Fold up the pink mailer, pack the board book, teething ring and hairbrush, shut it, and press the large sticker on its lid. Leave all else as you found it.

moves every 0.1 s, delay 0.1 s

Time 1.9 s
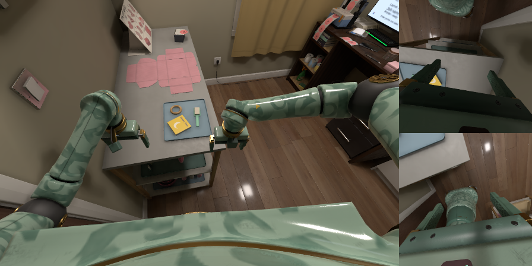C556 R527643326500600500600500508110e589557308 L435632320500600499400500492110e409601258 E496557

hold
B501498500
B502491501
B504482503
L503499500 B507473504
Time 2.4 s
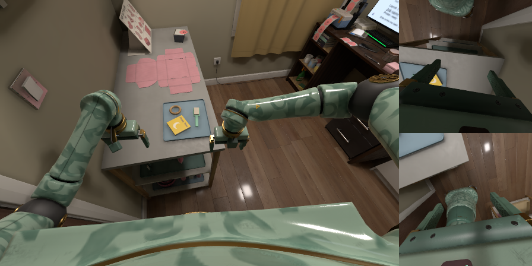C556 R527643326501600500600499508110e589557308 L436633320501600499400501492110e409601258 E496557

B509465505
B511457506
B513451507
B514446508
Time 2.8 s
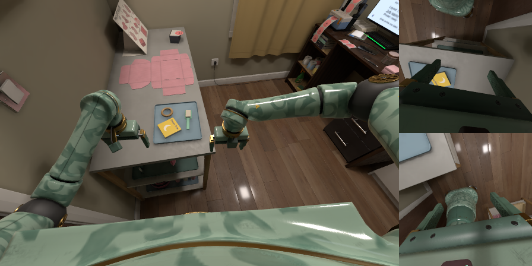C556 R527643326501600500600499508110e587557307 L436633320501600499400501492110e406601258 E496557

B514442509
B515439509
B516436509
B517435509
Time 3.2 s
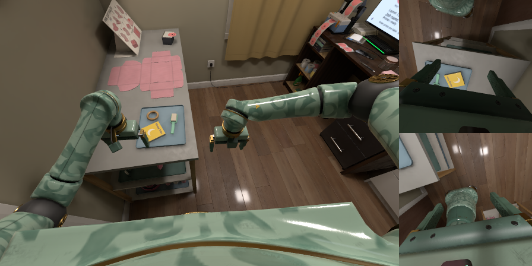C556 R527643326500600500600500508110e586557307 L435632320500600499400500492110e405601257 E496557

R501500500 B517436509
B516438509
B515442509
B514446508
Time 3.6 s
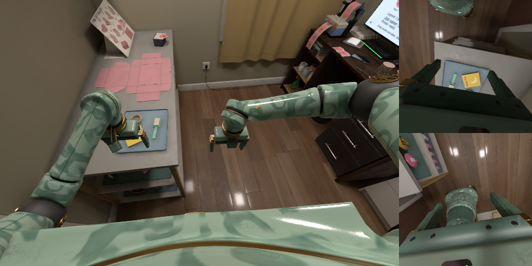C556 R526643326500600500600500508110e586557306 L435632320500600499400500492110e405601257 E496557

B512451507
B510459506
B509466505
B507474504
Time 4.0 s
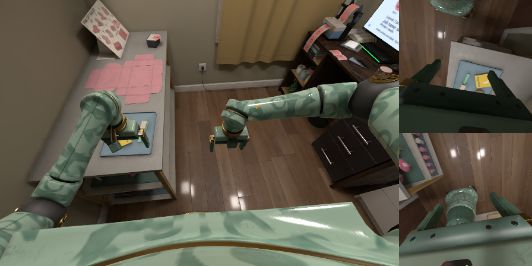C556 R526643326500600500600500508110e586557307 L435632320500600499400500492110e406601257 E495557

B504483503
B502492501
B501498500
B501499501
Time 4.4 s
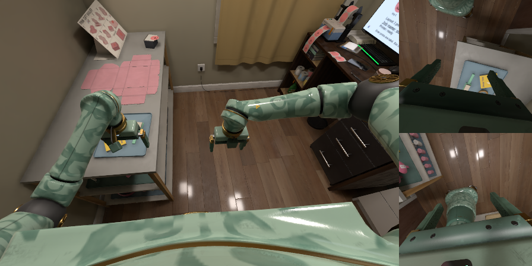C556 R526643326500600500600500508110e588557308 L435632320500600499400500492110e408601258 E496557

L499500500 B502497503
B504495505
B505493506
B506492507
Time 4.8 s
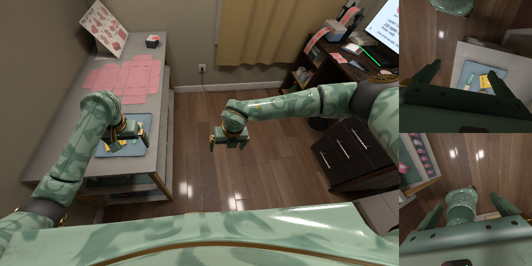C556 R527643326500600500600500508110e589557308 L435632320500600499400500492110e408601258 E496557

B507491509
B509489510
B510487511
B511486513
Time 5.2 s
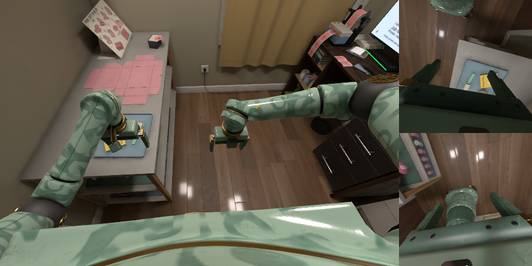C556 R527643326500600500600500508110e589557307 L436632321501600499400500492110e408601258 E496557

B512485515
B513483516
B514482516
B515481517
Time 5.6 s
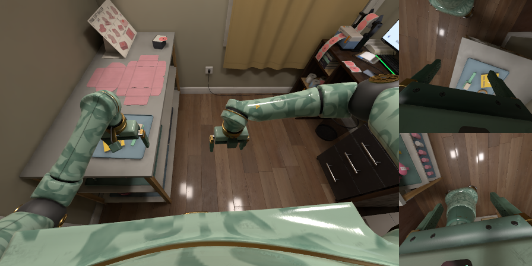C556 R527643326500600500600500508110e589557307 L436633320501600499400500492110e408601258 E496557

B516480519
B518478521
B519477522
B519475523
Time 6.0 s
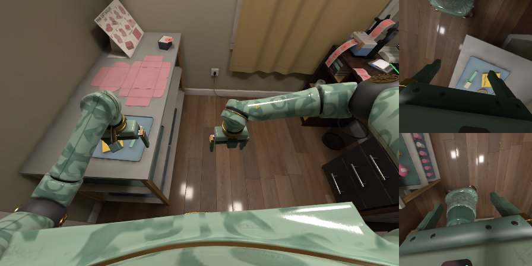C556 R527643326500600500600500508110e589557306 L435632320500600499400500492110e408601258 E496557

B520474524
B521473525
B523472526
B524471527
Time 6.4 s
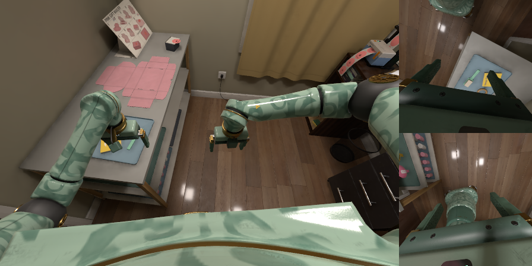C556 R527643326500600500600500508110e588557306 L435632320500600499400500492110e407601258 E496557

B524470528
B525469529
B526468530
B527467531
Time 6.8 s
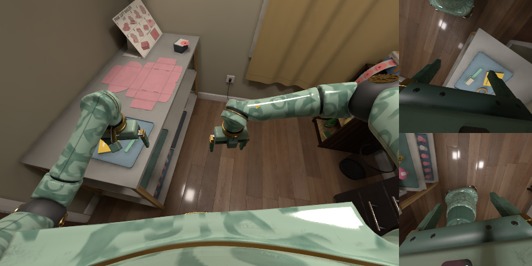C556 R527643326500600500600500508110e588557306 L435632320500600499400500492110e407601258 E496557

B527467532
B528466532
B529465533
B529464534
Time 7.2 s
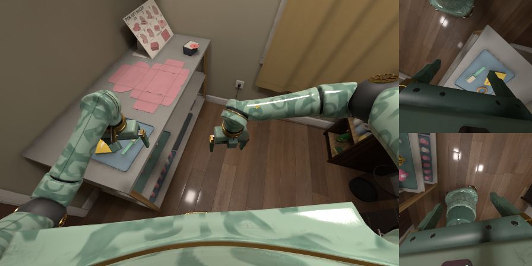C556 R527643326500600500600500508110e588557305 L435632320500600499400500492110e407601258 E496557

B529463534
B530463535
B531462536
B532462536
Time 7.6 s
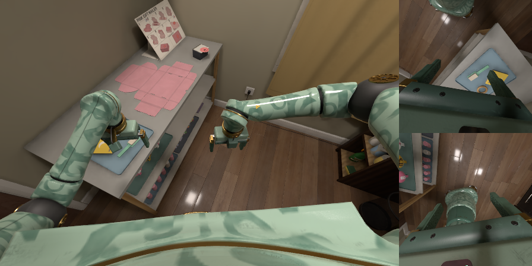C556 R527643326500600500600500508110e588557305 L435632321500600499400500492110e407601258 E496557

B532462536
B532461537
B532461537
B532460537
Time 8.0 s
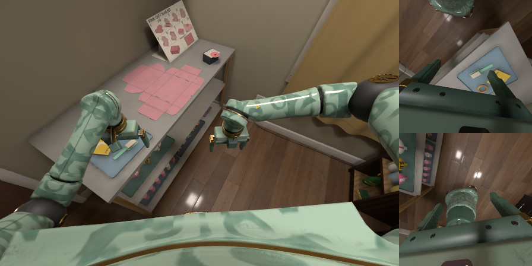C556 R527643326500600500600500508110e588557305 L435632320500600499400500492110e407601258 E496557

B532460537
B533460538
B533460538
B533460538
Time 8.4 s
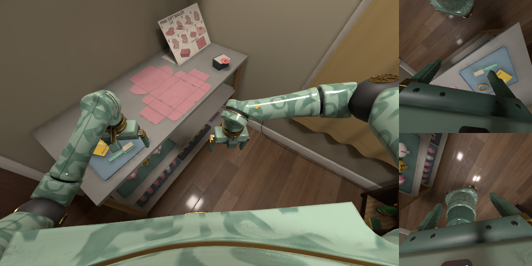C556 R527643326500600500600500508110e588557305 L435632320500600499400500492110e407601258 E496557

B533460538
B533459538
B533460538
B533460538
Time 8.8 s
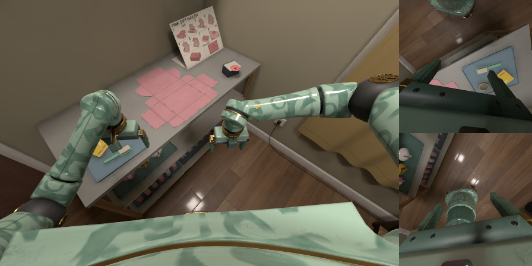C556 R527643326500600500600500508110e588557305 L435632320500600499400500492110e407601258 E496557

B533460538
B533460537
B532462536
B531462536
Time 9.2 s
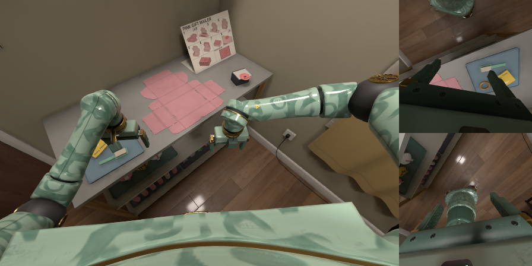C556 R527643326500600500600500508110e588557305 L435632320500600499400500492110e407601257 E496557

B531462536
B531462536
B530463535
B530463534
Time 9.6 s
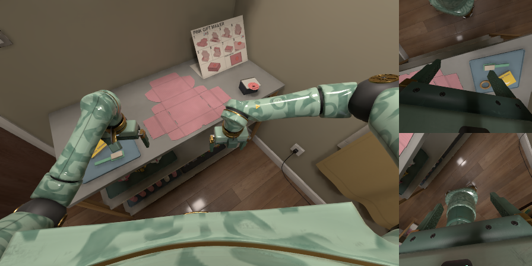C556 R527643326500600500600500508110e588557305 L435632320500600499400500492110e407601258 E496557

B530464534
B529465534
B528465532
B527466531
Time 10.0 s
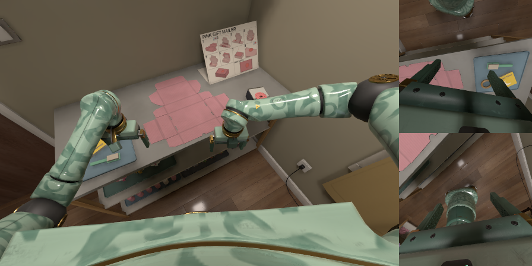C556 R527643326500600500600500508110e588557305 L435632320500600499400500492110e407601258 E496557

B526467531
B526468530
B525469529
B524471528
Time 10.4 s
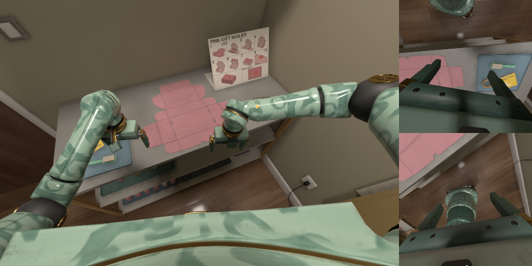C556 R527643326500600500600500508110e588557306 L435632320500600499400500492110e407601258 E496557

B523472527
B523472526
B521473525
B520474524
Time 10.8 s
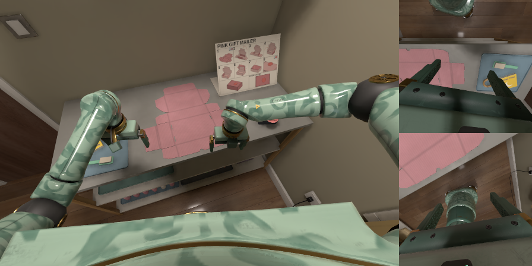C556 R527643326500600500600500508110e588557306 L435632320500600499400500492110e407601258 E496557

B520475523
B519477522
B517479520
B516479519
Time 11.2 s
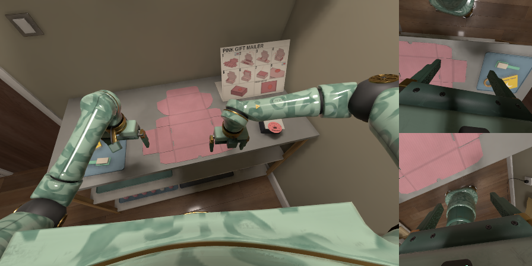C556 R527643326500600500600500508110e588557306 L435632320500600499400500492110e407601258 E496557

B515480518
B514482517
B513484515
B512485514
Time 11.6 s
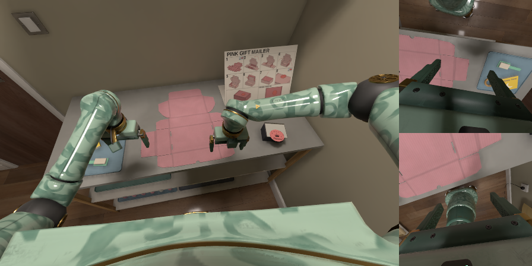C556 R527643326500600500600500508110e588557307 L435632320500600499400500492110e408601258 E496557

B511486513
B510487512
B509489510
B507491509
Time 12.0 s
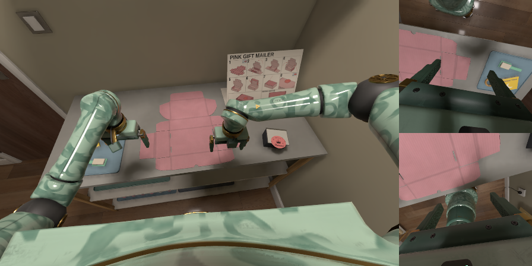C556 R527643326500600500600500508110e589557307 L435632320500600499400500492110e408601258 E496557

B506492507
B505493506
B504495504
B502497503
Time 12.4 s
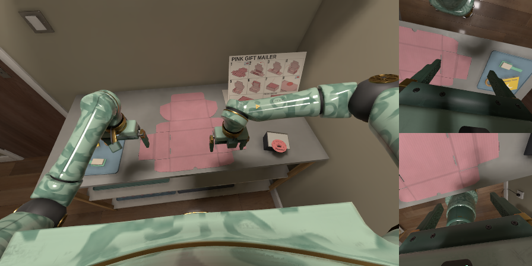C556 R527643326500600500600500508110e589557308 L435632320500600499400500492110e408601258 E496557

hold
hold
hold
hold
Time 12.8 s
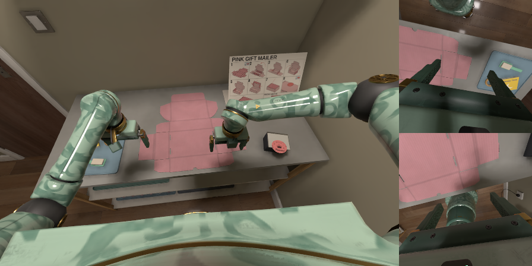C556 R527643326500600500600500508110e589557308 L435632320500600499400500492110e409601258 E496557

hold
R508480503500499500478 L500500500500500500478
R515461505500499499460 L500500499500500500460
R519454506500499499460 L500499499500500500467
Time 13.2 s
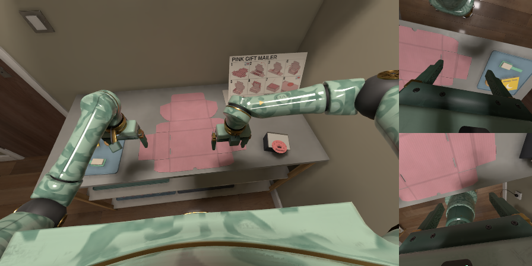C556 R529637327500600501600500509090e591554308 L435633320500600499400500492084e409601258 E496557

R519454506500499499469 L500499499500500500474
R518454507500499499500
R518454506499499499479 L500500500500500500479
R519454506499499498500
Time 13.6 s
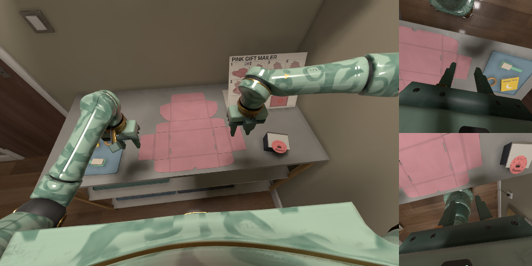C556 R537617329501600501599499510030e599541306 L435632320500600499400500492030e408601258 E496557

R519454506500499498478 L501499500500500500478
R518454507500499499500
R517457506499499499500
R510474503499499499500
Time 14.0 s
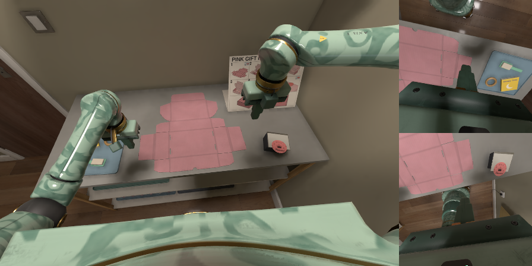C556 R545597332503600501599497512000e606529301 L435632320500600499400500492000e408601258 E496557

R503491501
hold
hold
hold
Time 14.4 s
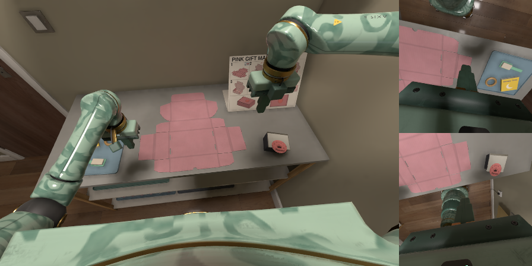C556 R547593333503600500599497513000e607525300 L436632320500600499400500492000e408601258 E496557

hold
L500499502501501501500
L501499504503502502500e499499502
L502498506504503502500e497497503
L502497509505503503500e497496505
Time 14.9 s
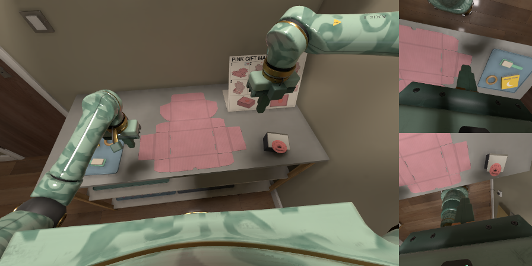C556 R547593333503600500599497512000e607525300 L436632322499600502400499494000e408601259 E496557

L503497512506504505500e497495507
L504496515507506506500e496494508
L504495518509508506500e495493508
L505494521512509507500e494492508
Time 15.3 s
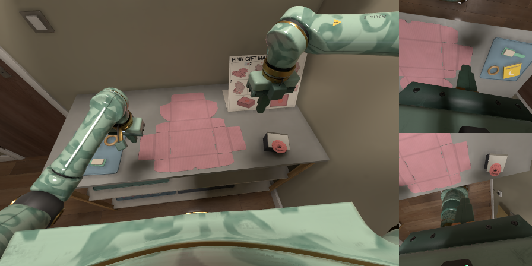C556 R547593333503600500599497512000e607525300 L437631328492599512400491501000e407599262 E496557

L506492525514511508500e494491509
L506489528515513509500e493490510
L507487530517515511500e492489510
L509485533519518513500e491488510
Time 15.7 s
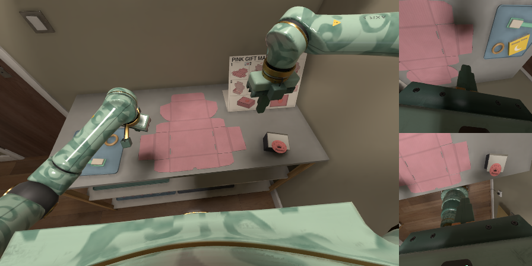C556 R547593333503600500599497512000e607525300 L440627339483592534404477515000e404595266 E496557

L511481534521521514500e490487510
L514477535523525516500e489486510
L519473533523528519500e489485510
L524470529524530522500
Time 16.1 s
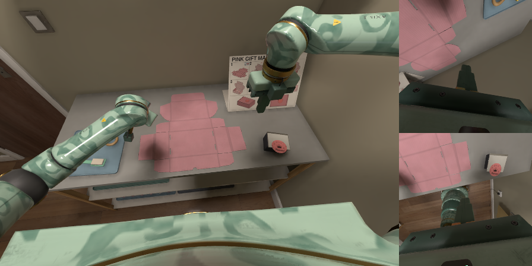C556 R547593333503600500599497512000e607525300 L445619355481572567422448534000e401589271 E496557

L529466525525533525500
L532456523527536527500
L533442520531537530500e482473509
L535434512534538534500e481472506
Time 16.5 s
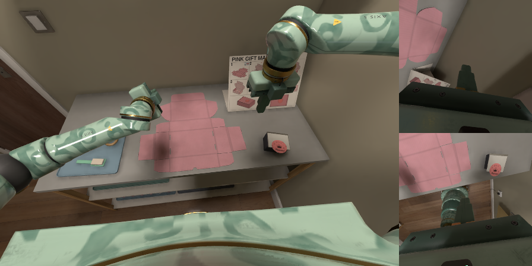C556 R546593333503600500599497512000e607525300 L458602366503535594469411534000e396581276 E496557

L537436500535537538500e481470505
L538445488535536542500e481468504
L537458476536536545500e481468501
L533475467536534547500e482469499
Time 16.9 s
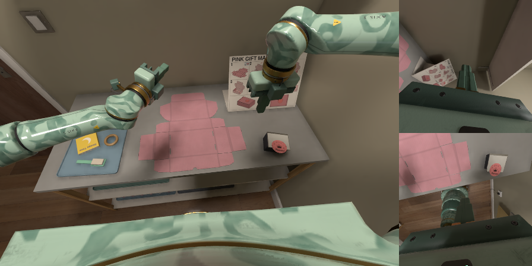C556 R547593333503600500599497512000e607525300 L474577365546501589533407484000e388568279 E496557

L528491461535533548500e484470498
L527503458534534548500e489472500
L526511457532534545500e495474504
L521517457530534543500e500476507
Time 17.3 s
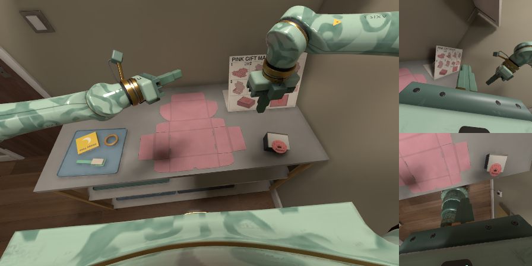C556 R547593333503600500599497512000e607525300 L486574348582510556556468423000e382554279 E496557

L512522459530535541500e501476507
L501524463529535539500e502477507
L490525467527535537500e502477506
L479526473524534535500
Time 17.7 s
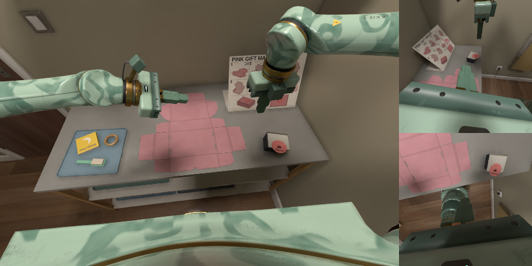C556 R547593333503600500599497512000e607525300 L489584331586545522509530405000e382544281 E496557

L471523478521533534500
L466519483518531532500
L462515487516529530500e502479501
L460511491513528528500e501482500
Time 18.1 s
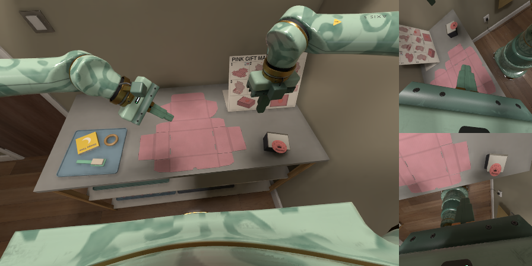C556 R547593333503600500599497512000e607525300 L476594322561579505447546429000e382533283 E496557

L459507494509525526500e503482501
L460503496507522524500e504481501
L463499497505519522500e503483500
L466496498504517520500e503485500
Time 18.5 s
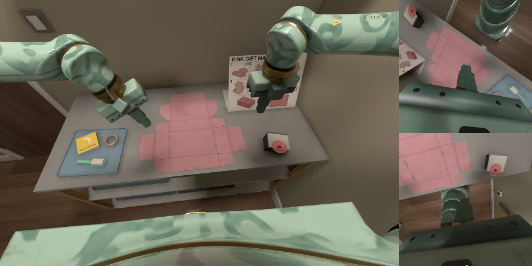C556 R547593333503600500599497512000e607525300 L458597320530596500412527461000e383526282 E496557

L469494499502515517500e502486499
L474493499501512514500e502488499
L479494499501509512500e503491500
L483494499500507510500e502493500
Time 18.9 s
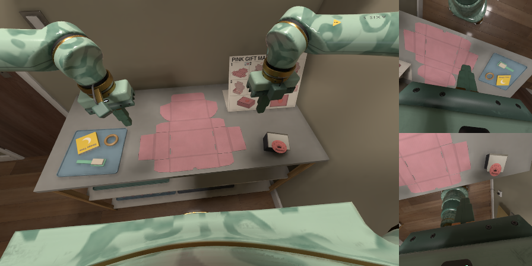C556 R547593333503600500599497512000e607525300 L445595320506600500402506481000e383520281 E496557

L487495499500505507500e502495500
L492497499500503505500e501496500
L496499499
L500499500
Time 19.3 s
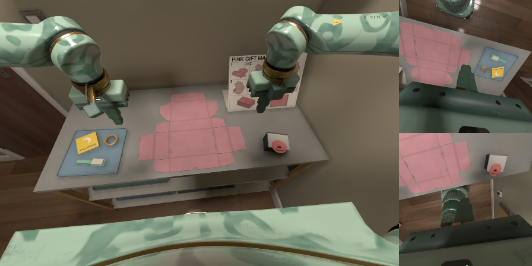C556 R547593333503600500599497512000e607525300 L440593319497600500401497487000e384518281 E496557

hold
hold
hold
R500501499 L500500499
R500504500e501506500 L500503499e499505500
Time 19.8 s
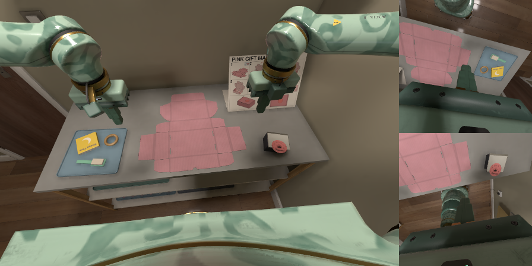C556 R547593333503600500599497512000e607525300 L440593320496600500401496487000e384518281 E496557

R500508500e501510501 L500508500e499511501
R500512500e501513501 L500513500e499515501
R500516500e501517502 L500517500e499520502
R500520500e501521502 L500520500e498523502
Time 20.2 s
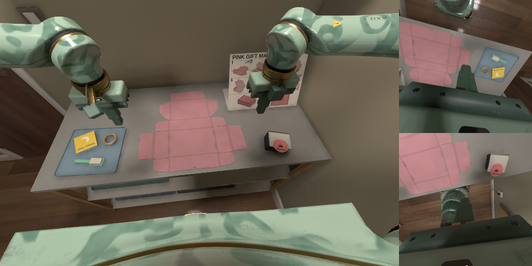C556 R547593332503600500599497512000e608524299 L440593319496600500401496487000e383517281 E496557

R500524500e501523503 L500523500e498524503
R500525499e501522503 L500525499e498524503
R500523499e501521503 L500523499e498523503
R500519499e501519503 L499519500e498521502
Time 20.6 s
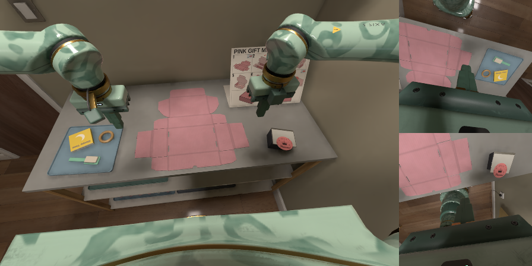C556 R547595330503600500599497512000e608526299 L440595317497600499401496487000e383519280 E496557

R500518500e501520503 L500518500e498521503
R500518500e501519503 L500518499e499520503
R500519500e501520503 L500519500e499520503
R500519499e501521503 L500520500499500500500e499521503
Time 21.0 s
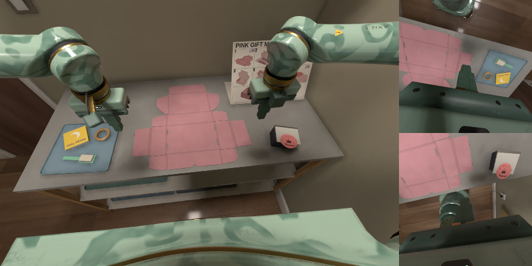C556 R547595328503600500599497512000e609526298 L440595315496600500401496487000e382520279 E496557

R500518500e501519503 L500518500e498520503
R501517500e501518503 L500516499e498519503
R500518499e502520503 L500519499e497521503
R500521499499500500500e501522504 L500522499e497523504
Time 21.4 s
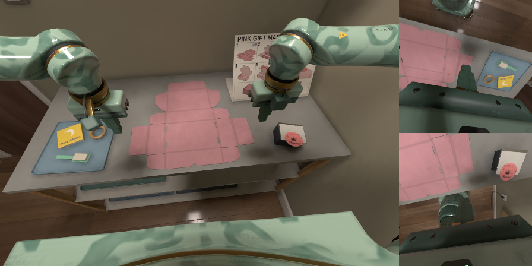C556 R547595326503600500599497512000e610526296 L440595312497600499401496487000e382520278 E496557

R500521500e501521504 L500520500e498522504
R500517500e502519503 L500517500e497520504
R500518499e502520504 L500518499e497521503
R500520499e502522504 L500520500e497522504
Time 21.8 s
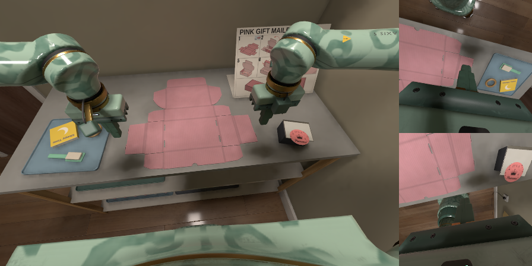C556 R547595323503600499599497512000e611527295 L441595309496600499401496487000e381521276 E496557

R500519500e502521504 L500519500e498522504
R500517500e502519504 L500517500e498520504
R500520499e502521504 L500520499e497522505
R500519499e502521504 L500519499e497522504
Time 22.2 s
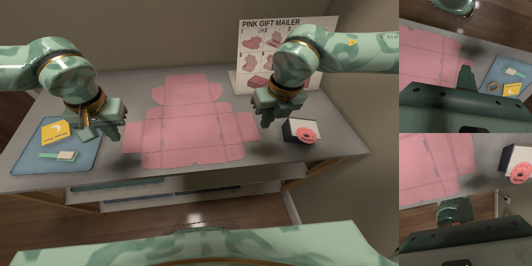C556 R548595319503600499599497512000e612527293 L441595306496600499401496487000e380522275 E496557

R500516500e502518504 L500516500e497519504
R500518499e502520504 L500518499e497521505
R500519499e502522505 L500519499e497523505
R500519500e502523505 L500519500e497523505
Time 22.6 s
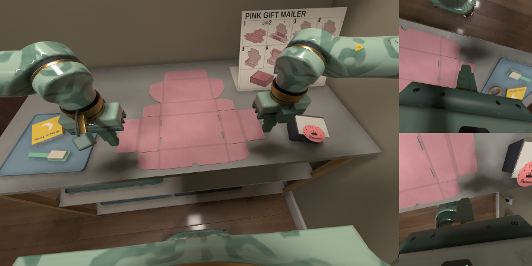C556 R548595316503600499599497512000e613527291 L441595302497600499401496487000e379523273 E496557

R501518500e503522505 L500518500e497522505
R500517499e503521505 L500517499e497522505
R500513499501500500500e503519505 L500513499e496521504
R500508499e502514503 L500509499501500500500e498515503
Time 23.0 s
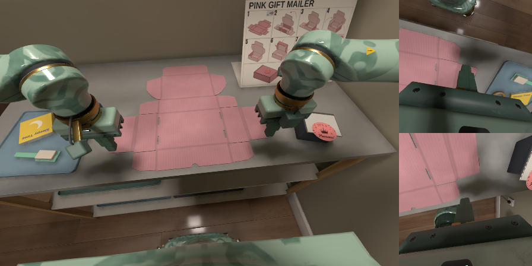C556 R548593311503600500599497512000e614528289 L442593298497600499401496487000e378523270 E496557

R500504499e501507501 L501505499e499508502
Re500502500 Le499503501
R500501499
hold
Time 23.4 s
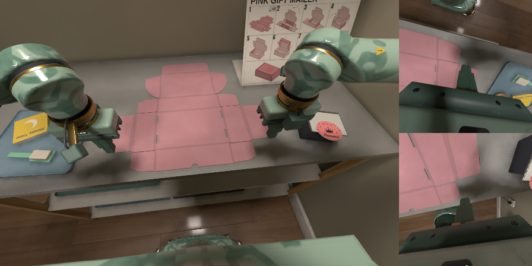C556 R548592309503600500599497512000e615528289 L442592296497600500401497487000e377525270 E496557

R500500500 L500500499
hold
E502493
E507472
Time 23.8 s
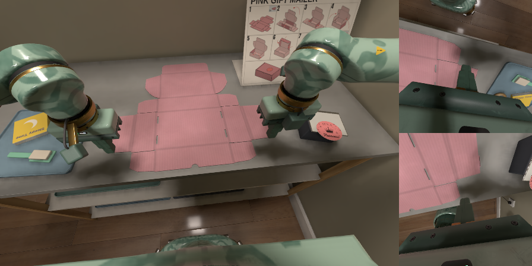C556 R549592309503600500599497512000e615528288 L442592296497600500401496487000e377525270 E496557

E513445
E517428
E515433
hold
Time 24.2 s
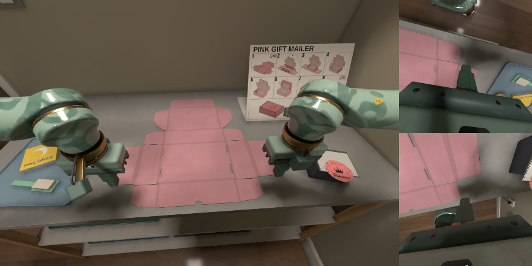C543 R553596304503600500600497507000e618533279 L445596296497600500400497493000e380529273 E499544

hold
hold
hold
hold
hold
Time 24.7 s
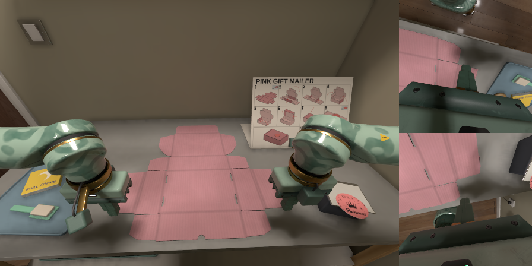C537 R554598301503600500600497505000e619535275 L447598296497600500400496495000e381531275 E500538

hold
R485510511499507505500 L513509512499494495500
R469520523498515509500 L526518525499487490500
R463524528498518511500 L531522530498485489500
R462523528498518512500 L532522530499484488500
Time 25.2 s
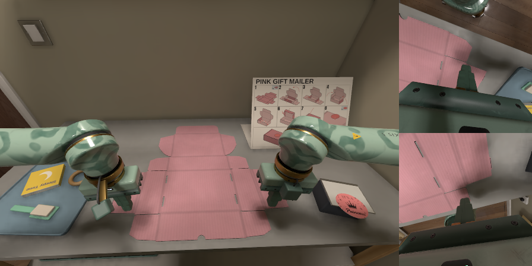C537 R546604308495600498599505491000e615539279 L454604303505600498402505483000e383535278 E500538

R464522527498518512500 L532520529499485488500
R465522527499517511500 L531520528499485488500
R471520522499514509500 L525519523500488491500
R480518515499510506500 L517516516500491494500
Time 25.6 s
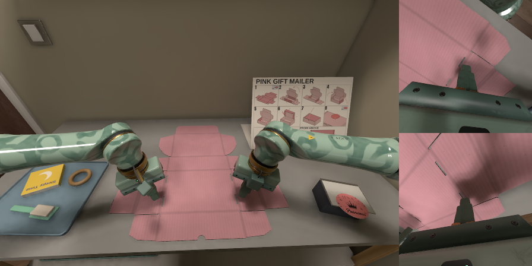C537 R531614319479598498592519466000e607550286 L467613315522598499410519461000e390545284 E500538

R490514507500505504500 L509512508501495496500
R496511502 L503510503501499498500
R499506500 L500506500
hold
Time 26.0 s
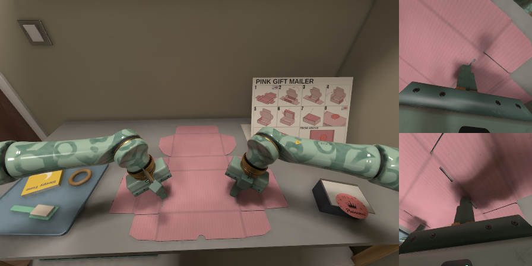C537 R527619323474597499588524460000e603556288 L471618318526597500413523456000e393551286 E500538

hold
hold
L500501500
L500503500
hold
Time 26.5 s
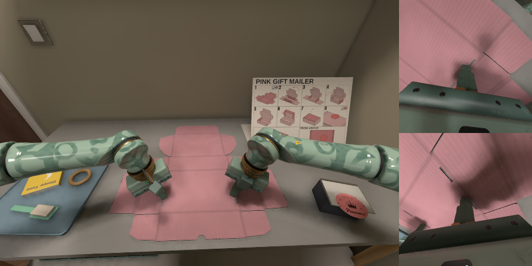C537 R527619323474597499588524460000e603556288 L471619318526597500413524456000e393551286 E500538

hold
hold
L500502501
L500503501
R500504500500500500500
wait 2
R499504492500500499500 L500503496
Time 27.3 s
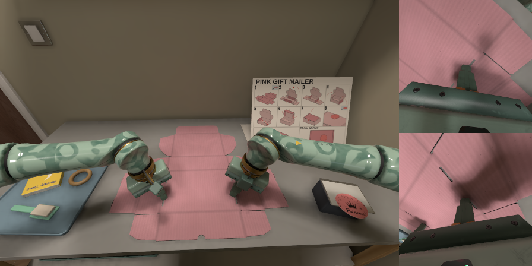C537 R527619323474597500588524460000e603556288 L471620318526597500413523456000e393552286 E500538

R499504484500501499500 L499504491500501501500
R498504480 L498504488
R499503481499501500500 L498503488499501500500
R499498488 L499498492
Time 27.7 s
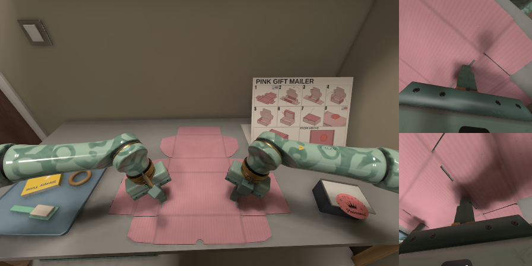C537 R526619318475597501588524459000e605556287 L470620316525597501413523457000e392552285 E500538

R502493491498499499500 L497492493499502501500
R515490481500490494500 L486490482501510506500
R528490466502480487500 L473490467502520513500
R534491459503476484500 L467492459503524516500
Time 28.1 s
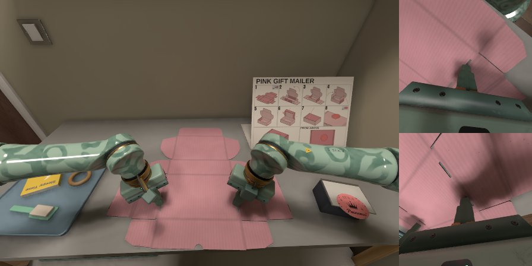C537 R529616312478598499591520464000e607553285 L467617310522598499409520463000e390549283 E500538

R537493460502476484500 L464493460503524517500
R541498471501482487500 L460498471502518513500
R543503482501489492500 L457503482500511508500
R528503491500495496500 L472504491500505504500
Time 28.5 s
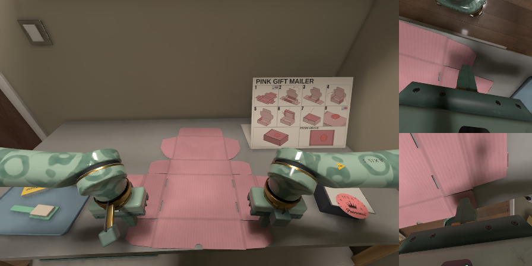C537 R545614297500600500600500496000e614544281 L452615295500600500400500495000e383540279 E500538

L490501496
hold
hold
R502508499 L499508501
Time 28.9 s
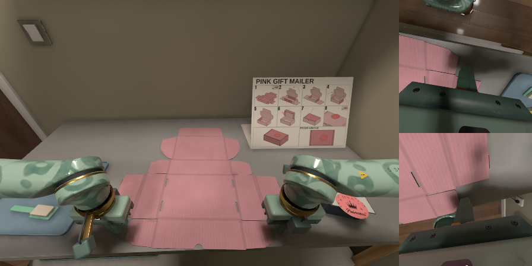C537 R552615295503600500600497500000e618543277 L444615293497600500400497500000e379540274 E500538

R503515500 L498515502
R502515501 L499515501
R501510500 L499511500
R501505499
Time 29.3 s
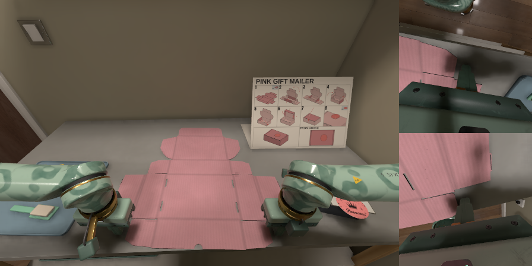C537 R553620295503600500600497500000e618545277 L444620293497600500400497500000e380542274 E500538

hold
hold
R497502499 L503502499
R494501499 L506500499
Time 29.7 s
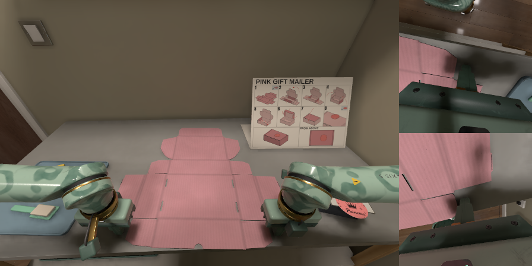C537 R553620295503600500600497500000e618546277 L444621294497600500400497500000e380542275 E500538

R492501499 L508501499
R492502499 L507501500
R494502500 L505501500
hold
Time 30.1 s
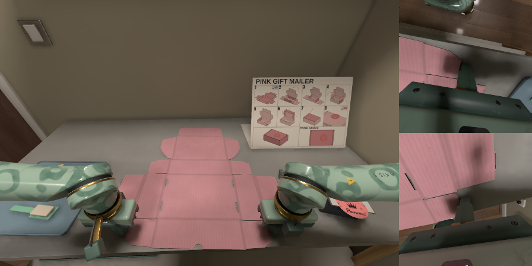C537 R551620295504600500600496500000e616546279 L446620294496600500400496500000e382542277 E500538

hold
hold
R496494500 L502494499
R494487500 L504486499
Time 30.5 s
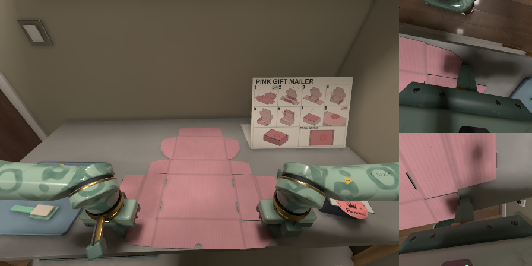C537 R550620295504600500600496500000e616546279 L447620294496600500400496500000e382542277 E500538

R494482500 L505481500
R492481499 L508481500
R490482500 L510482500
R490484500 L510484500500501499500
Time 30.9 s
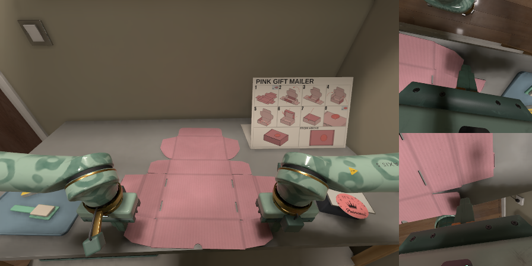C537 R548612295504600500600496500000e615543280 L449613294496600500400496499000e383539278 E500538

R496487500 L504487500
R504493500 L495493500
R513505500 L487506500
R516518499 L484519499
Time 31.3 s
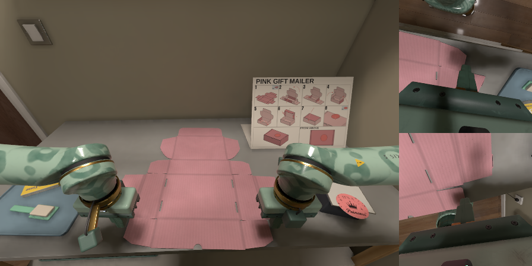C537 R548608295503600500600497500000e614540280 L449609294496600500400496500000e383536278 E500538

R512527499 L488527500
R504527500 L495526500
R496517500 L504516500
R489503499 L511504500500500499500
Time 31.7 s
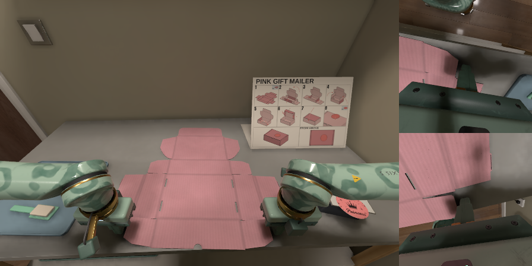C537 R552619295503600500600497500000e617545277 L445619293497600500400497500000e380541275 E500538

R487490499501500505500 L513491499500500495500
R488482500500500512500 L512481499500500489500
R484479499500500520500 L516479499500500481500
R479481499500500524500 L520481499500500476500
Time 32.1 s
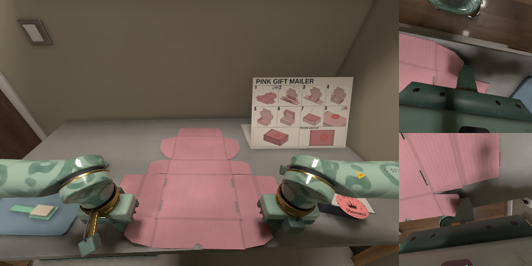C537 R547614295492600500600508500000e618545277 L450615294508600500400508500000e379542275 E500538

R475483499500499520500 L524483499500500479500
R473485500500499514500 L527485500501500486500
R472488500500500507500 L529487500501500493500
R470493499 L531492499500500497500
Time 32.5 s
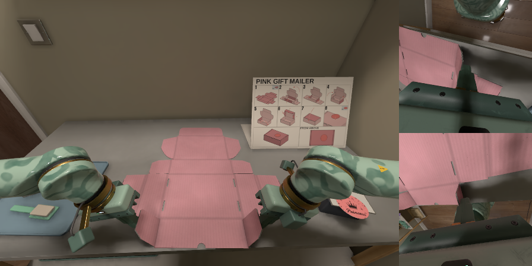C537 R536607295467594500594533500000e623547271 L460608293533594500406533500000e375544268 E500538

R469499500500500501500 L531500499
R470506500 L530507500e525503526
R473514499 L528514500
R477519499 L524519500
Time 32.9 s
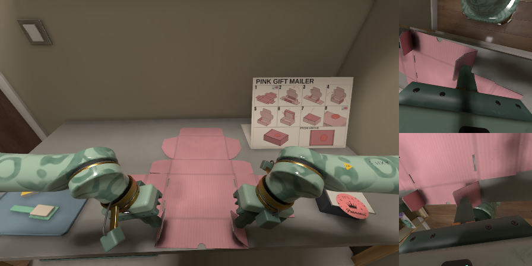C537 R523608295466594500594534500000e613550281 L474609293534594500406534500000e383545279 E500538

R482521500 L517522499
R489519500 L510520499
R495512499 L505511499
hold
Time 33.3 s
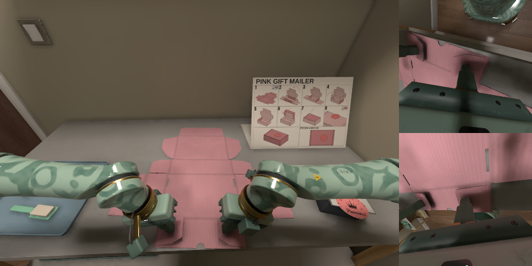C537 R516617295466594500594534500000e606555286 L480617293534594500406534500000e391550285 E500538

L500500500
R501499500 L498498500
R507488500500500499500 L492487500500500502500
R515477500500500496500 L485476500500500504500
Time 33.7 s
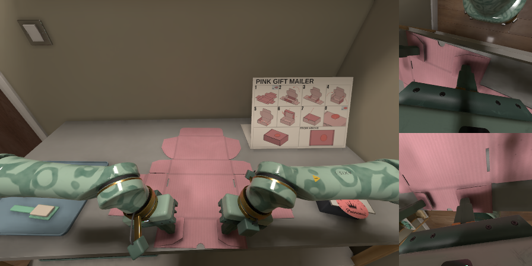C537 R517616295466594500594534500000e606556286 L480617293534594500406534500000e391551285 E500538

R524474499500500491500 L477475499500500509500
R530480499500500486500 L471480499500500514500
R535490500500500482500 L466489500500500517500
R538497499500500481500 L462497500500500519500
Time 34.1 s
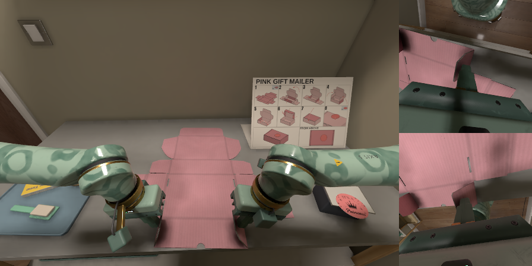C537 R528607295481598500598519500000e609546285 L469607293519598500402519500000e388541283 E500538

R543498499500500483500 L456499500500500517500
R544498503500500487500 L456499503500500513500
R531501520500500492500 L469502520500500508500
R516506539 L485505540
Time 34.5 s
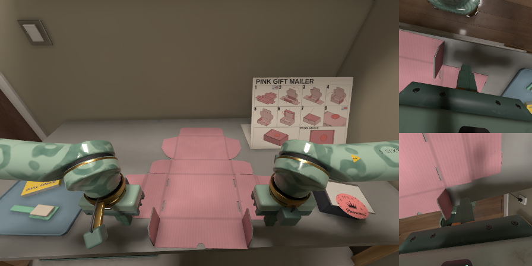C537 R545606297502600500600498500000e613539282 L451607295498600500400498500000e385534280 E500538

R508508549 L493507550
R507507550 L494507549
R506506549 L493506548
R506507549 L493507549
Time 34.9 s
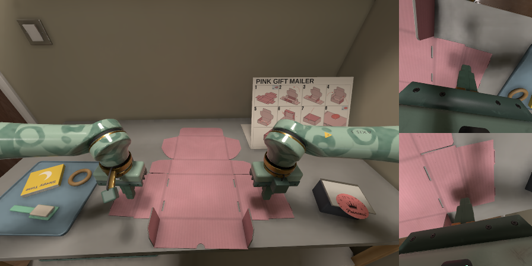C537 R549610317504600500600496500000e610538284 L448610316497600499400497500000e388534282 E500538

R506508549 L494508550
R506508549 L494507549
R507507549 L494507549
R506506546 L495506546
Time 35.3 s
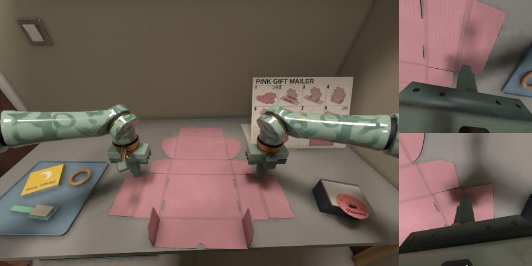C537 R552613339504600499600496500000e602540290 L445613337497600499400497500000e396536288 E500538

R503504528 L497504528
R501501509
R500499500 L500499500
hold
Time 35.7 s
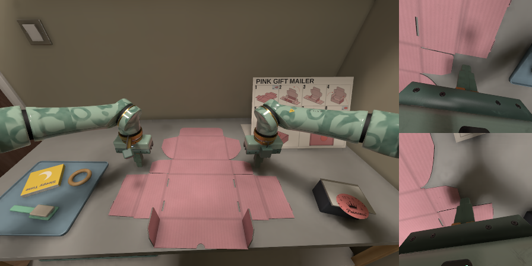C537 R553614349504600500600496500000e595542294 L444615347497600500400497500000e403539293 E500538

R501502501 L501502501
R502508503 L506508503
R503514505500499500500 L510514505500499500500
R503515504 L507515504
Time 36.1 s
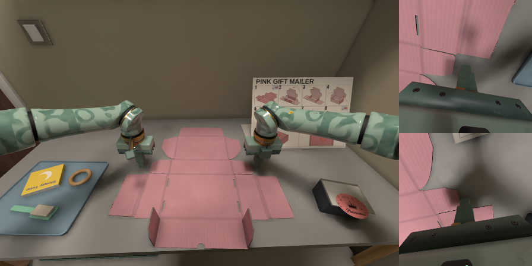C537 R554617350504600500600496500000e595543295 L445617348497600500400497500000e404540294 E500538

R501511501 L502511501
R500505499 L500505499
L500502499
hold
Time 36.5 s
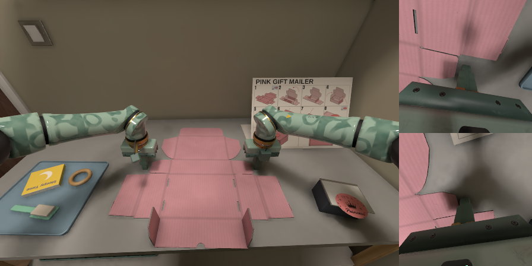C537 R554620351504600500600496501000e593545295 L446621350497600500400497499000e406543295 E500538

hold
R496502499 L503501499
R493501499 L506500499
R491501499 L509501499
R492502499 L508501500
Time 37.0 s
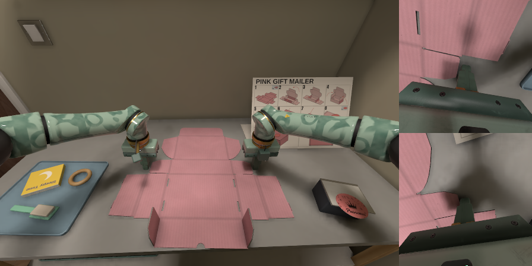C537 R553620351504600500600496501000e593545295 L448621349496600500400496499000e407542295 E500538

R494502499
hold
hold
R495494499 L504494500
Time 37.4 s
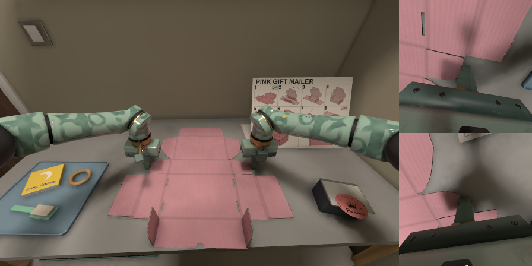C537 R552620351505600500600495500000e592545296 L449621349496600500400496499000e408543296 E500538

R494486499 L505486500
R492480500 L508480499
R490480499 L510479498
R488482499 L511482499
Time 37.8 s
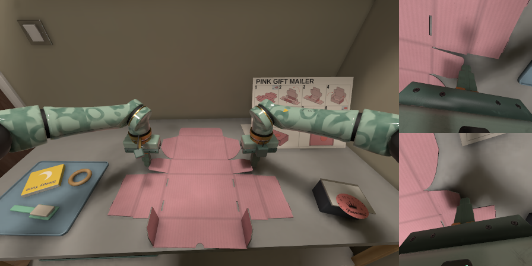C537 R551614351505600500600495500000e592542296 L450615349495600500400495499000e408540296 E500538

R488483499 L511484499
R494487499 L505487499
R503493499 L496492499
R513505499 L487505500
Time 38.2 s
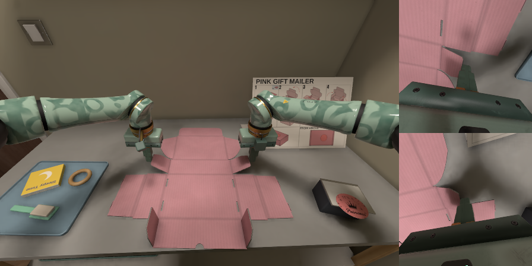C537 R548608350504600500600496501000e591538296 L452609349496600500400496500000e409536296 E500538

R516518499 L484519500
R512527500 L487528500
R505527501 L495527500
R496516500 L504516500
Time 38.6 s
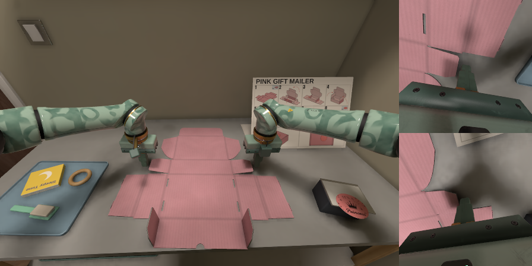C537 R554616350504600500600496501000e594542295 L447618349496600499400496499000e406540294 E500538

R489503499500500501500 L511503499500500499500
R487490499500500506500 L513489499500500494500
R487482499500500512500 L512481499500500488500
R482479498500500519500 L517479499500501481500
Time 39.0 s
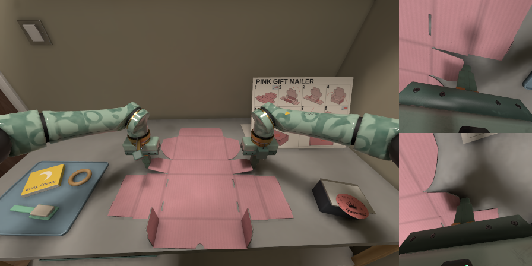C537 R550617351498600500600502500000e593544295 L450617349502600500400502499000e407542295 E500538

R478481498500500524500 L521481499500501477500
R475483498500499521500 L525483499500500480500
R474484500500499514500 L526485500500500486500
R471487500500500507500 L528487500501500493500
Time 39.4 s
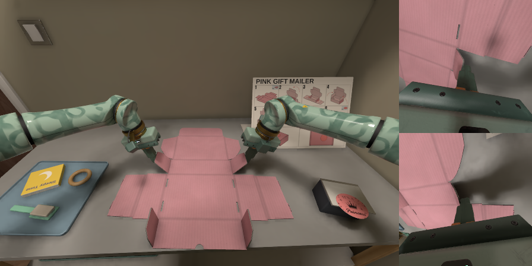C537 R541608350469595500595531501000e599546292 L460609349531595500405531500000e401544292 E500538

R469492499 L530492499
R469499499 L531499499
R470506499 L531506500
R473514499 L528514500
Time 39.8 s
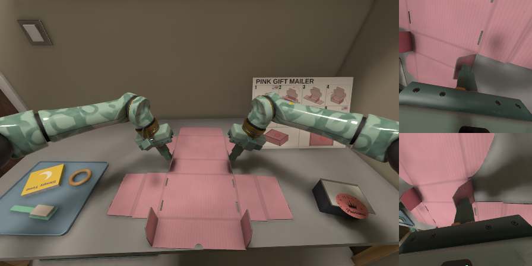C537 R527607350466594500594534501000e593547295 L473608349534594500406534500000e406544295 E500538

R476519499 L524519499
R483521499 L517521499
R489520499 L511520500
R495512499 L505512500
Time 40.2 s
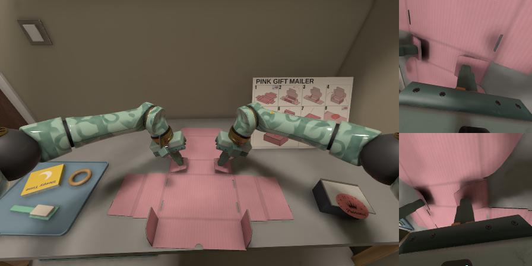C537 R518615350466594500594534501000e586551298 L482616349534594500406534500000e414549297 E500538

hold
L500500499
R501499500 L499498499
R507488500500500499500 L493487499500500501500
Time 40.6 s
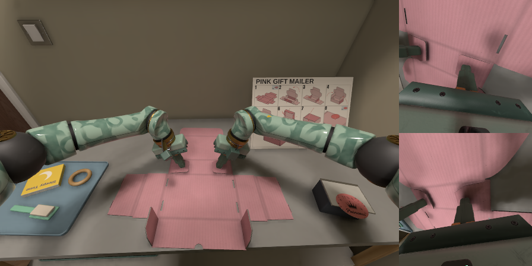C537 R518617350466594500594534501000e584553298 L483618349534594500406534500000e416551298 E500538

R515476500500500496500 L485476499500500504500
R524473499500500491500 L476474499500500509500
R529479499500500486500 L471480499499500514500
R535490500500500482500 L466489500499500517500
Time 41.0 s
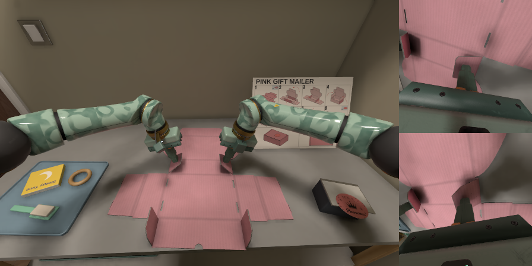C537 R525608350475597500597525501000e587546298 L475609349525597500403525500000e413544297 E500538

R538497500500500481500 L463496500500500518500
R538496500500500484500 L461497499500500516500
R535491499500502488515 L464493499499498512511
R518483493499512496500 L477493499497489500500
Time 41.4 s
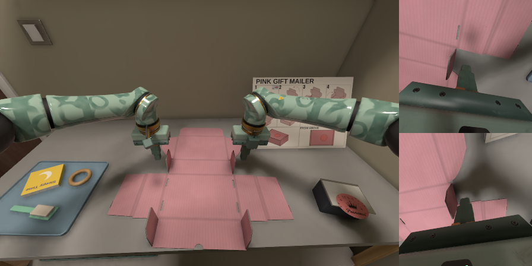C537 R541605350499600500600501500000e588538297 L459607349501600500400501499000e412536297 E500538

R500475486499523503530 L491495499495480487522
R492472483499528506500 L496496499494476481500
R490474484499528507516 L496495500494476480511
R484484484497528506500 L497495500494476480500
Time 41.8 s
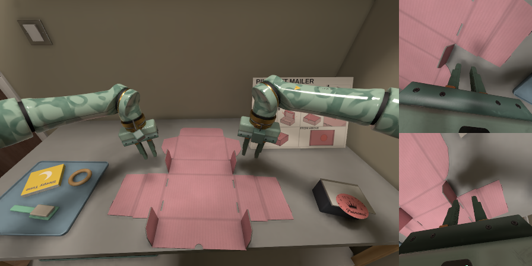C537 R542595345494600500594505467044e594533294 L455604349521598495406518470033e404538293 E500538

R476494484496528504515 L498495501494476481511
R472499484496529502500 L499496501492476481500
R472501484496529502516e494511504 L503498500489477481512
R472501484496529503500 L510502500485479482500
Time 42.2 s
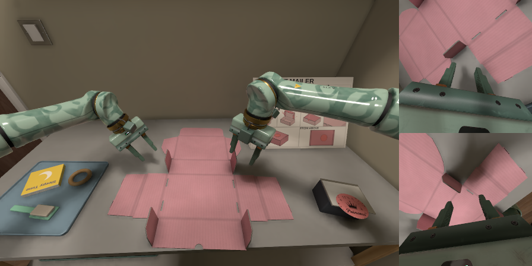C537 R532592338489599499571507430075e595534294 L454603350549587497432536436056e394545288 E500538

R472500484496529503516 L516505500482482482512
R472500484496529503500 L518505500481483482500
R472501484495529503515 L517505500481483482512
R472500484496529502500 L518505500481482482500
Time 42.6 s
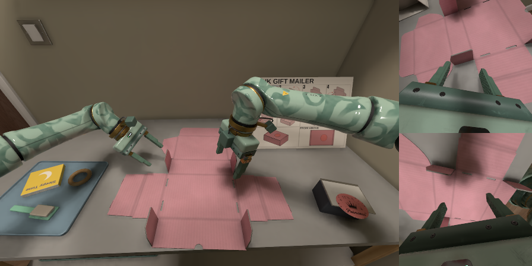C537 R519593331484599499534504406106e591538296 L461605350572570493463529412080e395554287 E500538

R473504485496527502500 L517505501480482482512
R483521490497519502500 L516505502481482482500
R493537495499508501500 L516504502483484483500
R499528498 L510502501489490490500
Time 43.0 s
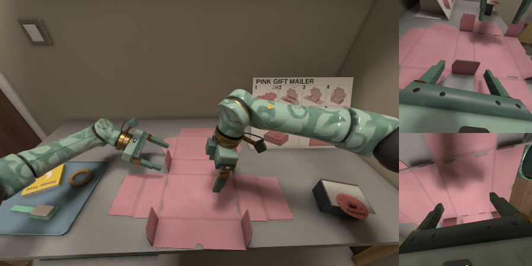C537 R510600326481598500501500400108e587544298 L468607351589546498494506400092e397564285 E500538

R500509499 L503500500
R500500499500500500500 L500499499500499499500
hold
hold
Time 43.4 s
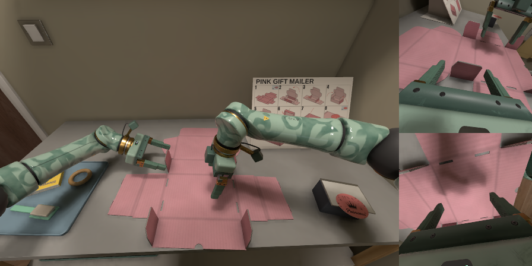C537 R510604326481598500501500400108e586548298 L470608351592540501501500400092e397568284 E500538

hold
hold
L500499499
R500499499 L500498499
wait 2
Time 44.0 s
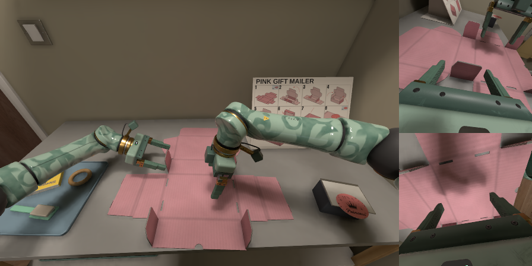C537 R510604326481598500501500400108e586548298 L470607351591540501501500400092e396568284 E500538

hold
R500520498500501500500 L514507498500501500500
R500538496 L527515496
R500537497500501501500 L533518496
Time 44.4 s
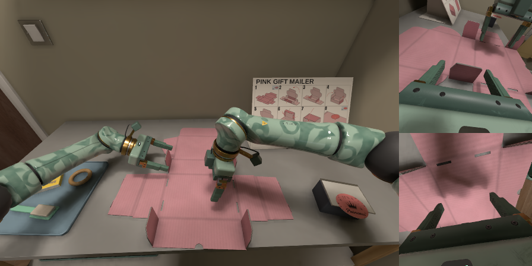C537 R510610326482598500500500400108e586550298 L474610350592540500500500400092e398569284 E500538

R499524498 L530516496500501500500
R499516498 L518509497
R500512498500500499500
R500513498 L500500500
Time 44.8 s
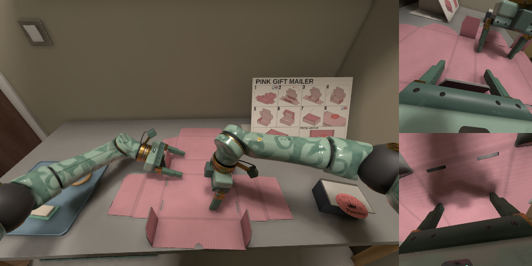C537 R509619326481598501499500400108e586556297 L484615349591540499499500400092e404574287 E500538

hold
hold
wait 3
L499500502
L499501503
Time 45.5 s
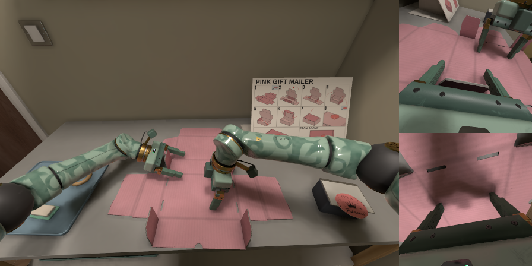C537 R510619326482598501499500400108e585556297 L484615349591540499499500400092e404574287 E500538

hold
hold
hold
L500494492
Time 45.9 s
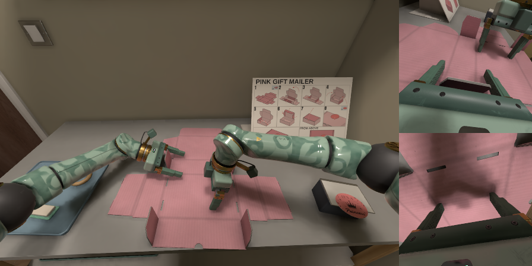C537 R510619326482598501499500400108e585556297 L484615350591540499499500400092e405574287 E500538

R500514498 L500487483
L499482478
L500482476500500500500e476489488
L500485474
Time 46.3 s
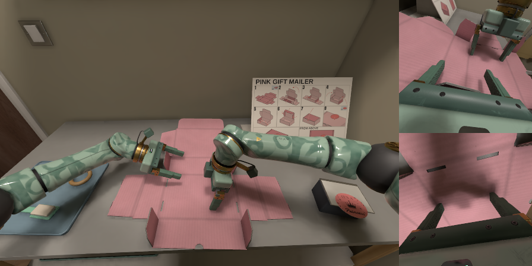C537 R510619325482598500500500400108e585556298 L483609343591541500499501400093e398572284 E500538

R500514499 L500487472
L500492470
L500495472
L500493489
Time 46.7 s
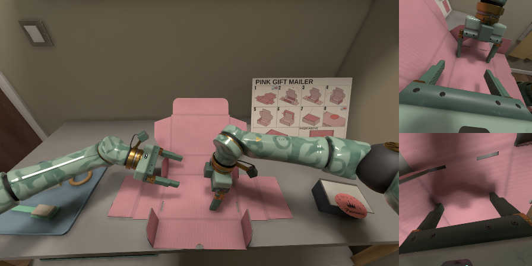C537 R510619326482598500500500400108e585556298 L483604331591541500499501400092e388569278 E500538

L500488506
L499483496
L497483476500500500504
L493491458500500501500
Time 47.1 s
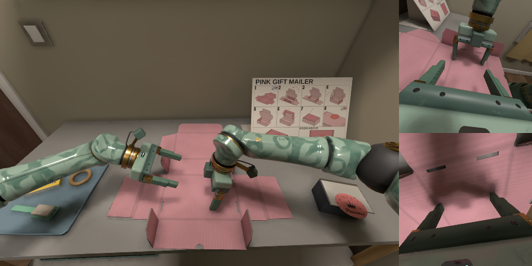C537 R509619325482598500500500400108e585556297 L483598327591541500499501400092e385566276 E500538

L491501447499500502503
L490505442
L491507444500501501500
L493515459500501501500e485495477
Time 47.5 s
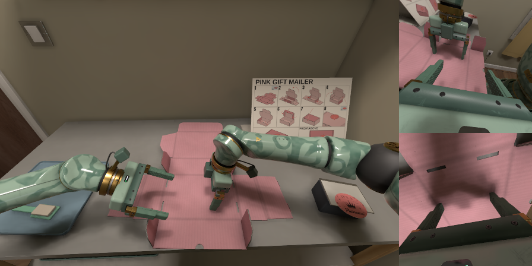C537 R510619326482598500500500400108e585556298 L479598304590543500500500400099e374562263 E500538

L496525477e494502488
L498534492
L499535502
L500516513499500497500
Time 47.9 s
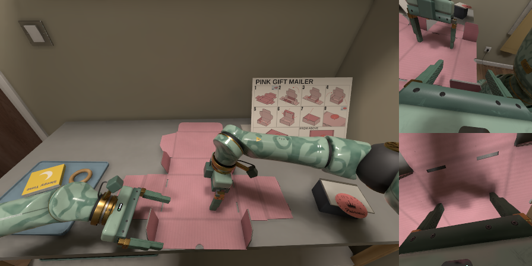C537 R510619326482598500500500400108e585556298 L478609295590543500499501400099e371563256 E500538

L501494520499500493500
L500481524500500490500
L500478528501500487482
L500480531501500485500
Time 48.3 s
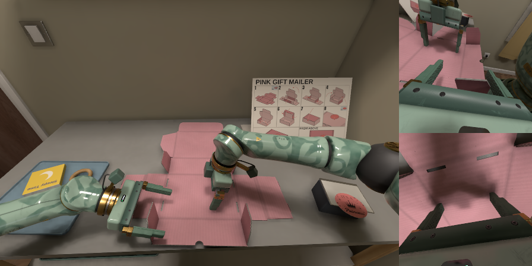C537 R510619326482598501499501400108e585556298 L478606302595532499499499400100e373568258 E500538

R499514498500500500503 L500485535501499486475
L500494535501499487500
L500503532502499490491
L500508525502499494500
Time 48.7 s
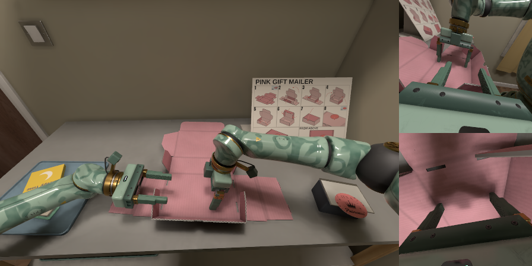C537 R509619326482598501499501400107e585556298 L478599315599512499499498400054e378575261 E500538

L501510518
L501508509
hold
L500504501
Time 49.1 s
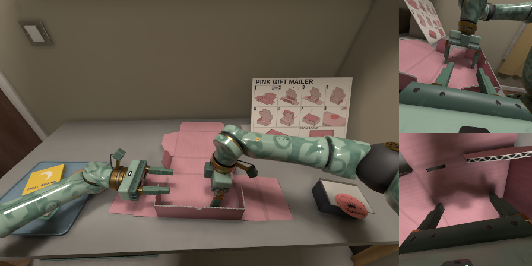C537 R510619326482598501499501400107e585556298 L478601321600508499499499400054e383579264 E500538

hold
R500511499
R500497500
R501479501499501501500
R500462501
R500458497
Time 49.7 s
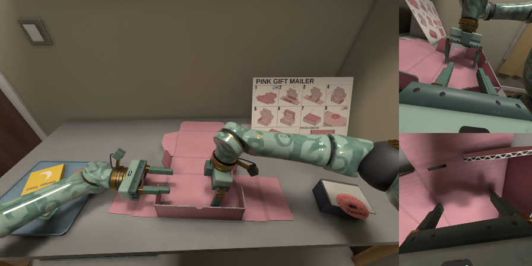C537 R510615325482598500499500400110e586554297 L478601321600508499500499400054e383579263 E500538

R500459497
R500462494
R500477476e506492498
R500495462
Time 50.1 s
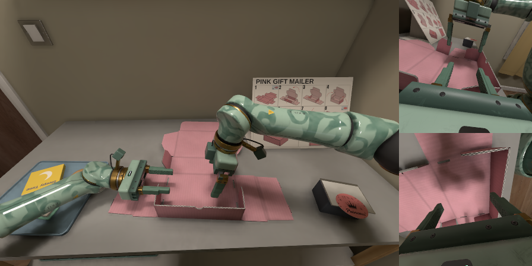C537 R510597324481598500498500400110e587544298 L478601321600508500500499400054e383579264 E500538

R500517472499500500500
R499534492
R499541502
R500538504
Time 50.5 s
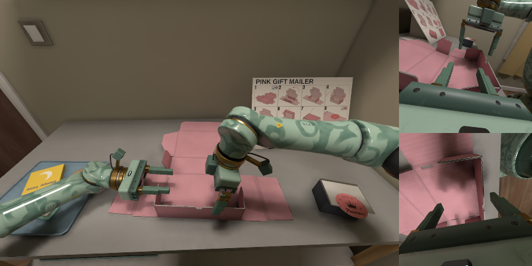C537 R510602314481598500498499400110e590548297 L478601321600508499500499400054e383579264 E500538

R500528505
R500520506
R500516504499500500500
R500515500498500500500 L501501500501501501520
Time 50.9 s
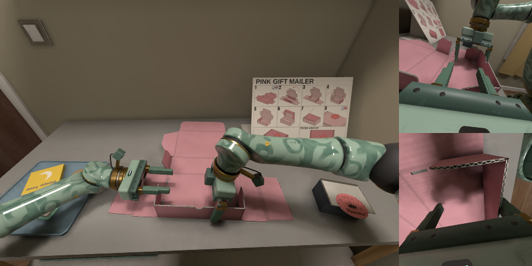C537 R510615316481598499498499400110e589555296 L478601321600508500500499400054e383579264 E500538

R500515497497500500500 L503490506501501504500
R500514495495500500500 L506482512501501509528
R500514495 L509483522501501515500
L511494530501500518500e512470532
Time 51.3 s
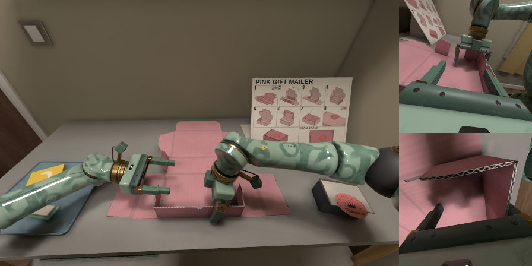C537 R510619317481598498498498400110e588558296 L479597324599515498498500400101e383575268 E500538

R500514495 L511505540500499516500
L509513545500499512500
L507520539500500508500
L504526528500500505500
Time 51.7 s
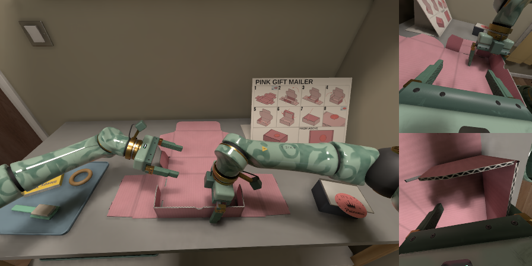C537 R509619317481598500498499400110e588558296 L484598340593537498498500400101e392566282 E500538

L501531517
L500531508
L500517494
L500500483501499501500
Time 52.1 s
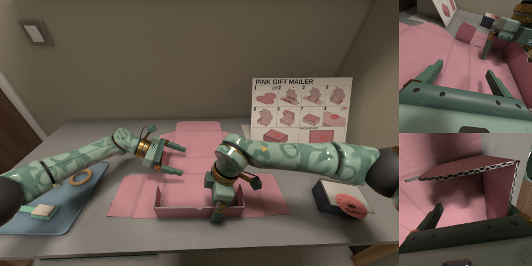C537 R509619316481598500498500400110e588558296 L485610348591541498498500400101e402570287 E500538

L500492477500499503500
L502492475500500505485
L503499473500500512500
L502509471499500518468
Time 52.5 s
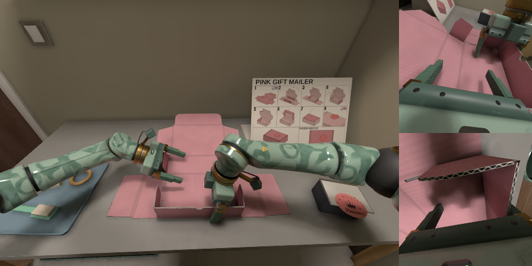C537 R509619317481598500498500400110e588558296 L485608339589545500499502400094e394568283 E500538

L500518473498500521500
L498523478498500521497
L497520483499500516500e502480507
L496517488499499510500
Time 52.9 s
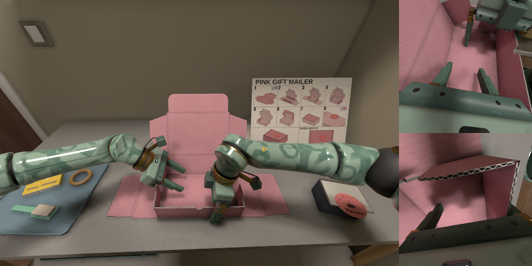C537 R509619317481598500498500400110e588558296 L485613328572569499498501400059e391557285 E500538

L497515490498499507500
L498516492498500506500
L499517496498500504500
L500518498497500503500
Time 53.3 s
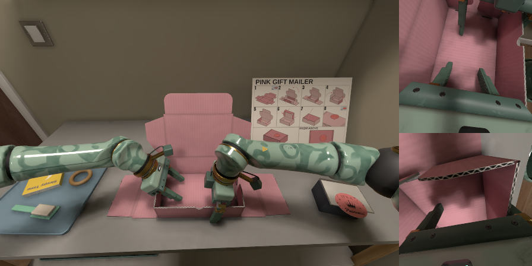C537 R509619317481598500498500400110e588558297 L484617324562579501498503400059e392552286 E500538

hold
hold
hold
L501514499497500497485
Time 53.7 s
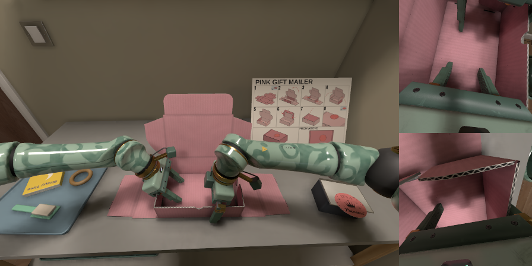C537 R509619317481598500498500400110e588558297 L483618324558582501498503400059e393550288 E500538

hold
hold
hold
R500511495 L502513499497500496486
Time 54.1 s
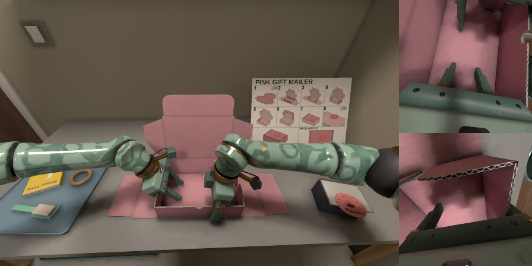C537 R509619317481598500498500400110e588558297 L483618324557582501499503400044e393550288 E500538

R500502494495499500500
R500488494499499500500
R500464495
R502446498499499500487
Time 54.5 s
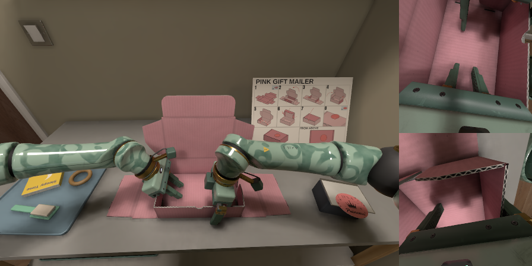C537 R509617315481598501499501400110e589556296 L483618323557582501499502400030e393550287 E500538

R512450500499494499500
R525463501500487498468
R541478503502478497500
R553490505503471496474
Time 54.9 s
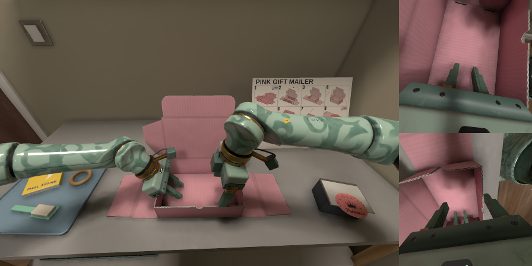C537 R515597314482598500508501400070e594543295 L484618323558582501499502400030e393550287 E500538

R558496506504468496500
R559497506504468496479
R556500507504468495500
R552506507503468495493
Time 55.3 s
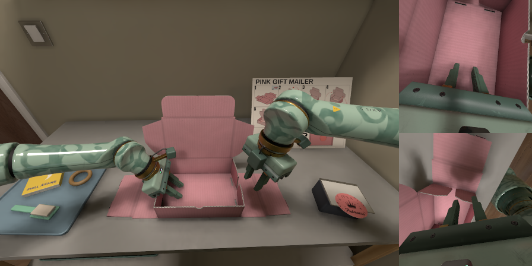C537 R539593316488599500551506414022e610537285 L483618323558582501499502400030e393550287 E500538

R543517507502468495500
R536527507501468495494
R532532508501468495500
R531533508501468495492
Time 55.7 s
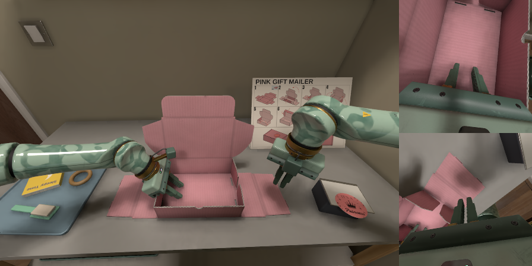C537 R558599319495600499586504448008e618536277 L483619323558582501499502400030e393551287 E500538

R531532508501469495500
R529530508501471495500
R518518505501482497500
R506507502500493498500
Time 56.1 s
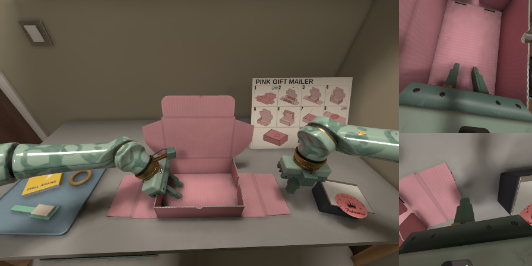C537 R572613322502600500600498492000e621539274 L483619323558582501499502400030e393550287 E500538

hold
hold
hold
hold
R500501502
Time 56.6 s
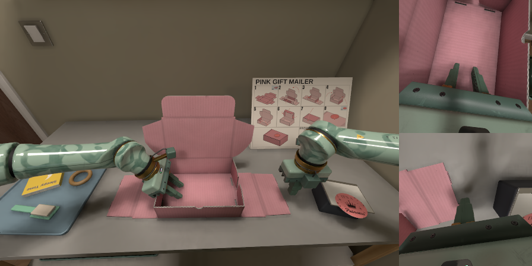C537 R573615322504600500600496499000e621539274 L483619323558582501499502400030e393550287 E500538

R499502503
R499502503
hold
hold
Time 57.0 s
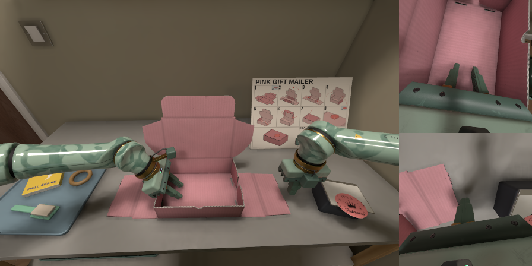C537 R573615322504600500600496499000e620539274 L483619323558582501499502400030e393550287 E500538

L500513499497498495500
L499514498497496493500
L499515497
L501516497497499496500
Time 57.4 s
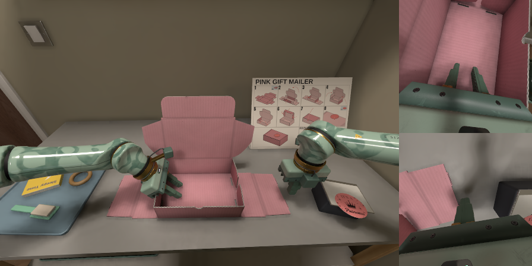C537 R573615322504600500600496499000e620540274 L483618323560580503503501400029e391551286 E500538

hold
L502515498
R497499502501500500500
R482488508506499501500
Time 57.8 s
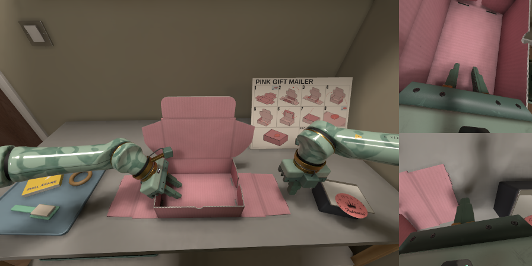C537 R573615322504600500600496498000e620540274 L482619323560580502503500400029e391551286 E500538

R466475514511498502500
R459470516513497502500
R459470517513497502500
R458474517511498502500
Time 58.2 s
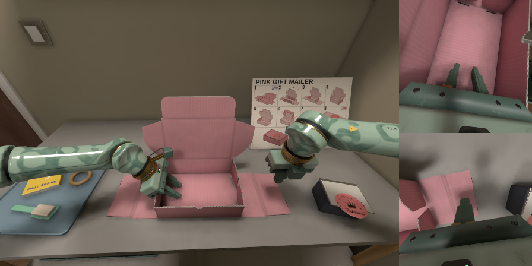C537 R559604328501599517600499501000e617537278 L482619323560580502503500400029e391551286 E500538

R456480517509498501500
R453489517
R452498517502500501500
R461506512
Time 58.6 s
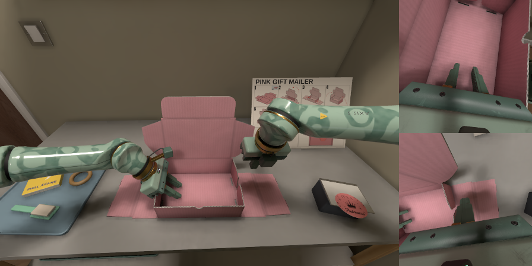C537 R539597335500596527600499503000e606533288 L482619323560580502503500400029e391551286 E500538

R473512507
R486512503
R496510501
R500508499500499500500
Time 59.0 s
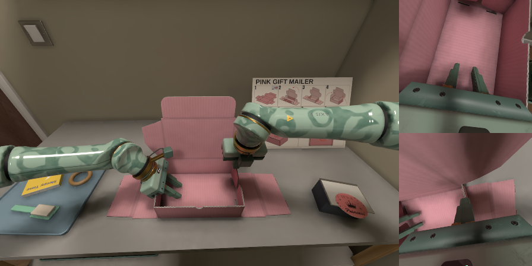C537 R529601337499596528600500503000e595535295 L482619323560580502503500400029e391551286 E500538

R501509497
R501510495
R501510495
R501509497
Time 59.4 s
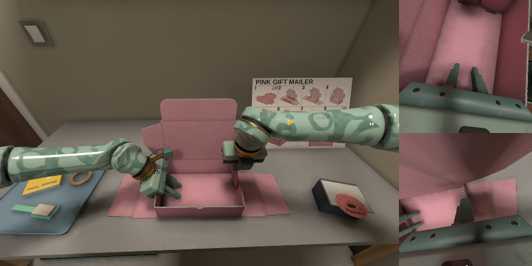C537 R529602336499596529600500504000e595536295 L482619323560580501504499400028e391552286 E500538

hold
hold
R502506501
R502504501
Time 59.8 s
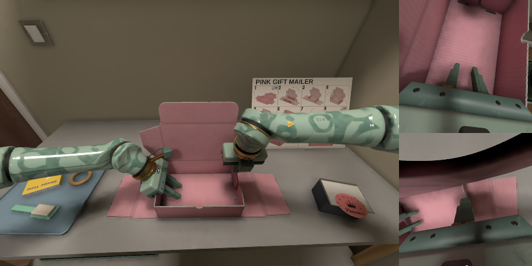C537 R529602335499596528600500504000e596536295 L482619323560580500503498400028e391552286 E500538

R501496502
R505488501
R523486495499500500500
R544491488497500500500
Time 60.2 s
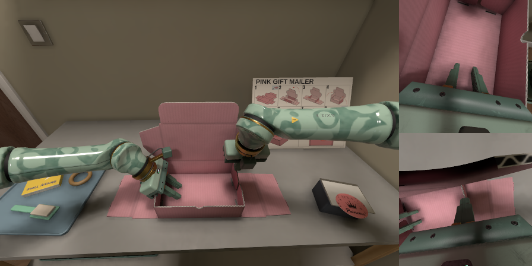C537 R531599334499596528600500504000e597534294 L483619322561579500503498400028e391552285 E500538

R553499482492500500500
R553507479488501499500
R549520485487501498500
R546531493488500498500
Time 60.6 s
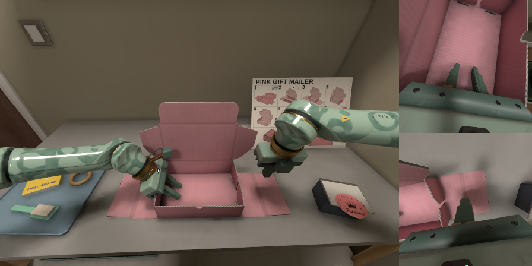C537 R553599326500599516600500503000e612533282 L482619323561579500503498400028e391552285 E500538

R545538499489500497500
R540537501491500497500
R524523501494500498500
R509508501
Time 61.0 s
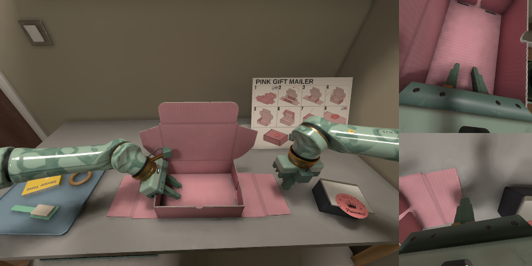C537 R571614325503600501600497503000e618539277 L482619322561579500503498400028e391552285 E500538

hold
hold
R499506501
R499511501
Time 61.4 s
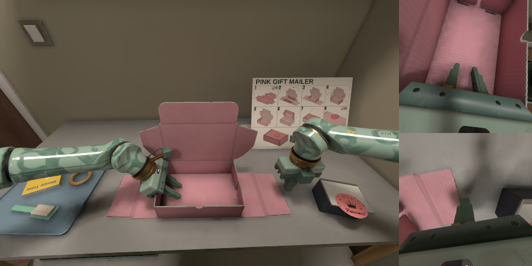C537 R572615325503600500600497504000e618539277 L482619323561579500503498400028e391552285 E500538

R499512501
R499511501
R497507500
R496503500
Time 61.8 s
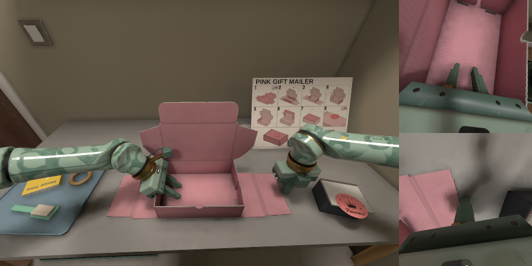C537 R571620326503600500600497504000e618541278 L482619323561579500503498400028e391552285 E500538

R495501501
R494501501
hold
R496501501
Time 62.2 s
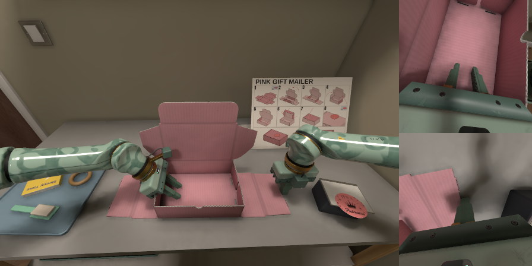C537 R570620325504600500600496503000e617542279 L482619323561579500503498400028e391552285 E500538

hold
hold
R496495501
R495489501
R493484501
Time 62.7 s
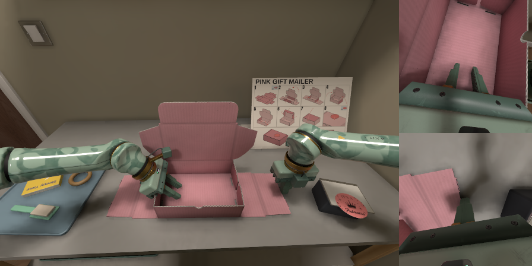C537 R570619325504600500600496503000e616541279 L482619323561579500503498400028e391552285 E500538

R491483500
R488482500
R486482500500499501500
R482483500
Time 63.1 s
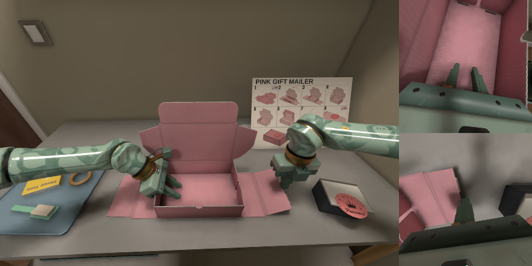C537 R567611325505600500600495503000e616538279 L482619323561579500503498400028e391552285 E500538

R479486500501500504500
R478494499504503515500
R479504499506506525500
R484512499507508530500
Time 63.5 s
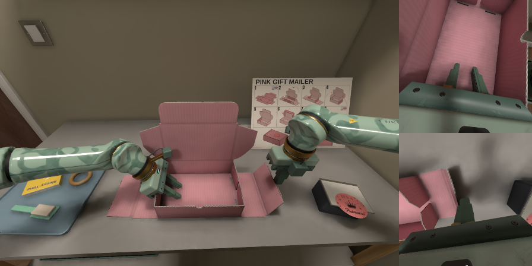C537 R560606325491599504600509500000e617537278 L483619323561579500503498400028e391552285 E500538

R488514500508509530500
R490518500506507523500
R490518500503503516510
R487506500501500510507
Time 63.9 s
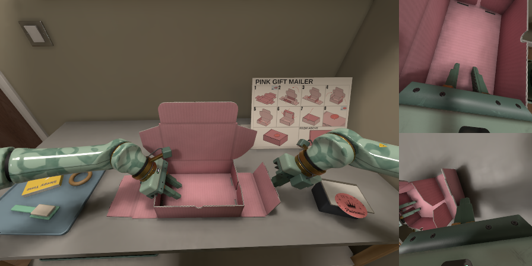C537 R555611325457589517589545492002e626547266 L482619323561579500503498400029e391552286 E500538

R485488501500499507509
R483477500500499507500
R479477500500498507517
R474482499500498508500
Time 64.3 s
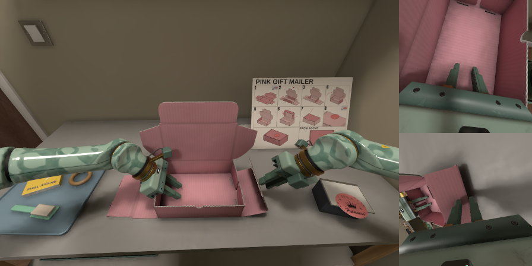C537 R549606324447583516583555493032e627549264 L482619323561579500503498400029e391552285 E500538

R471487499499498508506
R470493499499499506500
R470497499500499503504
R471500499500500499500
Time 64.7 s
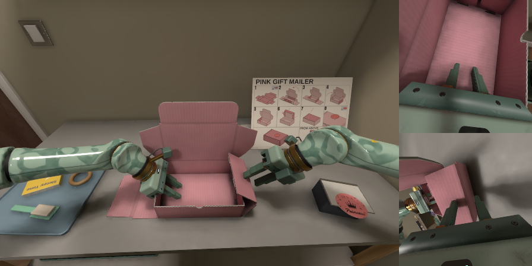C537 R536601324439578515578563495045e625550268 L482619323561579500503498400029e391552285 E500538

R473503499501500494506
R479507500503497486500e478488528
R487510502506495479500
R493512502508495475500
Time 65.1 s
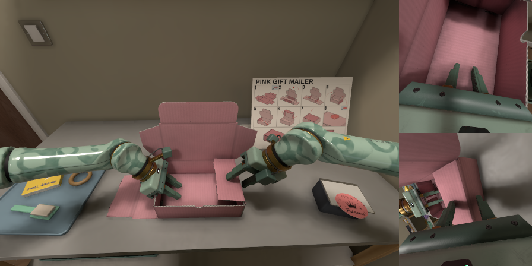C537 R526602323450585516586551499050e617548278 L482619323561579500503498400029e391552285 E500538

R498513501508497475489
R502514501510499476500
R504515501512501477477
R506517502516504482500
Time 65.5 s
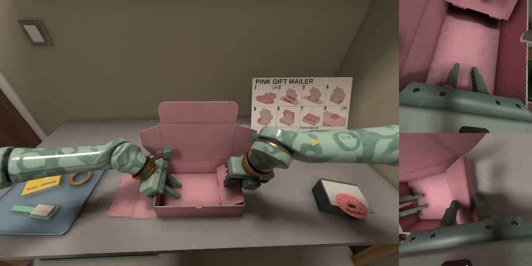C537 R526607324483595528599516506030e605540289 L482619323561579500503498400029e391552285 E500538

R504519502519503489491
R505519507517502495500
R503518511512500499492
R503513510506499500492
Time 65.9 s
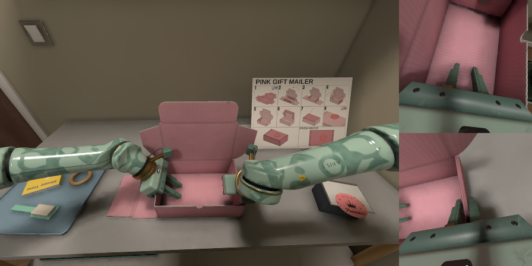C537 R529611325499585553600500503013e596537295 L483619323561579500503498400029e391552286 E500538

R501510506501499501500
R500508505
hold
R500508504
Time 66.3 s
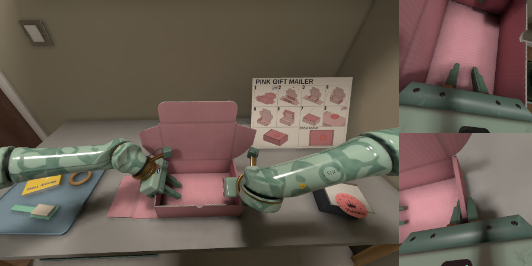C537 R529613326498582557600500503010e596539295 L482619323561579500503498400029e391552286 E500538

R500510504
R500514503e495503502
R501517502e495501502
R501517502e495503502
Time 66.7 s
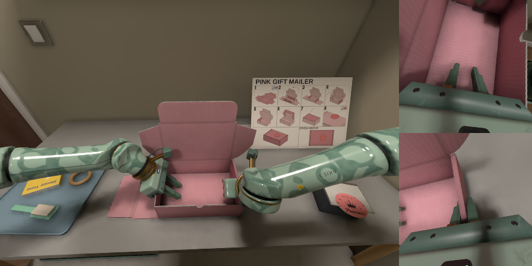C537 R529615327498582557600500503010e595539295 L482619323561579500503498400029e391552286 E500538

R502518502e496504502
hold
R502515502500499500500
hold
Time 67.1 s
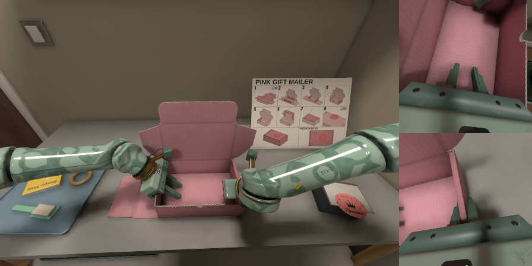C537 R529616327498583555600500503010e594537296 L483619323561579500503498400029e392552286 E500538

hold
L503499499
L501484499
L490467500
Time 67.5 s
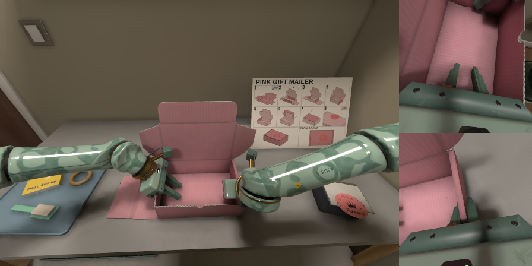C537 R529616326498584554600500503010e594537295 L483617322561579500503498400030e391552285 E500538

L476457501502500499500
L469460500502503501500
L467468500504508504500
L465482499507515508500
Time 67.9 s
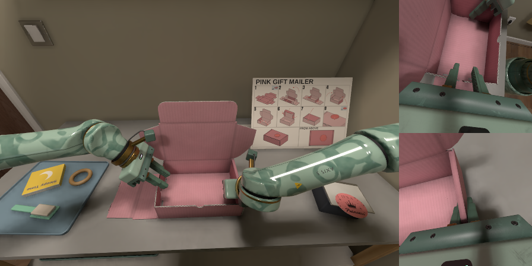C537 R529616326498584554600500503010e594537295 L472601322561579501500502400030e383544279 E500538

L465496498510522512496e493482492
L464502498512525515500
L464502498512525515500
L465501498511524515500
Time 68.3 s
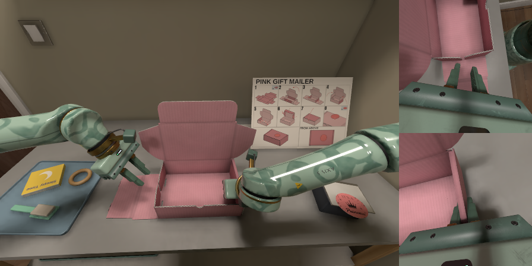C537 R529616326498584554600500504010e594537295 L457598320546589498467515407026e379537274 E500538

L465502499511525515494
L468507500510526514500
L470512501508527513494
L474518502505528513500
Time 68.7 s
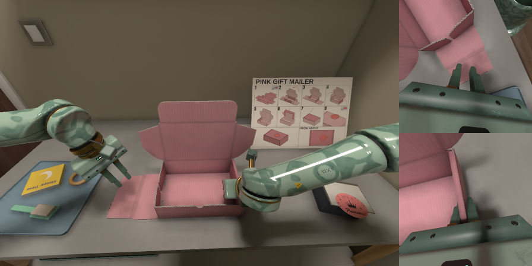C537 R529616326498584554600500504010e594537295 L442600319526596500432518429014e377533271 E500538

L477521504503528512494
L478523504502529512500
L478523504503529512494
L478523505503528511500e506496506
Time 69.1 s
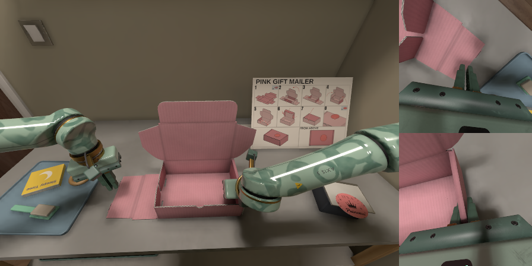C537 R529616326498584554600500504010e594537295 L432609320508600497406507466000e378532272 E500538

L480521505503526510500e505497505
L488513503502517507500
hold
hold
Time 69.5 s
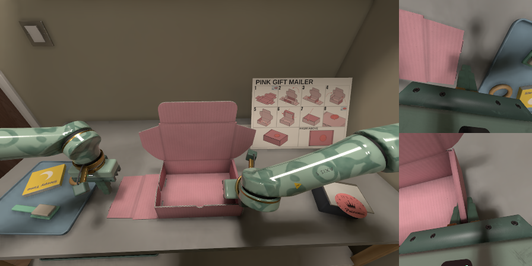C537 R529616326498584554600500504010e594537295 L425616321496600500400496497000e380532274 E500538

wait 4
L501502502
hold
hold
hold
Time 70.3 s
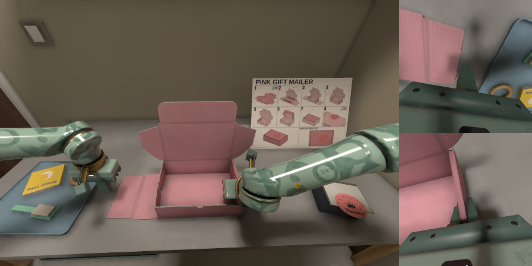C537 R529616326498584554600500504010e594537295 L425616321496600500400496496000e380532275 E500538

L501506500
L502511499499499500500
L502512498499498500500
L503511499500498500500
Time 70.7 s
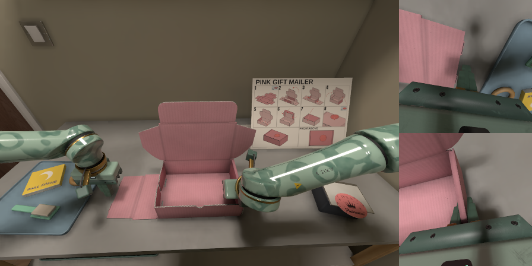C537 R529616326498584554600500504010e594537295 L426619320496600499400496495000e380533275 E500538

L504508500
L505503501
L506501502
L507501502
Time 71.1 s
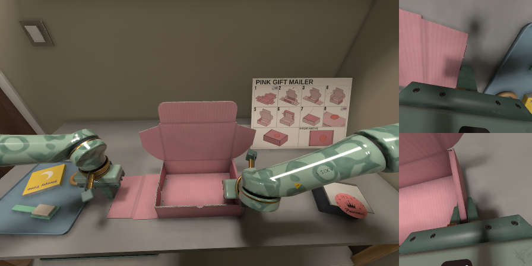C537 R529616327498584554600500504010e594537295 L427621320496600500400496494000e381534276 E500538

hold
hold
L504496501
L505490501
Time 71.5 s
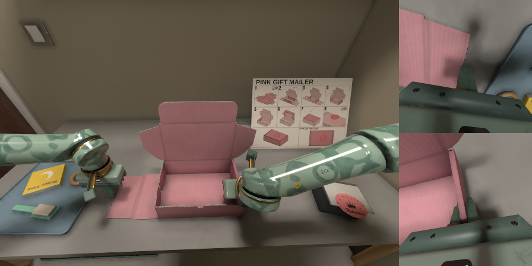C537 R529616327498584554600500504010e594537295 L428621320496600500400496494000e382534277 E500538

L507485501
L509483501
L512482502
L515482502
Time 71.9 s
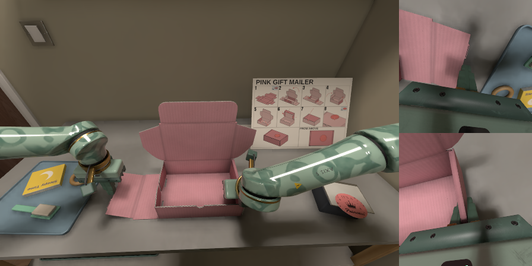C537 R529616327498584554600500504010e594537295 L429615320495600500400495494000e382532277 E500538

L519482502
L522484502501500496500
L522494502505496486500
L520504502509493476500
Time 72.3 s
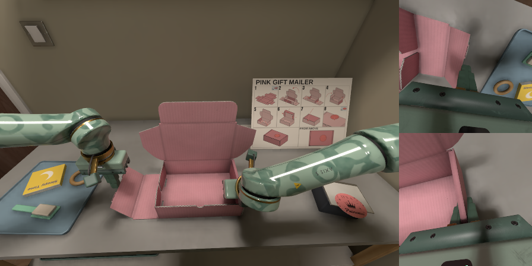C537 R529617327498584554600500504010e594537296 L436606321499600502400499493000e384528278 E500538

L515510502510492471500
L512513502510492471500
L510518502508494477500
L509519501505497484510
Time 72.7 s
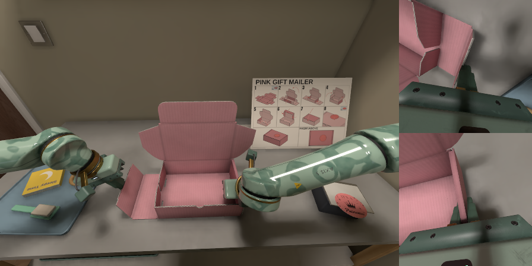C537 R529616327498584554600500504010e594537295 L442611321536591518409539484000e373539265 E500538

R502513504 L513506501502500490507
L516490503500501493519
L518477502500501494500
L522477502501502493530
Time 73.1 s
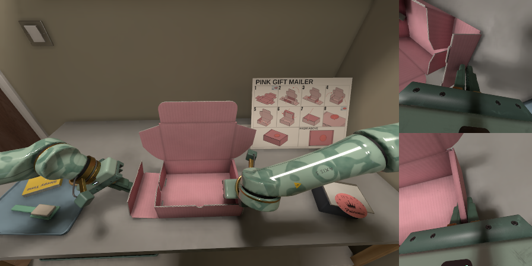C537 R529616327498584554600500503010e594537295 L447610321549584521416553484018e370543261 E500538

L527482502501502492500
L529488503500502492506e507498512
L530493503500501494500
L530496504500501497504
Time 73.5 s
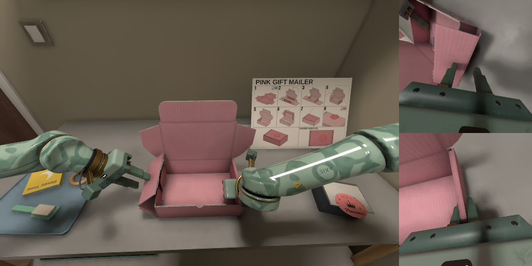C537 R529616327498584554600500503010e594537296 L458602322559578520422562487040e372542264 E500538

L530500503500500501500
L528504503500500506506
L522508503502502514500
L514510504504504521500
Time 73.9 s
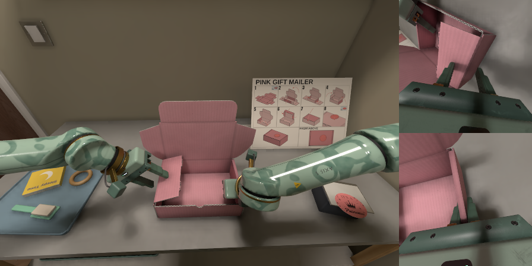C537 R529616327498584554600500503010e594537296 L470603322555581520419558488050e378541274 E500538

L508512503505505525500
L503514501505503526488e539474529
L499514501507501525500e540476525
L496515501510499524471
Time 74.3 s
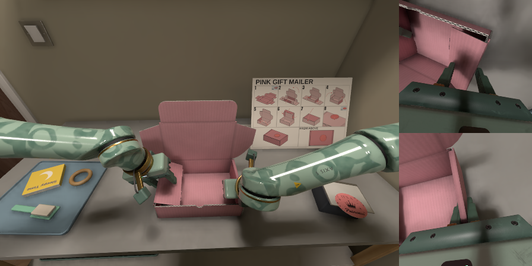C537 R529616326498584554600500503010e594537295 L472607323523594525403525496041e393532287 E500538

L495518501514496519500
L497521502517496513490
L495520507517497507500
L497518512513499502491
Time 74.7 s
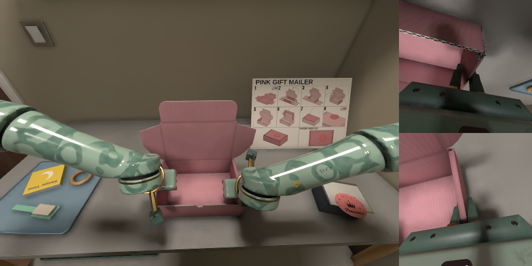C537 R529616327498584554600500503010e594537296 L469612323497588548400500494016e408525295 E500538

L498512510507500500500
L500510508
L500510506
L500511505
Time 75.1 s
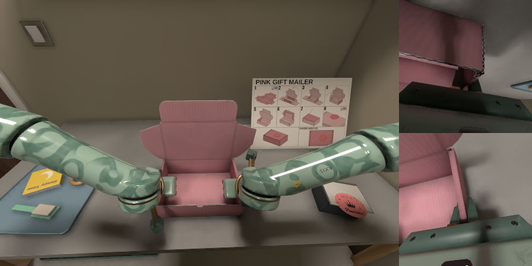C537 R529616327498584554600500503010e594537296 L468614325497583556400500495010e410527296 E500538

L500515505499499500500
L500519504
L499519503499499500503
L499519503499499500497
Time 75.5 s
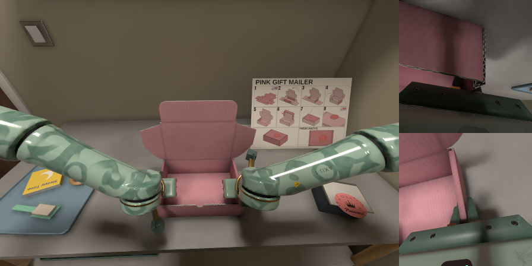C537 R529617327498584554600500503010e594537296 L468616326497583556400500494010e411529297 E500538

L499517503499499501496
L498515504501499501500
hold
hold
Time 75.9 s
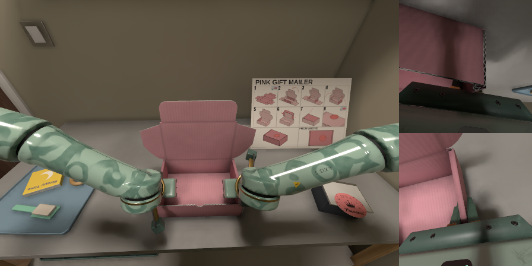C537 R529616327498584554600500503010e594537296 L468617325498584555400501494011e410530297 E500538

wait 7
L499512504501499501503
L500509504
L500502504
L500495505503499501493
L500495505
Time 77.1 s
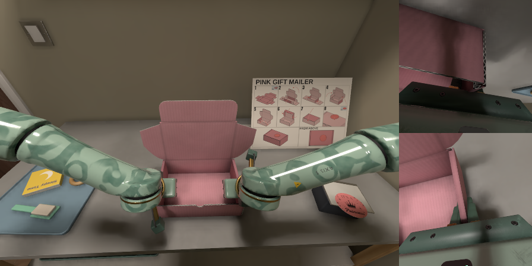C537 R529616327498584554600500503010e594537296 L469617325498584554400501495014e410529296 E500538

hold
hold
L501500503
L501502503
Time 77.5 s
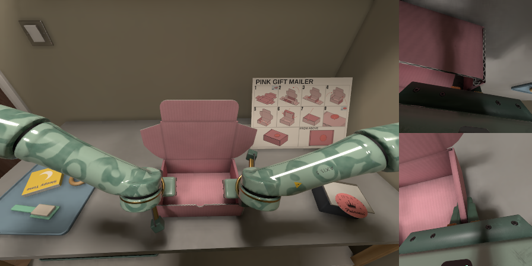C537 R529616326498584554600500503010e594537295 L468615325497583555400500494009e410528296 E500538

L501504503
L500506503
L500508503
L499510503
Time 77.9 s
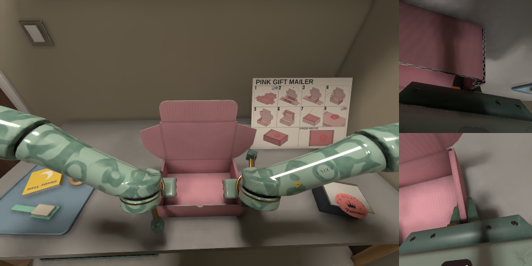C537 R529616327499584554600500503010e594537296 L468616325497583555400500495009e410529296 E500538

L499513503
L498516503
L498518503
hold
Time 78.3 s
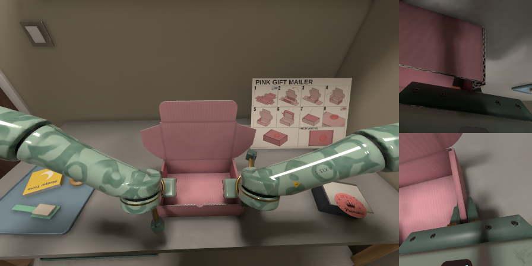C537 R529617327498584554600500503010e594537296 L468616326497583556400500494010e410529297 E500538

hold
L498515503
hold
hold
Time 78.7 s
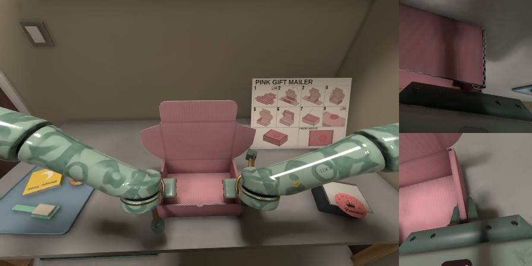C537 R529617327498584554600500503010e594537296 L468617326497583555400500495010e410530297 E500538

R501508504503499500521 L498510503501499500521
R501500502 L498502501
R501479494 L498480493
R503457485503500500500 L498457485502498500504
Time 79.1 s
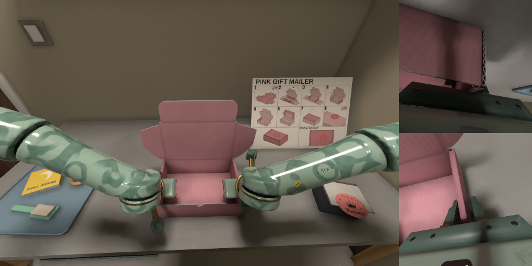C537 R529616326498585553600500503031e594536295 L468616324497584554400500494031e410529295 E500538

R506450483501504502500 L490453484500494499500
R511459488497509504500 L478465491498489497509
R519475496491517506500 L461484501496481494500
R526487500488524509500 L447498506495473492509
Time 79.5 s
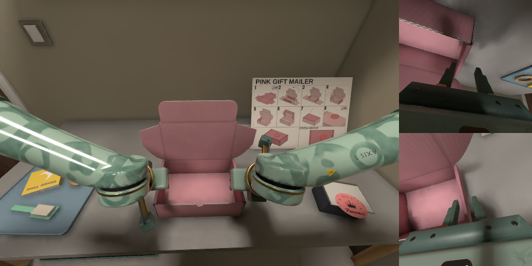C537 R532597320499584554600503497031e599524290 L463599320494584554401503486044e403517289 E500538

R528491501487527511500 L441504508495470491500
R528491500487526511500 L442505507495470491510
R527491499486526510500 L442505507494470491500
R527491499486526510500 L442505507494470490509
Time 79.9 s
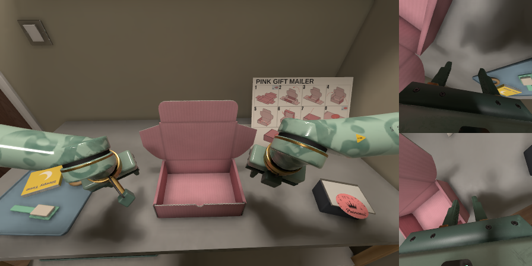C537 R543592320502593536590514459031e610525282 L440599322485589543417512446063e385522276 E500538

R526491500487526510500 L443505507495470491500
R526491500487527510500 L443505507495470491510
R526491500487527510500 L444505507494471491500
R525490501487526510500 L445505507494471491509
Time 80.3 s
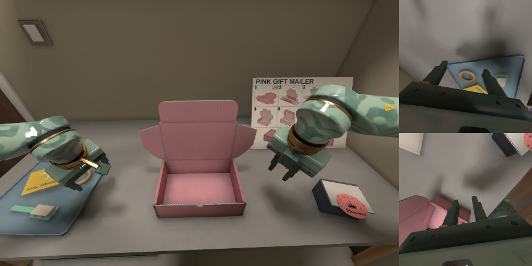C537 R555587320497599516563514424031e618528274 L414601325483595527452516414082e373528263 E500538

R525490501487526510500 L444504507495470491500
R524491500488524510500 L444504507495470491510
R515494500493515506500 L445504507495471491500
L446504507495471491509
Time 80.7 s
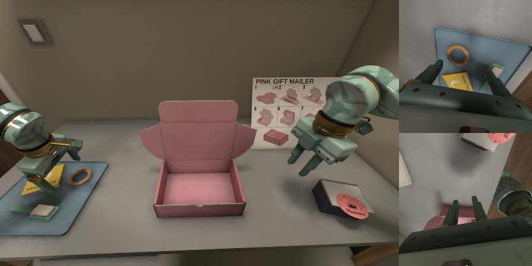C537 R566583320484599500528505404031e624530267 L390603328488599512497512401101e369533257 E500538

L446504508494471491500
L449504508495472492500e508501516
R500501500500500500500 L469502505497483496500
hold
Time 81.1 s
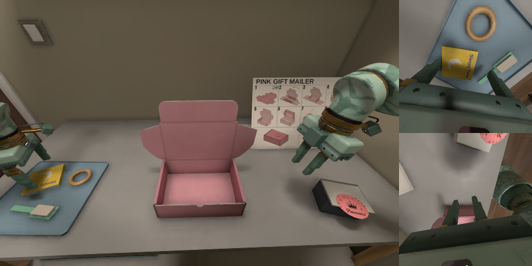C537 R567583320483599499523503403031e625530267 L367605331500600501541501409110e370534260 E500538

hold
L500499500501500501500
hold
hold
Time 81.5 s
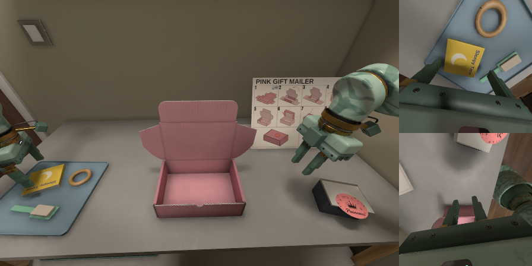C537 R567583320483598499523503403031e625531267 L364605332500600500546500411110e371534261 E500538

hold
hold
R500499498 L500500498
R501499498
hold
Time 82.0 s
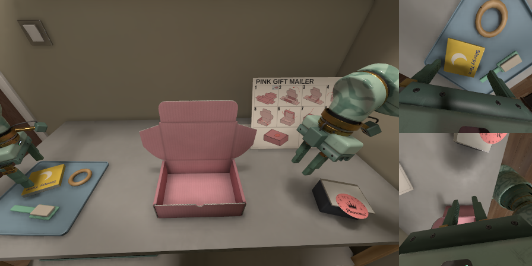C537 R567583320483598499523503403031e625531267 L364605332500600500545500411110e371534261 E500538

hold
R500500499
hold
L499508501500501500500
L498524505500502500500
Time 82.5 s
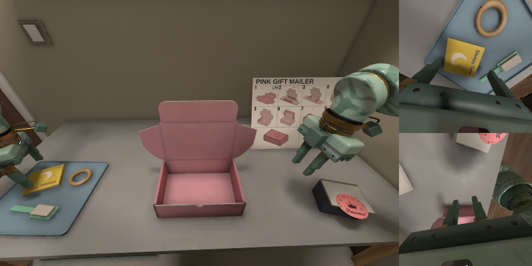C537 R567583320483598499523503403031e625531267 L364605332500600500545501411110e370534261 E500538

L497532506500502500500
L498529503
L500518501
L500509500500500500500
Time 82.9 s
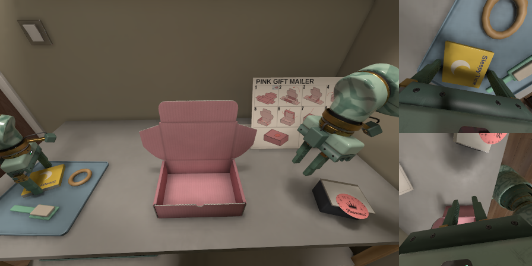C537 R567583320483598499523503403031e625531266 L363618333500600500543500410110e373539265 E500538

L500503499
hold
hold
hold
L500500500500500500484
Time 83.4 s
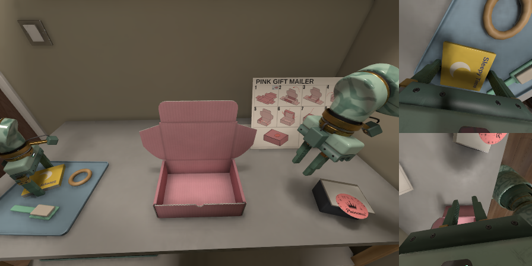C537 R567583320483598499523503403031e625531267 L363619333500600500543500410110e373540266 E500538

hold
hold
hold
L500489499
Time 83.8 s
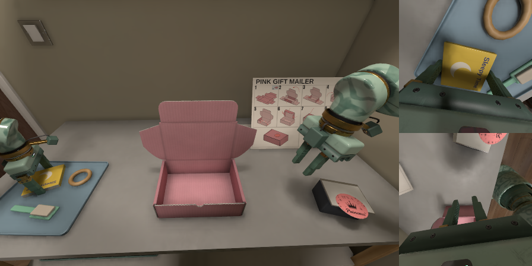C537 R567583320483598499523503403031e625531267 L363619334500600500543500410099e373541266 E500538

L500470499
L500467499
L500482499
L500496500
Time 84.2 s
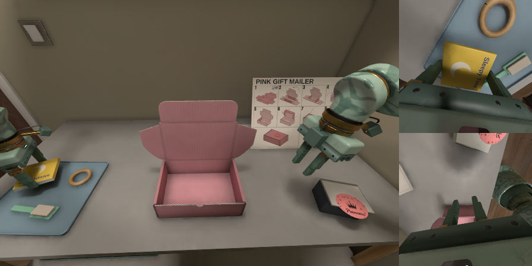C537 R567583320483598499523503403031e625531267 L363609334500600500543500410099e372537264 E500538

hold
hold
L525491494500505500500
L549484490500510500500
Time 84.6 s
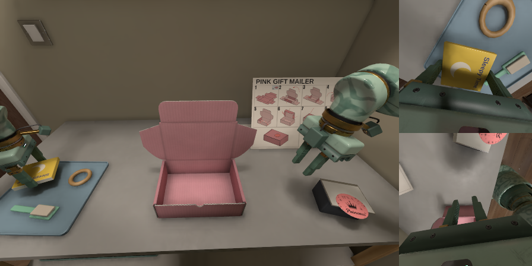C537 R567583320483598499523503403031e625531267 L364609333500600500543500410099e372536264 E500538

L558480487500512500500
L558481487500512499500
L558484487500511499500
L559486487500510499500e505490507
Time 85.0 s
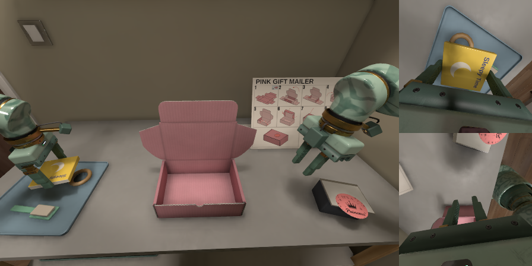C537 R567583320483598499523503403031e625531267 L389601328500600500526500403099e370533259 E500538

L560489488500509500500e508489511
L561493488500508500500e511491516
L560495487499507499500e514494520
L560495488499506499500e517494523
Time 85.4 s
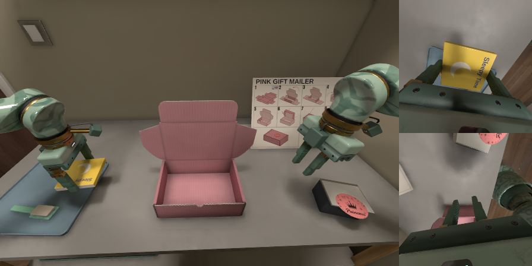C537 R567583320483598499523503403031e625530267 L415598323499600500513500401099e373528264 E500538

L561496489500506499500e522494527
L562496492500505499500e527494530
L561497498500503499500e534493533
L562499502e540496535
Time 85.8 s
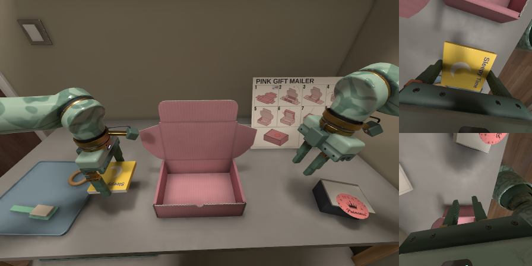C537 R567582320483598499523503403031e625531266 L441596320500600500506500400099e382526275 E500538

L562500504
L562500504
L561499504
L563500504
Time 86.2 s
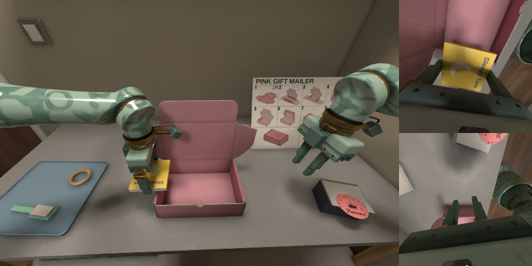C537 R567583320483599499523503403031e625530266 L467596322499600500505500400099e401524290 E500538

L562505504
L559512504
L556518503
L551523502
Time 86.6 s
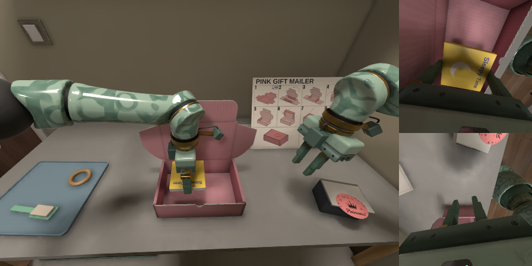C537 R567583320483598499523503403031e625530266 L493600324499600500505500400099e424527299 E500538

L541531502
L529537501
L517534500
L506526500
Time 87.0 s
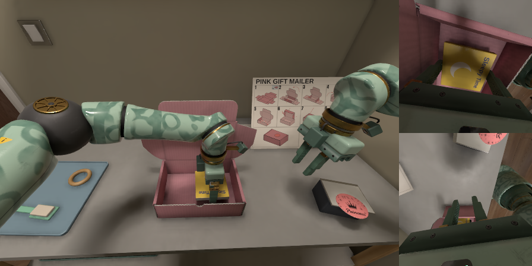C537 R567583320483598499523503403031e625530266 L509614324500600500505500400099e442537301 E500538

L501515500
L500507500500500500511
hold
hold
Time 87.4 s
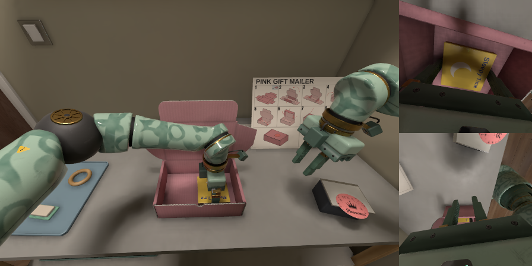C537 R567583320483598499523503403031e625531266 L510620325500600500505500400110e444542302 E500538

hold
L499496499
L492477499
L483457499
L469454497
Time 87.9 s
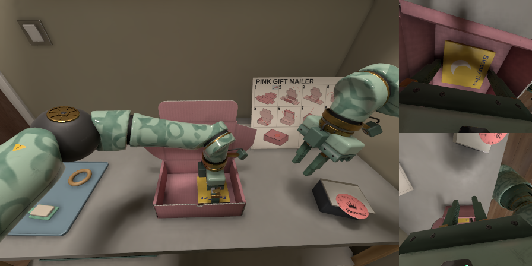C537 R567583320483598499523503403031e625531266 L508616324500600500505500400110e442539302 E500538

L456463496
L446476496
L440485496
L437489495
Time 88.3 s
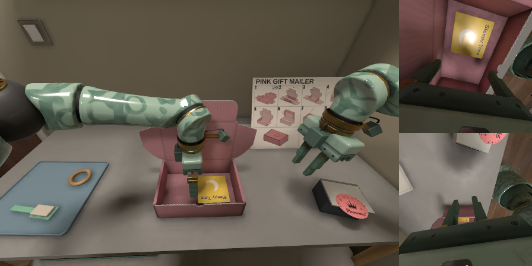C537 R567583320483598499523503403031e625531266 L491600323500600501505501400110e424528299 E500538

L438491494
L438495494
L437498493
L438499493499499501500
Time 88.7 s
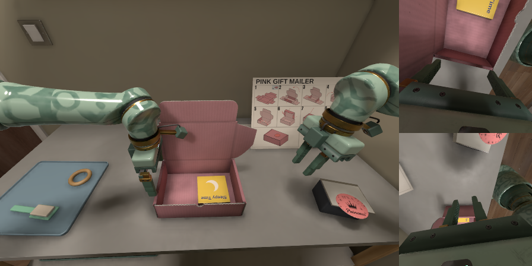C537 R567583320483598499523503403031e625531266 L464596321501600501505500400110e400524289 E500538

L437501495499499501497
L439505504
L441508514500500501494
L441510520
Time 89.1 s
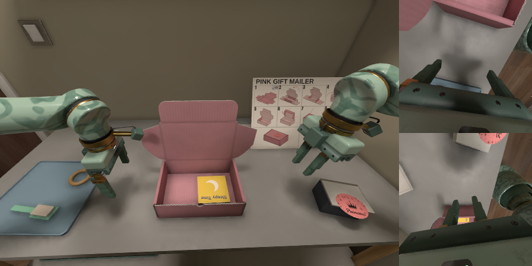C537 R567583320483598499523503403031e625531267 L438597320501600500506500400107e383526276 E500538

L441511521500500501497
L441511521
L441510521500500501497
L441510521
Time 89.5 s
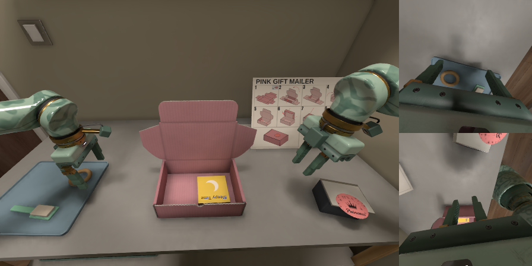C537 R567583320483598499523503403031e625531266 L413601329501600500506500400100e376530268 E500538

L445510519
L465506512
L487502504
hold
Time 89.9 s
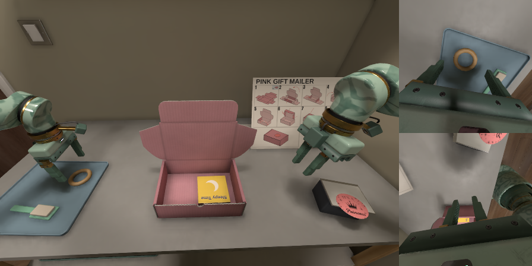C537 R567583320483598499523503403031e625531266 L392605336501600499506499400097e375532268 E500538

hold
L498517500
L496532500
L497533500
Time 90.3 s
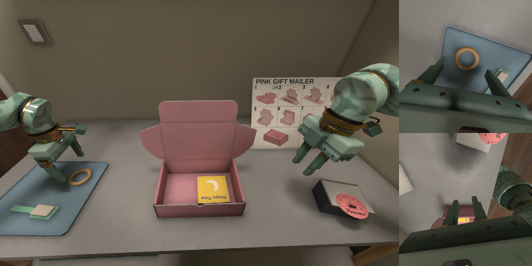C537 R567583320483598499523503403031e625531267 L391608337500600500506500400097e375534269 E500538

L499524500
L500513499501501500500
L500505499
Le501497501
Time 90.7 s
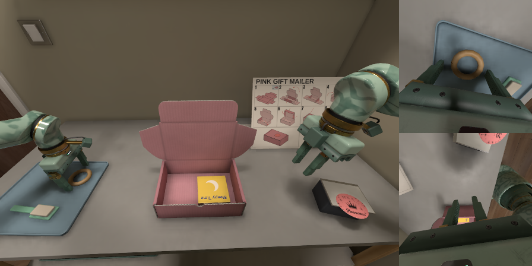C537 R567583320483598499523503403031e625531266 L390619337500600500505500400097e376539270 E500538

hold
hold
L500500500500500500470
hold
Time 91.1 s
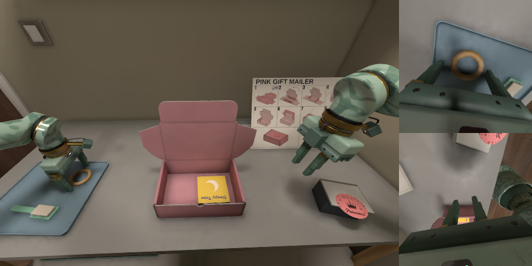C537 R567583320483598499523503403031e625531267 L390619337500600500505500400097e376538270 E500538

hold
L500499499
L500496499
L500480499
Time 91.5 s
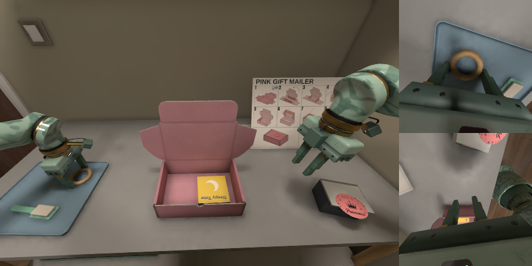C537 R567583320483598499523503403031e625531267 L390620337500600500505500400073e376538270 E500538

L500466499
L500473499
hold
hold
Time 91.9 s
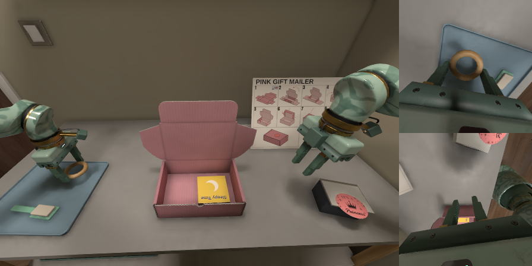C537 R567583320483598499523503403031e625531267 L390610337500600501505501400073e375534269 E500538

hold
L521488491
L543478482
L551474479
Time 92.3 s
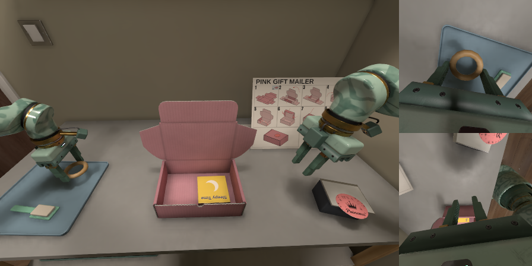C537 R567583320483598499523503403031e625531266 L394608335500600500505500400073e375533268 E500538

L552477479
L553484479
L555490478
L556493478e513492515
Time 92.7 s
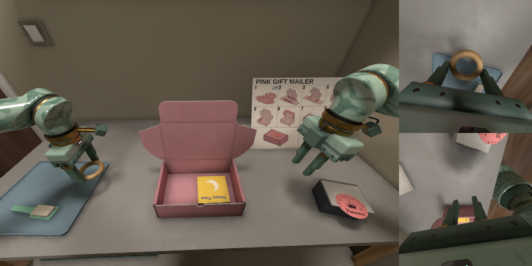C537 R567583320483598499523503403031e625531267 L416599327499600501505501400073e376529268 E500538

L557494480e517492519
L558496490e526494527
L559498499e534494532
L560500503
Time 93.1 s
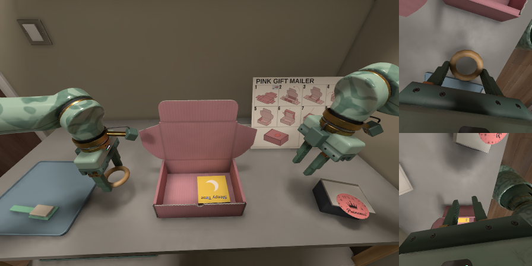C537 R567582320483598499523503403031e625530266 L440596320499600500505500400073e384525277 E500538

L560500505500500499500
L561499505
L559501504
L552514503
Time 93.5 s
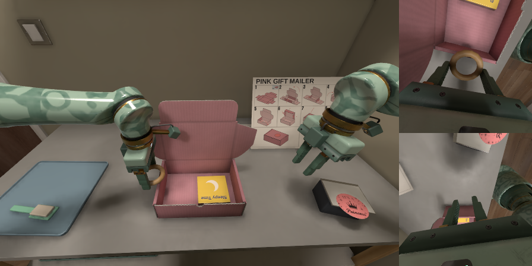C537 R567582320483599499523503403031e625530266 L466596322499600500505500400073e403524291 E500538

L542528503
L525540502
L509544501
L502537500
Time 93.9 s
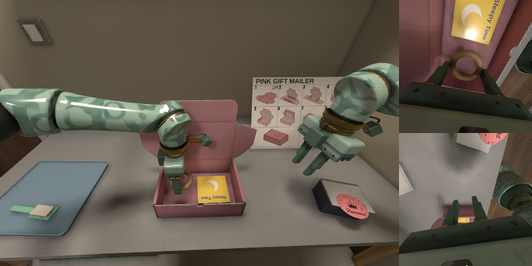C537 R567582320483598499523503403031e625530266 L483607323499600500505500400073e418531298 E500538

L500526500
L499515499
L500506499500500499515
hold
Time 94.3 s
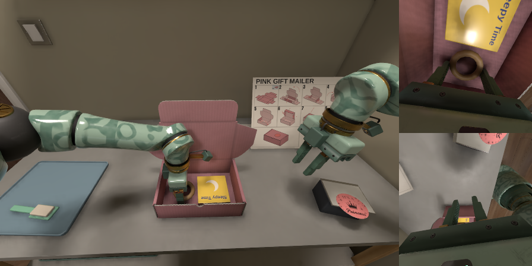C537 R567582320483598499523503403031e625530266 L484619323500600500505500400073e420539299 E500538

L500500500500500500500
hold
L499495500
L494474499
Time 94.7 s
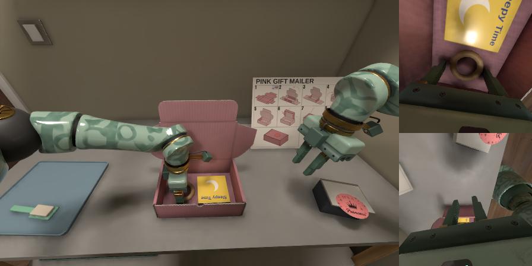C537 R567582320483598499523503403031e625530266 L484620323500600500505500400088e420539299 E500538

L488453498
L475450497
L462457496
L451472495
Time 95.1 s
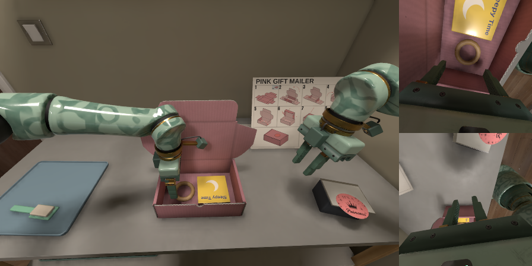C537 R567582320483598499523503403031e625531266 L478604323500600500505500400088e413529296 E500538

L443486494
L439495494
L437499494500500501497
L437502492500501501500
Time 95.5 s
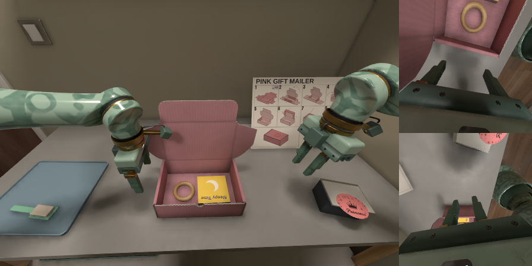C537 R567582320483598499523503403031e625531266 L455596320501600500505500400088e393525285 E500538

L438505490500502501497
L439507488500503501500
L438509486499504501496
L438509486499504501500
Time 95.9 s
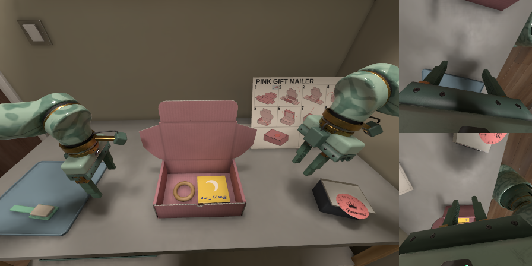C537 R567582320483598499523503403031e625531266 L428598316501600501502501400081e376527268 E500538

L439509486500504501496
L439509487500504501500
L439510486499504501496
L439510486499505501500
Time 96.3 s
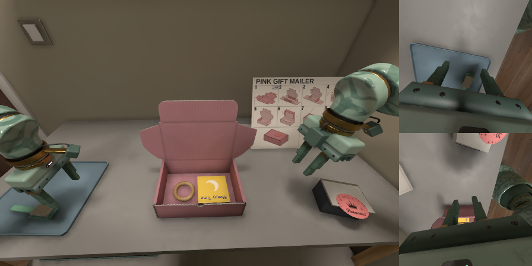C537 R567582320483598499523503403031e625531266 L402601311501600501496501400073e365534249 E500538

L442509486500504501500
L463505491500502501500
L487502496
hold
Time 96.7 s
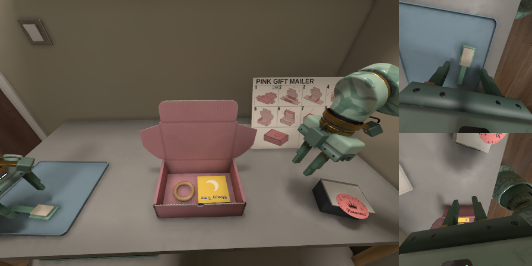C537 R567582320483598499523503403031e625531267 L381605306501600500490500400069e362540236 E500538

hold
L498516499500501501500
L498532498
L499532499500501500500
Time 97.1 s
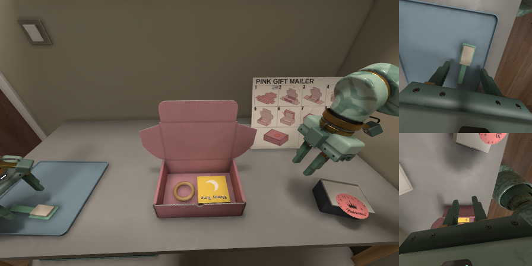C537 R567582320483598499523503403031e625530267 L380608305500600500490500401069e362540236 E500538

L499523500
L500513499
L500506499
hold
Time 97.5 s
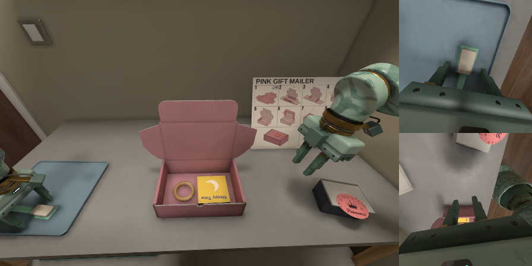C537 R567582320483598499523503403031e625530266 L379618305500600500489500401069e362541238 E500538

hold
L500499500500500500464
hold
hold
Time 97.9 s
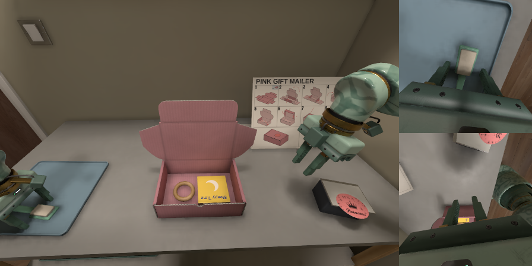C537 R567582320483598499523503403031e625530266 L379619305500600500489500401065e362541238 E500538

hold
L500497499
L500480499
L500466499
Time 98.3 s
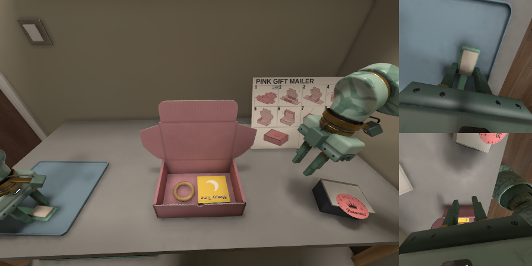C537 R567582320483598499523503403031e625530266 L379619305500600500489500401039e362541238 E500538

L500474499
L500491500
L500499500
hold
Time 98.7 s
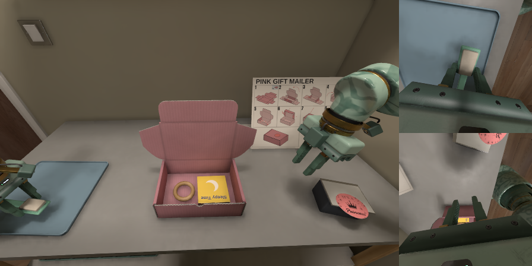C537 R567582320483598499523503403031e625530267 L379609305500600500489500401039e362541236 E500538

hold
hold
L524490507500497500500
L548480514500495500500
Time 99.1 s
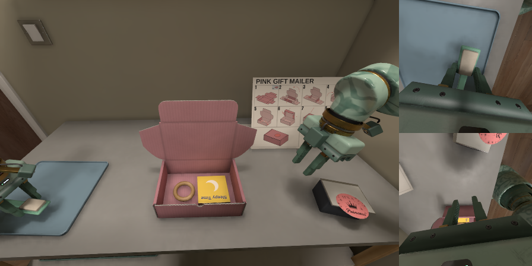C537 R567582320483598499523503403031e625530266 L380609305500600500490500401039e362541236 E500538

L557476516500494500500
L558478515500494499500
L558484514500495499500
L560489513500496499500
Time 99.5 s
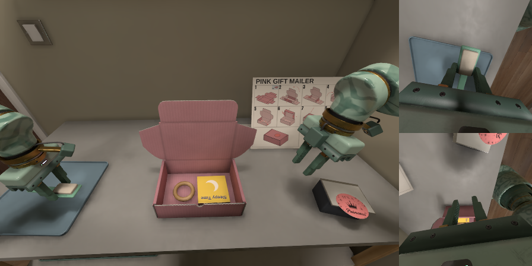C537 R567582320483598499523503403031e625530266 L405599312500600500498500400039e366535250 E500538

L561493512500496499500
L562494511501497499500e528490542
L563495510501498499500e532490541
L563496508500498499500
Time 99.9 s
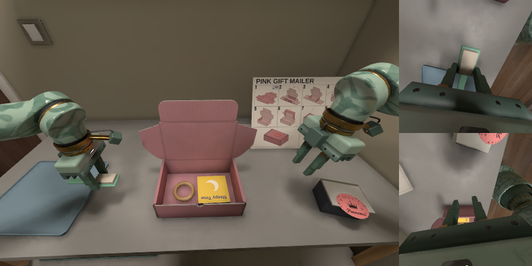C537 R567582320483599499523503403031e625530266 L431596318499600500504500400039e376530268 E500538

L563497506
L563499505
L563500505
L564499505
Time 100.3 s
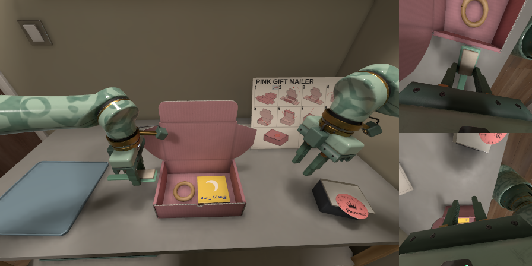C537 R567583320483599499523503403031e625531266 L459596321499600499505499400039e393528285 E500538

L564499504
L563501504
L561506504
L556514504
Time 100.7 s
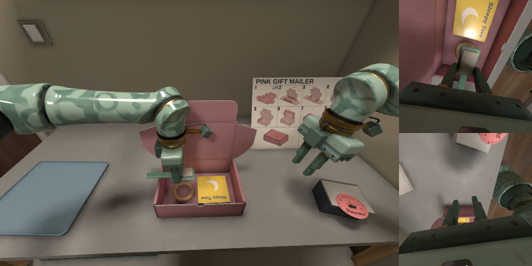C537 R567583320483599499523503403031e625531267 L486597323499600499505499400039e416529297 E500538

L543528503
L529538503
L515536502
L504527501
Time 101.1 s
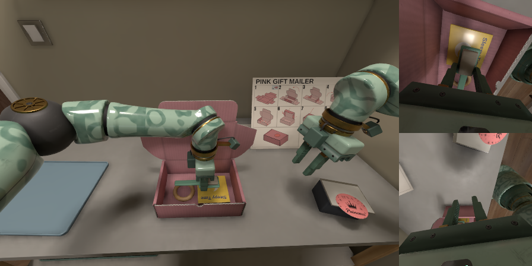C537 R567583320483598499523503403031e625531266 L502610324499600499505499400039e435537301 E500538

L500516500
L500508500501500500515
hold
L499500500500500500500
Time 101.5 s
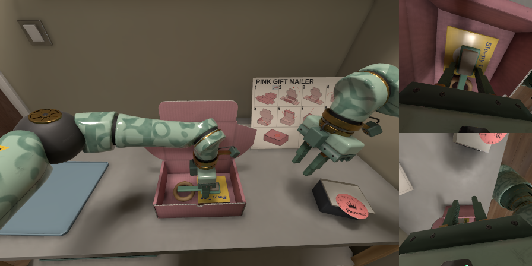C537 R567583320483598499523503403031e625531266 L503616324500600500505500400054e436542302 E500538

hold
L498496499
L492479499
L482462499
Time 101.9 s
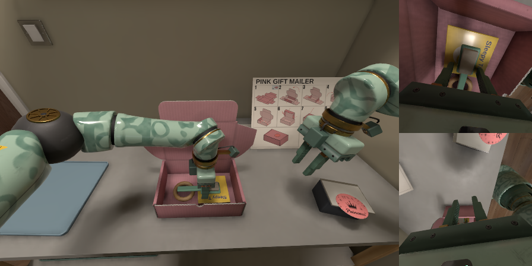C537 R567583320483598499523503403031e625531266 L502614324500600500505500400054e436542302 E500538

L467462498
L454471496
L445480496
L443485495499499500500
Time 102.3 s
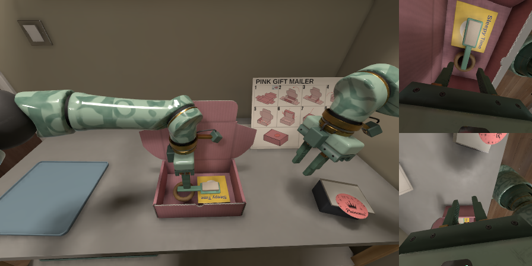C537 R567583320483598499523503403031e625531266 L486600323500600501505501400054e422532299 E500538

L446482493499495497500
R499498500498502500503 L451476492499490493500
R493493500490514503500 L455469490499483489500
R486487501482527507500 L462466490497478486497
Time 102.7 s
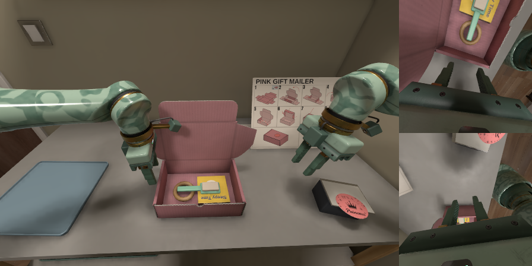C537 R567582320482598497519500402034e624530267 L464591320508600500516499401054e398528289 E500538

R484485502479532509500 L477471495490474485500
R484484503478533509503 L491478499483470484500
R484484503478533509500 L499482502480469484500
R483483504478534509500 L499481503479469484500
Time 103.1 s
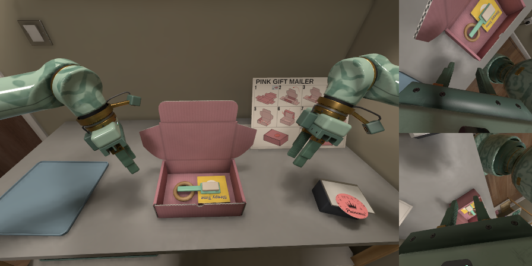C537 R560576321463591479474468409037e621531272 L456579318532594492552476418051e383531277 E500538

R482483504478533509500 L499480503480469484500
R482483504478533509505e501505500 L499480503481469484496
R483483505478533509500 L499480504481470483500
R484483507478533509500 L499480505481470483500
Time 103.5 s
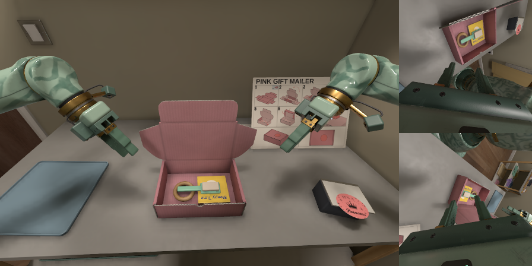C537 R552568323439576476443437447042e620533274 L456570320559580487571441461047e378536272 E500538

R484483507478534509500 L499480506481470484500
R484483507478533509503 L499480507480470484500e488505482
R485484509476532508500 L500481509478471486500
R487486511473529507500 L501484511475474488497
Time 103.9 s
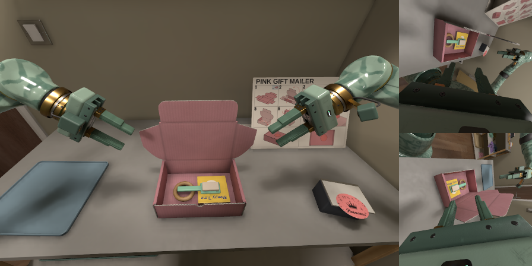C537 R545561327421560488440420503045e623537271 L455562324580560498560421515047e373540265 E500538

R488488514469524505500 L505488514470478490500
R489490516466521504500 L507490516467481491500
R489491517464519504500 L509491517466482492500
R489491517463518504500 L509491517466482492500
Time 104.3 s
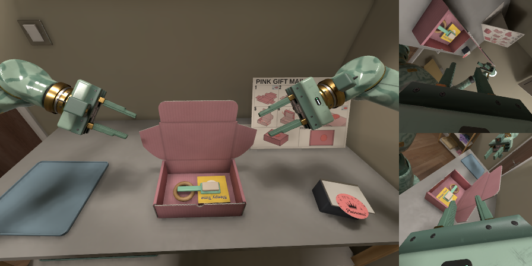C537 R540556333413549492456432559045e621538273 L457557330587548501536434566044e373541266 E500538

R489490517463518504500e487494514 L509490518465482492500
R489490517464518504500e489495511 L509491518465483492500
R489490518464519504500 L509490518465482492500
R490491517466518503500 L508491517468483493500
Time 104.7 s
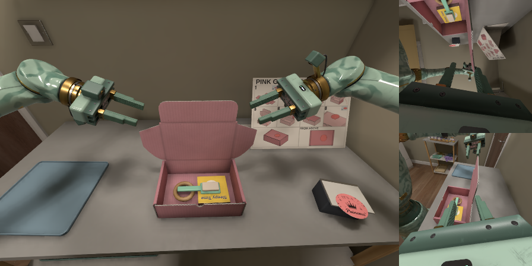C537 R535552341408538492481475595045e615536279 L461553338592538502508476597044e378541272 E500538

R493494510479511502500 L505494510480490496500
R498498503
hold
hold
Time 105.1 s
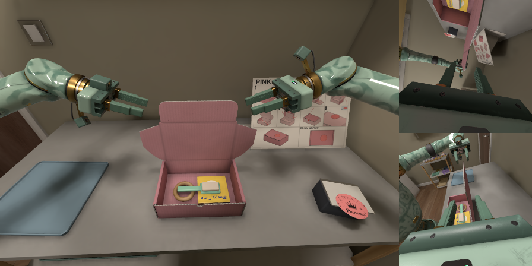C537 R533550345406534495495500600045e613536282 L463551342594535504495500600044e380540275 E500538

R500499499500500500500
L500499500
R493502498500500500495 L507502501500500500496
R480507497500502500500 L520506502500502500500
R472509498500502500495 L527509503500502500496e513501514
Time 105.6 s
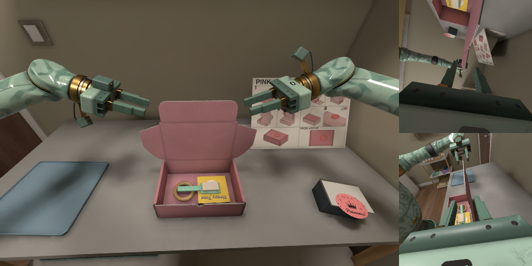C537 R530551345406534496495500600040e613536282 L465552343594535504496500600040e380540276 E500538

R473508498 L526509502e510501510
R482506498500501500464 L518506500500500500464e507501507
hold
R500500499502500500500 L500499499502500500500
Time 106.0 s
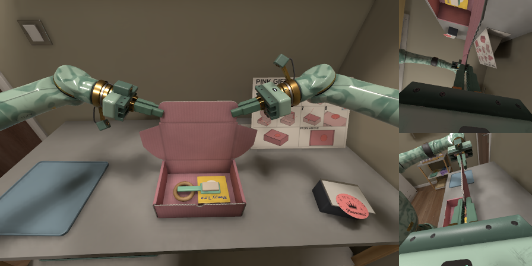C537 R521554344406534498498500600003e610538284 L475555343594535503497500600002e385541280 E500538

R501501499505499500500 L499500500505500500500
R501503499513499501500 L499502500513500500500
R501504498525499501500 L499503499525499500500
R501505497532499501500 L499504498532499501500
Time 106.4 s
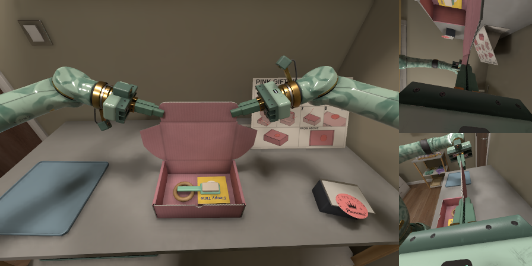C537 R521555345406534503498486599002e612539283 L475556343594534507498486599002e384542280 E500538

R501507495535499501500 L499506497535500501500
R501508495535499501500 L499508497536500501500
R501510495534498501500 L499509497535500501500
R501511496535498501500 L499510497535499501500
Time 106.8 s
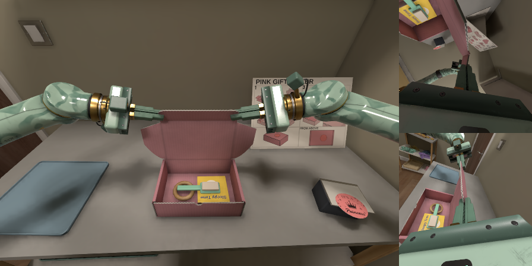C537 R521556343406527520499438578002e618544277 L475558342593526524498438578002e379547273 E500538

R502512497534499501500 L499512498534499501500
R502513498534499501500 L499513500534499502500
R502514499534499501500 L499514501534499502500
R501515501533499501500 L499515503533499502500
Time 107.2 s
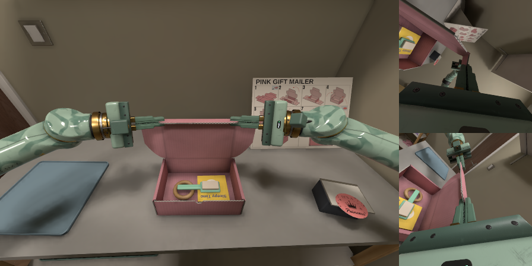C537 R521560342405512530500406535002e621556272 L475561341593511534498407535002e376559268 E500538

R501515502533500501500 L499515504533499503500
R502514504533500501500 L499515506533499502500
R502514505533500501500 L499514507533498502500
R502511505525501501512 L499511506525498502512
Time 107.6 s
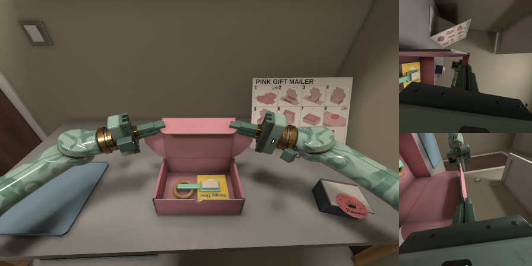C537 R521565343405494530500401483002e616573269 L475566342593493535499401483002e381576264 E500538

R501507503511501501500 L499507504
R500503501499497495506 L501503501499503506505
R499501499492489484500 L501502499491511516500
R500503499487483477506 L500503499486516523506
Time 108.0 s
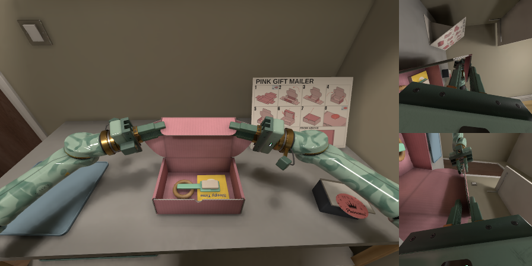C537 R521567343403496525496405470020e613579269 L475568343595495530505405470020e385582264 E500538

R503504500485481474500 L497505500484518526500
R504504499486482472505 L496504499484517527505
R504503498488485471500 L496503498486515528500
R504502498491488470505 L496501498489511530505
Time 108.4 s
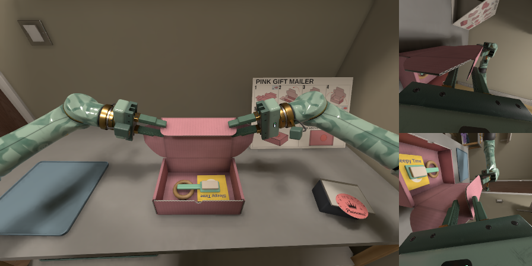C537 R522568343407536496465407485032e610559282 L474569342593535502535407487032e386561277 E500538

R504501498494492467500 L496501498492507533500
R504500499497495465507 L496500498495505534507
R505499499498496464500 L495499499496504535500
R507499500499496464512 L495499499496504535511
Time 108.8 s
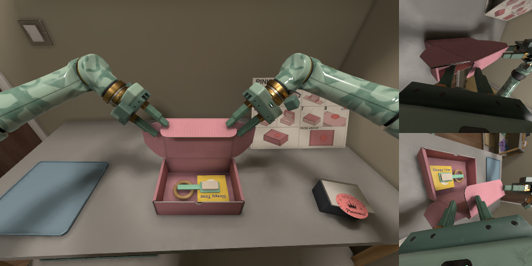C537 R524568343435574482427433487045e600540292 L471569342566574487574433491044e394542288 E500538

R508499500500495465500 L494498500497504535500
R509497501501495466517 L492496500499504535518
R510495502503496467500 L490495501502504534500
R509495504505492472515 L491494503504509527515
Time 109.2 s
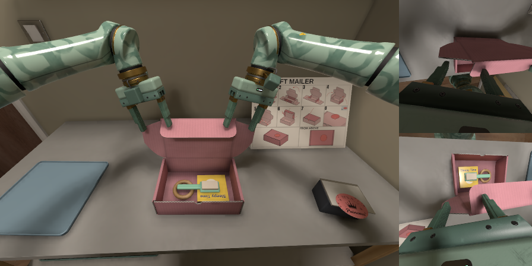C537 R528566343481596480404477482074e584521296 L467567342520596482597478488074e411523294 E500538

R508497507504484483500 L492496506503516517500
R505500511502476493509 L495500510501523507509
R502504513499472502500 L499504513499528498500
R496508510497475511494 L503507511498525489494
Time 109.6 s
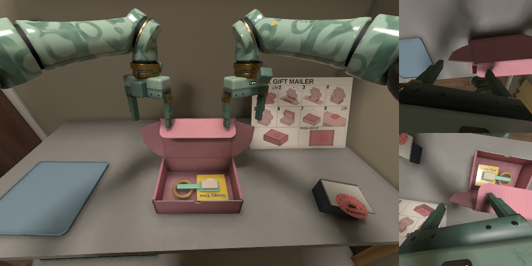C537 R531564347506599484410498457099e571513297 L464565345496599484593498462099e423514295 E500538

R493512505497484521500 L506511505498516480500
R492513499496496524491 L507512499497504477492
R492511494494507520500 L507511495495493480500
R493508491491513512493 L507508492492486487492
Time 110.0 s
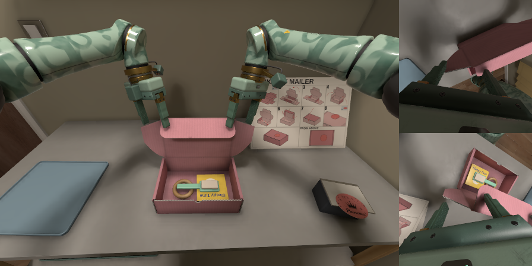C537 R529568348481596478422472444085e575519298 L466569347520596480581472449084e419520296 E500538

R494504489489517504500 L506504489489483495500
R493502486487518500488 L508502486487482499489
R491500483486517500500 L510501484486482499500
R488500481487514505489 L512500482487486495489
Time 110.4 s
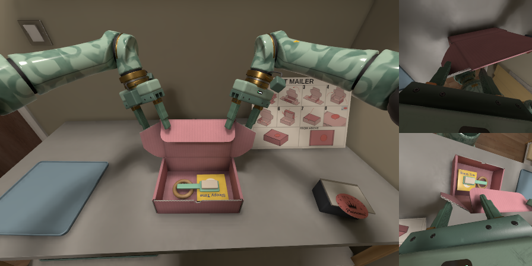C537 R527569343469590469413460471066e580524298 L469570342533590471588460476066e413525296 E500538

R486499479490508512500 L514499480490493488500
R488499479494499516495 L513500480495500483495
R490501480498492518500 L510501481499507482500
R493501484500488512500 L507501484501512489500
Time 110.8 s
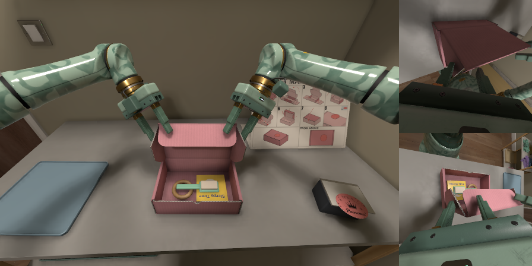C537 R523569335453579461419443482051e587529297 L473570334550579464581443487052e407532294 E500538

R496501490501485499500 L505501490501515502500
R498501494502484490503 L503501494501516511500
R498500495502484487500 L502500495501515514500
R499500495502485486500 L501500495501515515504
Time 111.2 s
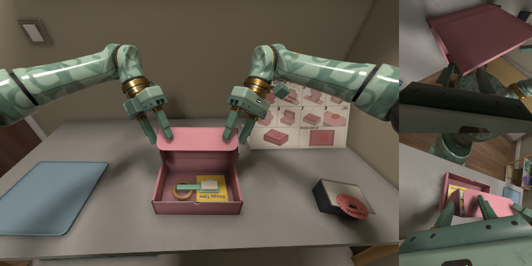C537 R523569331466582453423448464055e584528298 L474570331537582455579447469052e410530295 E500538

R499499495502485486500 L501500495502516515500
R497499494501490487500 L503500494501509513503
R493500492500501489500 L507501492499498510500
R492501493500507494500 L508502493499493507500
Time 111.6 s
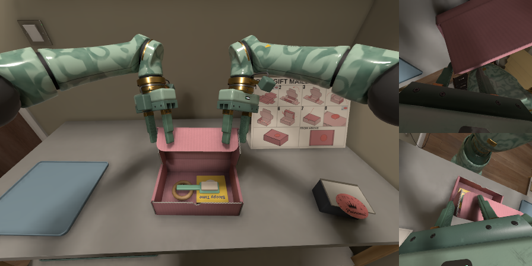C537 R522569329492587451420465452055e571521299 L474570329512587452583465456057e422522297 E500538

R495501496500504498500
hold
L504500498
hold
hold
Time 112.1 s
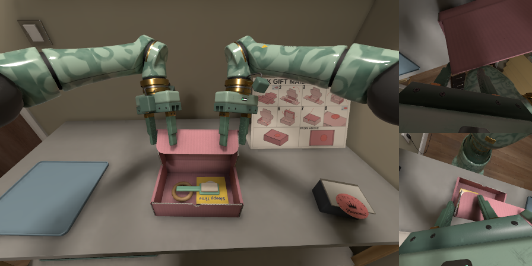C537 R521570328493587451415469457056e571520299 L475571328510587452587469462056e424522298 E500538

hold
R496505490505502500500 L505505489504498500500
R496510481510504500500 L505510481509495501500
R496514476512505500500e534504493 L506514477512495500500
R496516477512505501500 L506515477513495500500
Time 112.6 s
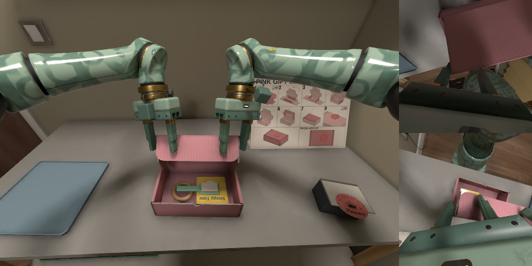C537 R521572324492592461413475458056e577521298 L475573323510592461590475464056e417523297 E500538

R496518476511506501500 L506518477511494500500
R496520477509507501500 L507520477509492500500
R496522478509507502500 L506522479509493500500
R496523481510505502500 L505523482510495499500
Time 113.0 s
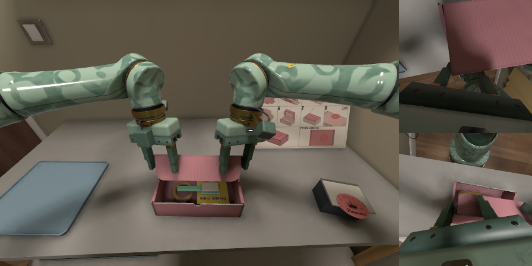C537 R521580314490597477408483465056e589524295 L476581313511597478594482470057e406528293 E500538

R496523484511503502500 L505522486512497499500
R496521488513502502500 L504521489513498499500
R497519490513500502500 L504518491514499499500
R497517492513499502500 L504516493514500499500
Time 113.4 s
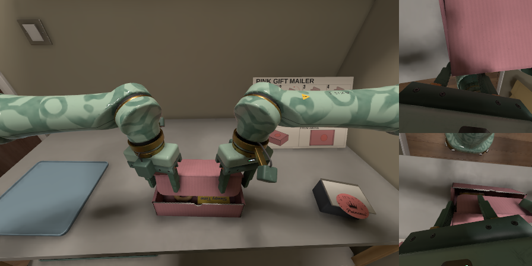C537 R521590309489599496406488467056e596528293 L477591308512599496595488472056e401533291 E500538

R497516494512499502500 L504515496513501499500
R497515496511499501500 L503514497512501500500
R497515496511498501500 L503514497512500500500e502502501
R496514496511498502500 L503513498511500499500
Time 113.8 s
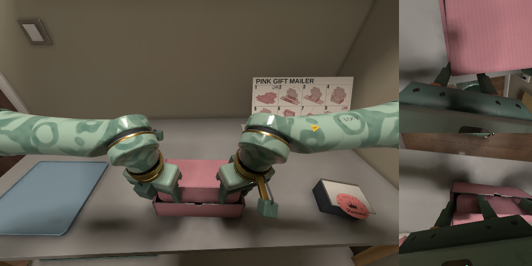C537 R521597307489598514406494466056e598531292 L477598306511598515595494470056e399536291 E500538

R496508497507499502500 L504507498507501499500
R497503498502499501500
hold
hold
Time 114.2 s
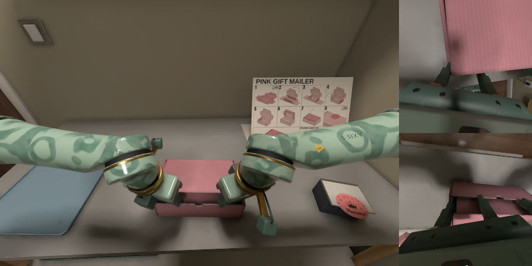C537 R521600307488597522406497465055e598532292 L477601306511597522595496470056e399536291 E500538

R497501497500493500503 L503501499501506501503
R497501496501488499507 L503501497502511502506
R498501495501487498500 L502501497502512502500
R499501496501488498500 L501501496502512502500
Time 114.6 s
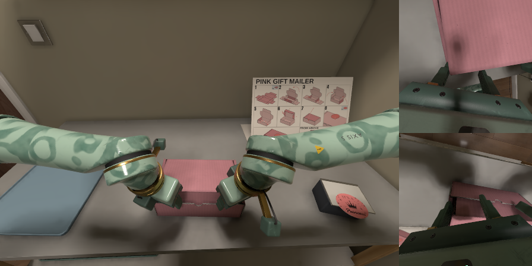C537 R520600306488597522410499456063e598532292 L477601305511597522592499461063e400536291 E500538

R504501497501492499500 L497501497
R509498497500496500508 L492499497500504500507
R514487493495495500500 L486488492496505500500
R517476488491495499500 L483476487491505501500
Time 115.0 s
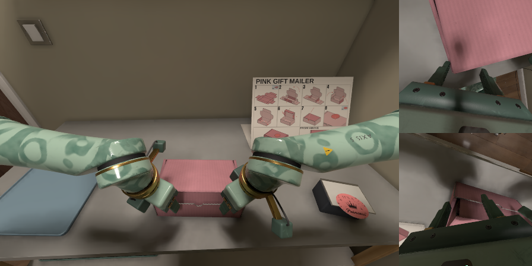C537 R523599305488597521415501447071e600531291 L474600304512597522588500452070e397535289 E500538

R515472482488503499500 L486472482488497500500
R510474479486511500504 L491474479486489499505
R508476479485515501500 L493475478485485499500
R508477479485516500500 L493476479485485499500
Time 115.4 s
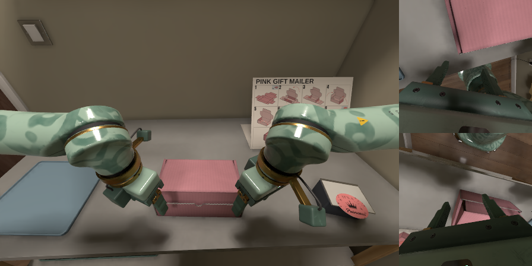C537 R529588297488599504411491454075e606526285 L469589296512599505591491460075e391530284 E500538

R505485486491510500500 L496486486491490499500
L499495494
hold
hold
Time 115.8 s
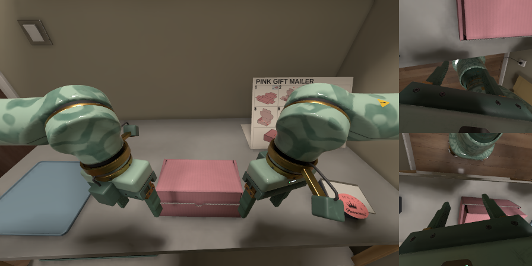C537 R531583293487599495407486466075e609525283 L468584291513599496595486472075e389529282 E500538

L514499523507507497463
L529499546514514494460
L535499554517516493460e520500515
L535501549516515492460e518503513
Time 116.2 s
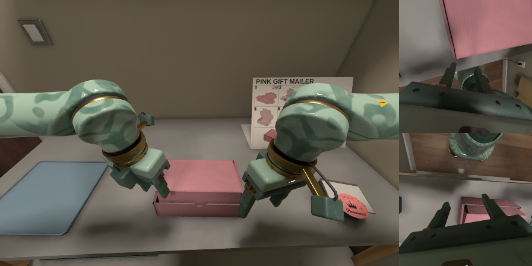C537 R531583293488599495407487466075e608525283 L476584304519598506590486458034e393529286 E500538

L531513527511509494466
L525526504505503498500
L515527494502501499500
L505523493
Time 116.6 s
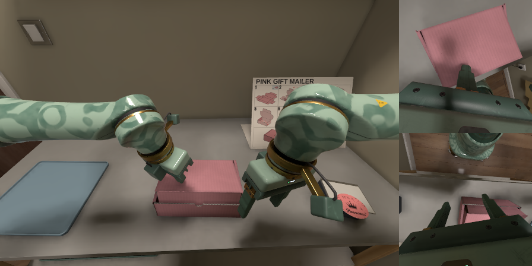C537 R531583293488599495407487466075e608525283 L488591313525595516583487446000e402533292 E500538

L500519494
L500518496
L500515497
L500512498
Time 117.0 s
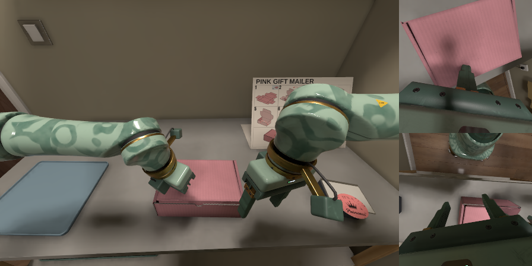C537 R531583293488599495407487466075e609525283 L488599312526595517583487446000e402538293 E500538

L500507498
L500500499
L500485500
L500470502
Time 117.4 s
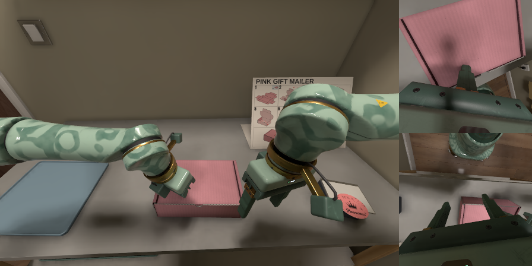C537 R531583293488599495407486466075e609525283 L488601311526595516583486446000e402540293 E500538

R500499499 L500463502
L500465502
L500479501
hold
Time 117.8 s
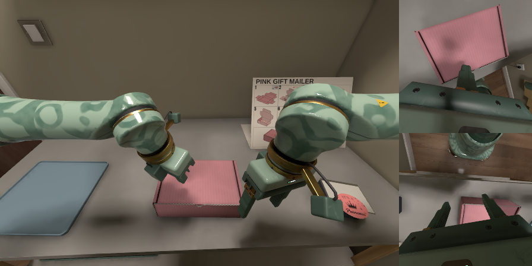C537 R531583293488599495407486466075e608525283 L488587312526595517583486446000e402532292 E500538

hold
hold
B500500497
B500500487
B500500473
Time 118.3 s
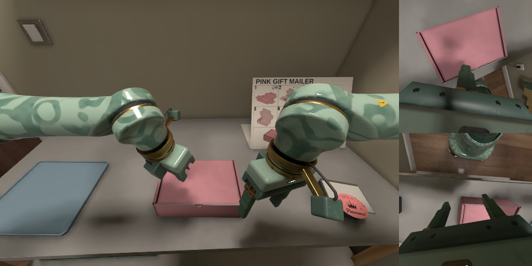C537 R531583293488599495407487466075e609525283 L488586312526595516583486446000e402531292 E500538

B500500459
B500500448
B500500439
B500500432
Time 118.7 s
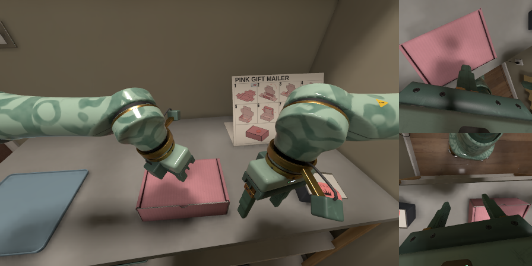C537 R531583293488599495407487466075e609525283 L488586312526595516583486446000e402531292 E500538

B500500428
B500500427
B500500430
B500500435
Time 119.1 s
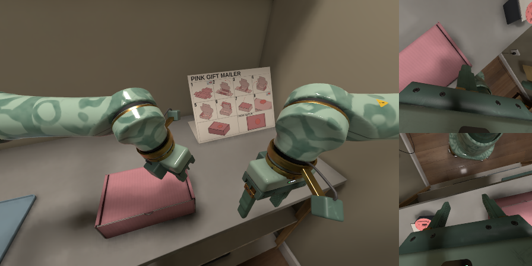C537 R531583293488599495407486466075e608525283 L488586312526595516583486446000e402531292 E500538

B500500443
B500500452
B500500466
B500500480
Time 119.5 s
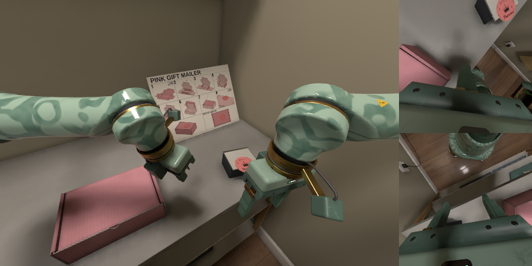C537 R531583293487599495407486466075e608525283 L488586312526595516583486446000e402531292 E500538

hold
hold
R500494518500509508486 L516494517505504497500 B500500500
R501490536499519516475 L532489534510508495500
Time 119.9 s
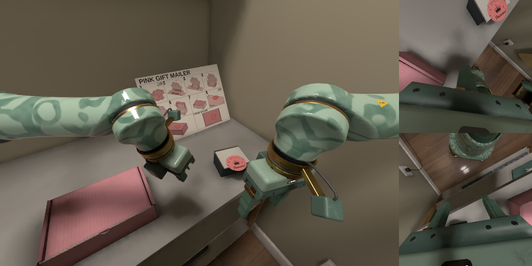C537 R531583293488599495407486466075e609525283 L488586313526595516583486446000e402531292 E500538

R505490541499522519500 L539491540511510495500
R504492538499523519500 L539495541512511494500
R504496530499523519500 L538499540513511493500
R507501523500522519500 L538503540513511493500
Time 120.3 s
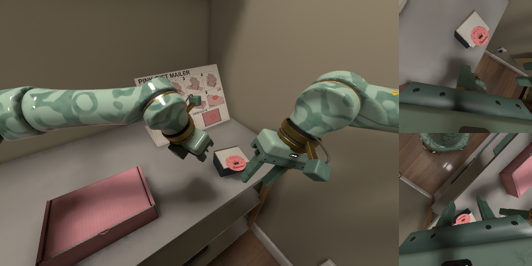C537 R532579309462592501408462496050e617533277 L503583329536589526574490433000e413533297 E500538

R509504521500522519500 L539508539513510493500
R509504521499522519500 L538512539512510493500
R508505521499522519500 L535517537511509494500
R509507521500523518500 L531521533509507495500
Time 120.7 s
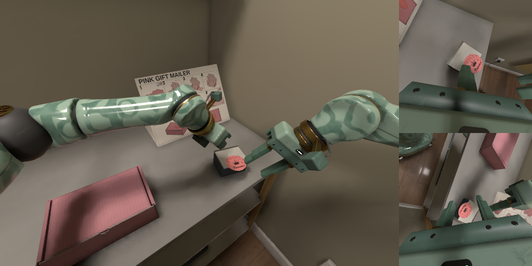C537 R535580319440578516426438525050e626542267 L520586346550580534561496421000e425541301 E500538

R508516518499523518500 L519515520506503497500
R507525516499522519500e508513482
R506530515500522519500e506516484 L500500500501500499500
R507529514500521517500e503516489
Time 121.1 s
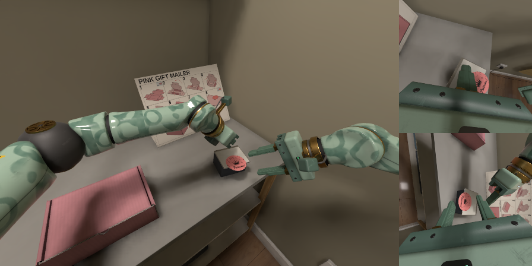C537 R539588328430560538458422547050e630548258 L528592355555575537556500417000e434548301 E500538

R504518507500513511500
hold
L500499499
hold
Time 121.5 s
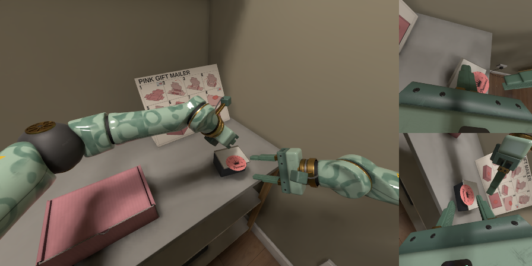C537 R541596332429548552482417553050e631553255 L528593355556574538556500417000e433548301 E500538

R499501501 L500502499
R490506508 L498512499
R481512514 L496522499
R480513515 L496523499
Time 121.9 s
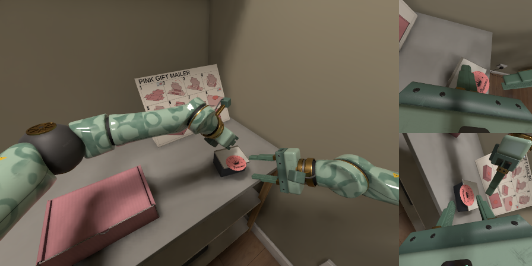C537 R539597333429548552482417553050e630554257 L528595355556574538556500417000e433550301 E500538

R485510511500500500480 L498520499
R492503505 L500516498499499502500
R497499502500500500460 L500514498498499504500
R499498501500500500470 L500511498498500503500
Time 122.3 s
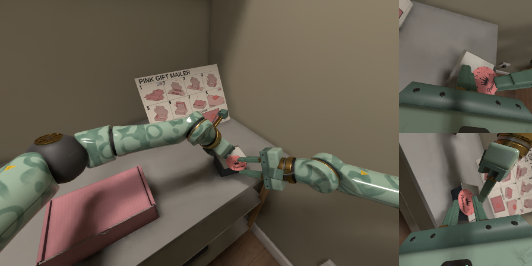C537 R533601338429548552482417553030e625559264 L527603355555575538556500417000e433554301 E500538

R498498503499500500500
R499494503495500498500
R500491500492499497500
R500489499492499497500 L500511498
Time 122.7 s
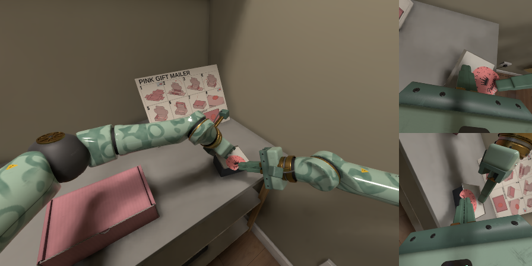C537 R533601338430552549481420557000e625558265 L527603355554575538556501417000e434554301 E500538

R500486498494500498500
R500483497496500498500
R500482496497499499500
R501485496
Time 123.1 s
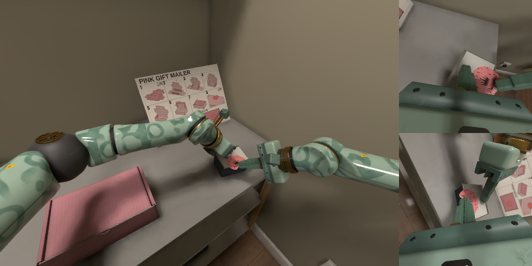C537 R533599337434562542477430568000e624554268 L527603355554575537556501417000e434554301 E500538

hold
hold
hold
R501489495 L499517499
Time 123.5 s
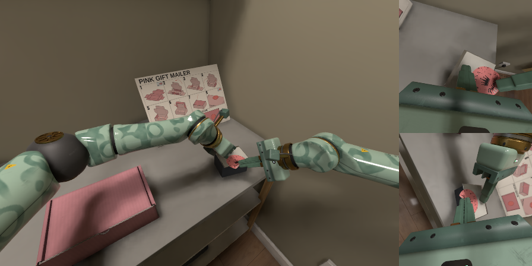C537 R533598337434563540477432569000e624554268 L528603355555575537556500417000e434554301 E500538

R502489494 L499519499
R502488493
R503487492 L499519500
R503487491
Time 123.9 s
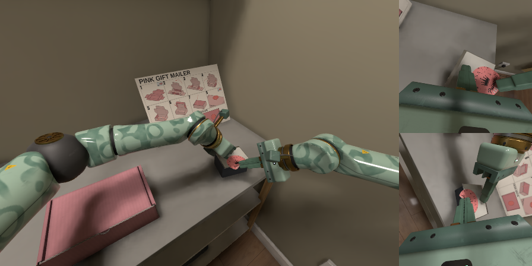C537 R533599337434563541477432569000e624554268 L528603354555575537556500417000e434554301 E500538

R504488490 L498519501
R503500496499499500500
R501502499
hold
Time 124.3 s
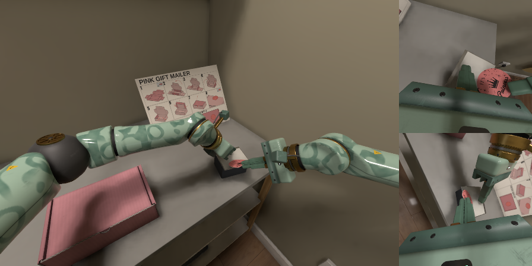C537 R534595334433562540476431568000e626553266 L528604355555575537556500417000e434555301 E500538

hold
hold
hold
hold
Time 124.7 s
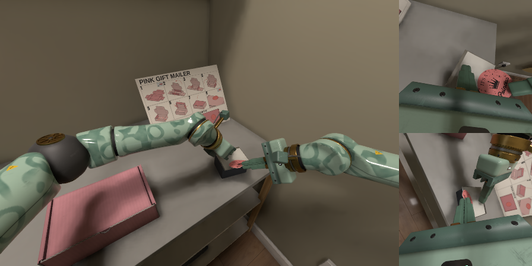C537 R534595334433562540476431568000e626553266 L528604355555575537556500417000e434555302 E500538

R500501503
R500502504
hold
hold
R500498502 L499503507499499501500
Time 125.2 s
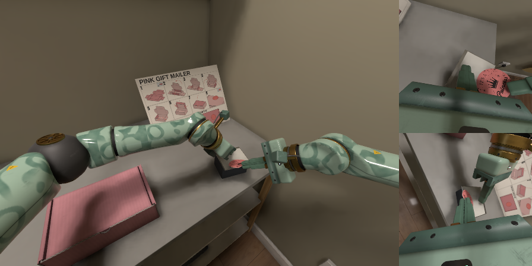C537 R534595334433562540476431568000e626553266 L528604355555575537556500417000e434555302 E500538

R501495501 L498488508500499500500
R501493500 L492466503501499499500
R500491497 L484452490500499499500
R500491496 L467465480495495498500
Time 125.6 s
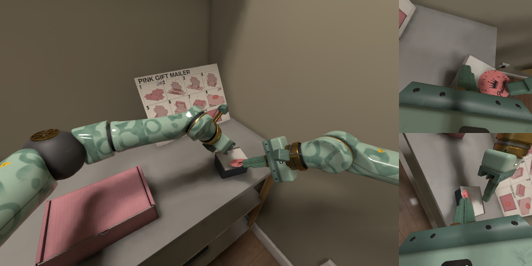C537 R535594333433563540476431568000e626552264 L526597355555574537556500417000e431551300 E500538

R496492497500499500500 L454486475490491496500
R477485494499495499500e492492514 L448494472488489495500e445496484
R456477488499491499500e481490529 L446496470487489495500e446497480
R445476484498488498500e474491536 L446495470487489494500e448499476
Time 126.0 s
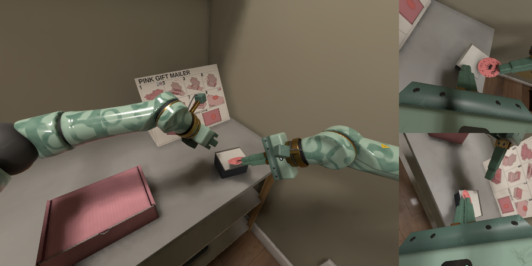C537 R531589332432563538474431568000e625550267 L509587346555576536565488425000e412546297 E500538

R443482484498487498500e468493538 L447496471487489495500
R441489484498487498500e462494538 L447496471486488495500
R440496483498487498500e457497537 L447497470486488495500
R440498482498486498500e454498534 L447500470487489495500
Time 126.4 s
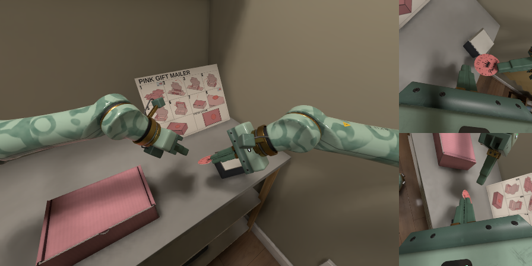C537 R506581325428566523459434563000e611546283 L486585333555577531575469442000e390545284 E500538

R440499482498486499500e450499530 L448503470487490495500
R440498483498487499500 L448505470488490495500
R441499483498487498500 L448507470488489495500
R441501483498487498500 L447508470488489495500
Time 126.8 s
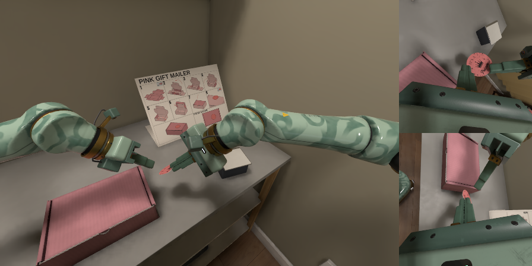C537 R479580318427568505445437556000e589545297 L463585320557578526580454462000e372546265 E500538

R441505483498487499500 L447508470488490495500
R442507483498487499500 L448507470488490496500
R445509484498488499500 L449507470488490496500
R457516488498490499500 L448507470488489495500
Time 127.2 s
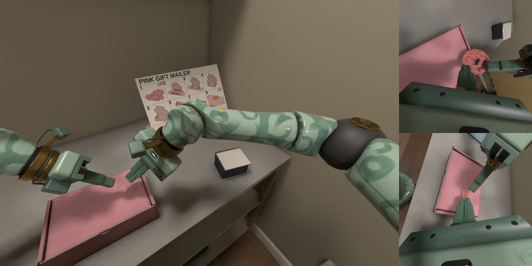C537 R453582310430570488433441545000e562547302 L441588308559578522581444484000e362544239 E500538

R473524492499494500500 L451507472488490495500
R490524495 L470504482492494497500
R502520498
R507517499500500500500 L500501499
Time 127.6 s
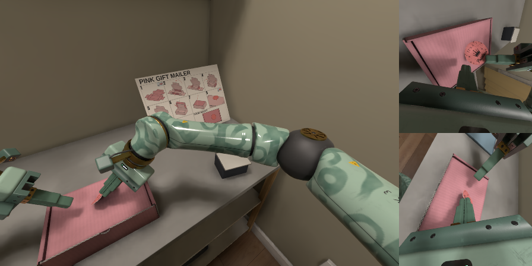C537 R440591306433571479428443539000e547552301 L422591297561577519578437503000e361540220 E500538

R507517497
R504514498
R503512499
hold
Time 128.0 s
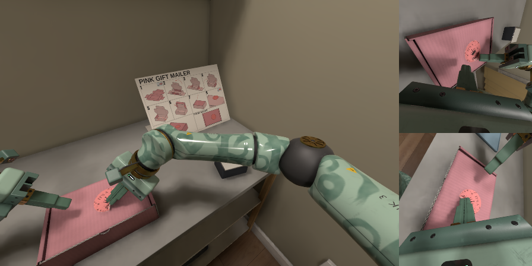C537 R442598305432571479428443539000e549556301 L422591297561577519578437504000e361540220 E500538

R501508500
hold
hold
hold
hold
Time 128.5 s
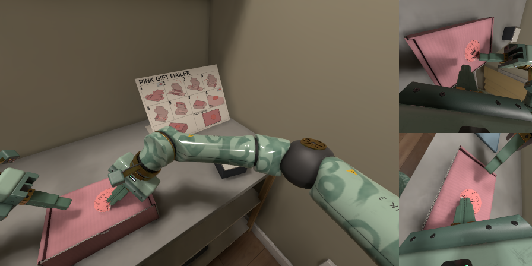C537 R442598305431570480429441538000e550557301 L422591297561577519578437504000e361540221 E500538

L499500501
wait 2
L500500501
hold
R501507500 L502501503
L511507512
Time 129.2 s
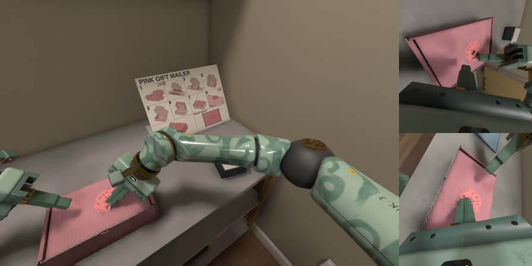C537 R442598305431570480429441538000e550557301 L422591297561577519578437504000e361540221 E500538

R501506500 L522513522
L527516527
L525516526
R501505500 L515514516500500501500
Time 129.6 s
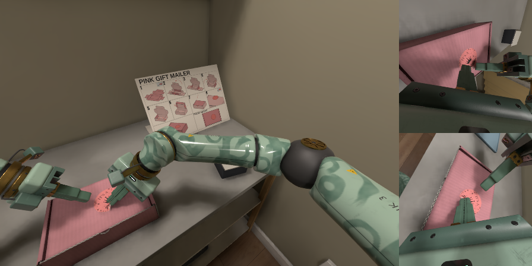C537 R442598305431570480429441538000e550557301 L430596305561577518578437504000e361544232 E500538

L506513506
L500511500500499502500
L500511499
L500511499
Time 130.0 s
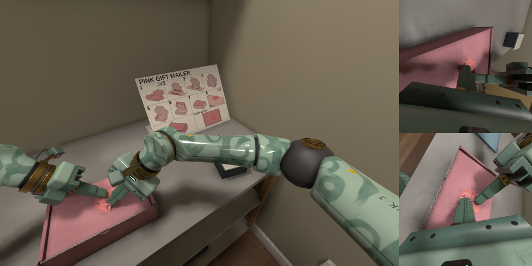C537 R442598305431570480429441538000e550557301 L434601309560578519579439504000e362546239 E500538

hold
hold
R502504499499500498514
R505501498
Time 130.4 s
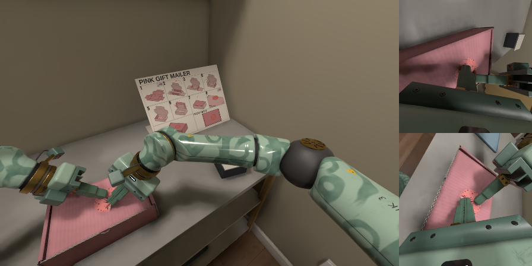C537 R442598306431570480429441538000e549557301 L433602310560578519579439504000e362547239 E500538

R510492495
R517484492
R524469498500500499500
R531457503500500499516
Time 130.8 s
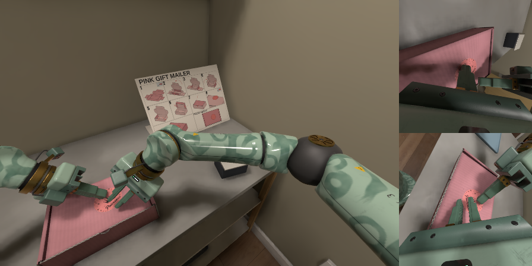C537 R446595303432571480428442539014e554555302 L433601309560578519579438504000e362546239 E500538

R537454509
R539458515499499500520 L500508499
R541461519 L500501500499500500500
R539464519 L503495499500500499500
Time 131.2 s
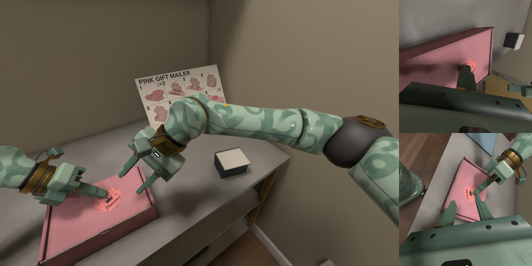C537 R461577307432571480428442539050e568544303 L433601309560578519579438504000e362546239 E500538

R524477511 L517493491
R509491503 L529495484
L521506487500500501500
L507516495499500502500
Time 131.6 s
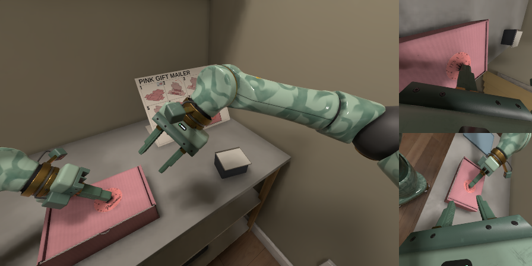C537 R472567311432571479428443539050e577539301 L440599306561577519578438504000e362546239 E500538

R499500500 L501512499
L500508499
L500501499499500500500
L498494500500500499500
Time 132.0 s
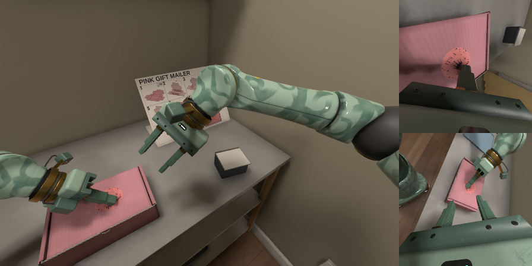C537 R472567312432571479428443539050e577540301 L442602305560578519579439504000e362547240 E500538

L492492504
L486494507
L489506505499501501500
L496516502499501502500
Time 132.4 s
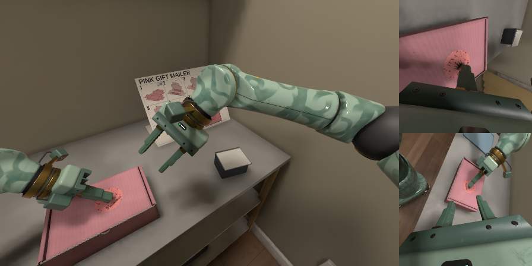C537 R472567312432571479428443539050e577539301 L439599306560577519578438504000e362546239 E500538

L500513500
L498506498500500502510
L492490494500500503508
L482472487501502506520
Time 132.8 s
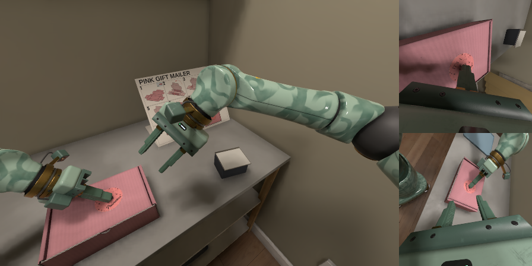C537 R472567312432571479428443539050e576540301 L438601307559578518579439503000e362547239 E500538

L471467475504505512500
L462472464504506518515
L457476461504507520500e498489454
L456478461504507521515e502494453
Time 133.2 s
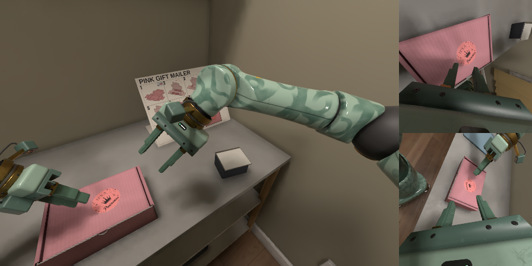C537 R472567312432571479428443539050e577539301 L426589297547586519588453496035e361540226 E500538

L456477460504507521500
L459478462503507520500
L475487476501504513500
L491496492
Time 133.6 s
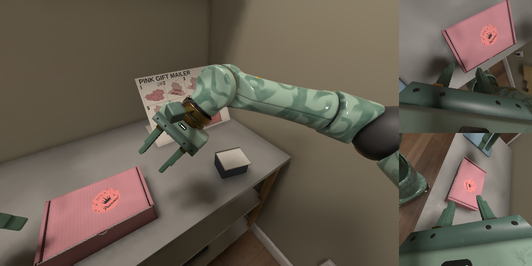C537 R472567312432571479428443539050e577539301 L408580280521595522597482484050e363537205 E500538

hold
hold
hold
hold
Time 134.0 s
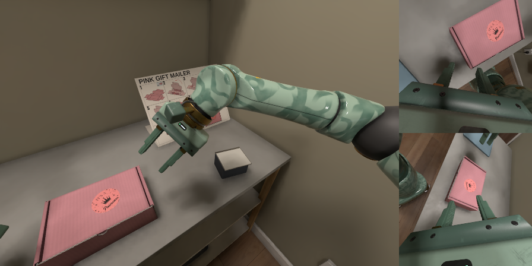C537 R472567312432571479428443539050e577539301 L405579278517596521598486483050e364537203 E500538

R500499499 L500499499
R500499497 L501499498
hold
hold
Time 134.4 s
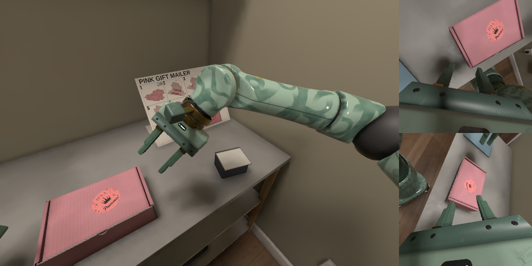C537 R472567311433571479428443539050e577539301 L406578278517596521598486483050e364537202 E500538

hold
hold
hold
hold
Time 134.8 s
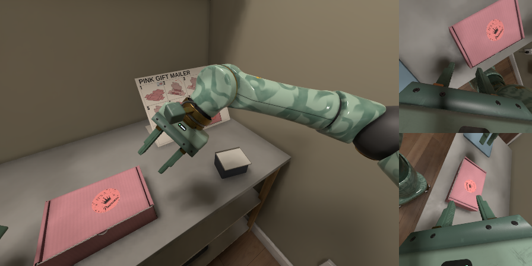C537 R472567311432571479428443539050e577539301 L406578278517596521598486483050e364537202 E500538

hold
hold
hold
hold
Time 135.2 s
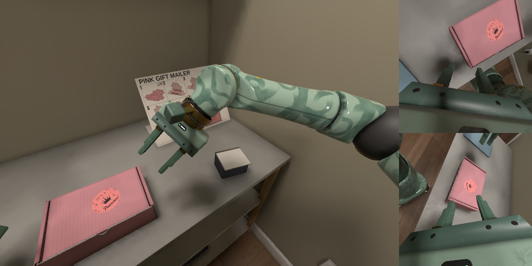C537 R472567311432571479428443539050e577539301 L406578278517596521598486484050e364537202 E500538

done
